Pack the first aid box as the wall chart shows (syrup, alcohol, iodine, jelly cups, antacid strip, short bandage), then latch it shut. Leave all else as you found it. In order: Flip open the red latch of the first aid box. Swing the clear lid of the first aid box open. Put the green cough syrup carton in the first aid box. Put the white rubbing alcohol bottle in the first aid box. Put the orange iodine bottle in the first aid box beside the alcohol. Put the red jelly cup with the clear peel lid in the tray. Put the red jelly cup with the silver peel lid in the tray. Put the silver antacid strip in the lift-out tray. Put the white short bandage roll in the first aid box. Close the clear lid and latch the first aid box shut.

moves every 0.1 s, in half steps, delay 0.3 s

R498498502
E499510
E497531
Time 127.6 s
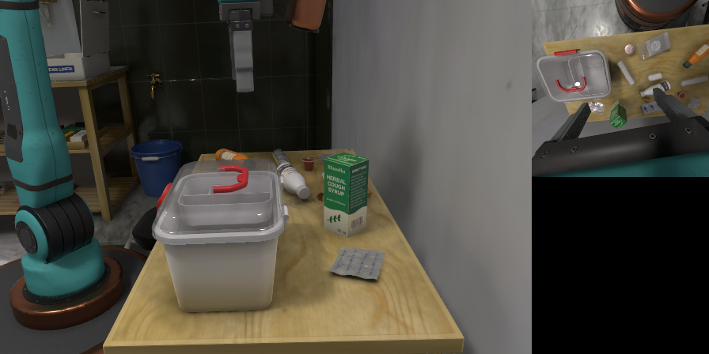C520 R491523404500600500489500599110

E494554
E493564
E494552
R498496502
hold
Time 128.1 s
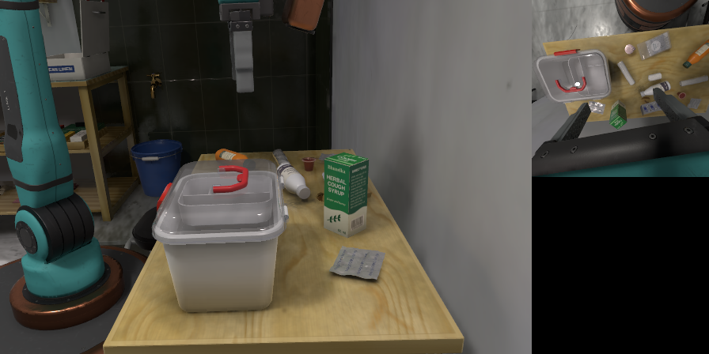C520 R491523404500600500489500599110

hold
hold
hold
hold
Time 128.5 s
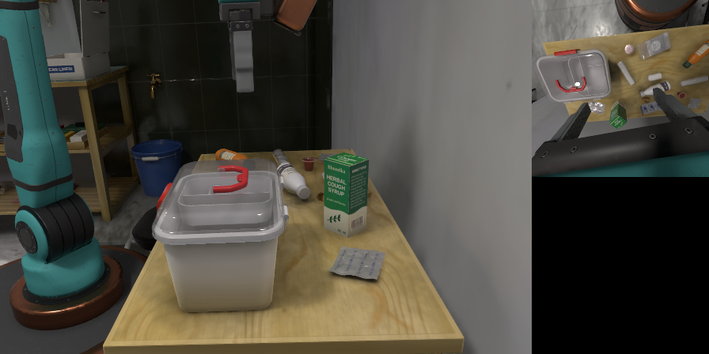C520 R491523404500600500489500599110

R492502497500500496500
R483508488499502490500
R463524468501504476500
R441538446500506462476
R423552426501508448500
R409560415500508440500
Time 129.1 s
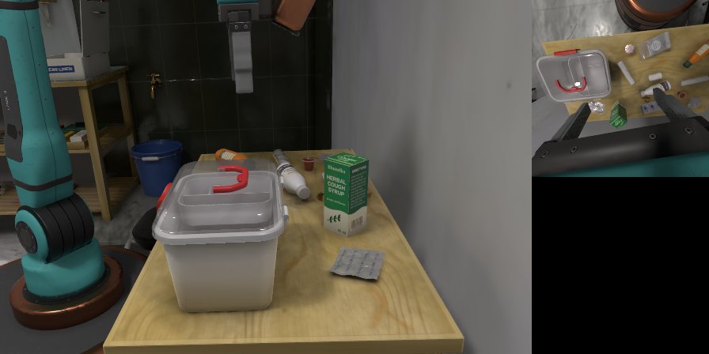C520 R491523403502600500489500599110

R403566408501508434500
R401568407501510434500
R402564408500510434500
R405562411501510438500
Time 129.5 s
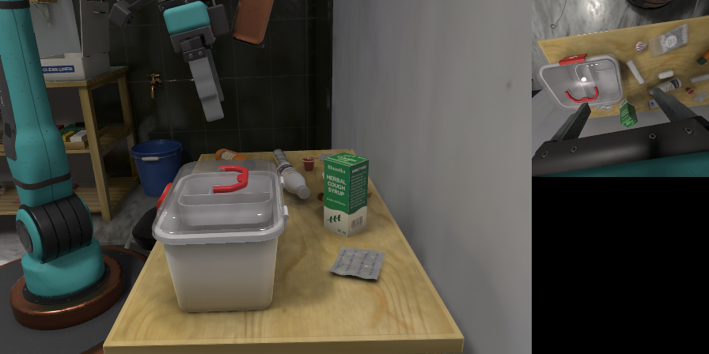C520 R481531393525597501493500600102

R421550425500508448500
R441534446501506464500
R464518469500504478500
R482508486
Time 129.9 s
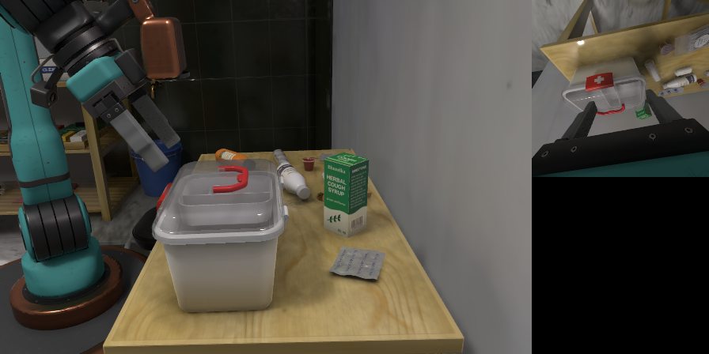C520 R466541379557582501497500600086

hold
hold
hold
hold
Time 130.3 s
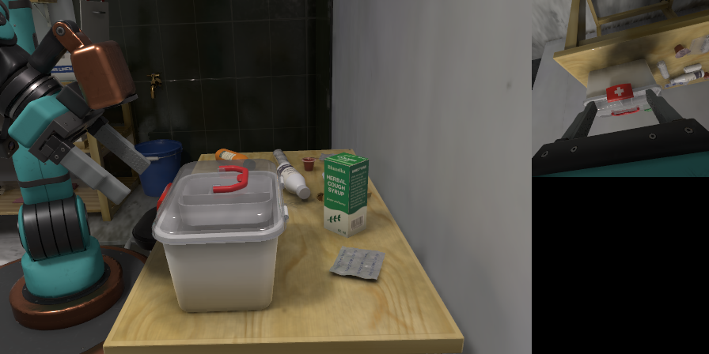C520 R459546372569572500500500600086

hold
R498496502
R498496504
hold
R496496504
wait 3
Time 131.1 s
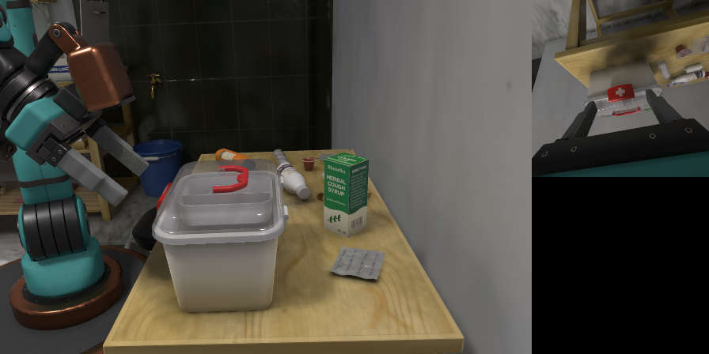C520 R459546372570572500500500600086

R500498502500500500490
R504506502
R510516500
R514528500
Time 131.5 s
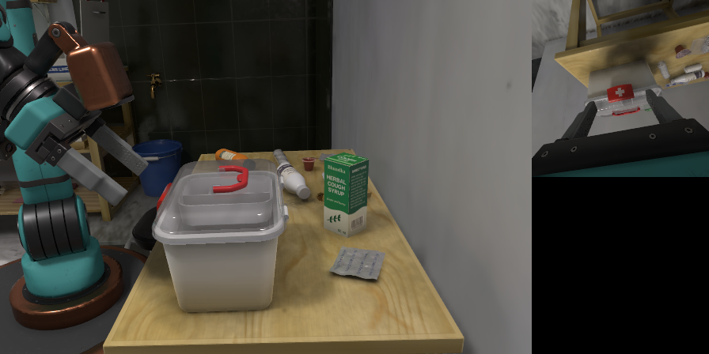C520 R459546372570572500500500600085

R516536500
R518538500
R520538502
R524532502
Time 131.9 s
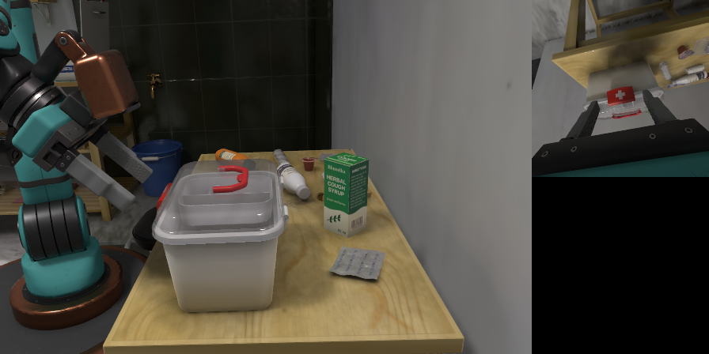C520 R460549372570572500500500600076

R526526502
R522518502
R516512500
hold
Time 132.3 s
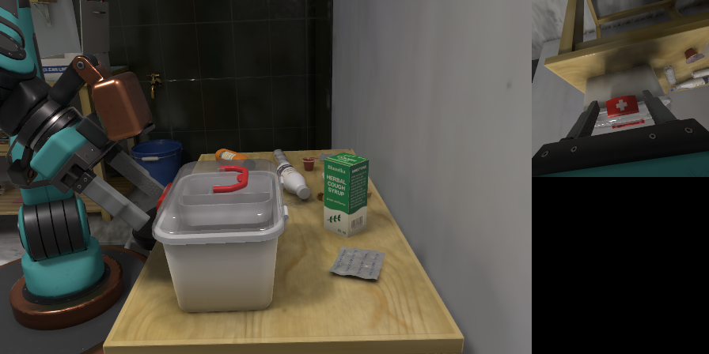C520 R464555372570572500500500600076

hold
R500498502
R500496502498500500472
hold
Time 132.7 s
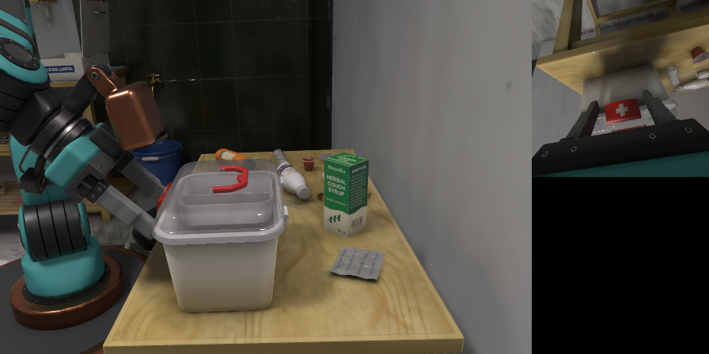C520 R467557372570572500500500600076

hold
R498498502500500500500
hold
hold
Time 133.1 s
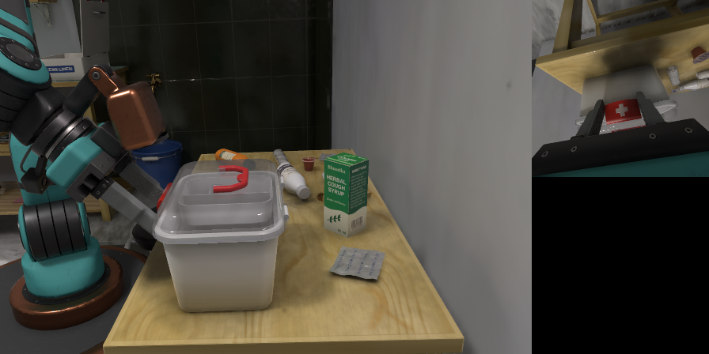C520 R467557372570572500500500600055

R498498502500500500490
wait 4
R496496502500500504500
R494496502500500512500
R488496502500500532500
R482494502500500554500
R476490502500500574500
R474486502500500584500
R474484500500500586500
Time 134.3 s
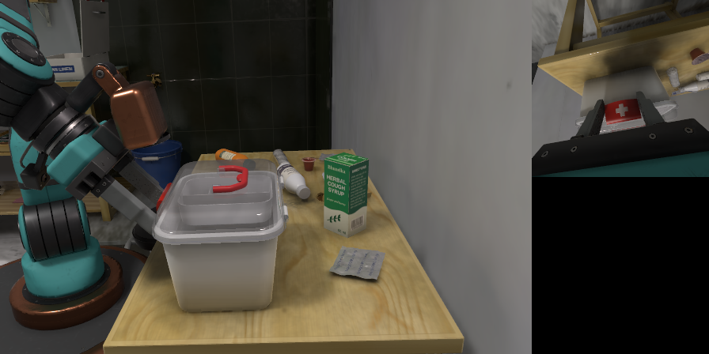C520 R466557372565576500500500600055

R476482498498500582500
R480484498498502564500
R486486498498502544500
R490490498498502524500
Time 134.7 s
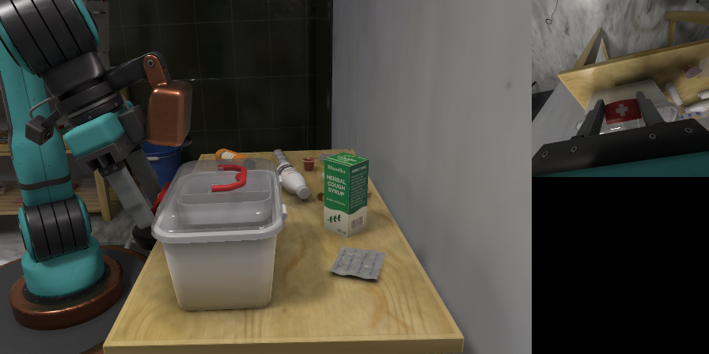C520 R463556372530595501500500600055

R494494500498500512510
R496496500498500504509
hold
R500498502500500500500
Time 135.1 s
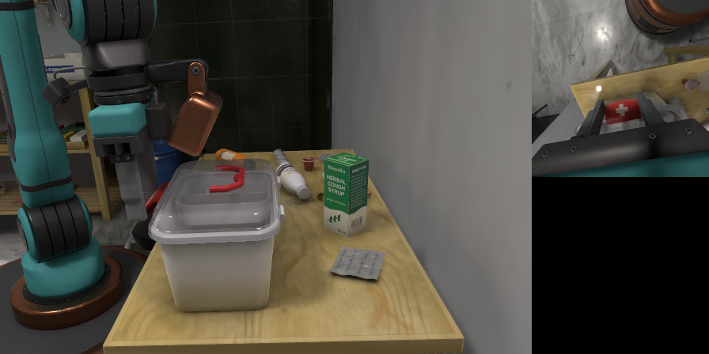C520 R461554372502600500500500600055

R498498502
R496500502500500496500
R492502502500500488500
R486508502500500472500
R482512502500500456500
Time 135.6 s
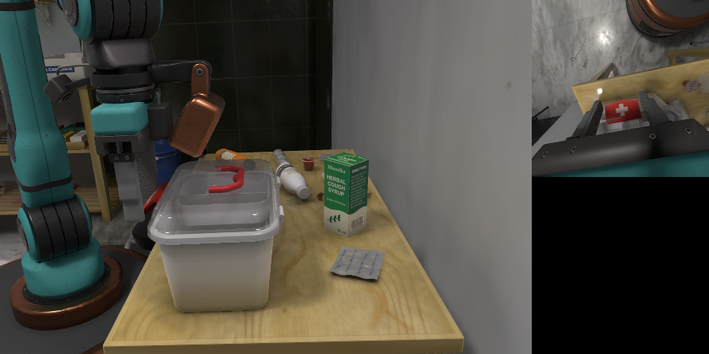C520 R461554372500600500500500600064

R484518502500500440500
R490522502500500430500
R500522500500500426500
R508520500498502424460
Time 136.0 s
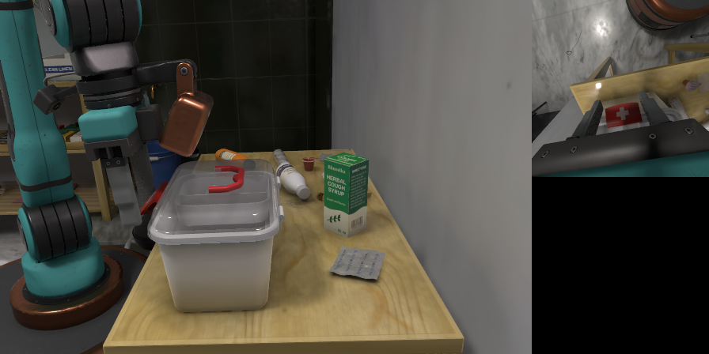C520 R459556372511599500500500600064

R516514498498502426460
R518508498498502432464
R516502498498502448500
R512498498498502464500
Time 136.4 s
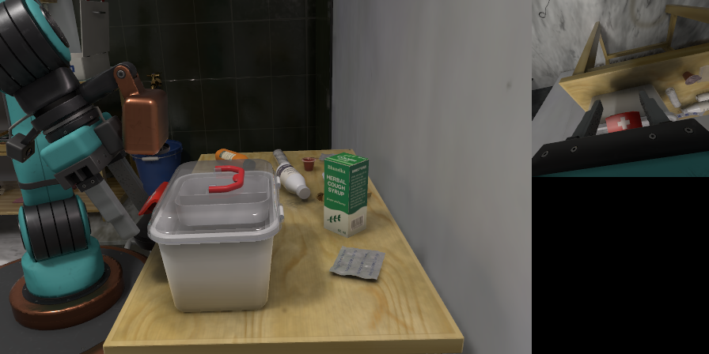C520 R459559372547588501499499600058

R510490500
R508482502
R506458502500500496500
R506432502500500496500
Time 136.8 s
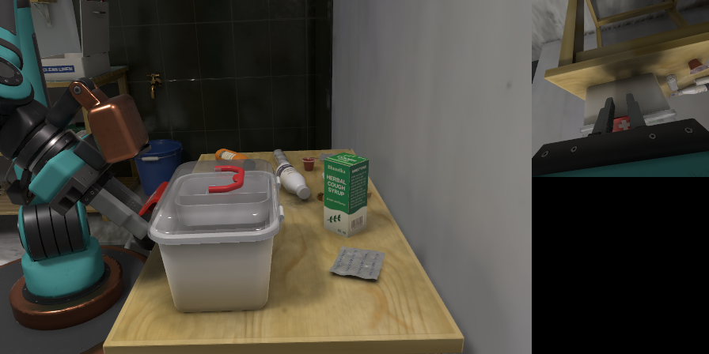C520 R462561372572570500500500600022

R508410502
R514396502
R522396502500500496500
R528400502
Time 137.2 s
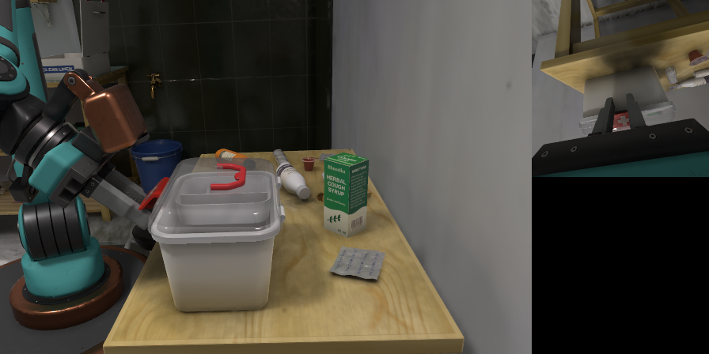C520 R463556372575567500500500600022

R536408502500500496500
R542414502
R550420502500500496500
R554424502
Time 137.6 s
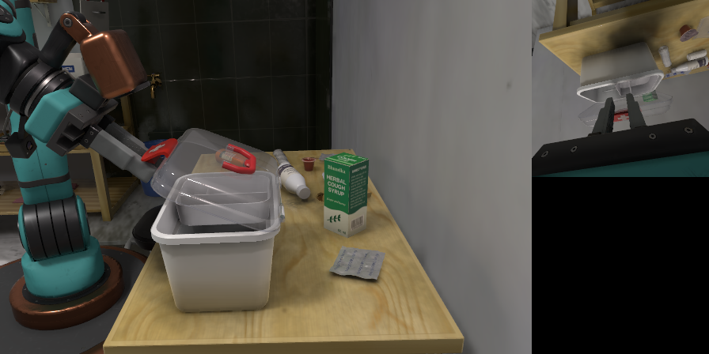C520 R466541372576565500500500600022

R560430502500500496500
R564434502500500496500
R568440502500500494500
R570446504
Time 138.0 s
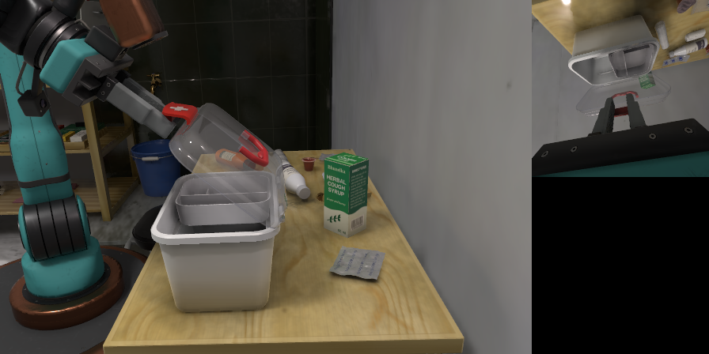C520 R474528372576565500500500600022

R574452503
R576460502500500496500
R576468501
R570476502500500496500
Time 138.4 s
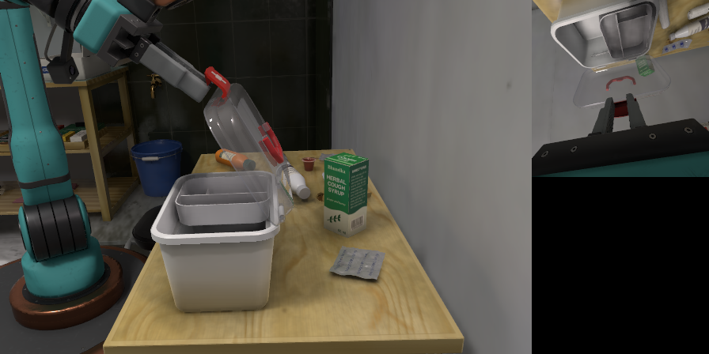C520 R484519372578563500500500600022

R554484504
R536490502498500496500
R518494502
R502494502
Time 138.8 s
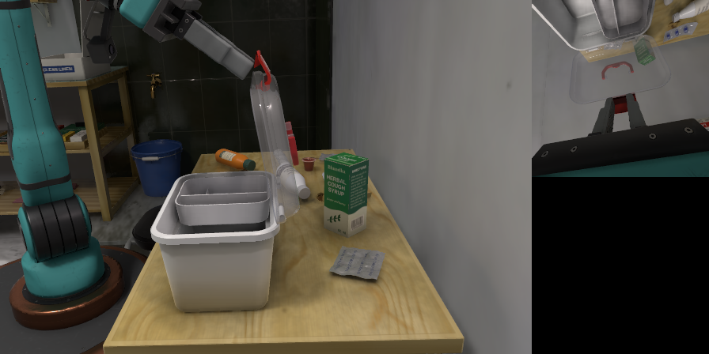C520 R496514372578562500500500600022

R474500502
R446508502
R416514503
R398518503500500500538
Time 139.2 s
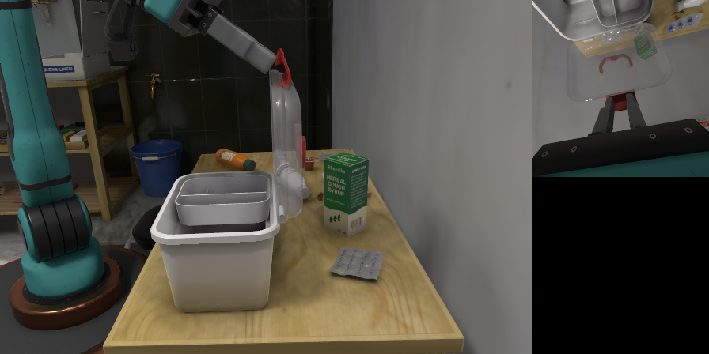C520 R501513372579561500500500600022

R398518501
R408516503
R432514502
R454508502
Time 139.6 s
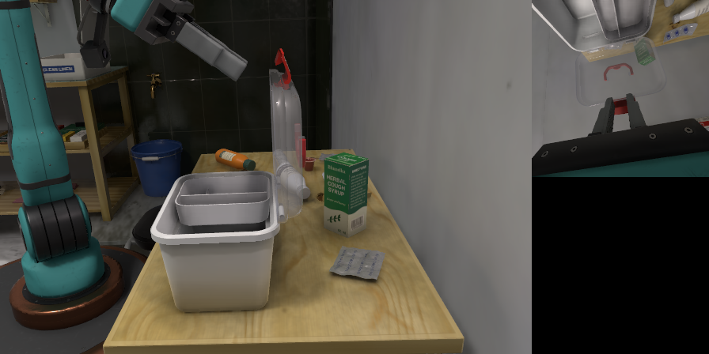C520 R491515372579561499500500600028

R474504502
hold
hold
hold
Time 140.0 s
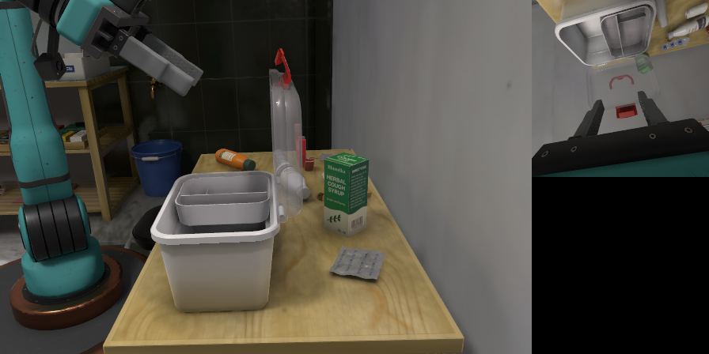C520 R479518372579561499500500600060

hold
R506488506500504500500
R518476512500510502503
R548452528500526504500
R579430542500542508500
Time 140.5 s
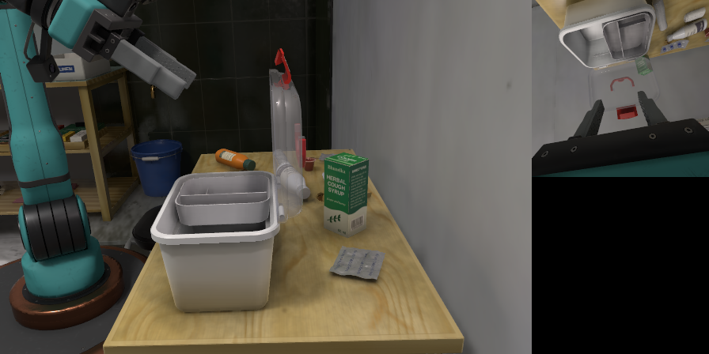C520 R477518372579561499500500600060

R599426551498552506500
R605432555496556502500
R603446552494554499500
R596464551492550494500
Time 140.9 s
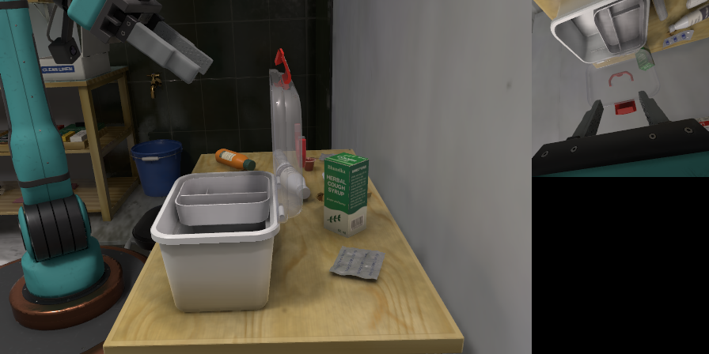C520 R484513375577563492511500599063

R590480547493546492500
R585494546493542490500
R581504544492540488500
R578518543492538486500
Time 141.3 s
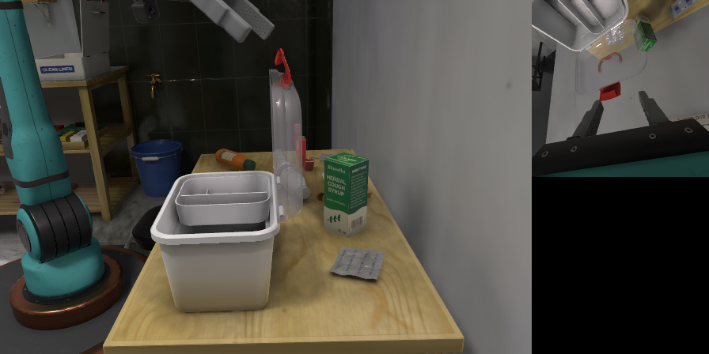C520 R500505382570565469539502592063

R575532542490536485500
R574542540491536484500
R569558537492532484500
R562578533492528485500
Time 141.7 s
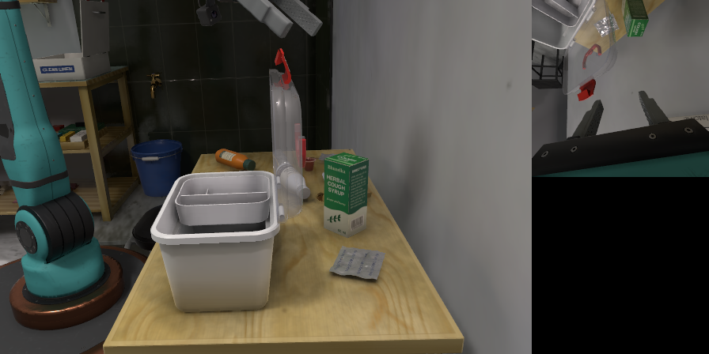C520 R512506389563560451559503581063

R548598526493522487500
R529612516
R513614509
R502610504
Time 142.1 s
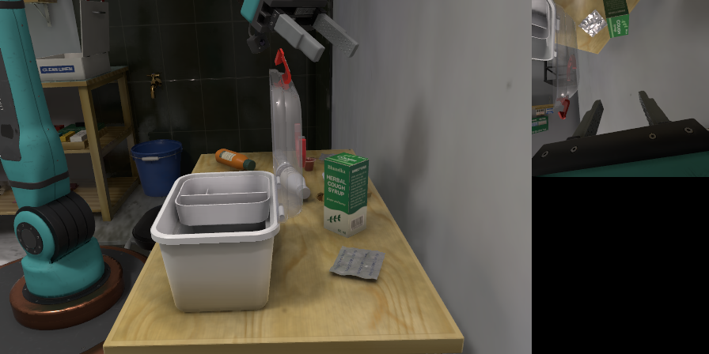C520 R524515394557553438573502569063

R499592502
R499566502
R499536502
hold
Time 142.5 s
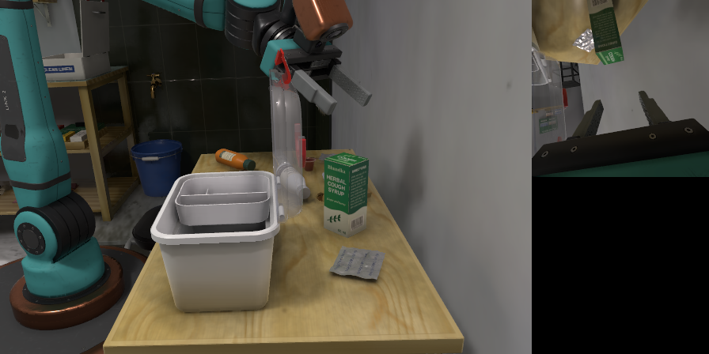C520 R528532396555550433577500564063

hold
hold
hold
R497512500
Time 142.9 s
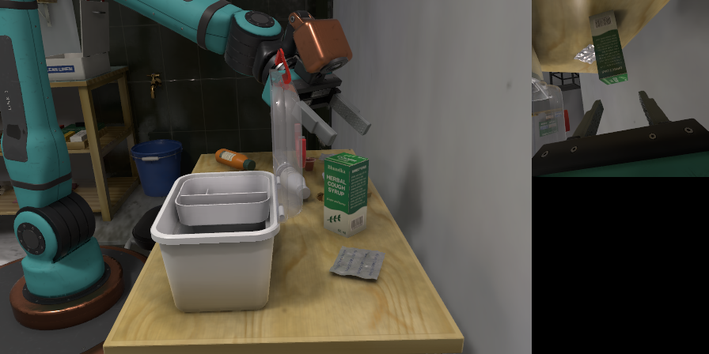C520 R528541396556550433577500564063

R497526500
R497544500
R497552500
R497552500
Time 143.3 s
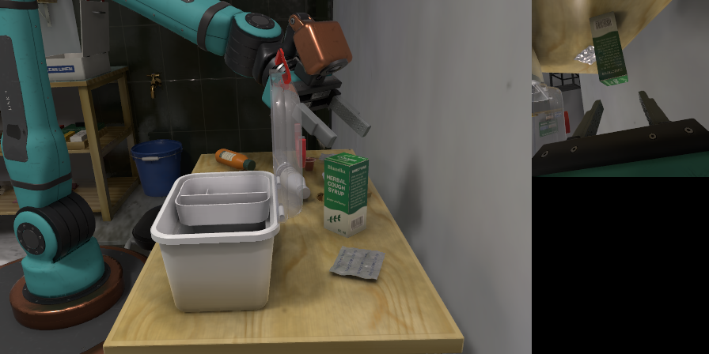C520 R528542396556550433577500564063

R497544500
R496532502
R497520503
R499510502
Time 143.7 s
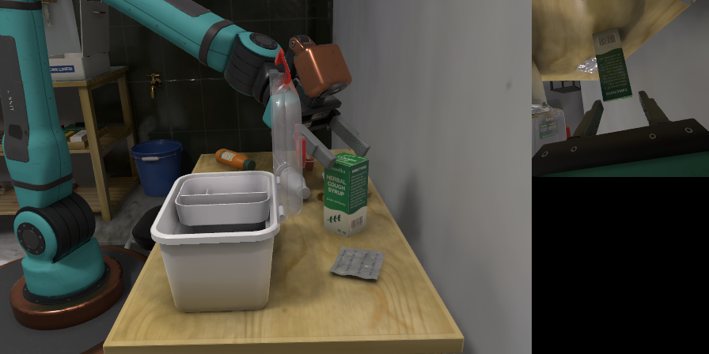C520 R528550396556550433577500564063

hold
hold
hold
R499496502500500500474
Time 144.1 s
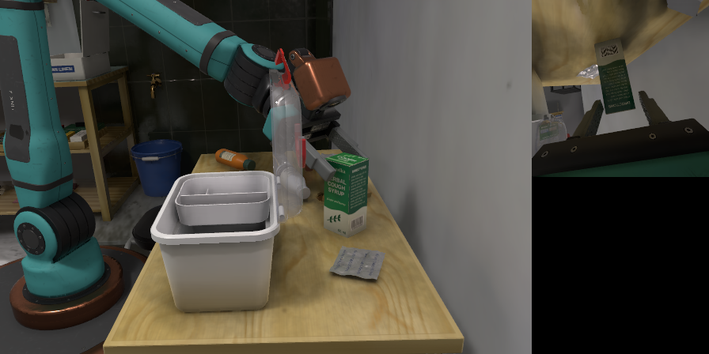C520 R527554396556550433577500564063

hold
hold
hold
hold
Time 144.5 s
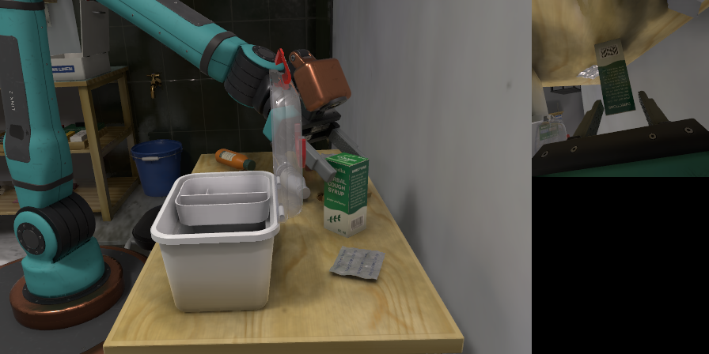C520 R528554396555550433577500564051

R497498503500500500493
R497498503500500500504
hold
R497498500
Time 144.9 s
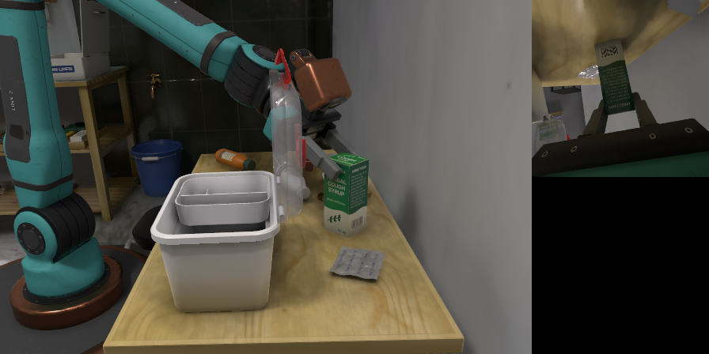C520 R528554396555550433577500564042

hold
hold
hold
hold
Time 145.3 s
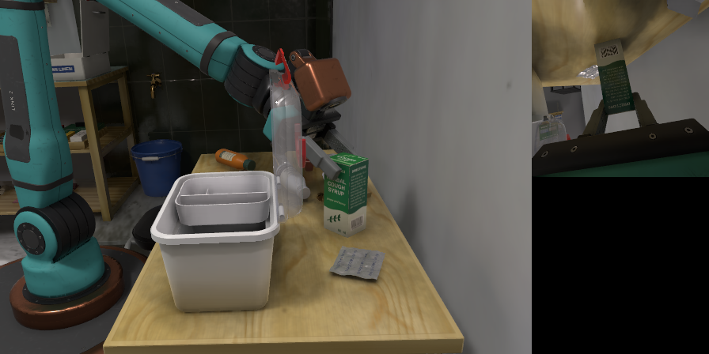C520 R528554396555550433577500564041

R499490502
R499478502
R499450502
R497418503
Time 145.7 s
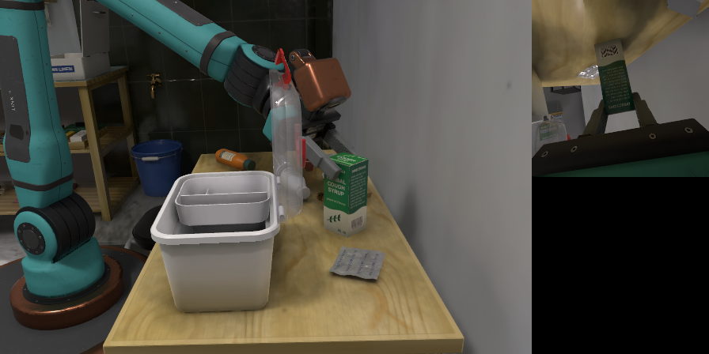C520 R528554396556550433577500564041

R495390503
R488370508
R468362520
R445364538
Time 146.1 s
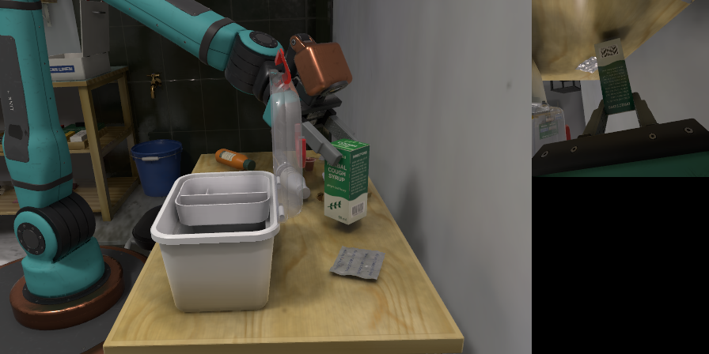C520 R528546396555550433577500564041

R418384554
R401410563
R392444558
R389470546
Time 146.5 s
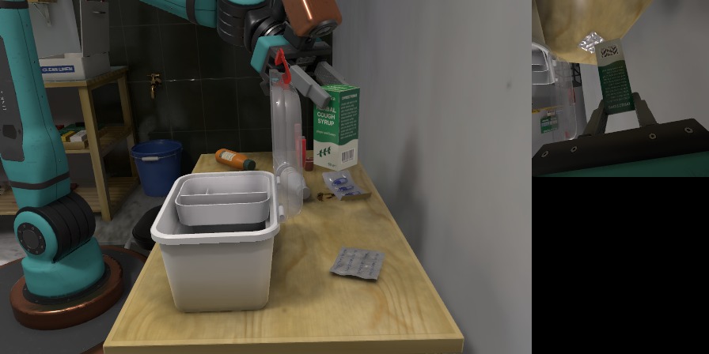C520 R523526399555550433577500564041

R385488519
R387496492500498500500
R398498469503492503500
R415500458505484507500
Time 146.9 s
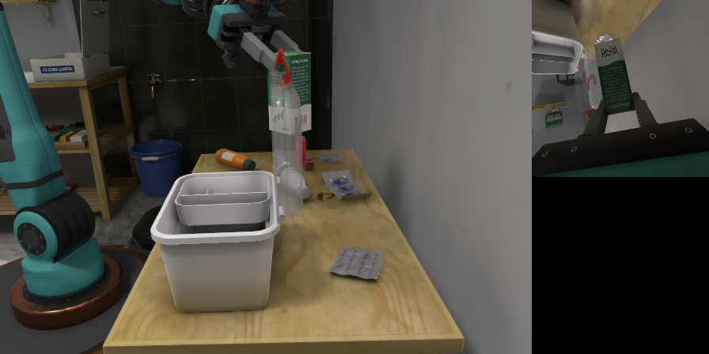C520 R506517408556550433577500564041

R434498451505478507500
R453498450505474507500
R468496453504472504500
R478494454504472504500
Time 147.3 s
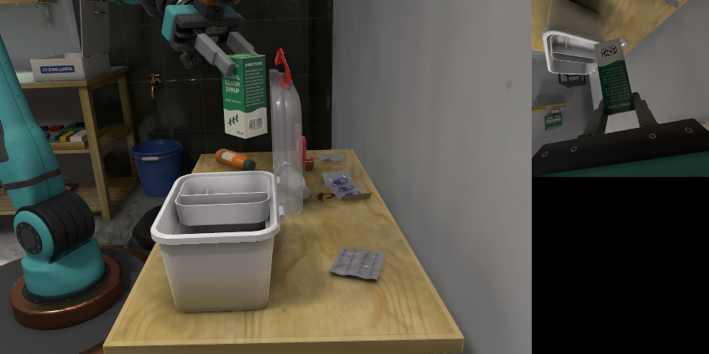C520 R491518404558552437573501568041

R481494455504472504500
R487494453503470503500
R491496446502466503500
R497496441501464502500
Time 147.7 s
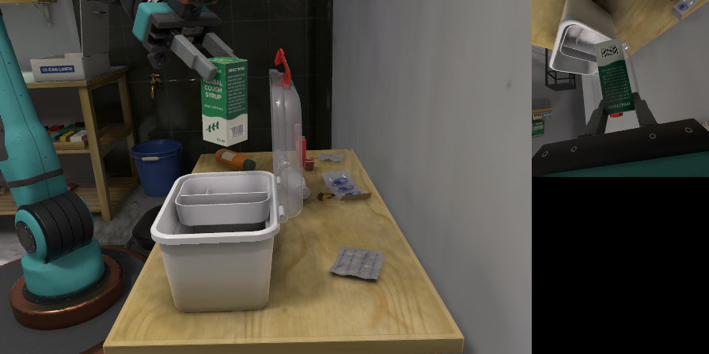C520 R486518396564556448562501578041

R501496435502462499500
R508498422501456497500
R515504402499448494500
R524516386498442490500
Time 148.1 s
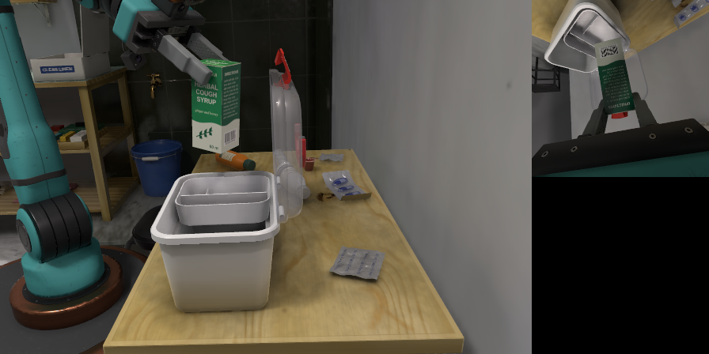C520 R485518388571558461548500588042

R530534378496440484500
R529542388495448483500
R521538417497462484500
R512524448497476488500
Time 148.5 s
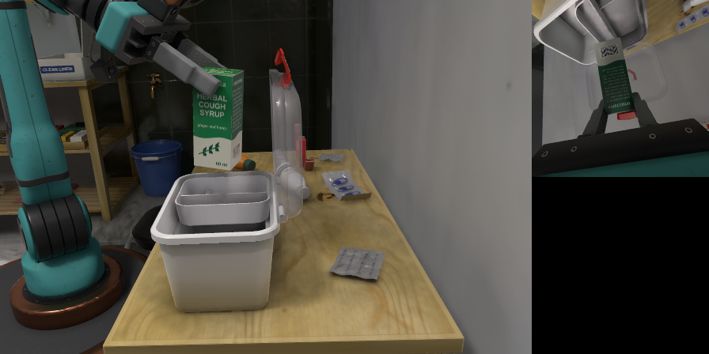C520 R488520373580557482523499597042

R505510478
hold
hold
R498498500
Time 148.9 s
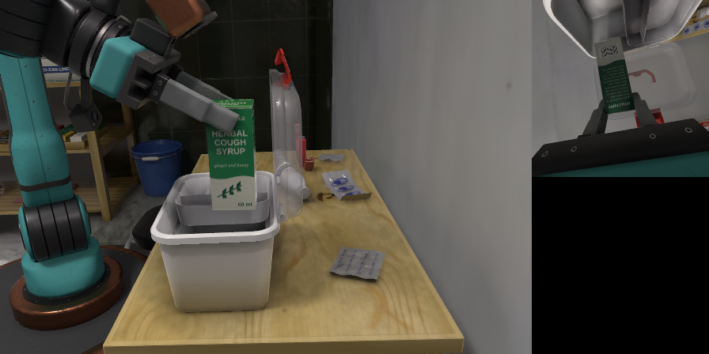C520 R492525360587550498502500600042

R498498500
hold
R498504502
R498518502
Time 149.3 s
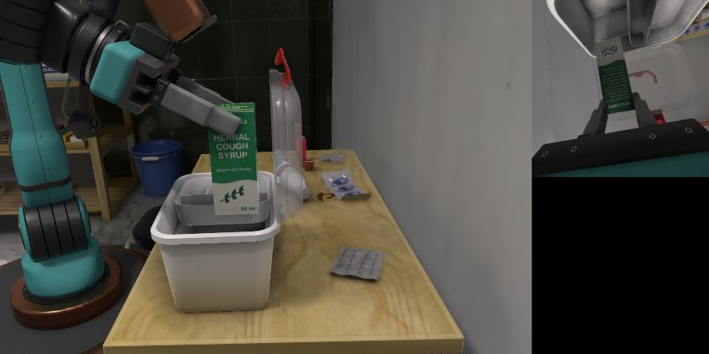C520 R492526359587550499501500600042

R498534502
R498550502
R498560500
R498568500
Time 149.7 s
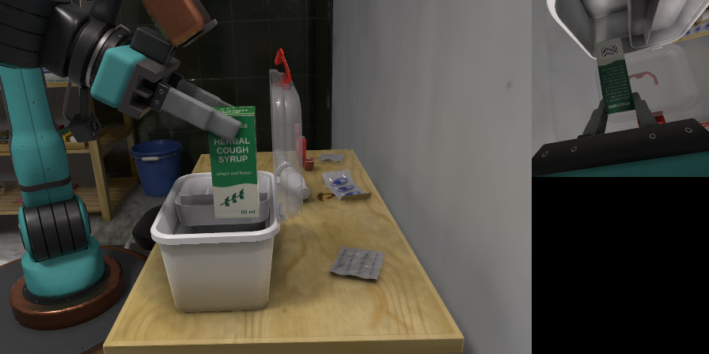C520 R492528359587550499501500600042

R498570502
R498568502
R498564504
R498558502
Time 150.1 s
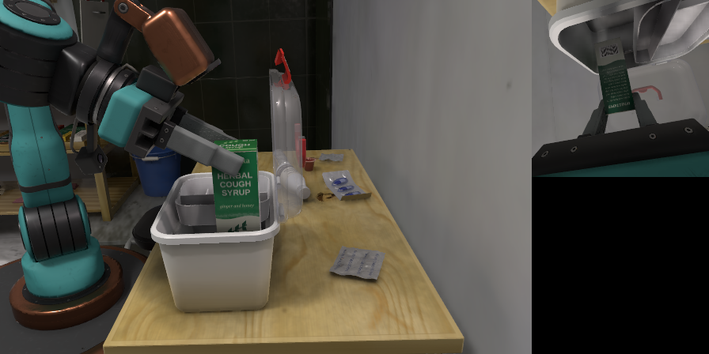C520 R492537359587549499501500600042

R498550502500500502500
R496538502
R496526502
R498516502
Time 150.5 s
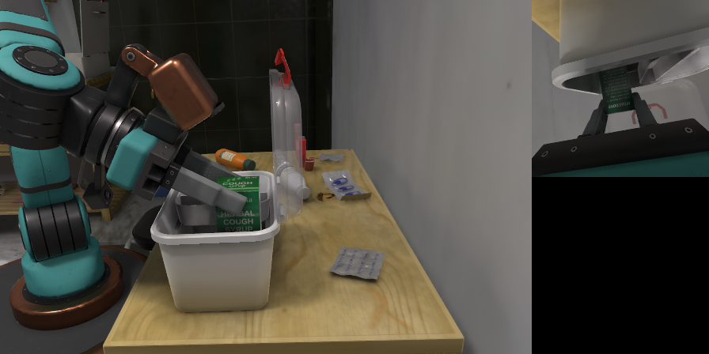C520 R492548359587549499501500600042

R498510502
hold
R498500502500500498510
R498500500500500500505
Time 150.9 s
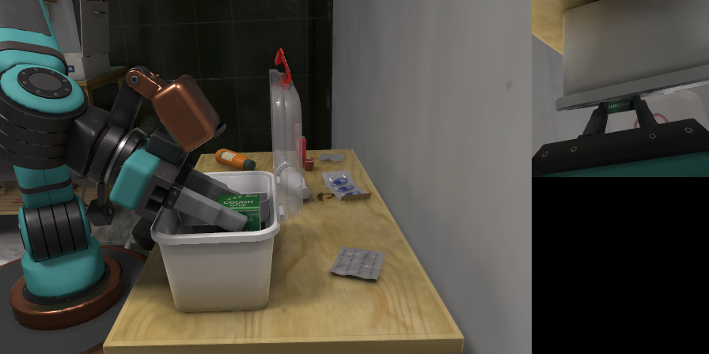C520 R492552359586550499501500600042

hold
hold
hold
hold
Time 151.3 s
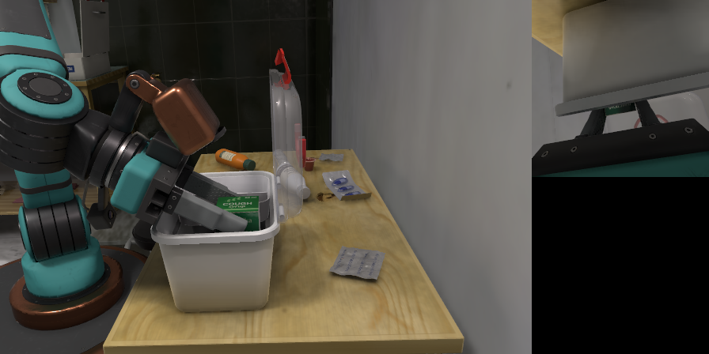C520 R492553359587550499501500600047

R498490502
R498478502
R498450506502500500500
R500420516504502504513
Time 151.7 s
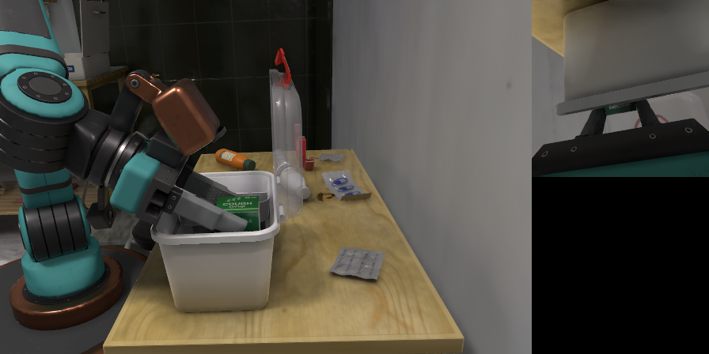C520 R492553359587550499501500600047

R505390554516506514500
R509372598526512526500
R512374638539518537500
R515382660543524543500
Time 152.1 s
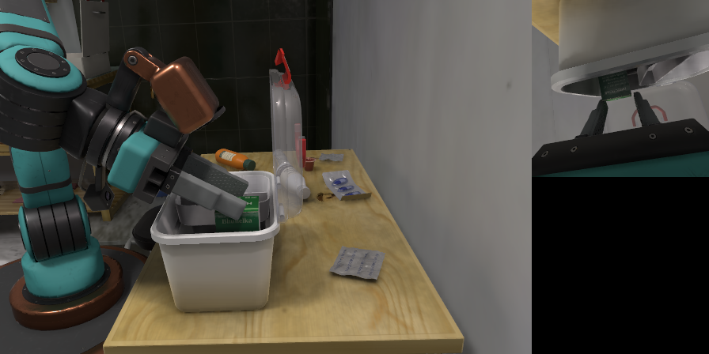C520 R492546360586551500501499600047

R518396669545528547500
R519412669545534552500
R521422667547538556500
R525442660548544561500
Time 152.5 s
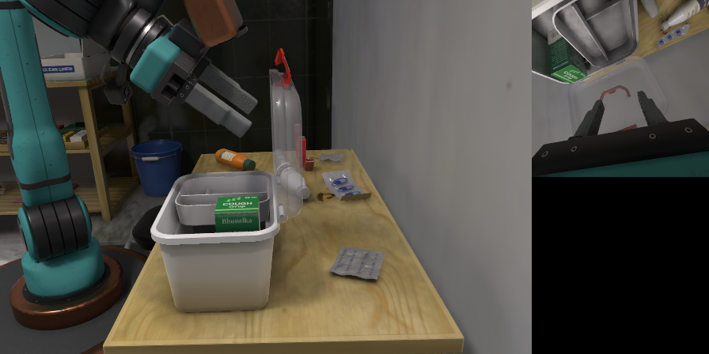C520 R495527381575566504512481597060

R530464654547548567500
R535486635546554572500
R538502614542558575500
R542528583537560579500
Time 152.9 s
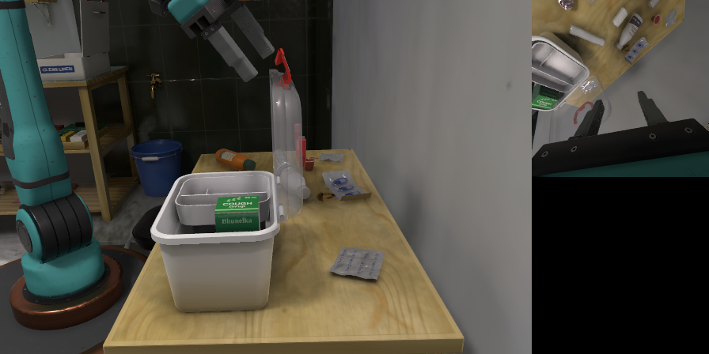C520 R498516406554584510539465585060

R545554557530560580500
R546582530524560581500
R545602513519558580500
R537616500514550568500
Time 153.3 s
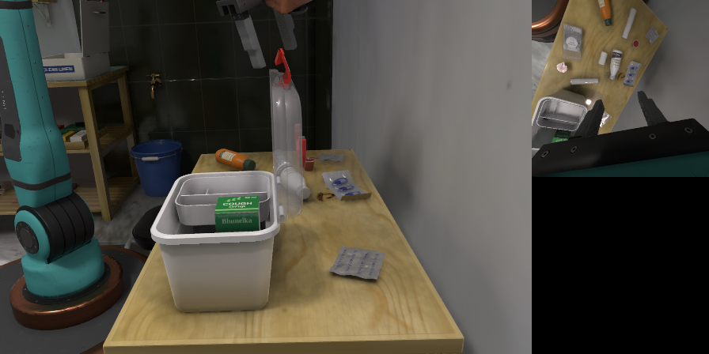C520 R504517423522596518575472560060

R528622497509538553500
R516622497504524534500
R506622500
R502616501
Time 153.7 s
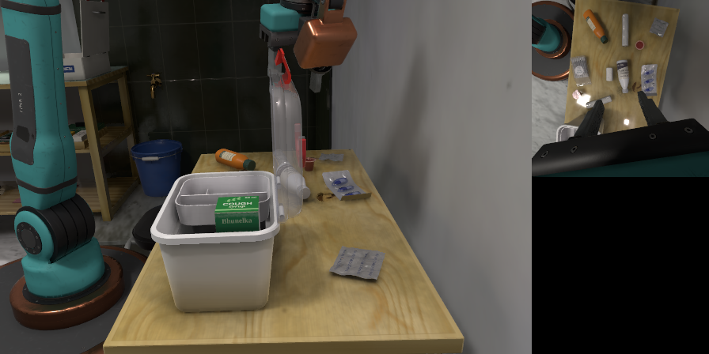C520 R511533425489596526595502532060

R499608502
R499584502
R498558501
R498532501
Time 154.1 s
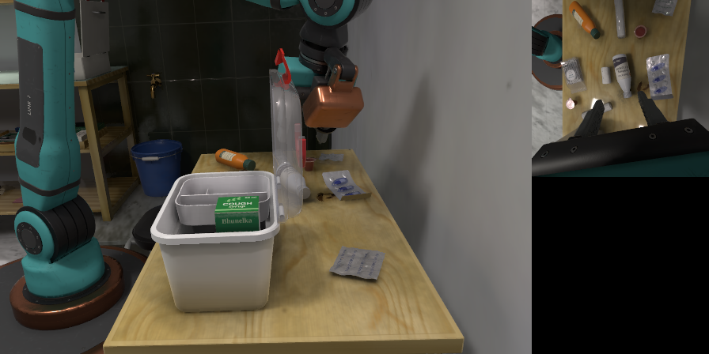C520 R513552425481594528596512525060

R498514501
hold
hold
hold
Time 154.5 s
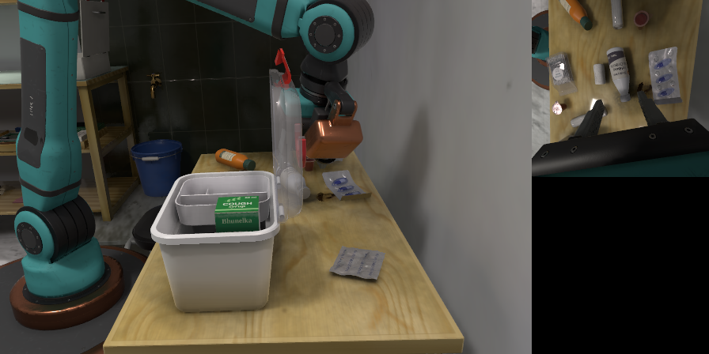C520 R513561425481594528596512525060

R498512501500500500484
R498526499
R500542500
R500550500500498500500
R498550501
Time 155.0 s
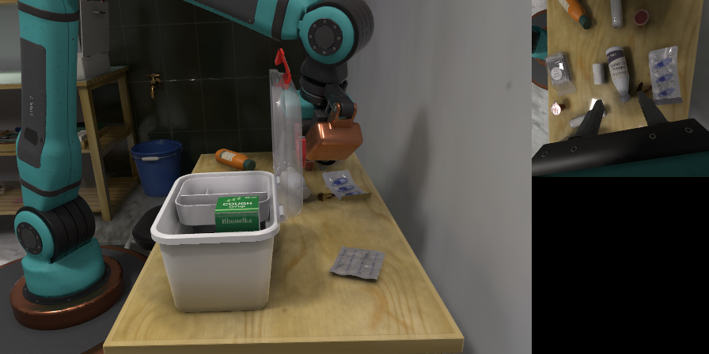C520 R513562425481594528596512525058

R498544501
R498532501
R498520501
R498510501
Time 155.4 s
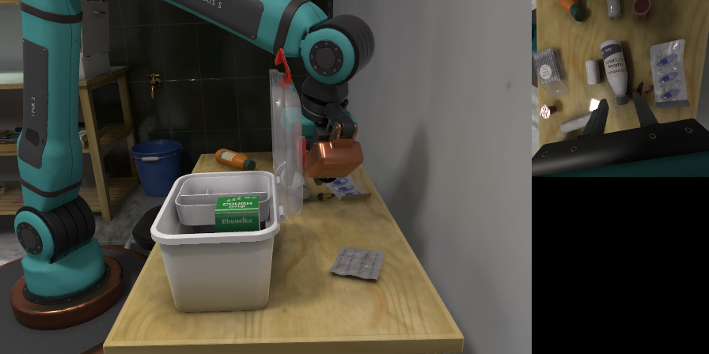C520 R513569425480594528596512526044

hold
hold
R499498502
R499498502500500500471
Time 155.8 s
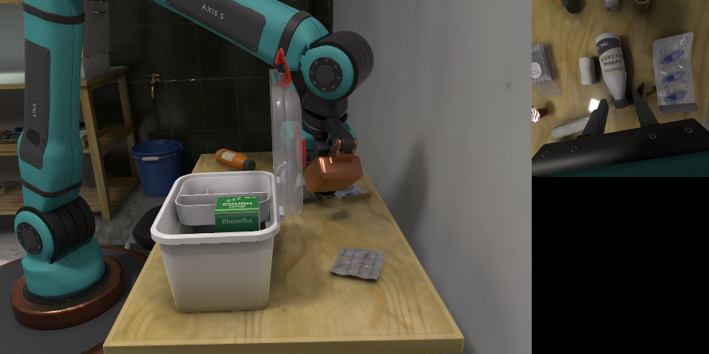C520 R513574425480594528596512526044

hold
hold
hold
hold
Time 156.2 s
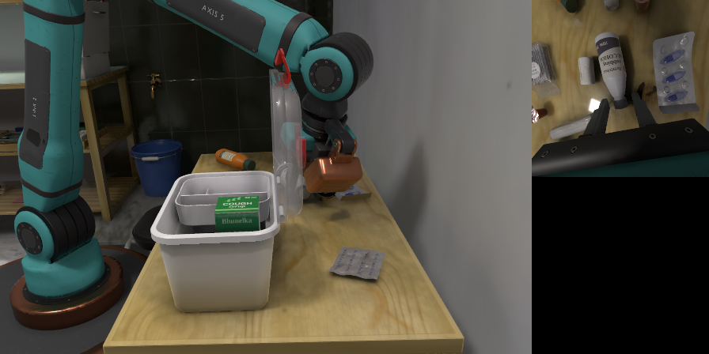C520 R513574425480594528596512526029

hold
R498498501500500500490
hold
hold
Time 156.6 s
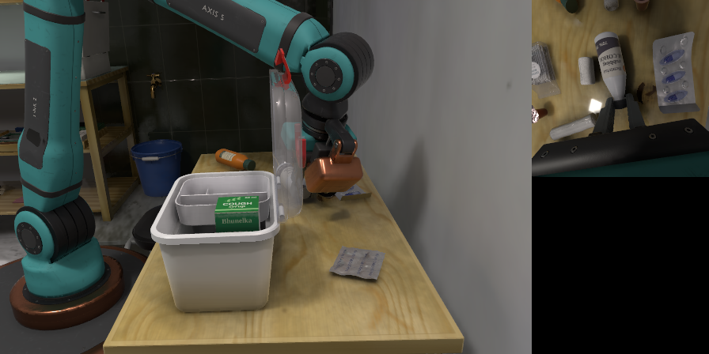C520 R513574425480594529596512526021

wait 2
R498490501498500499500
R499476504496500499500
R501444511488500497500
R505412518479500494500
R507382529461500492500
R504362530445500488500
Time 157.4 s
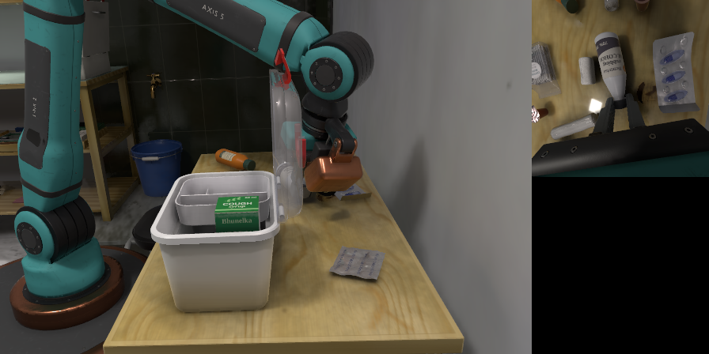C520 R513573425480594528596512526021

R491352510434500483500
R474348481429500480500
R454346442426500481500
R441348413424500481500
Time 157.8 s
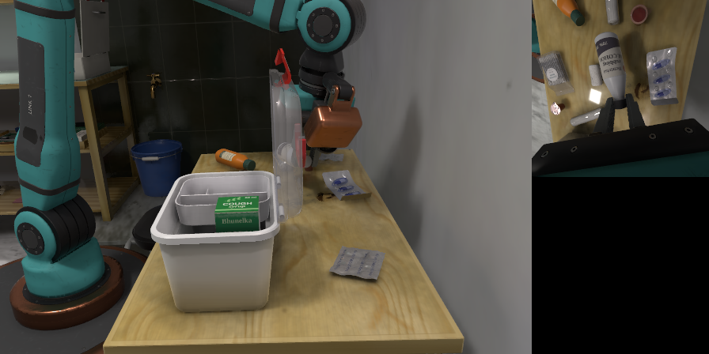C520 R514558428484598512596513524021

R431354390422500480500
R423366373423500479500
R417398355422500480500
R413430341422500479500
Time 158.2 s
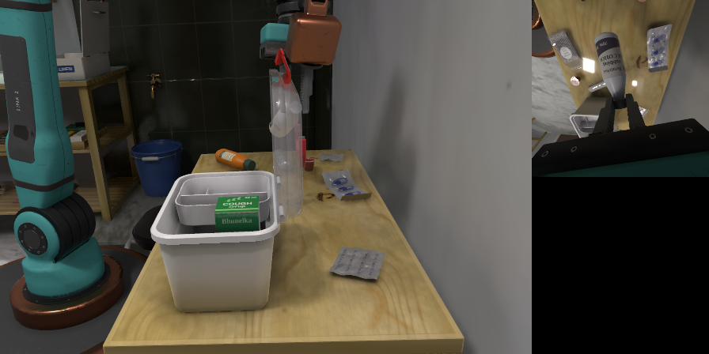C520 R509535422494596474597512519021

R410466328420500479500
R407490321422500480500
R407518322426498482500
R412538334432498483500
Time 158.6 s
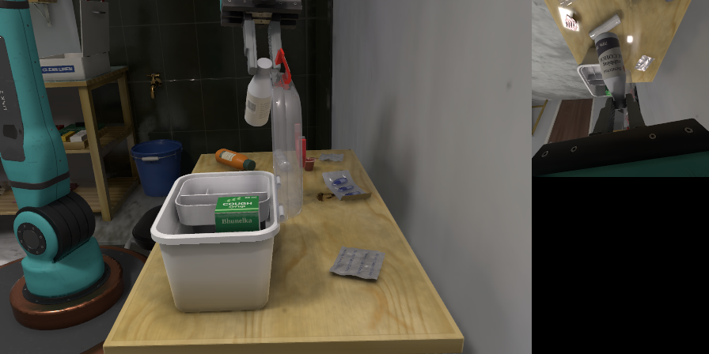C520 R497518401503578438599507515021

R431544373447496486500
R452540416465496492500
R473526454
R485514480492500499500
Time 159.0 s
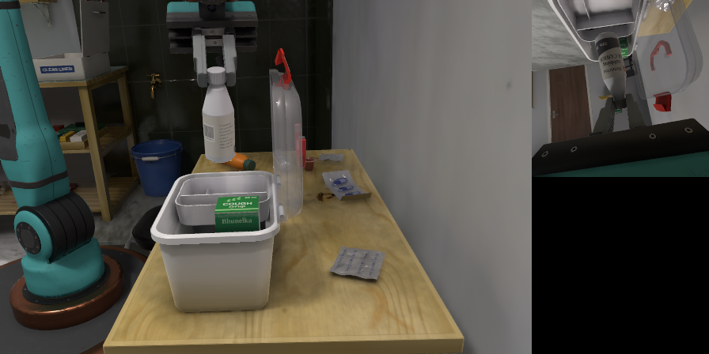C520 R484518373510547412599502512021

hold
hold
R496500499
hold
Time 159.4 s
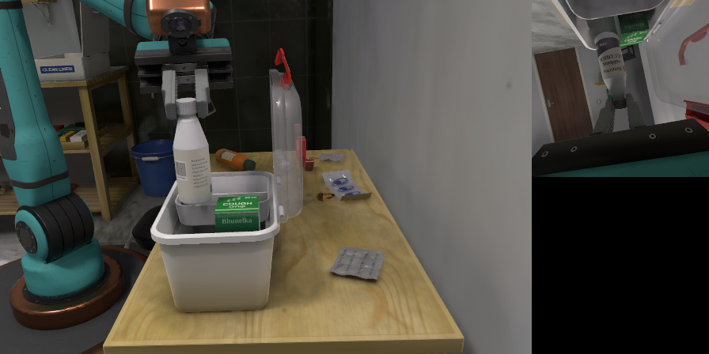C520 R478523362513533406599500514021

hold
hold
R498512502
R498528502
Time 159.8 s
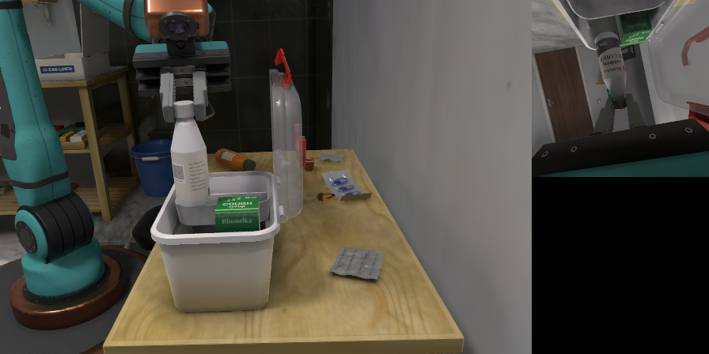C520 R478524362513533406599500513021

R498548502
R498560502
R497568504
R497572504
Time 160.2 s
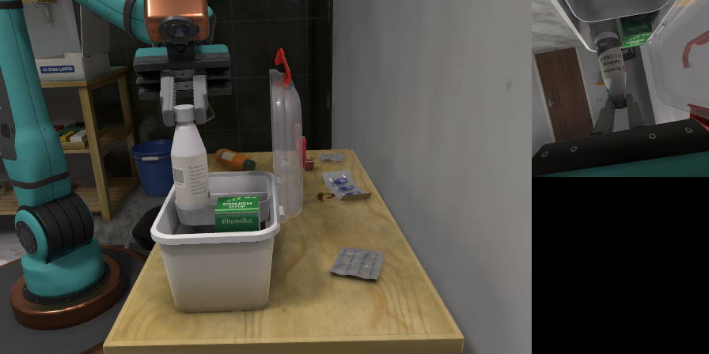C520 R478525362512533406599500513021

R497570506
R497568506
R497560506
R497554504
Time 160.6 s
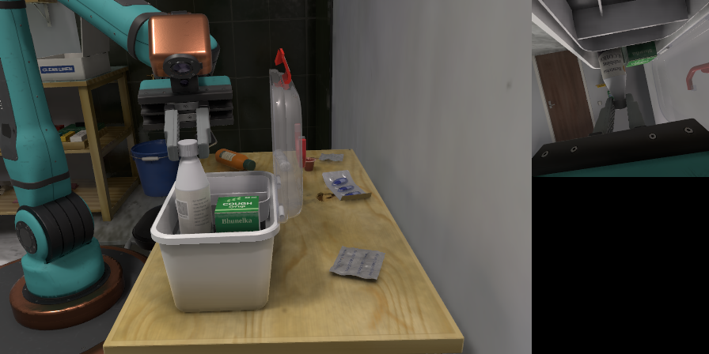C520 R478535362513532406599500513021

R499544504
R497532504
R497522504
hold
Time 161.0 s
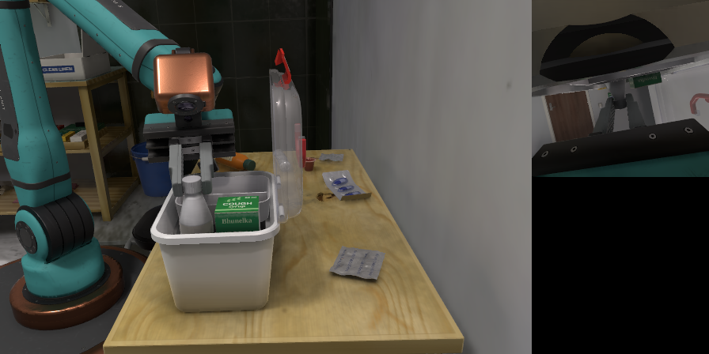C520 R478546362513533406599500513021

hold
R498502502500500500510
R500502500500500500506
hold
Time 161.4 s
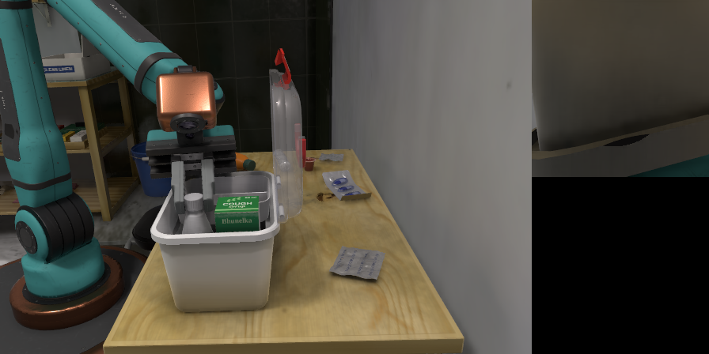C520 R478550363512533406599500513021

hold
R498496502
hold
hold
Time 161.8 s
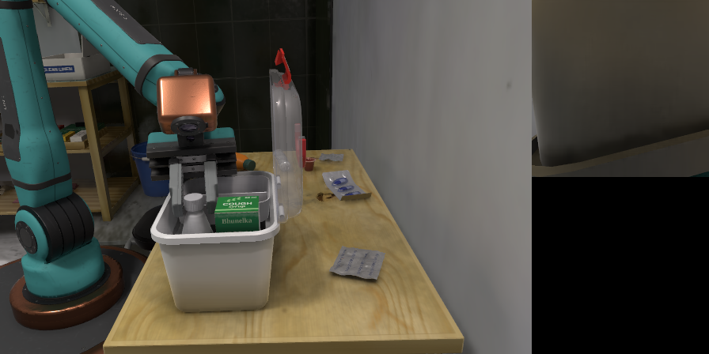C520 R478551362512532406599501513027

hold
R498488502
R497476504
R500456516506500503500
R501440534513498508533
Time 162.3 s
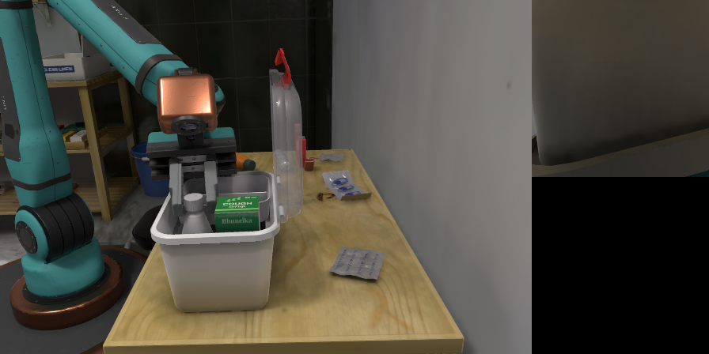C520 R478551362512532406599501513027

R506442573528498516500
R510456610543494526500
R515476645558492534500
R519490668567488538500
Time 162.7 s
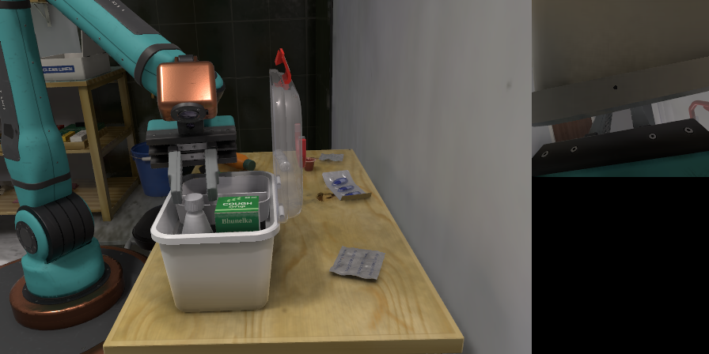C520 R478546364512535407599502513039

R520500683575484540500
R521502689578482539500
R522504691580480538500
R520504691582478536500
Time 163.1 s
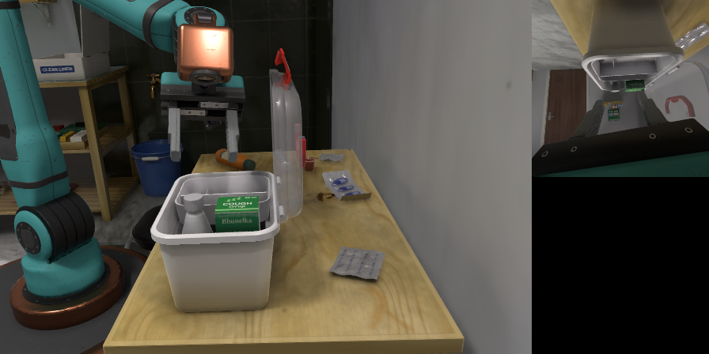C520 R480541383507558419598513518060

R519508693582478534500
R518516692582478531500
R519542692582476527500
R518568691584476524500
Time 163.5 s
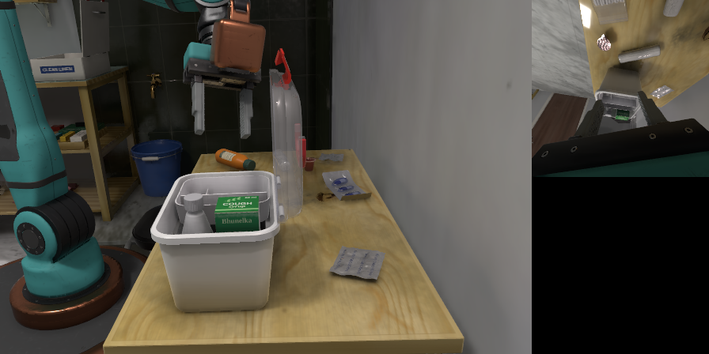C520 R483542411498586449591522534060

R518590681580476521500
R515598667574480518500
R512582630559484513500
R508556590542490508500
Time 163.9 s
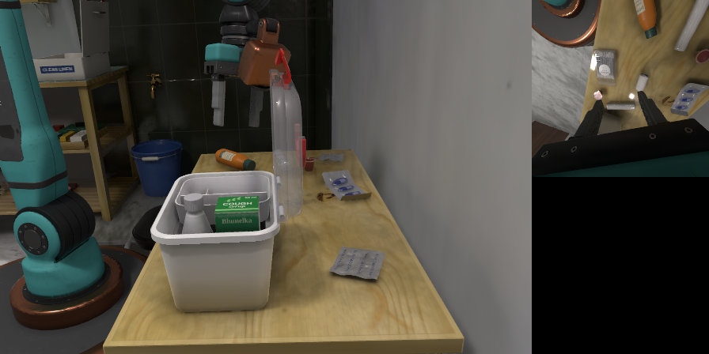C520 R486547441488599488583517554060

R503530549525496505500
hold
R498506509
hold
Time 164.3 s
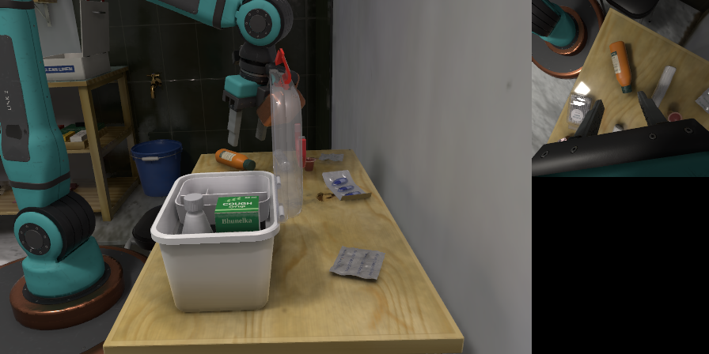C520 R489560463480596519575503566060

hold
hold
hold
hold
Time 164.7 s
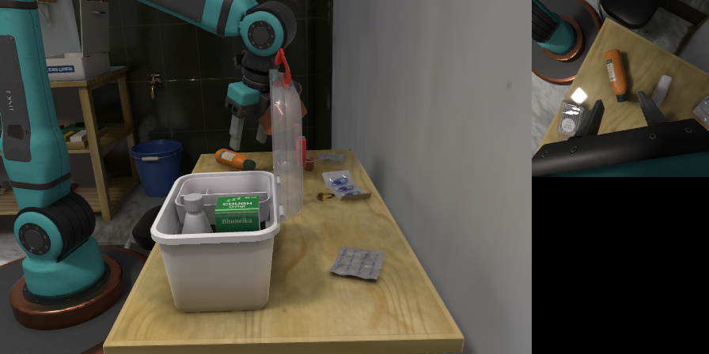C520 R489562466478595524575500566060

R497498500
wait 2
R497512500500500500484
R498526499
R498542499
R500550500
R499550502
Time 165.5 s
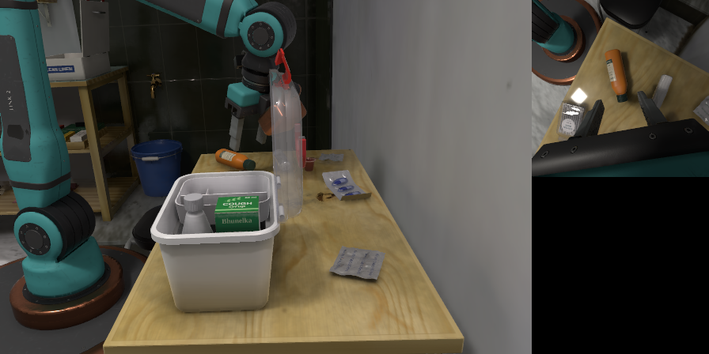C520 R489563466478595524575500566054

R499546502
R499534502
R497522500
hold
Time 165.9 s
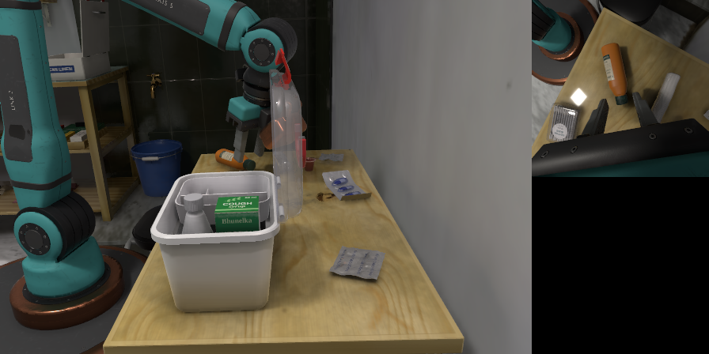C520 R489570465478595524575501566044

hold
hold
R499498502500500500471
hold
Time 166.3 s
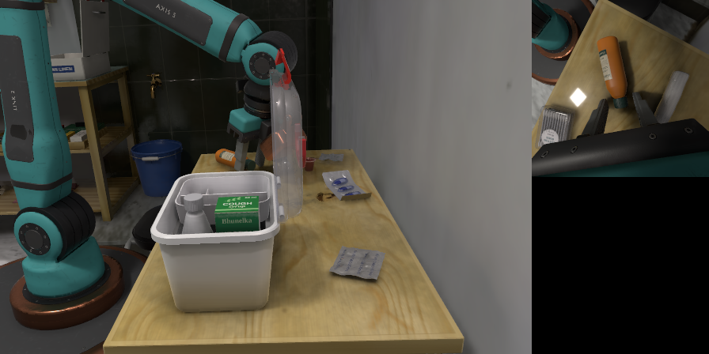C520 R489575465478595524575500566044

hold
hold
hold
hold
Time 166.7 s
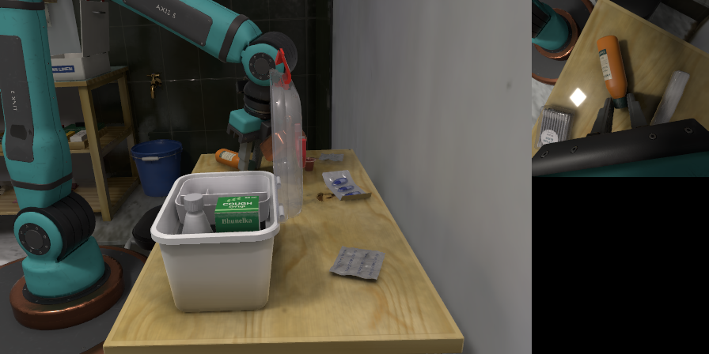C520 R489575465478595524575500566022

R498490499500500497490
R498478490500498494500
R495446463499494483500
R491414431497488470500
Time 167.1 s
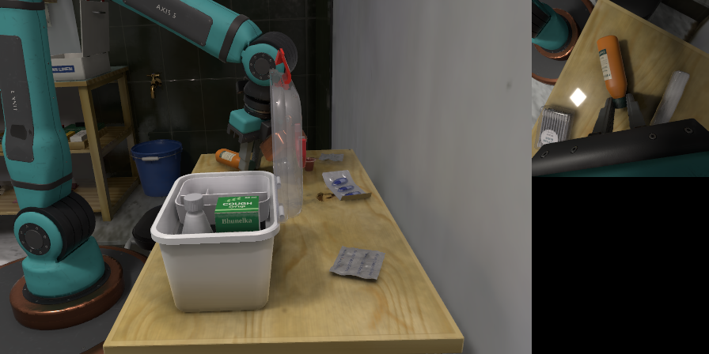C520 R489575465478595524575501566022

R488382390494480452500
R484366358490474440500
R484354336487472431500
R483350324484470427500
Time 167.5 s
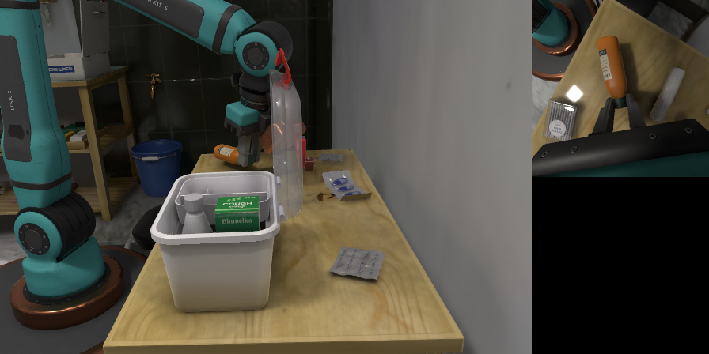C520 R489569461484596523573495568021

R484348320479470426500
R483348318475470426500
R482356318471472426500
R479368317468472426500
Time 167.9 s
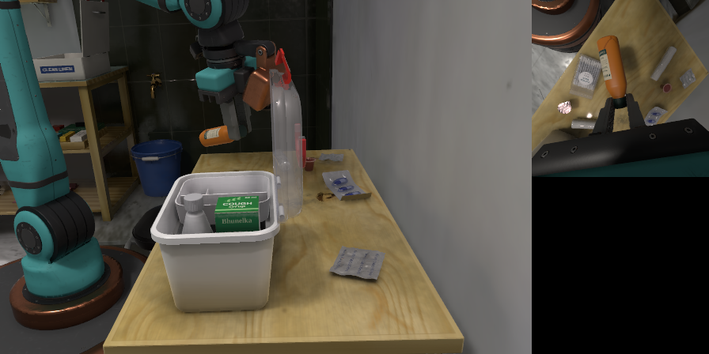C520 R487548438514597519558476578021

R480398318464474426500
R480428315462478427500
R482458316460480428500
R480478316458482429500
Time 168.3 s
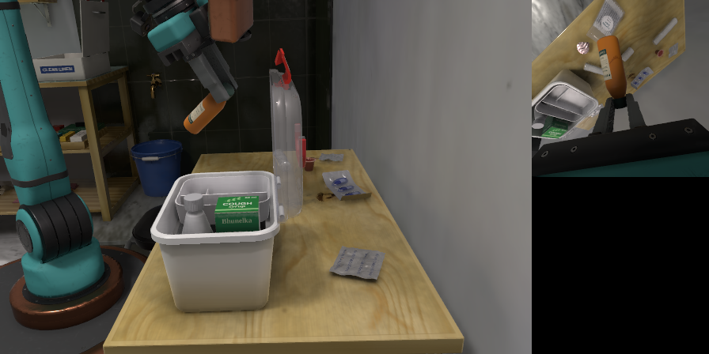C520 R485526410549586513533468589021

R479494319456486430500
R479506327459490434500
R483526357464494444500
R486542392473496459500
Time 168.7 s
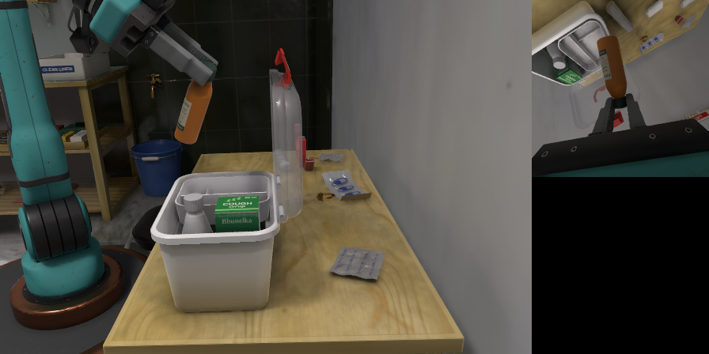C520 R482516382577564506510478597021

R491544436482498474500
R494536470
R496522490
hold
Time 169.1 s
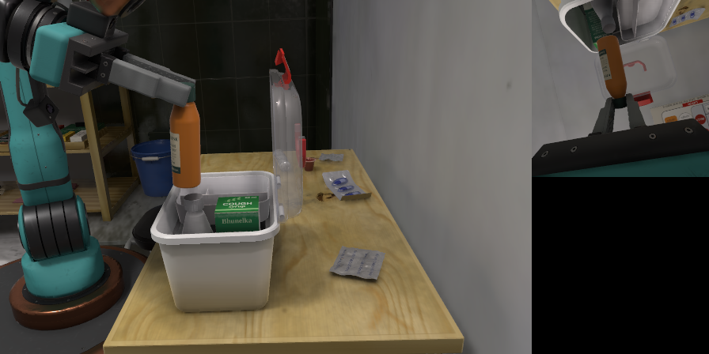C520 R480519359593538501501496600021

hold
hold
hold
hold
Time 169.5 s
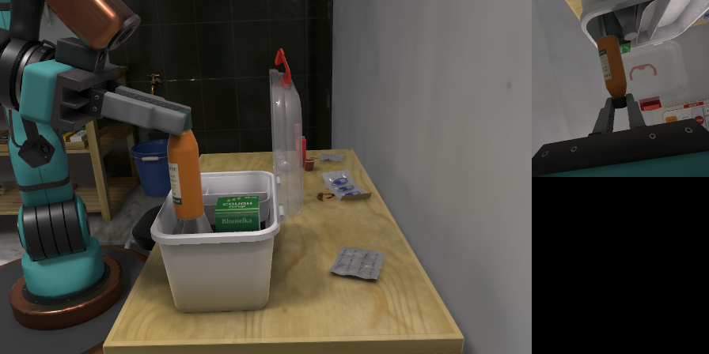C520 R479524355595532500500500600021

R498510502
R498526502
R500546502
R500558504
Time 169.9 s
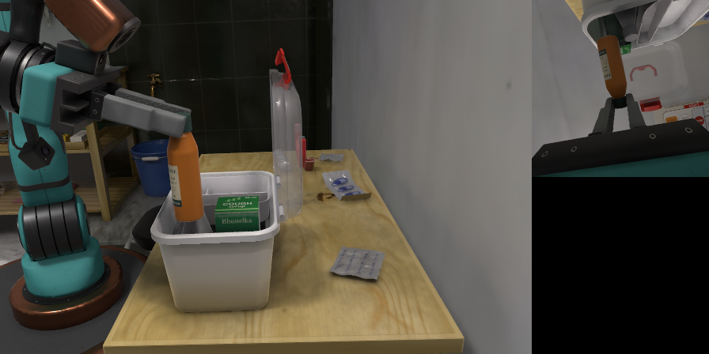C520 R479525355595532500500500600021

R498566504
R498570504
R496568504
R498568504
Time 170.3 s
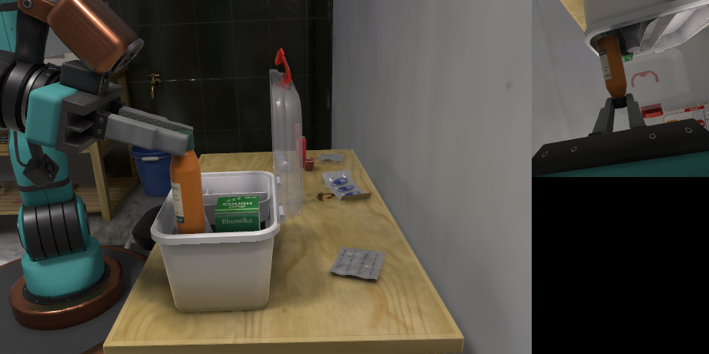C520 R480530355595532500500500600021

R498560502
R498554502
R498544502
R498532502
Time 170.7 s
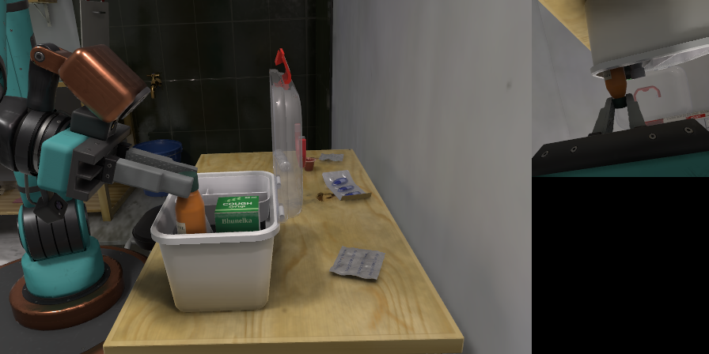C520 R479542355595532500500500600021

R498522502
R498512502
hold
R498500502500500500510
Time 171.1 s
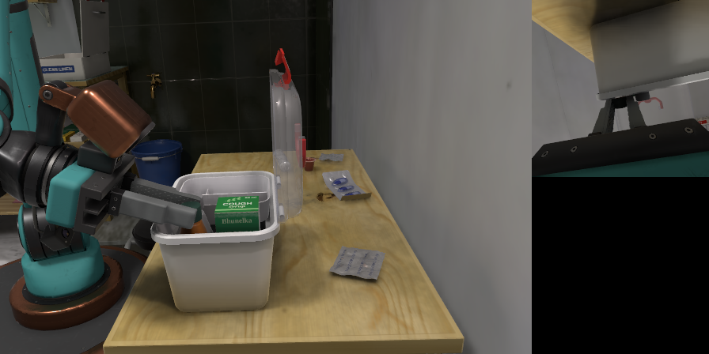C520 R480549355595532500500500600021

R498500502500500500505
hold
hold
hold
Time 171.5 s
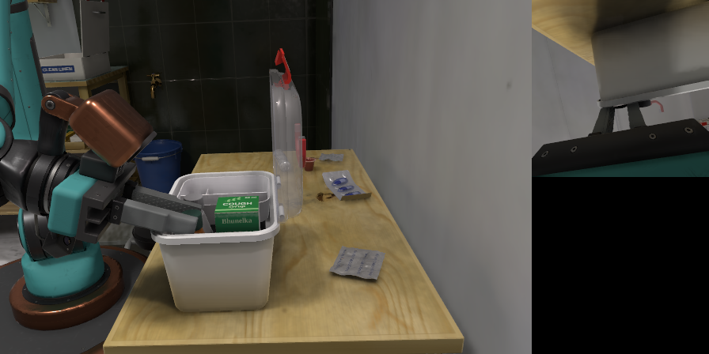C520 R480551355595532500500500600029

R498496502
hold
hold
hold
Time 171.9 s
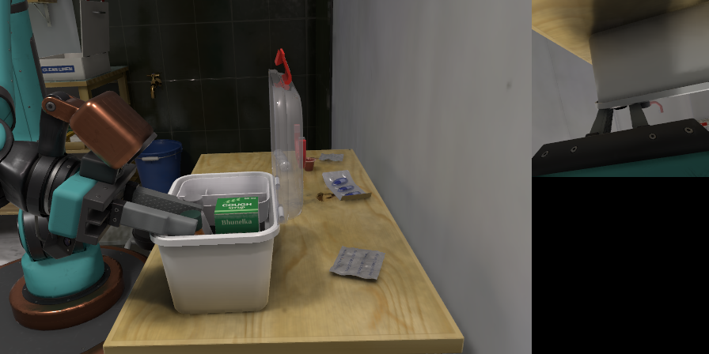C520 R480552355595533500500500600026

hold
R498496502
hold
hold
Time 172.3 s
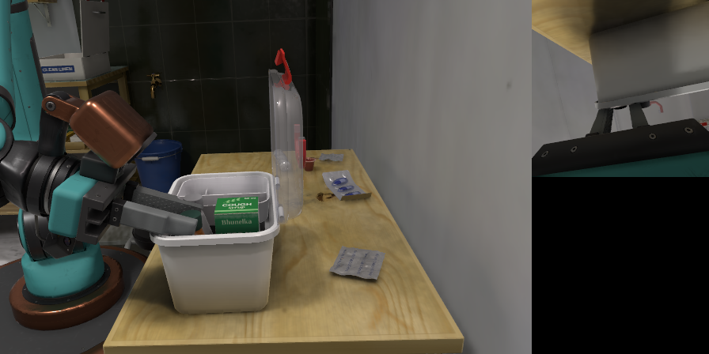C520 R480552355595533500500500600026

R498488502
R498476504
R498450514500500502500
R502426530498498508534
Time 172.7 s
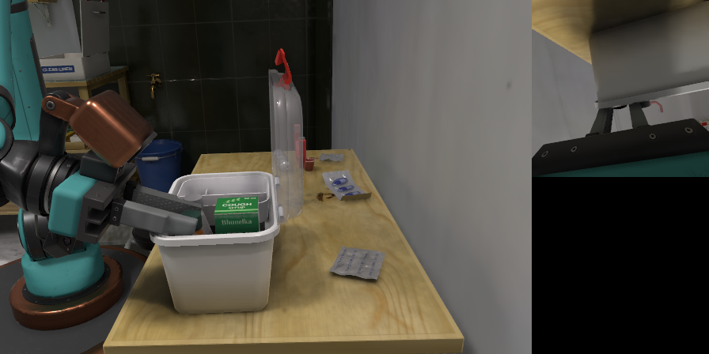C520 R480551355595533500500500600026

R506418564496498520500
R510424598494498530500
R516446626494498540500
R519470642494496546500
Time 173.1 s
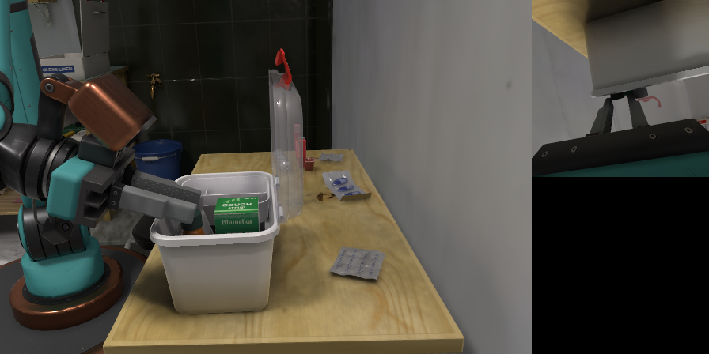C520 R480546357594534500500500600032

R523486648494496550500
R528496650493496550500
R532498653493496550500
R537498653494494550500
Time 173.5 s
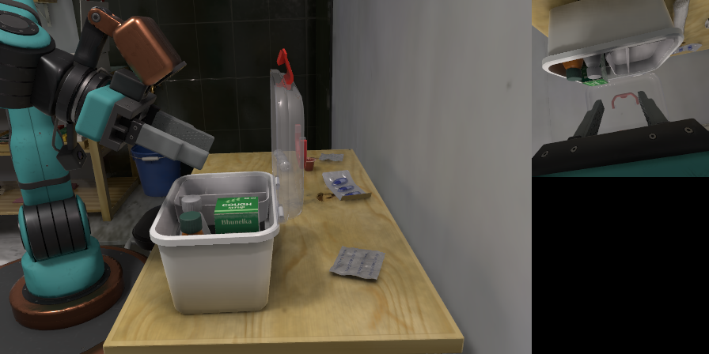C520 R482537374586551500498503600060

R542498654494494550500
R548498653495494550500
R555500652495494550500
R561502649496492548500
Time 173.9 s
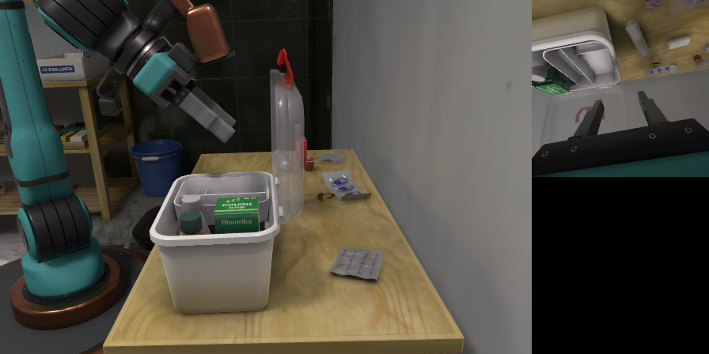C520 R488537397569572500495505600060

R567522650498492548500
R573544652499492548500
R579574654498492550500
R583596654500492550500
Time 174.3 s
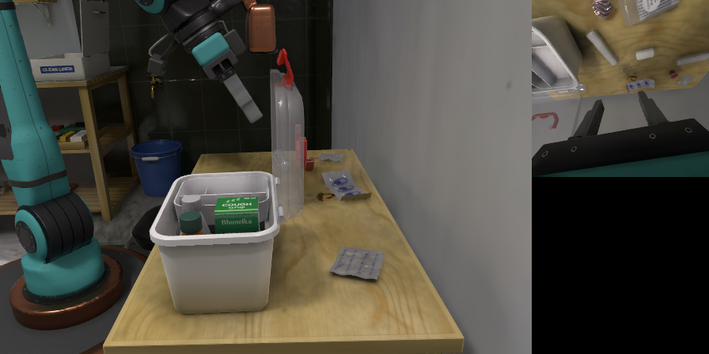C520 R496537421548588499490506599060

R582608647499492548500
R576606635501494545500
R559584607500494535500
R540556574502496523500
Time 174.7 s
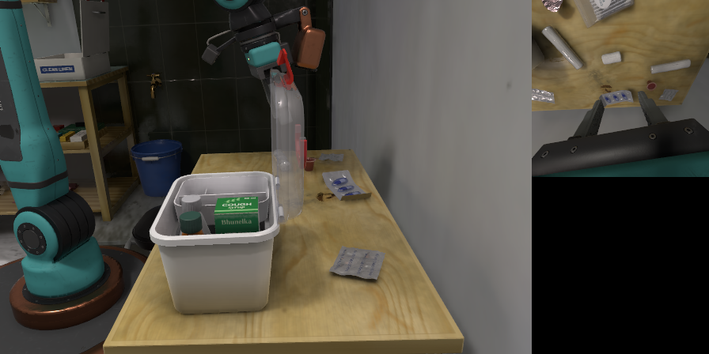C520 R508546444523597499485504599060

R519530540502498513500
R507514518
hold
hold
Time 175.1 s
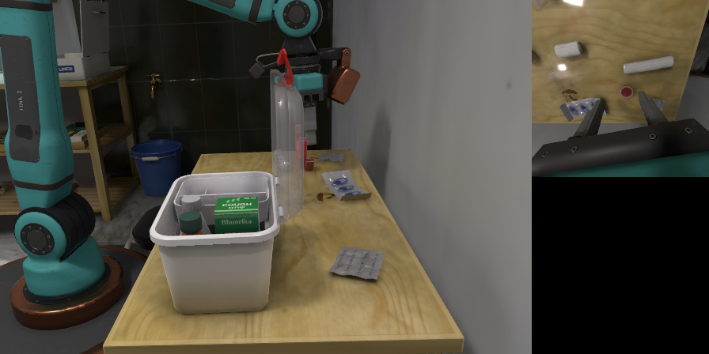C520 R519561462503600499481502598060

R500498502
hold
hold
hold
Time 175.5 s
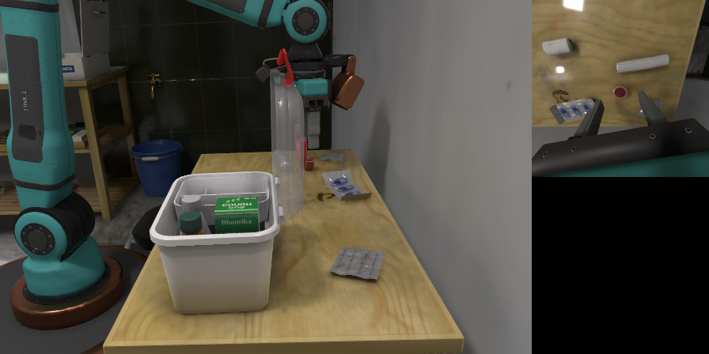C520 R520563464500600499481501598060

R498510500500506500497
R498522500500510500496
R498536500500514500500
R500544500500514500500
R498544500
R498538500500506500497
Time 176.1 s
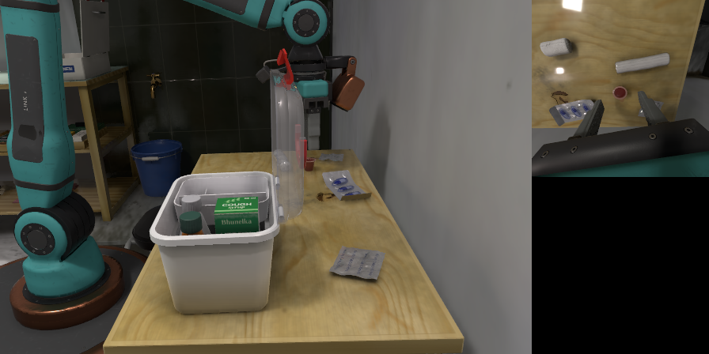C520 R520564464500600500483500599060

R498528500
R498518502500500500497
hold
R498502502500500500497
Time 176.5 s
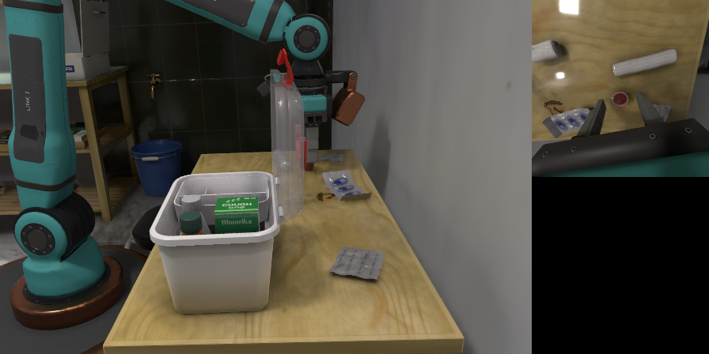C520 R520571464500600500489500599053

hold
R498498500500500500497
hold
R500498500500500500497
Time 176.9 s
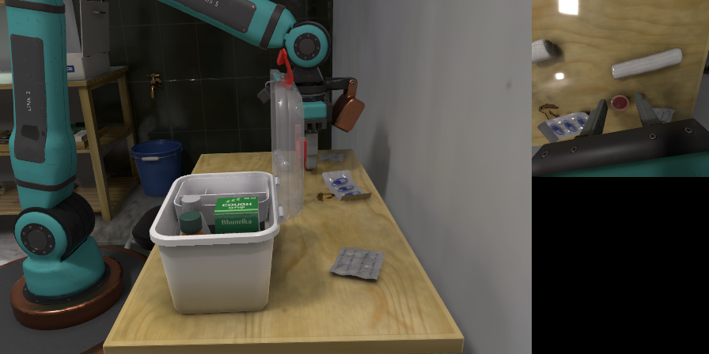C520 R520573464500600500489500599047

hold
R500496502500500498497
R498496502
R498496502500500500497
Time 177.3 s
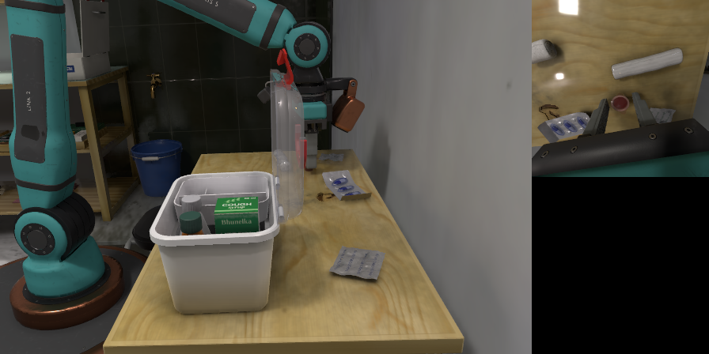C520 R520573464500600500489500599041

R498498500500500500500
R498498500500500500497
R498498500
R498498500500500500497
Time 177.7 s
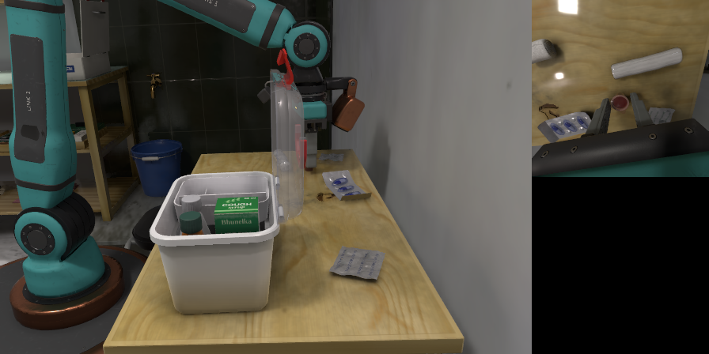C520 R520573464500600500489500599035

hold
R498498502500500500497
hold
hold
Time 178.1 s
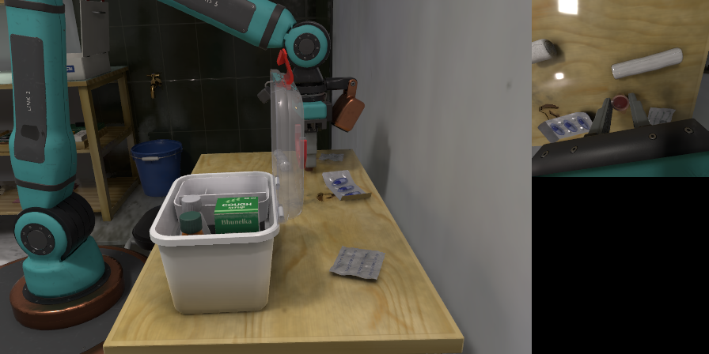C520 R520573464500600500489500599029

R498498500500500500496
R500498500500500500509
hold
hold
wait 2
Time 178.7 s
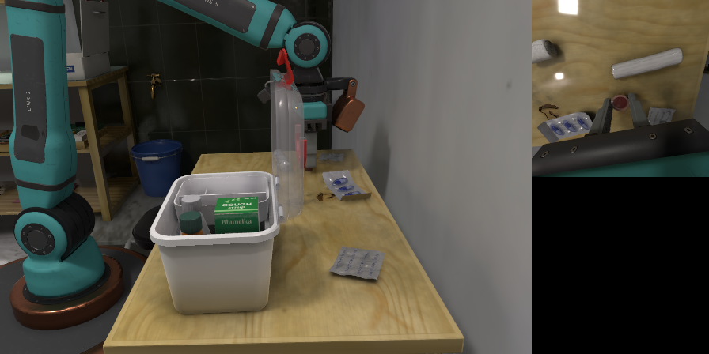C520 R520573464500600500489500599029

hold
R494488499
R487476493500496498500
R459444473500486498500
R427412448500476496500
R388382417499462494500
R358366393497450493500
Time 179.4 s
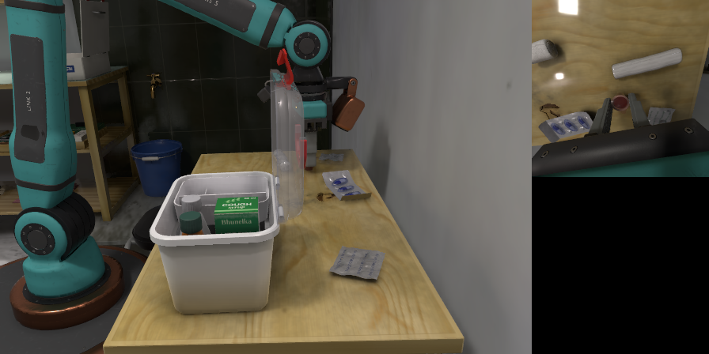C520 R520572464500600500489500599029

R344372378497442493500
R346388370495438494500
R360422368496438494500
R378454366495438493500
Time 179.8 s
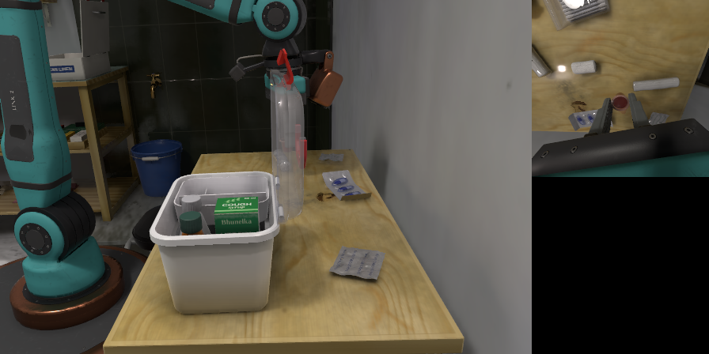C520 R506557453503600501472500596029

R400478367492438493500
R424492365492438494500
R448496365492438494500
R473498363491436494500
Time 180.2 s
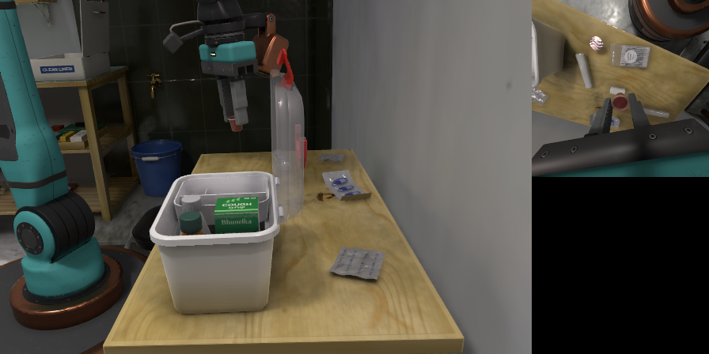C520 R484543433508600501442504582029

R497500364491436492500
R518500364490436493500
R540500363490438492500
R557502364489438492500
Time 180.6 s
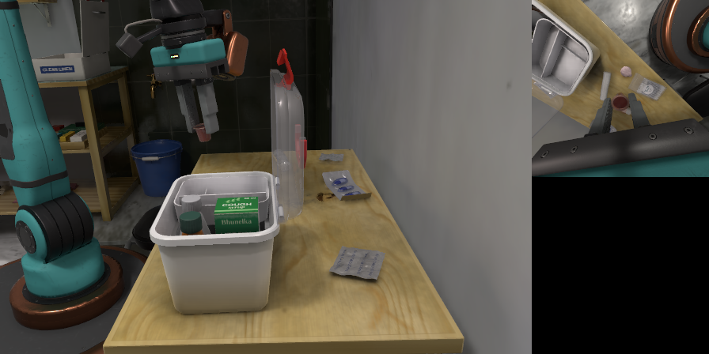C520 R474542412512599501419509558029

R566510370488442492500
R569518383490446493500
R556520412491460494500
R537518441493472495500
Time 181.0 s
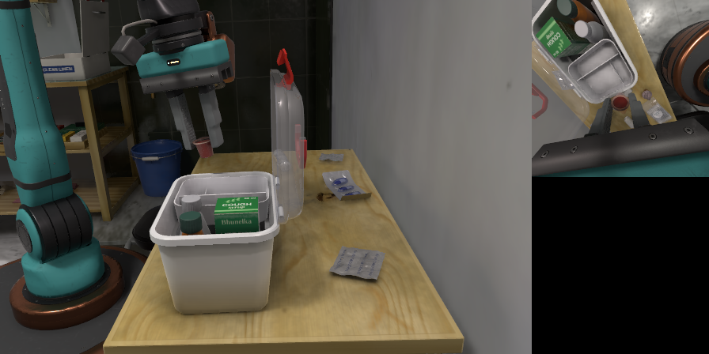C520 R479542391516599501405515527029

R520510469
R508504488
hold
hold
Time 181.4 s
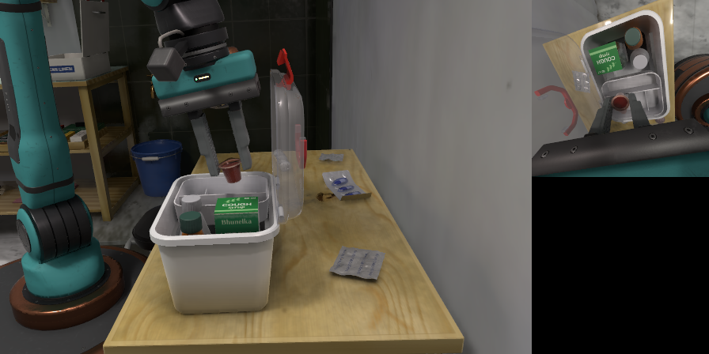C520 R488545375519598501402519502029

hold
R498508502
R496518502
R496530500
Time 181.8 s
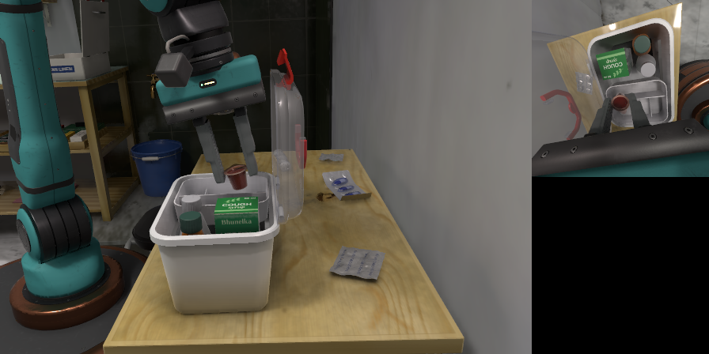C520 R490546374520598501402520499029

R496538500
R496538500
R496534502
R498524502
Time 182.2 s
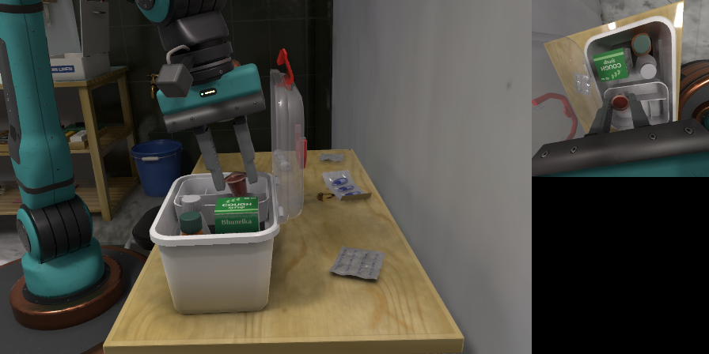C520 R489549374520598501402520499029

R498514502
R498506502
R498500502500500500510
R498498502500500500505
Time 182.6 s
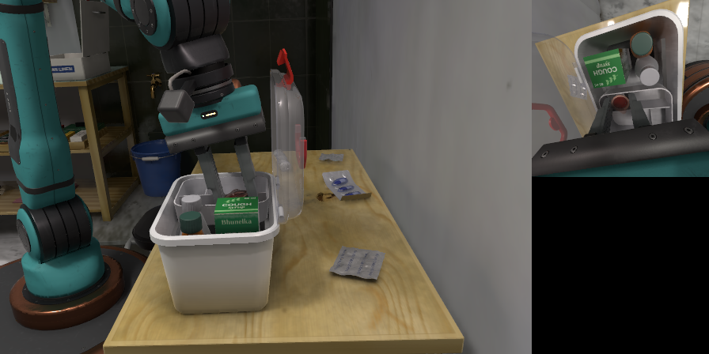C520 R489555373520598501402520499029

hold
hold
hold
hold
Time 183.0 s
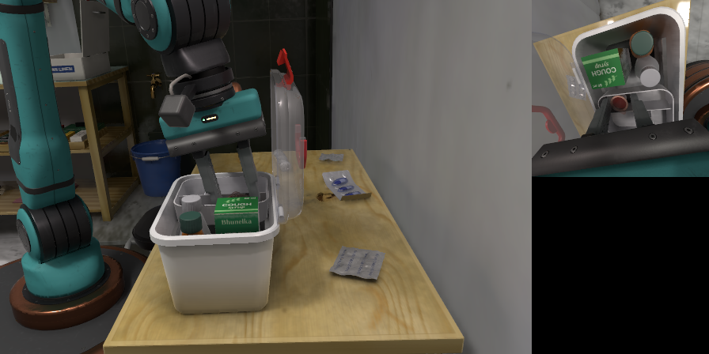C520 R489555374519598501402519499034

R498490502
R498480502
R494458512500500502500
R486440526500500504526
R470440560500500508500
R453452594500500512500
R439474626498498516500
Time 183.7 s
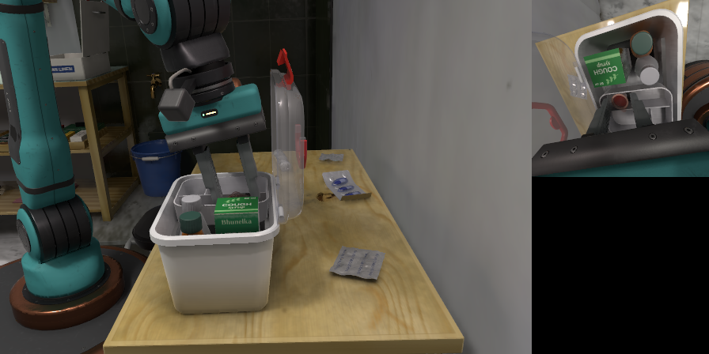C520 R489553374519598501402519499034

R431498643500498520500
R429530649500498520500
R430558645500498520500
R440580619500500516500
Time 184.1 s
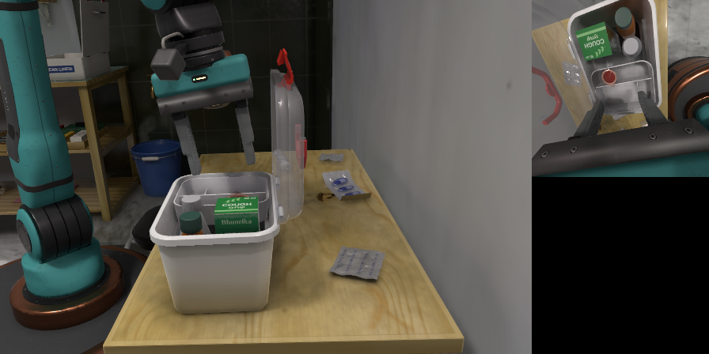C520 R484546385514599501401514499060

R454588589500500512500
R473572553502500508500
R486550528
hold
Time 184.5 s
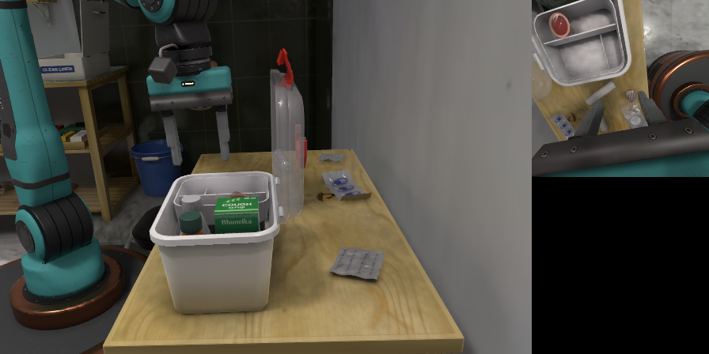C520 R473552408504600500400504498060

R496510504
hold
hold
hold
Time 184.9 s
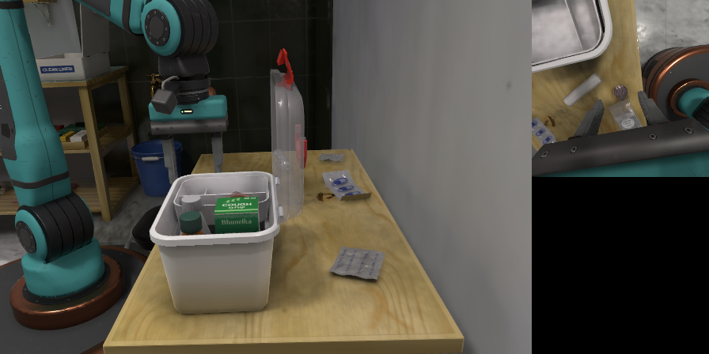C520 R470562414500600500400500498060

hold
R498510502500494500497
R498522502500488500496
R498536502500486500500
R498542500500486500497
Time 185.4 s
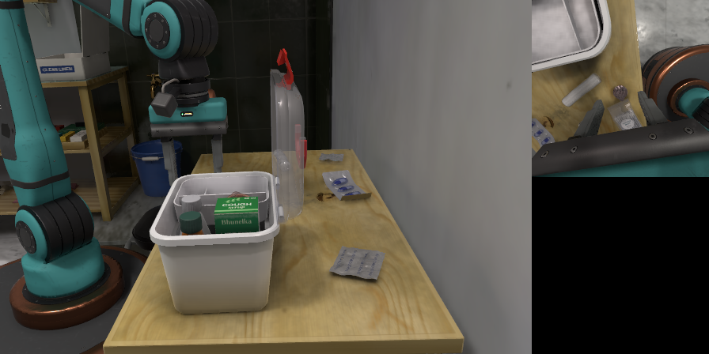C520 R470563414500600501400500498060

R498542500
R498536500500494500497
R498528502
R498518502500500500497
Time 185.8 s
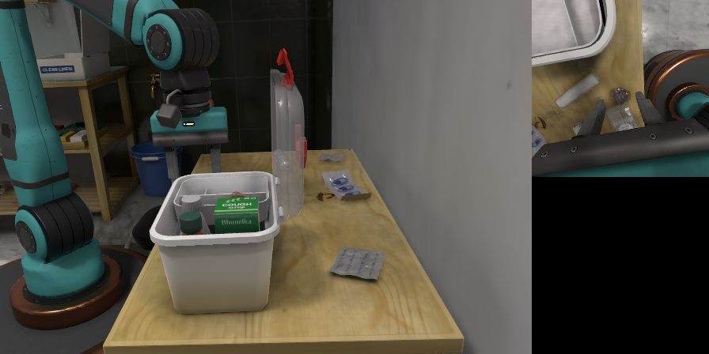C520 R470567414500600501400500492053

hold
hold
hold
R500498502498500498497
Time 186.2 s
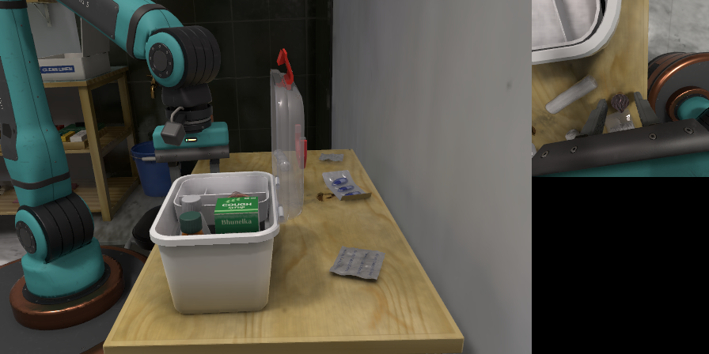C520 R470573414500600501401500489047

R500498502498500498496
hold
R498498500500500500497
hold
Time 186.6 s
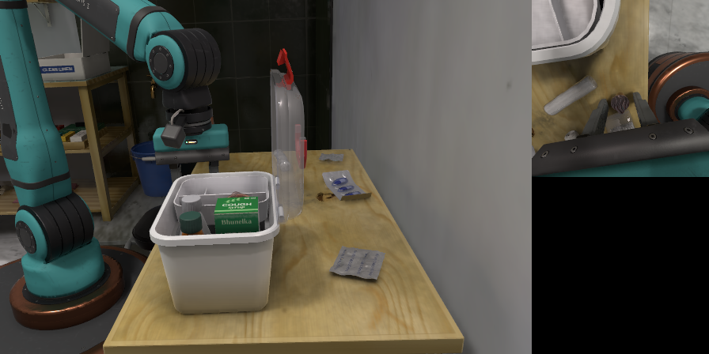C520 R470573414500600501401500490044

R498498500500500500497
hold
R498496502500500500497
hold
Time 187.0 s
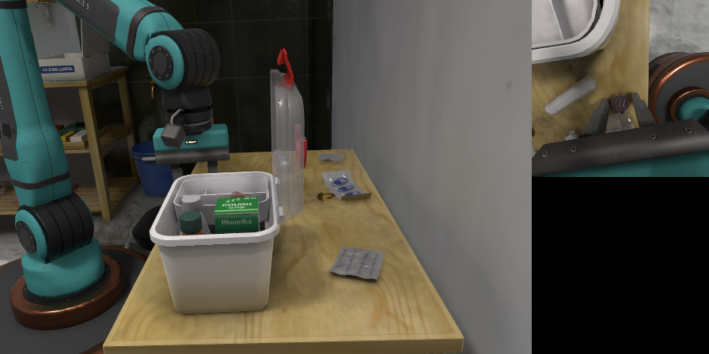C520 R470573414500600500401500490040

R498496502500500500497
hold
R498498502500500500497
hold
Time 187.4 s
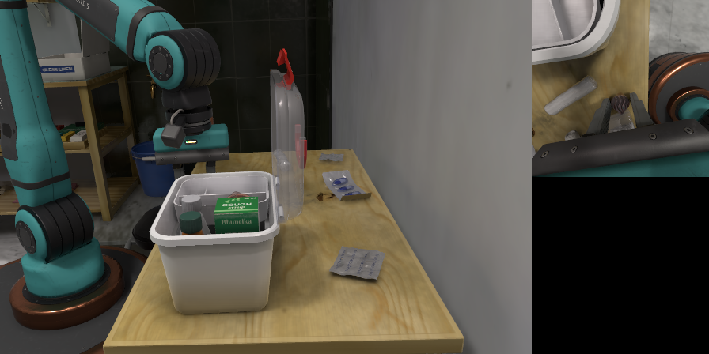C520 R470573414500600500401500490034

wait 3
R500492502
R500482500
R500456500
R498428496
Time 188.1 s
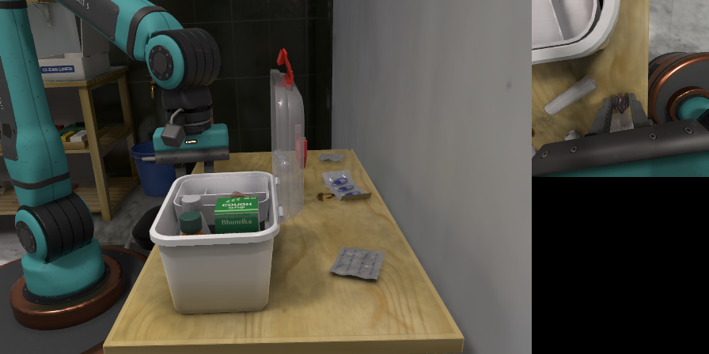C520 R470573414500600500401500490029

R502400480
R507384456500502500500
R517378419500506500500
R522384388500508500500
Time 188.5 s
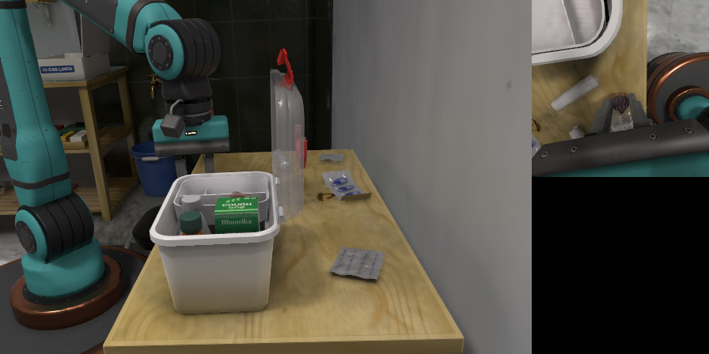C520 R470568414500600500401500490029

R527410362500510500500
R529438352500510500500
R528476354498510500500
R525502369498510500500
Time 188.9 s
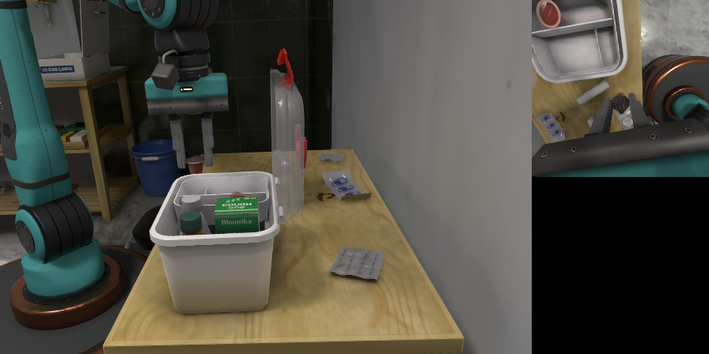C520 R472551404500600501400500492029

R518514401
R510516436
R505510466498502500500
hold
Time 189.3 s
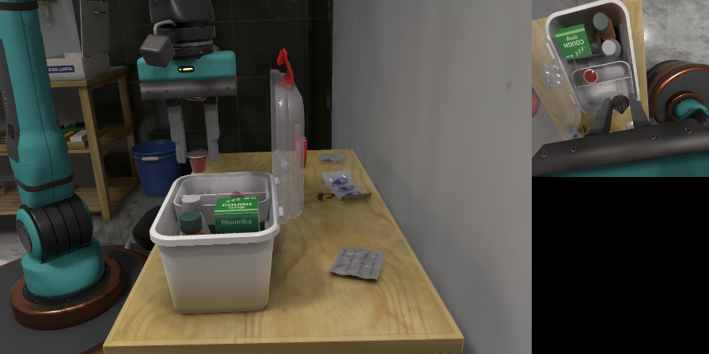C520 R477544382500600501400500497029

hold
hold
hold
hold
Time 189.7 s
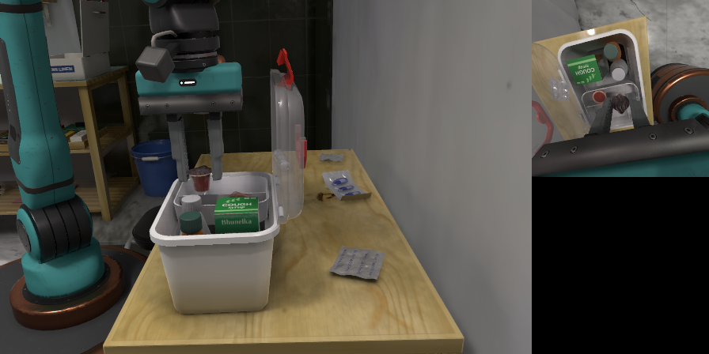C520 R479546374500600500400500499029

R498508502
R496518502
R496530502
R496536502
R498538502
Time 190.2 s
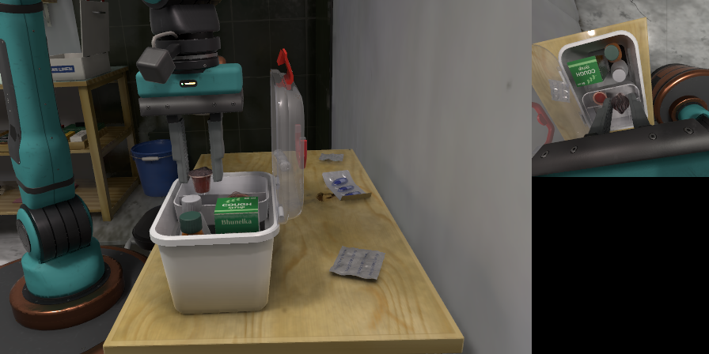C520 R479546373500600500400500499029

R498534502
R498524502
R498516502
hold
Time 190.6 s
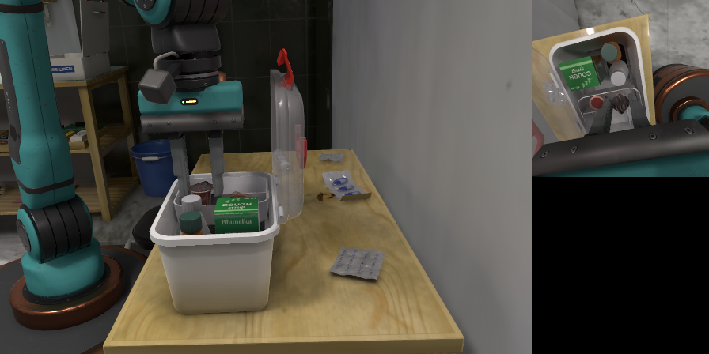C520 R478552373500600500400500499029

R498502502500502500505
hold
hold
R498496502500500500500
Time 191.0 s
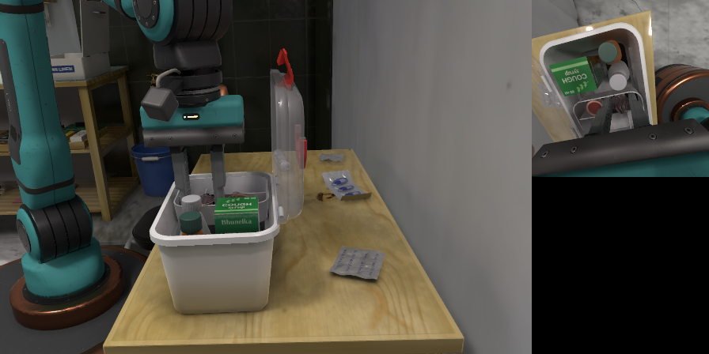C520 R478555373500600500400500499029

hold
hold
R498488500
R498476502
R500444514
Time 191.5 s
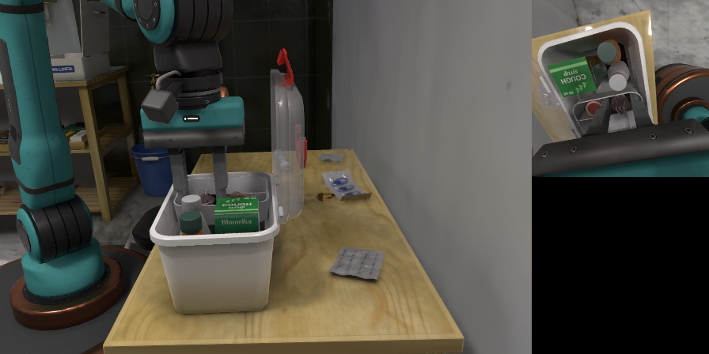C520 R478556374500600500400500500034

R506414532500502500532
R516384566500504500500
R526368598500506500500
R532376626500508500500
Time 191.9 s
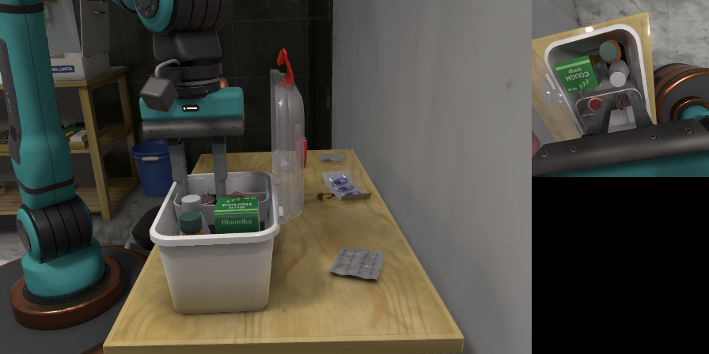C520 R479551374500600500400500500034

R538398642500510500500
R543432649500510500500
R550462652502510500500
R554482655502510498500
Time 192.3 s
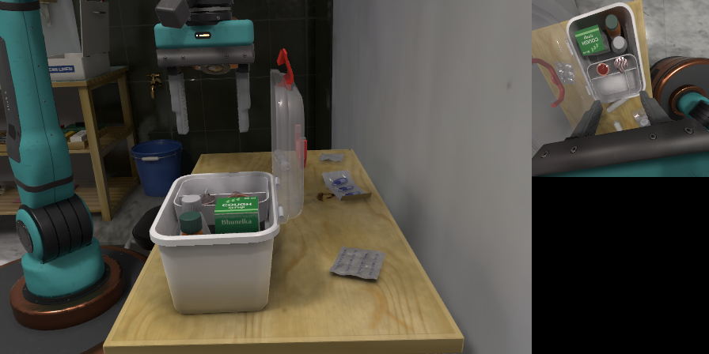C520 R483533389500600500400500503066

R560494654502510498500
R566502655502512498500
R572514654502512500500
R579540654502510500500
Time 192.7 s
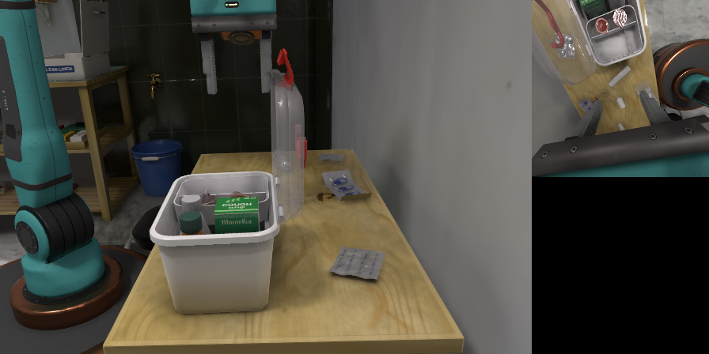C520 R491526412500600500400500508066

R586568654502510500500
R593596657502510498500
R597614657502510498500
R601626658502510498500
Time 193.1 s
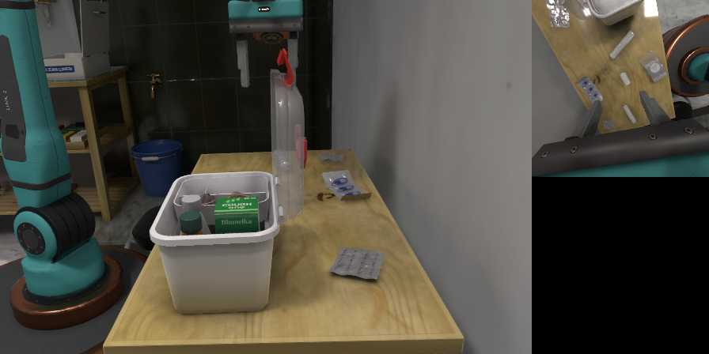C520 R502529435500600500401500514066

R605630656502510500500
R604624649502510500500
R596614635502510500500
R575588604
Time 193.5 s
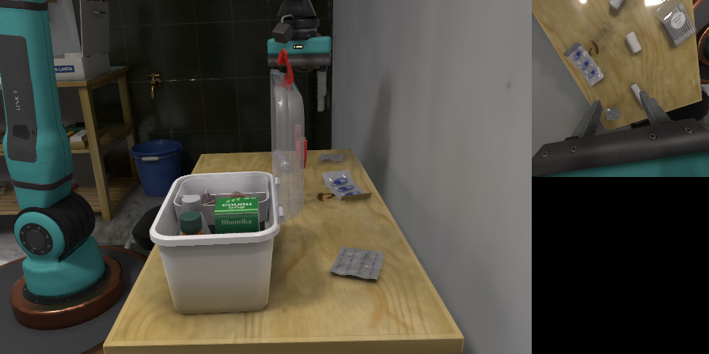C520 R517546459500600499402500520066

R550560570501504498500
R526532539
hold
hold
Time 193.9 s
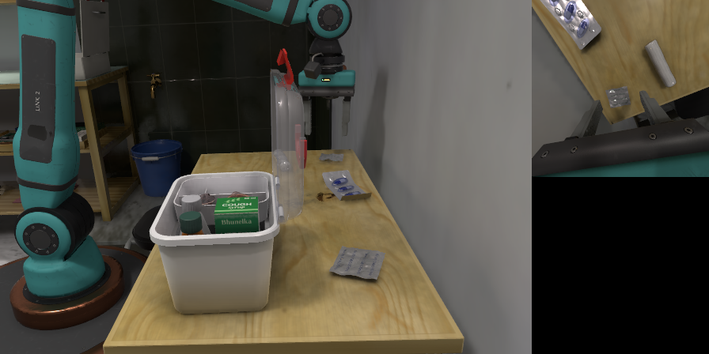C520 R532563479499600500403499524066

hold
hold
hold
hold
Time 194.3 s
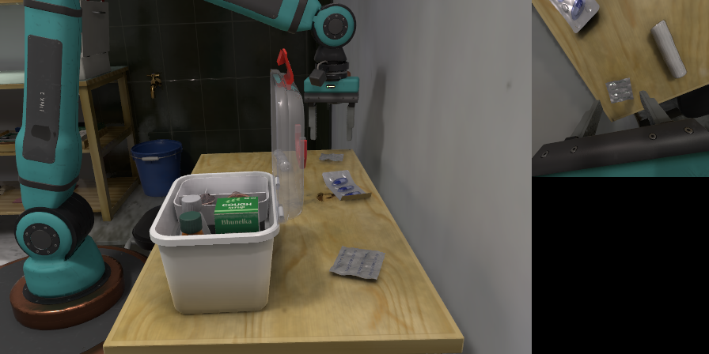C520 R534566482500600500403500525066

hold
hold
R498500499
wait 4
R500508502
R500520502500502500500
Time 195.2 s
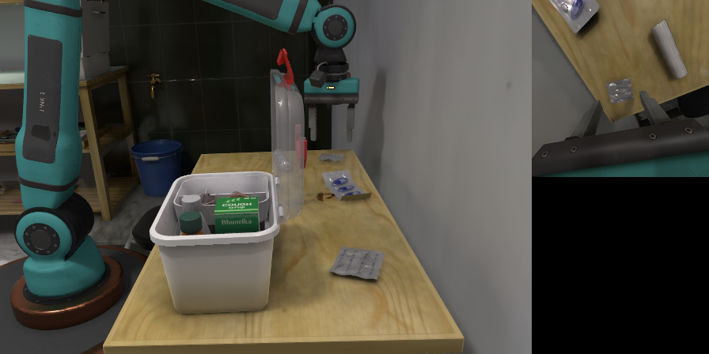C520 R534566482500600500403500525066

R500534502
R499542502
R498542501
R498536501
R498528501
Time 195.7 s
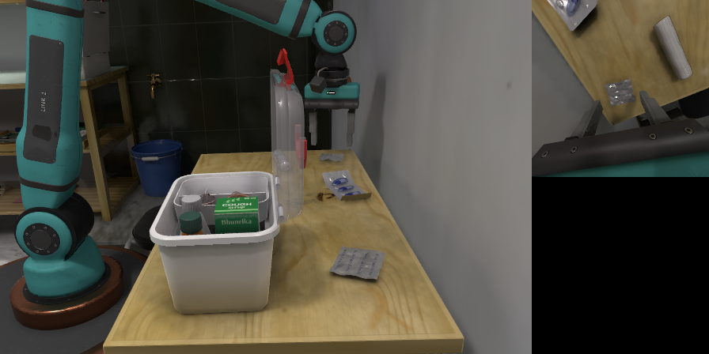C520 R534570482500600500403500525066

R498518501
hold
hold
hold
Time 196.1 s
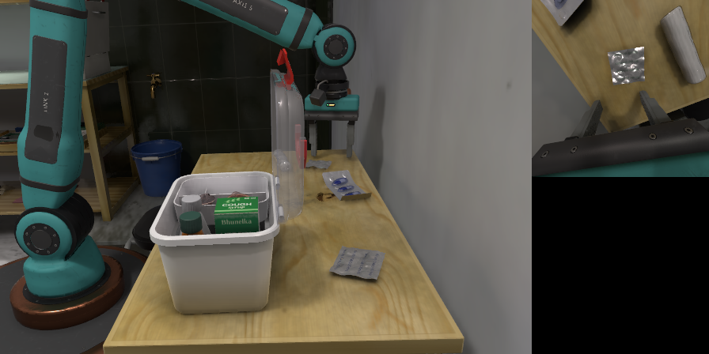C520 R534576482500600500403500526066

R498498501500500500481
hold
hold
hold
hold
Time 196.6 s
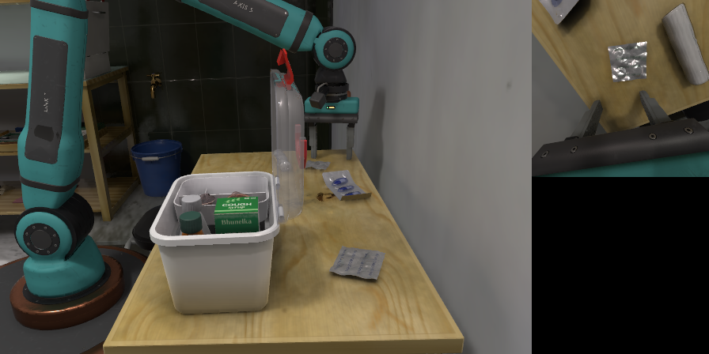C520 R534577482500600500403500526066

hold
R492488492500502500519
R482478478500506500500
R463458454499512498500
R447442436499518498500
R445442435500518500500
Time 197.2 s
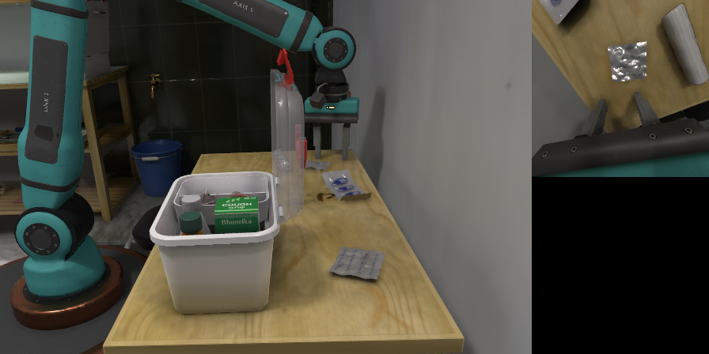C520 R534577482500600500403500526057

R456452449500514500500
R474472469
hold
hold
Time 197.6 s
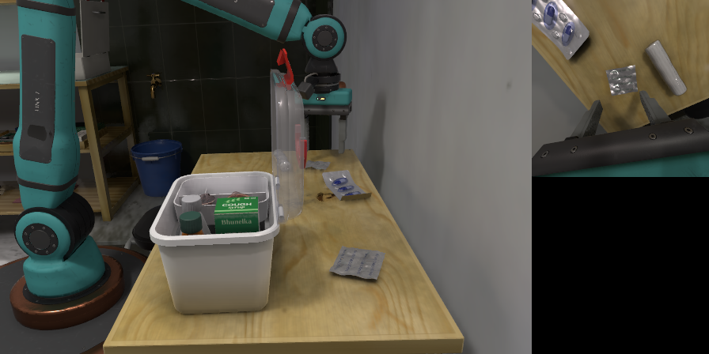C520 R528569474501600500406501533066

hold
hold
R496508501
R496522501500502500500
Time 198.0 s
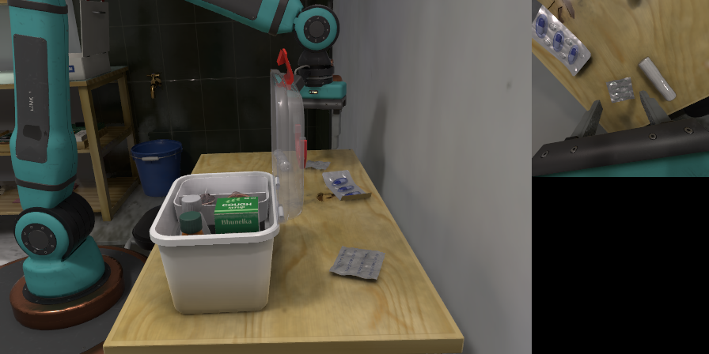C520 R525566470500600500407500536066

R496534501
R497542499
R497542499
R497538499
R496528501
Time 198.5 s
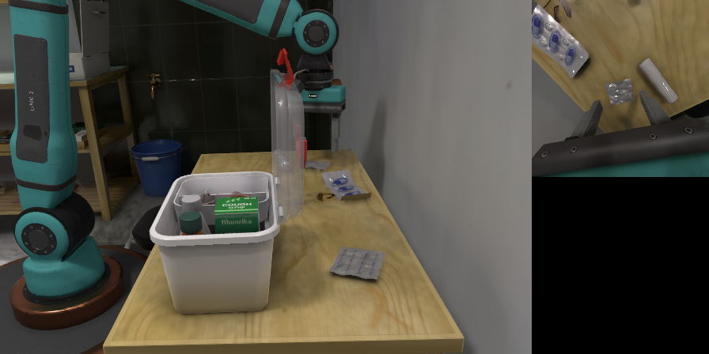C520 R524569470500600500407500537066

R498516501
R498508501
R498502501
hold
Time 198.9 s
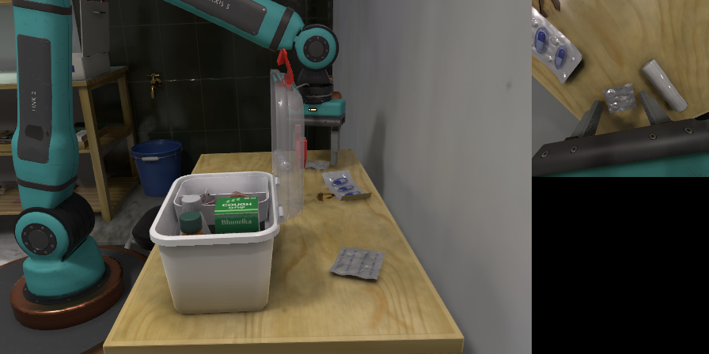C520 R524575470500600500407500537066

R498498501500500500481
hold
hold
hold
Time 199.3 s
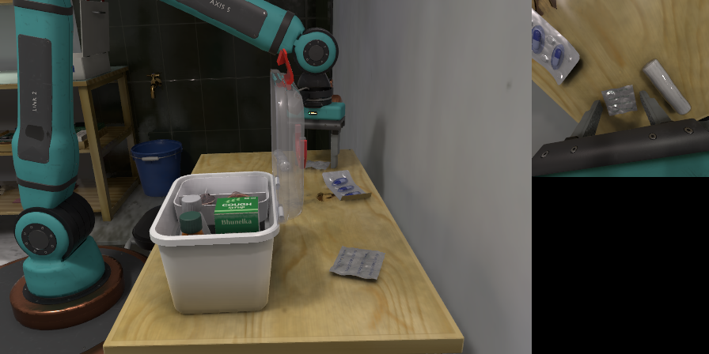C520 R524577470500600500407500537066

hold
R498498501500500500496
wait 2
R496490500
R490478496
R465448477499498498500
R435418457499494498500
R394388428500490496500
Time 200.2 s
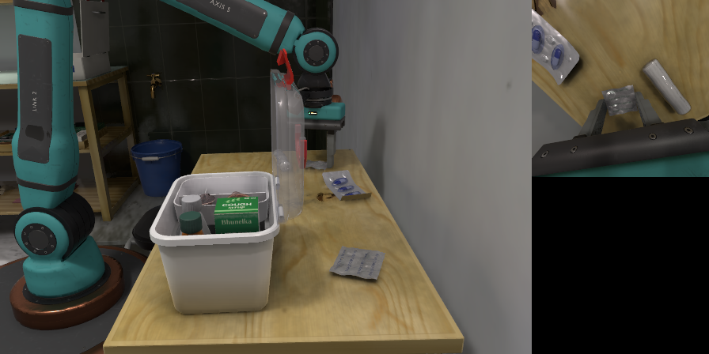C520 R524577470500600500407500537050

R365370407500486496500
R351360391499484496500
R352358385497484497500
R362366381497484499500
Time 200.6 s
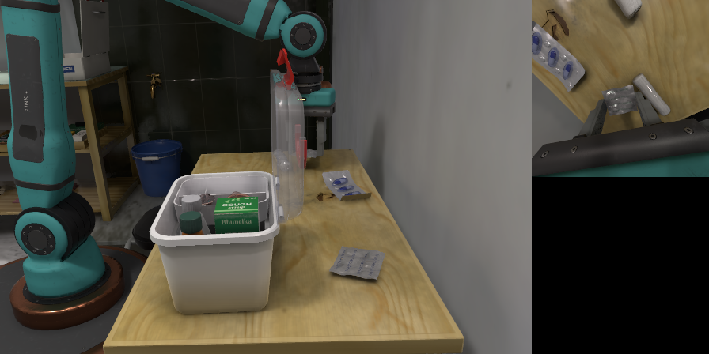C520 R517567464501600500406501535050

R376382378498484499500
R395412375498484499500
R415442375497484497500
R438470373497484497500
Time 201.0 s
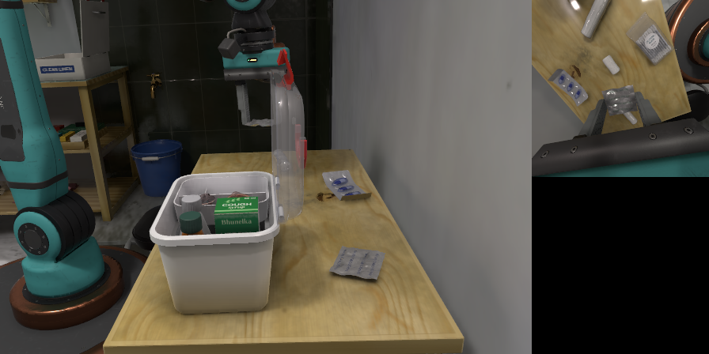C520 R494545447504600501404504527050

R459484370497484496500
R482496367497484496500
R501504366497484496500
R519524364497482496500
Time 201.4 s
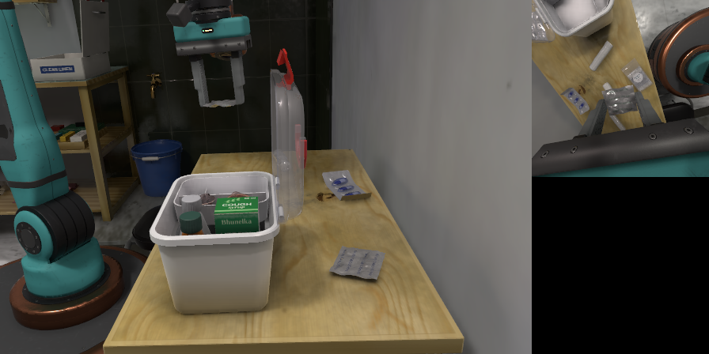C520 R480534428506600501402506518050

R535544365498482496500
R544566371496484496500
R546578383496486496500
R536568412
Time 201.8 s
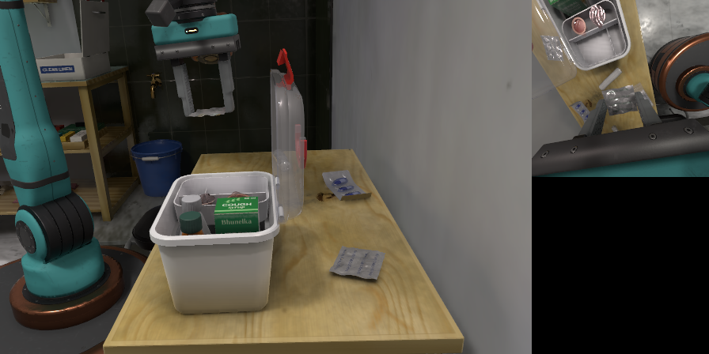C520 R479534408508600501401508509050

R526550441498492498500
R514526468498496498500
hold
hold
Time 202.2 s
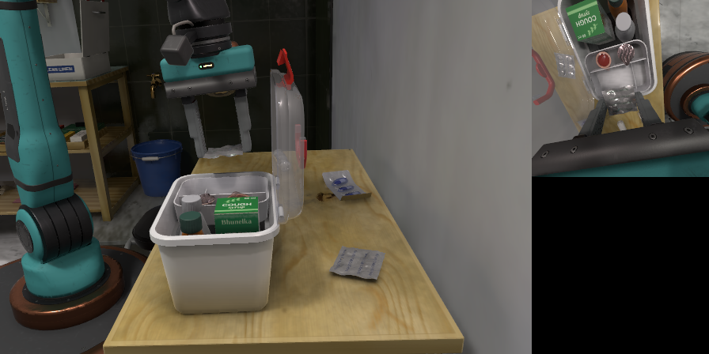C520 R485545389510600501400510501050

hold
hold
R500510502
R500522504
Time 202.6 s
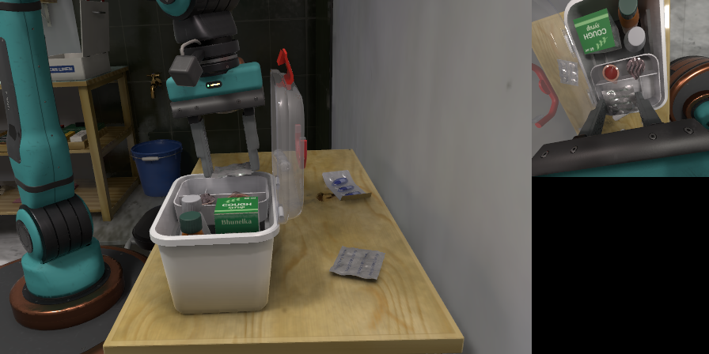C520 R487548385511599500401511499050

R500534504
R500538504
R498538502
R498534502
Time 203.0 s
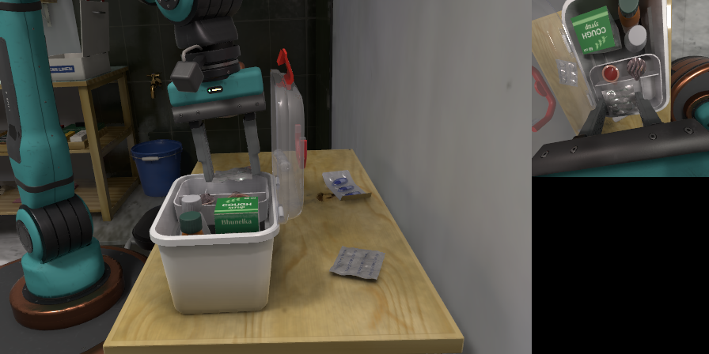C520 R487551385511599500401511499050

R498524502
R498516502
hold
R498502502500500500510
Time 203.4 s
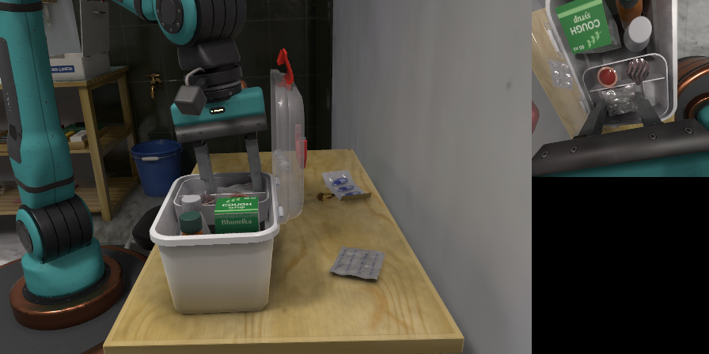C520 R488557385511599500401511499050

R498498502500500500504
hold
hold
hold
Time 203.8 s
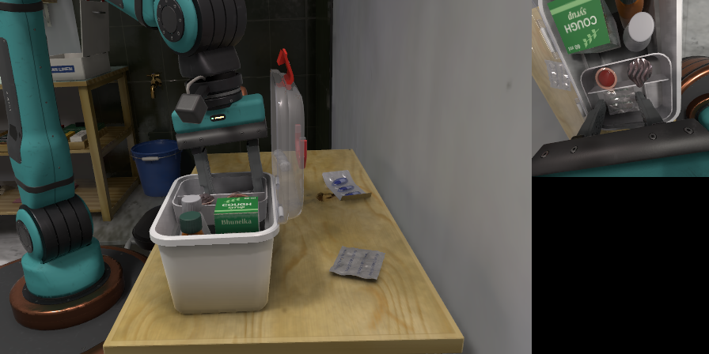C520 R487558385510599500401510499058

hold
hold
hold
hold
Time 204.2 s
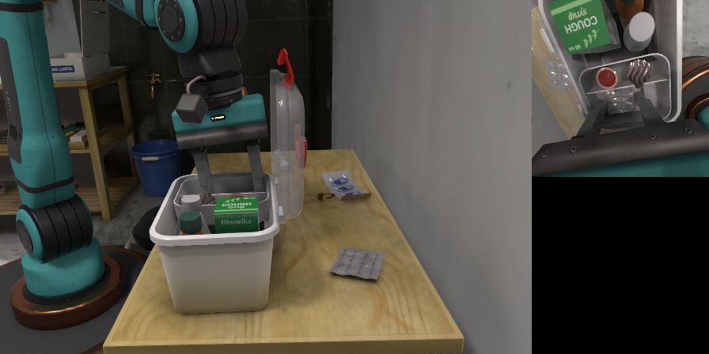C520 R487558385510599500401510499054

hold
R498490502
R496478504
R490452512500508500500
R478428526502518500507
R458418552504542500500
R438422580508564500500
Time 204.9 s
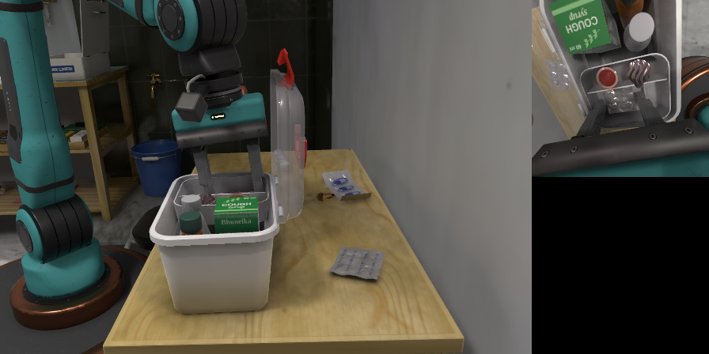C520 R487557386510599500401510499054

R434444606510584499500
R441468620510596500500
R467494629511602501500
R499516630512604501500
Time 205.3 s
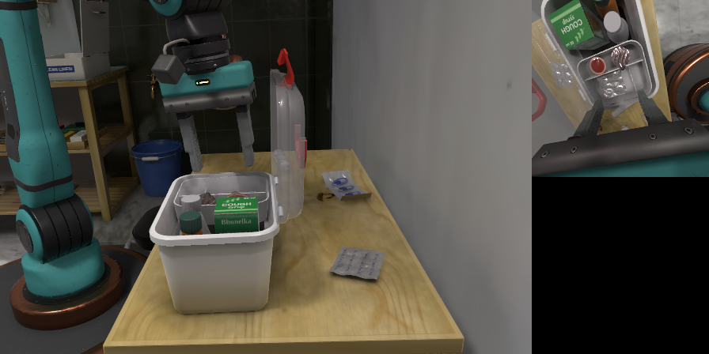C520 R483547392510599500402510517061

R538546632512604500500
R573572630513604500500
R598590625513598498500
R608594612513590499500
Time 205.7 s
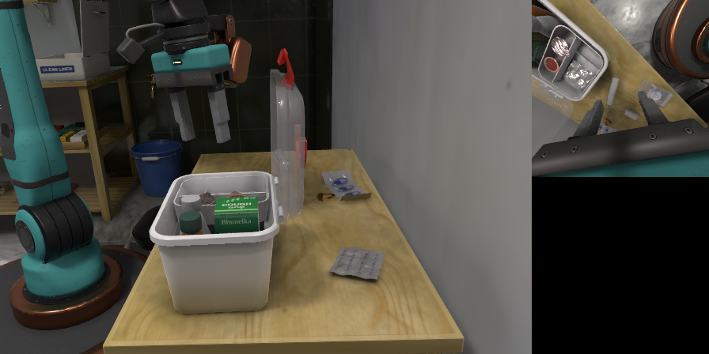C520 R476544411510599500424508564061

R591574586510568498500
R564550560507546498500
R533526533
hold
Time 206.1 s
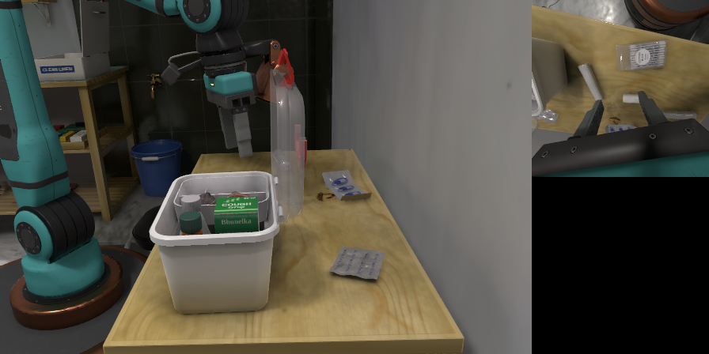C520 R489556429510599500468503595061

hold
R502500502
R500498502500500500500
hold
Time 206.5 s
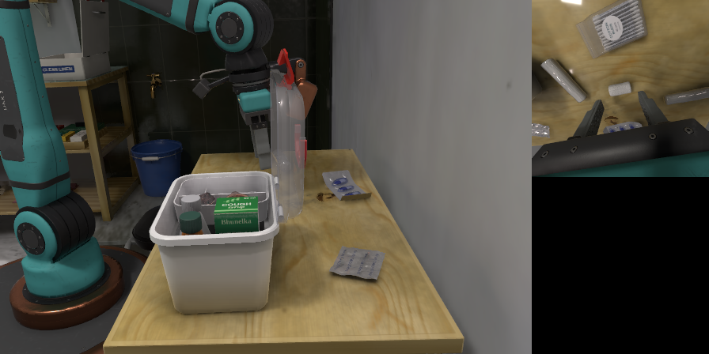C520 R497563437511599501487500599061

hold
R500510500
R500522498
R500536498
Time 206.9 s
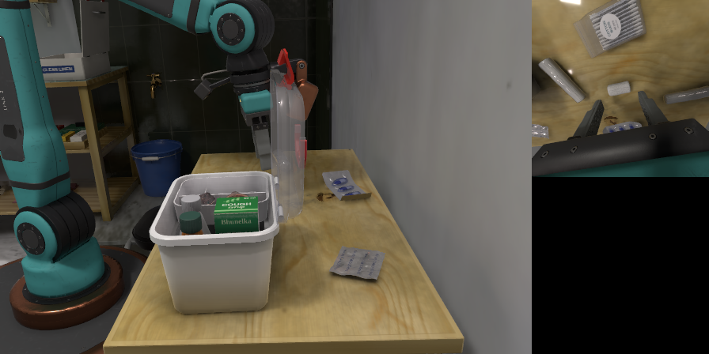C520 R497563437511599501487500599061

R498540498
R498540500
R498536502
R498528502
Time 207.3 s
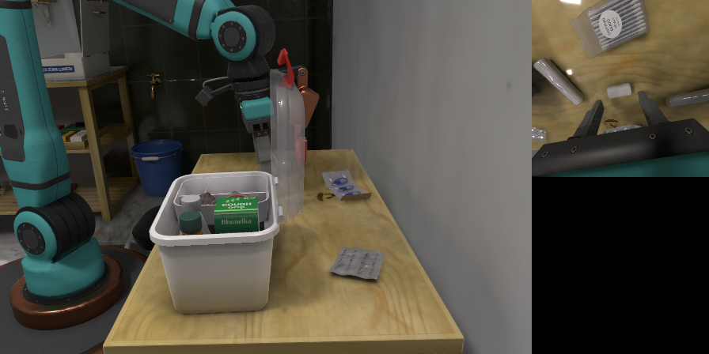C520 R498567437511599501487500599061

R498518502
hold
hold
hold
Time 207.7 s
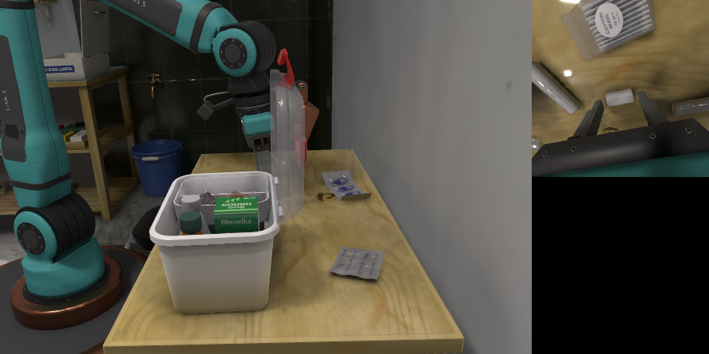C520 R498572437511599501487500599061

R498498500500500500479
hold
hold
hold
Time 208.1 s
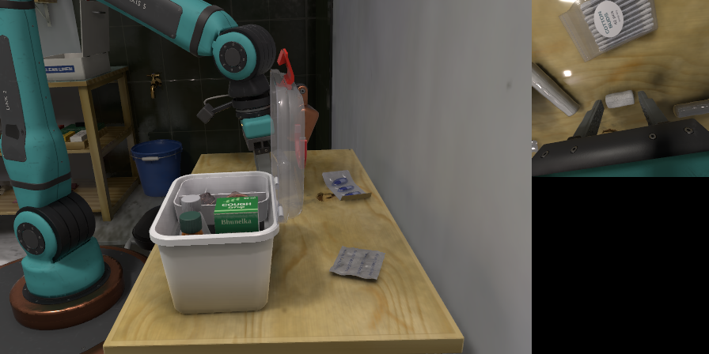C520 R498573437511599501487500599061

hold
R498498502500500500497
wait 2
R496490499
R491478493500502500500
R471446472
R447414445500504500500
R418382411500506500500
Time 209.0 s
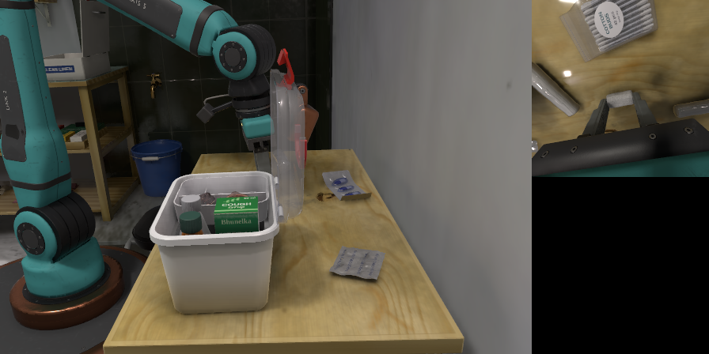C520 R497573437510599501487500599042

R401366384500508500500
R400368366498510500500
R409380358498510500500
R430412356498510502500
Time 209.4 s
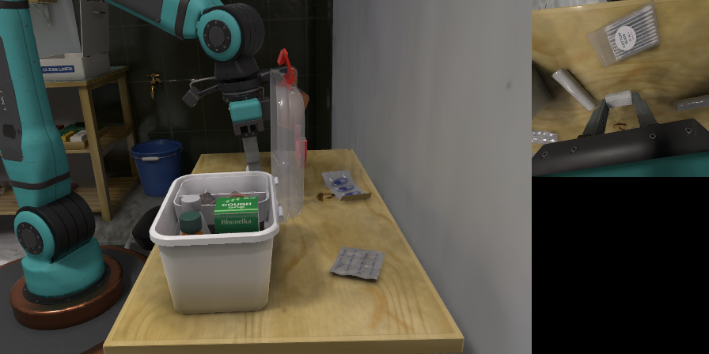C520 R491563430511599501489500599042

R450446356498508502500
R472482360498508502500
R486506373500508502500
R494516402
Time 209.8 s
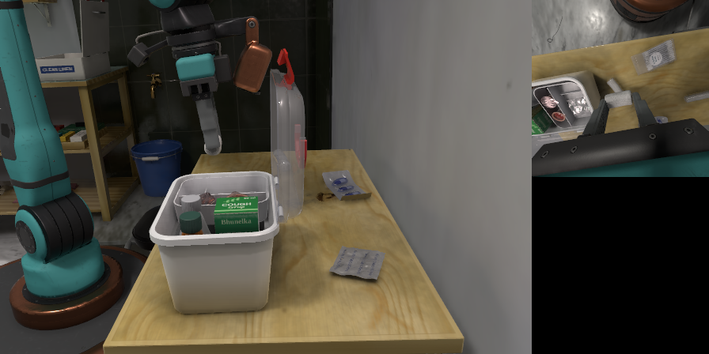C520 R477544409512599501494500600042

R498518434498504500500
R499512466
R498504486498502500500
hold
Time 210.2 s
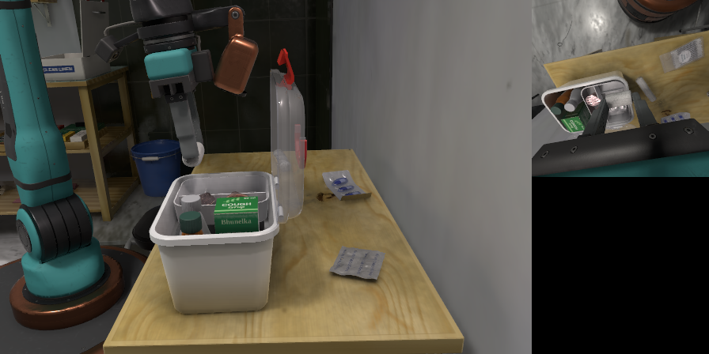C520 R474543389511599501498499600042

hold
R498498500
hold
R498500500
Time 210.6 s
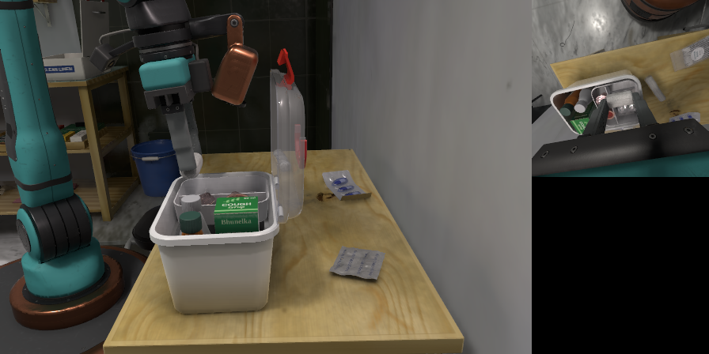C520 R474544384511599500499500600042

R498506500
R498514500
R498522500
R498528500
R498530500
R498526502
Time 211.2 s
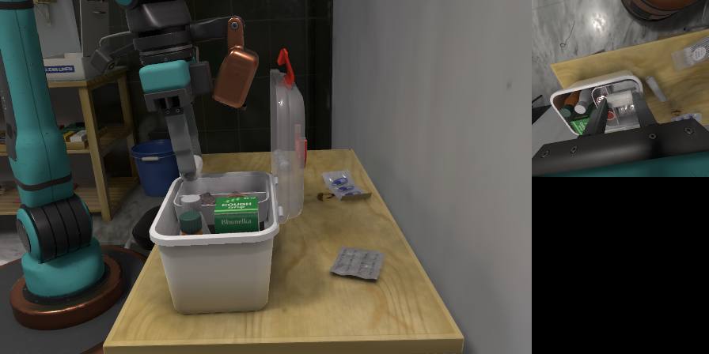C520 R474545384511599500500500600042

R498518502
R498510502
R498506502
R498502502500500500506
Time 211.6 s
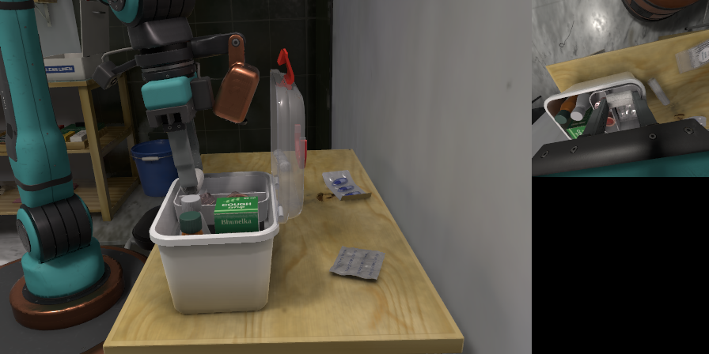C520 R474550384511599500500500600042

hold
hold
hold
hold
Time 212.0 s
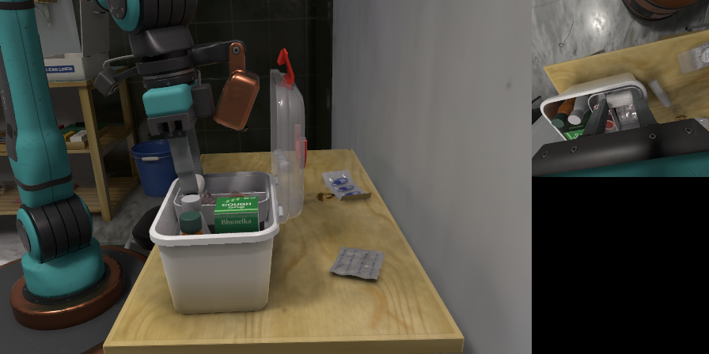C520 R474552384511599500500500600047

hold
R498490502
R500480500500500498500
R504456498500500492500
R512430492500500484528
R524400484500500470500
R538380476500500456500
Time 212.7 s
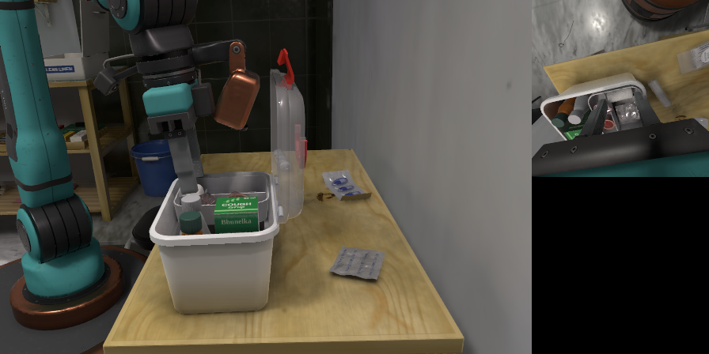C520 R474551384511599500500500600048

R548368470500500444500
R554366466500500436500
R558376462498500432500
R560390462498500430500
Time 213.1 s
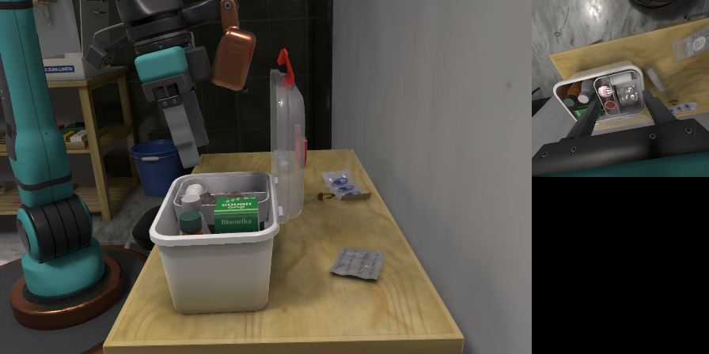C520 R478539382523597500500500600076

R556418464498500434500
R548446468500500440500
R534470476500500454500
R520486484500502470500
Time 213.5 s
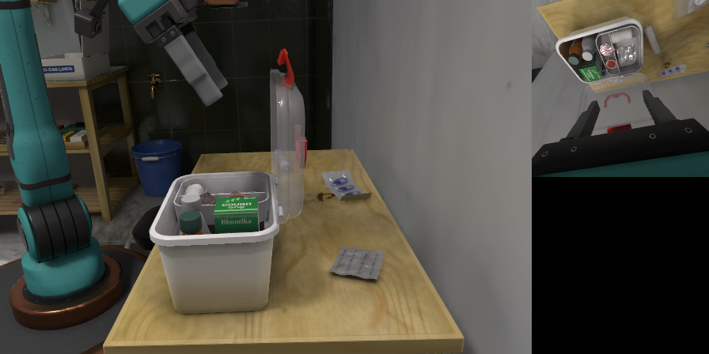C520 R487520376554584501499500600076

R510492492
hold
R500496500500500496500
R498498500
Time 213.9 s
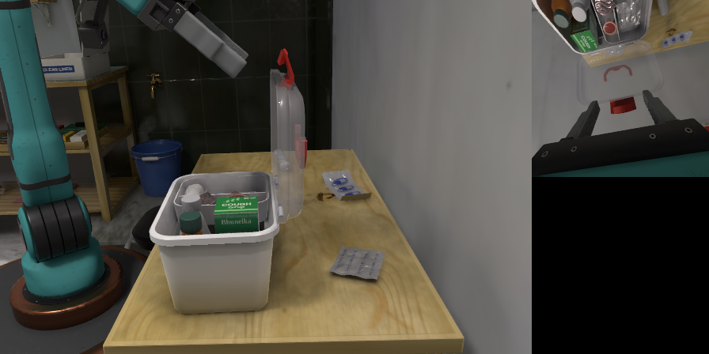C520 R493513372575567501499500600076

hold
hold
R512498502498500500497
R526498502498500500496
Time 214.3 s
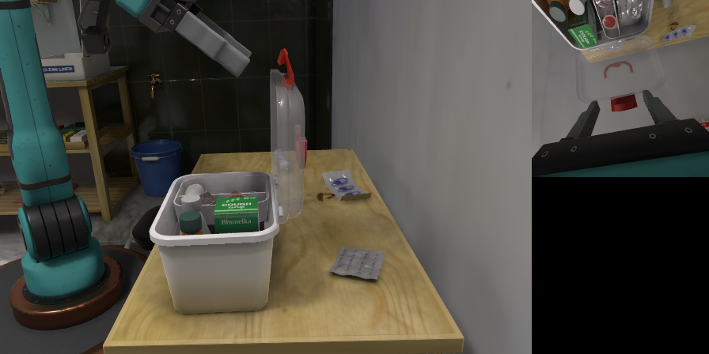C520 R494513371577564500500500600076

R542498504
R548498504500498500497
R548496504
R542498502
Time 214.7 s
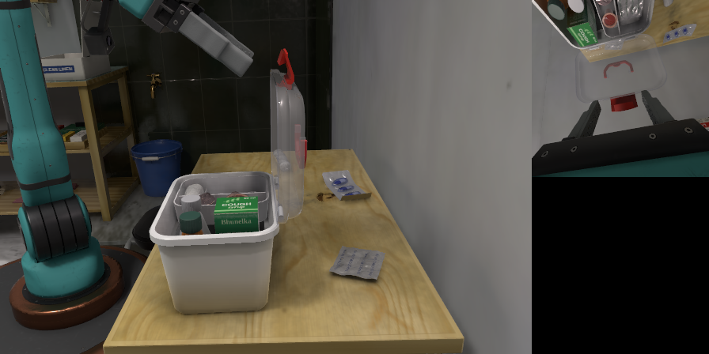C520 R495513371577564500500500600072

R532498502
R522498502
hold
hold
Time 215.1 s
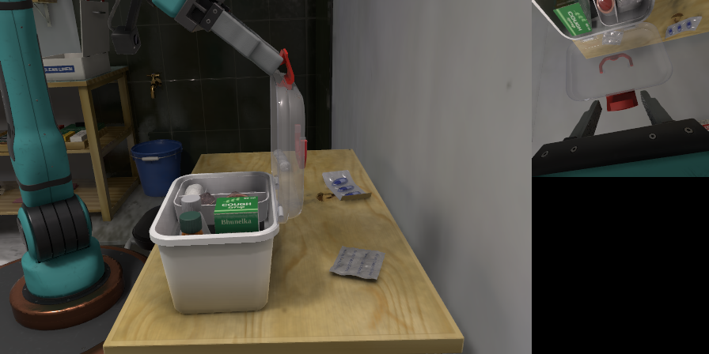C520 R503513372577564501499500600069

hold
R498496502500500500497
hold
R498496502500500500497
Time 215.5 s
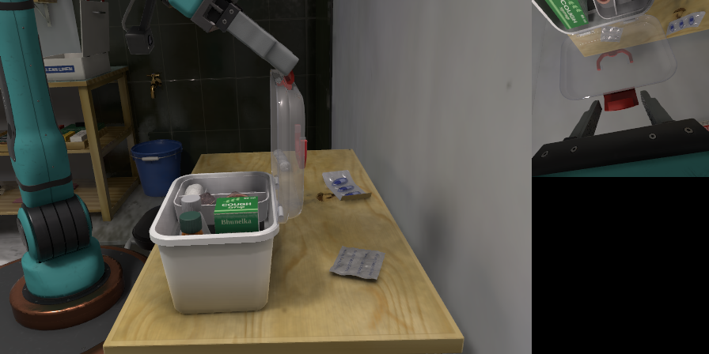C520 R506513372577564501499500600069

hold
R498498502500500500497
hold
R498498502500500500497
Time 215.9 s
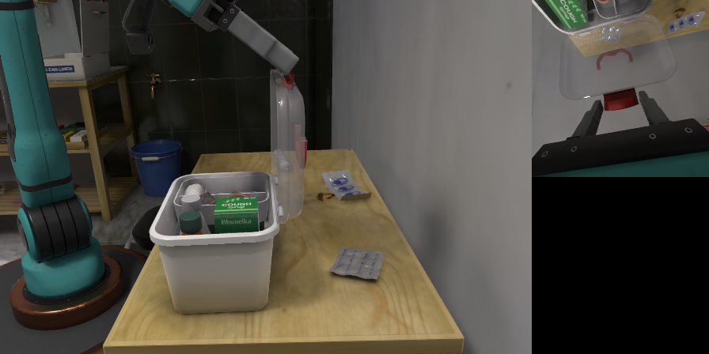C520 R506513372577564501499500600064

hold
R498496502500500498497
hold
hold
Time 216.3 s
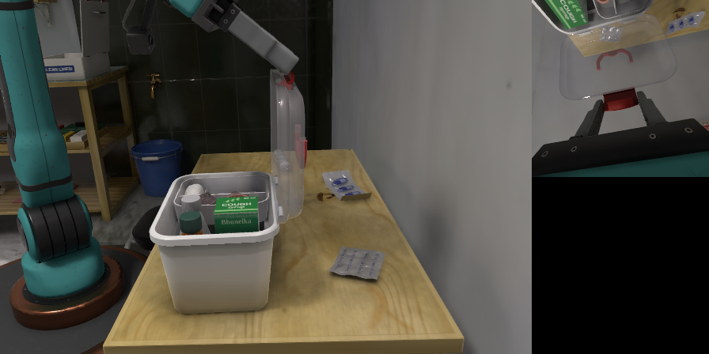C520 R506513372577564501499500600058

R496496502500500500500
hold
hold
R498496502
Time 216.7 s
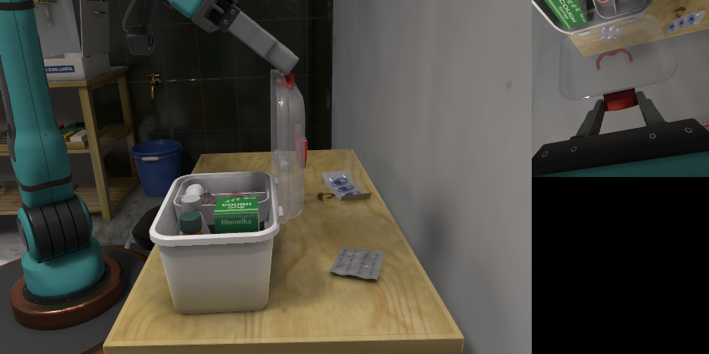C520 R506513372577564501499500600056

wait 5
R498494502
hold
hold
R478496502500500502500
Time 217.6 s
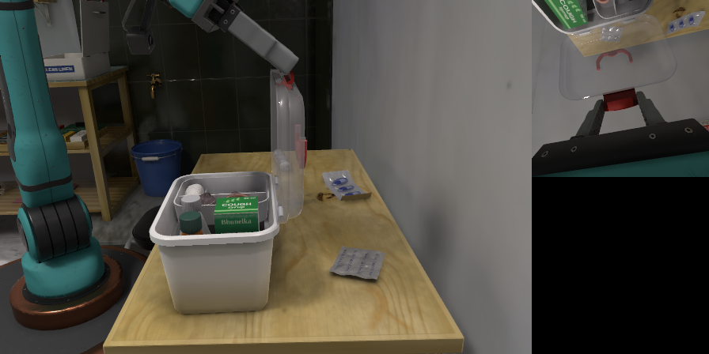C520 R506513372577564501499500600056

R456496502
R432498501500500506500
R416504501500500506500
R406514501500500508500
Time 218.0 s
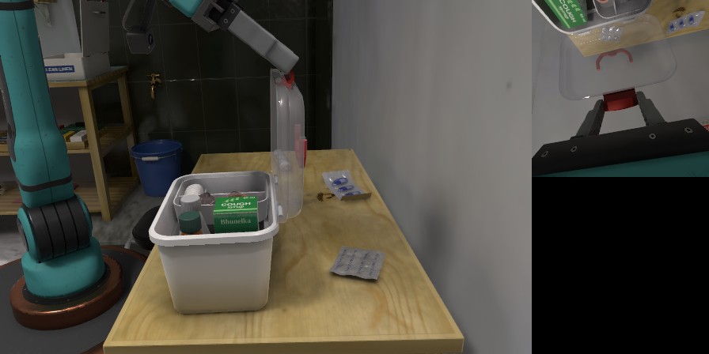C520 R506513372576564501499500600056

R398524501500500510500
R396536501500500512500
R396548499500500512500
R400560499498500512500
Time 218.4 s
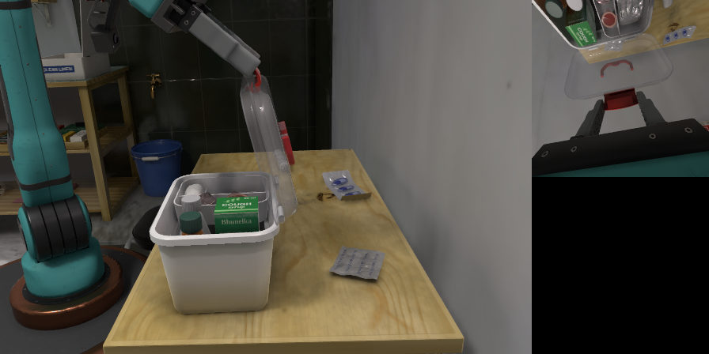C520 R494514371575567501499500600056

R408570501500500512500
R418576501500500512500
R428580501500500512500
R440582501500500510500
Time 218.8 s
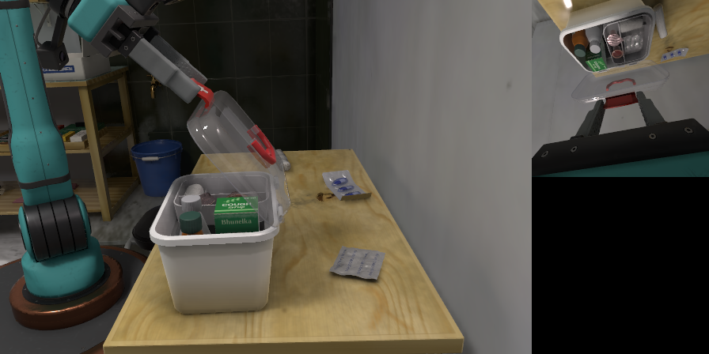C520 R479521371571570501499500600056

R452580501500500510500
R462574502500500510500
R472568502
R480558502500500508500
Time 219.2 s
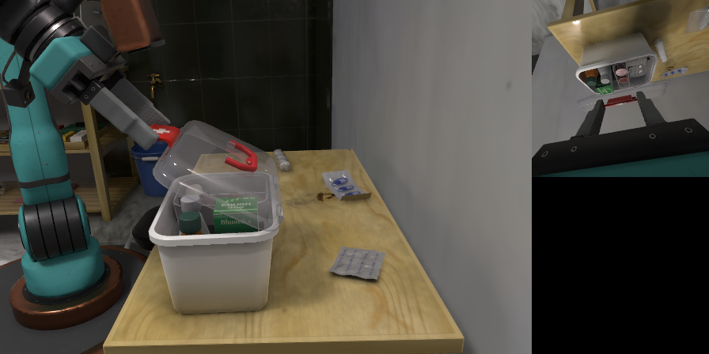C520 R467533371567574501499500600056

R484550502
R490538502
R492528502500500504500
R494518502
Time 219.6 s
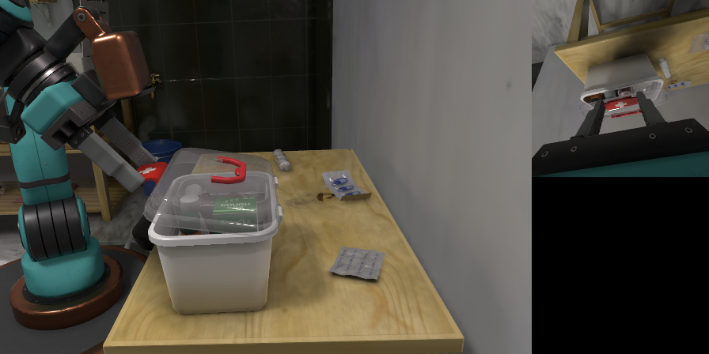C520 R463545371564577501499500600056

R496514502
R496510502
R498508502
R498510502
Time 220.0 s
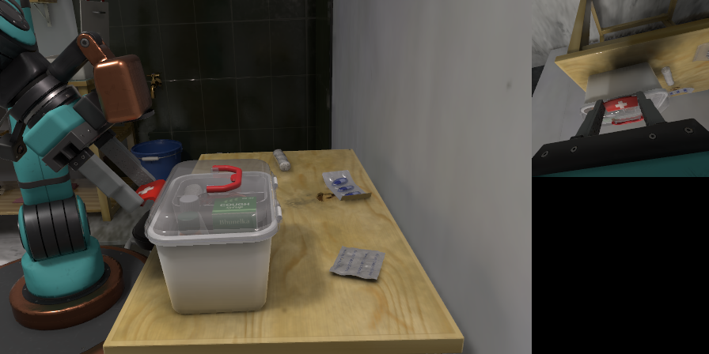C520 R462550371562578501499500600056

R500510502
R502516502
R506518502
R510520502
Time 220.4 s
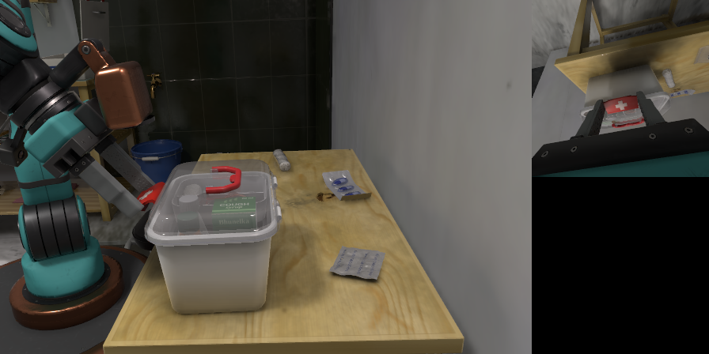C520 R461552371562578501499500600056

R512518502
R514516502
R514512502
R512508502
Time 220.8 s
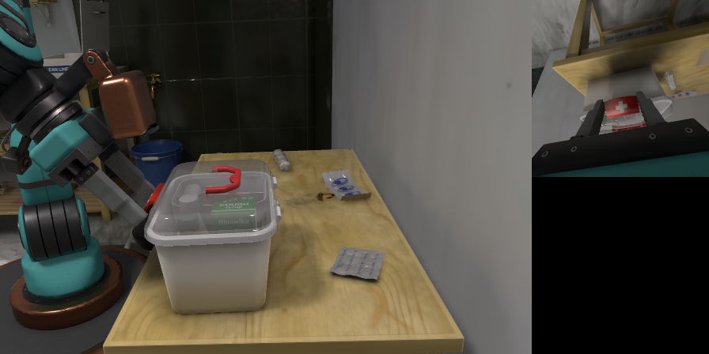C520 R462555371562579501499500600056

R508504502
R508502502
hold
hold
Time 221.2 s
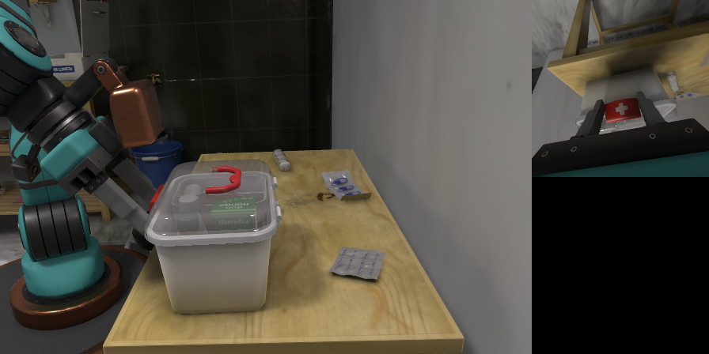C520 R464557371562579501499500600056

hold
hold
R500498500500500500524
hold
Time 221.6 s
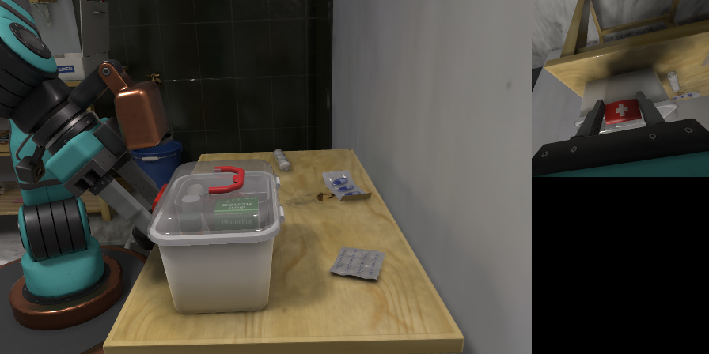C520 R465557371562579501499500600056

hold
hold
R496494502
R492490502
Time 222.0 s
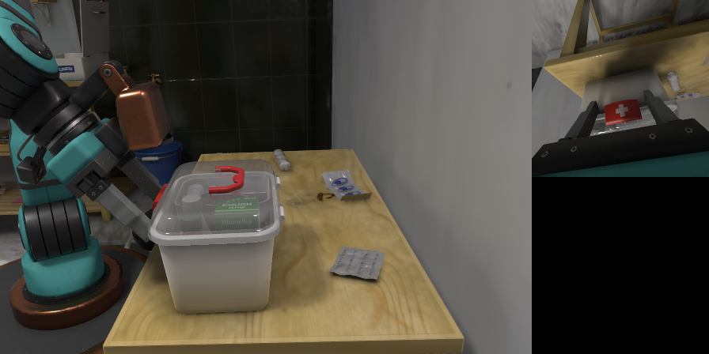C520 R466558371562579501499500600080

R480478502
R464458502
R448440501
R436424501
R430420501
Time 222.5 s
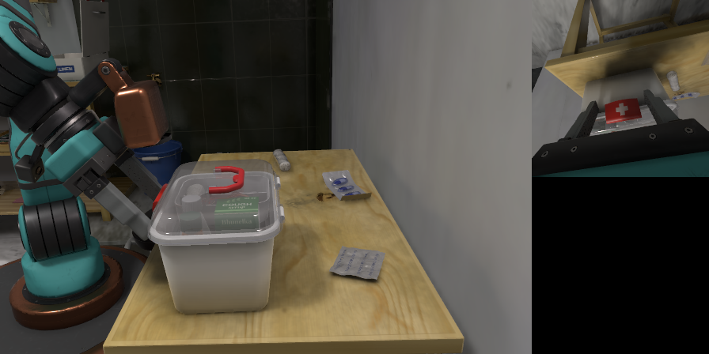C520 R465557371562579501499500600080

R432420501
R442432501
R458452501
R474470500
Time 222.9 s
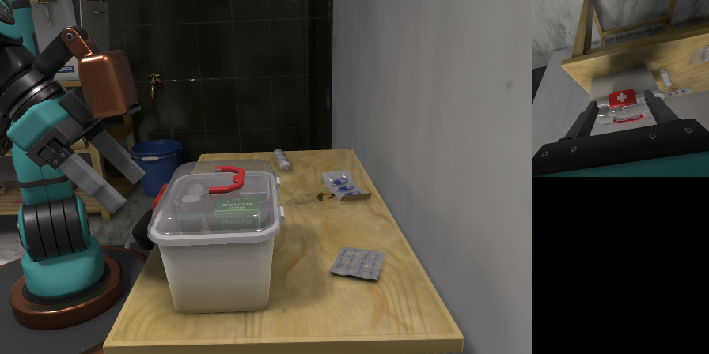C520 R456547371562579501499500600080

R486484502
hold
R496496502
hold
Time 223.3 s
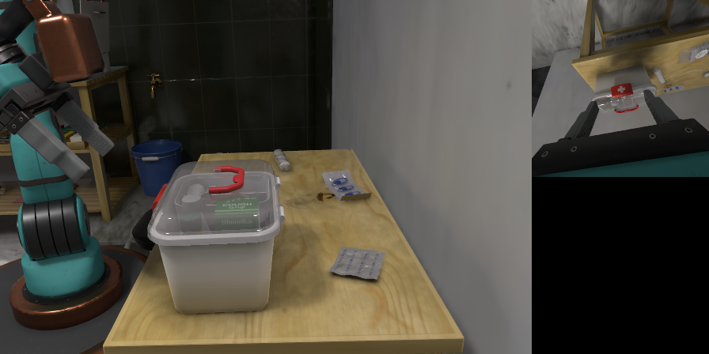C520 R449538371562579501499500600080

hold
hold
hold
hold
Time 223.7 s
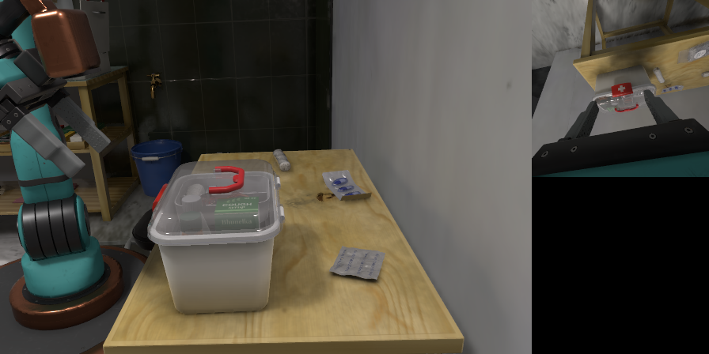C520 R448537371562579501499500600080

hold
hold
hold
hold
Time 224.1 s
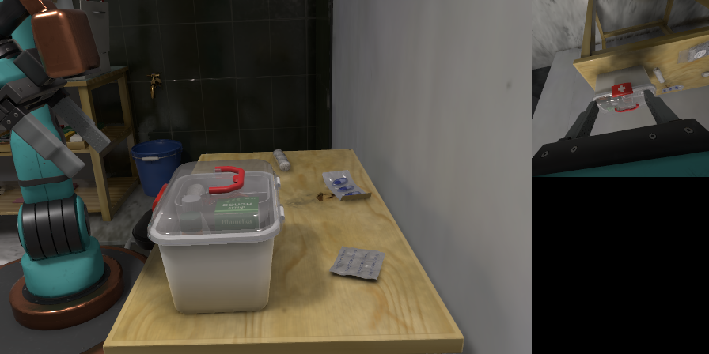C520 R448537371562579501499500600080

hold
hold
hold
hold
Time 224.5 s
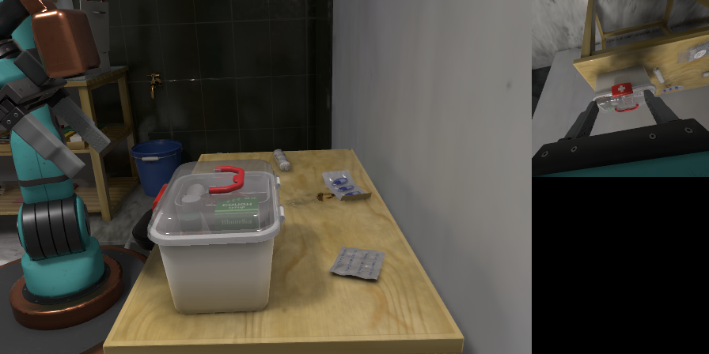C520 R448537371562579501499500600080

done
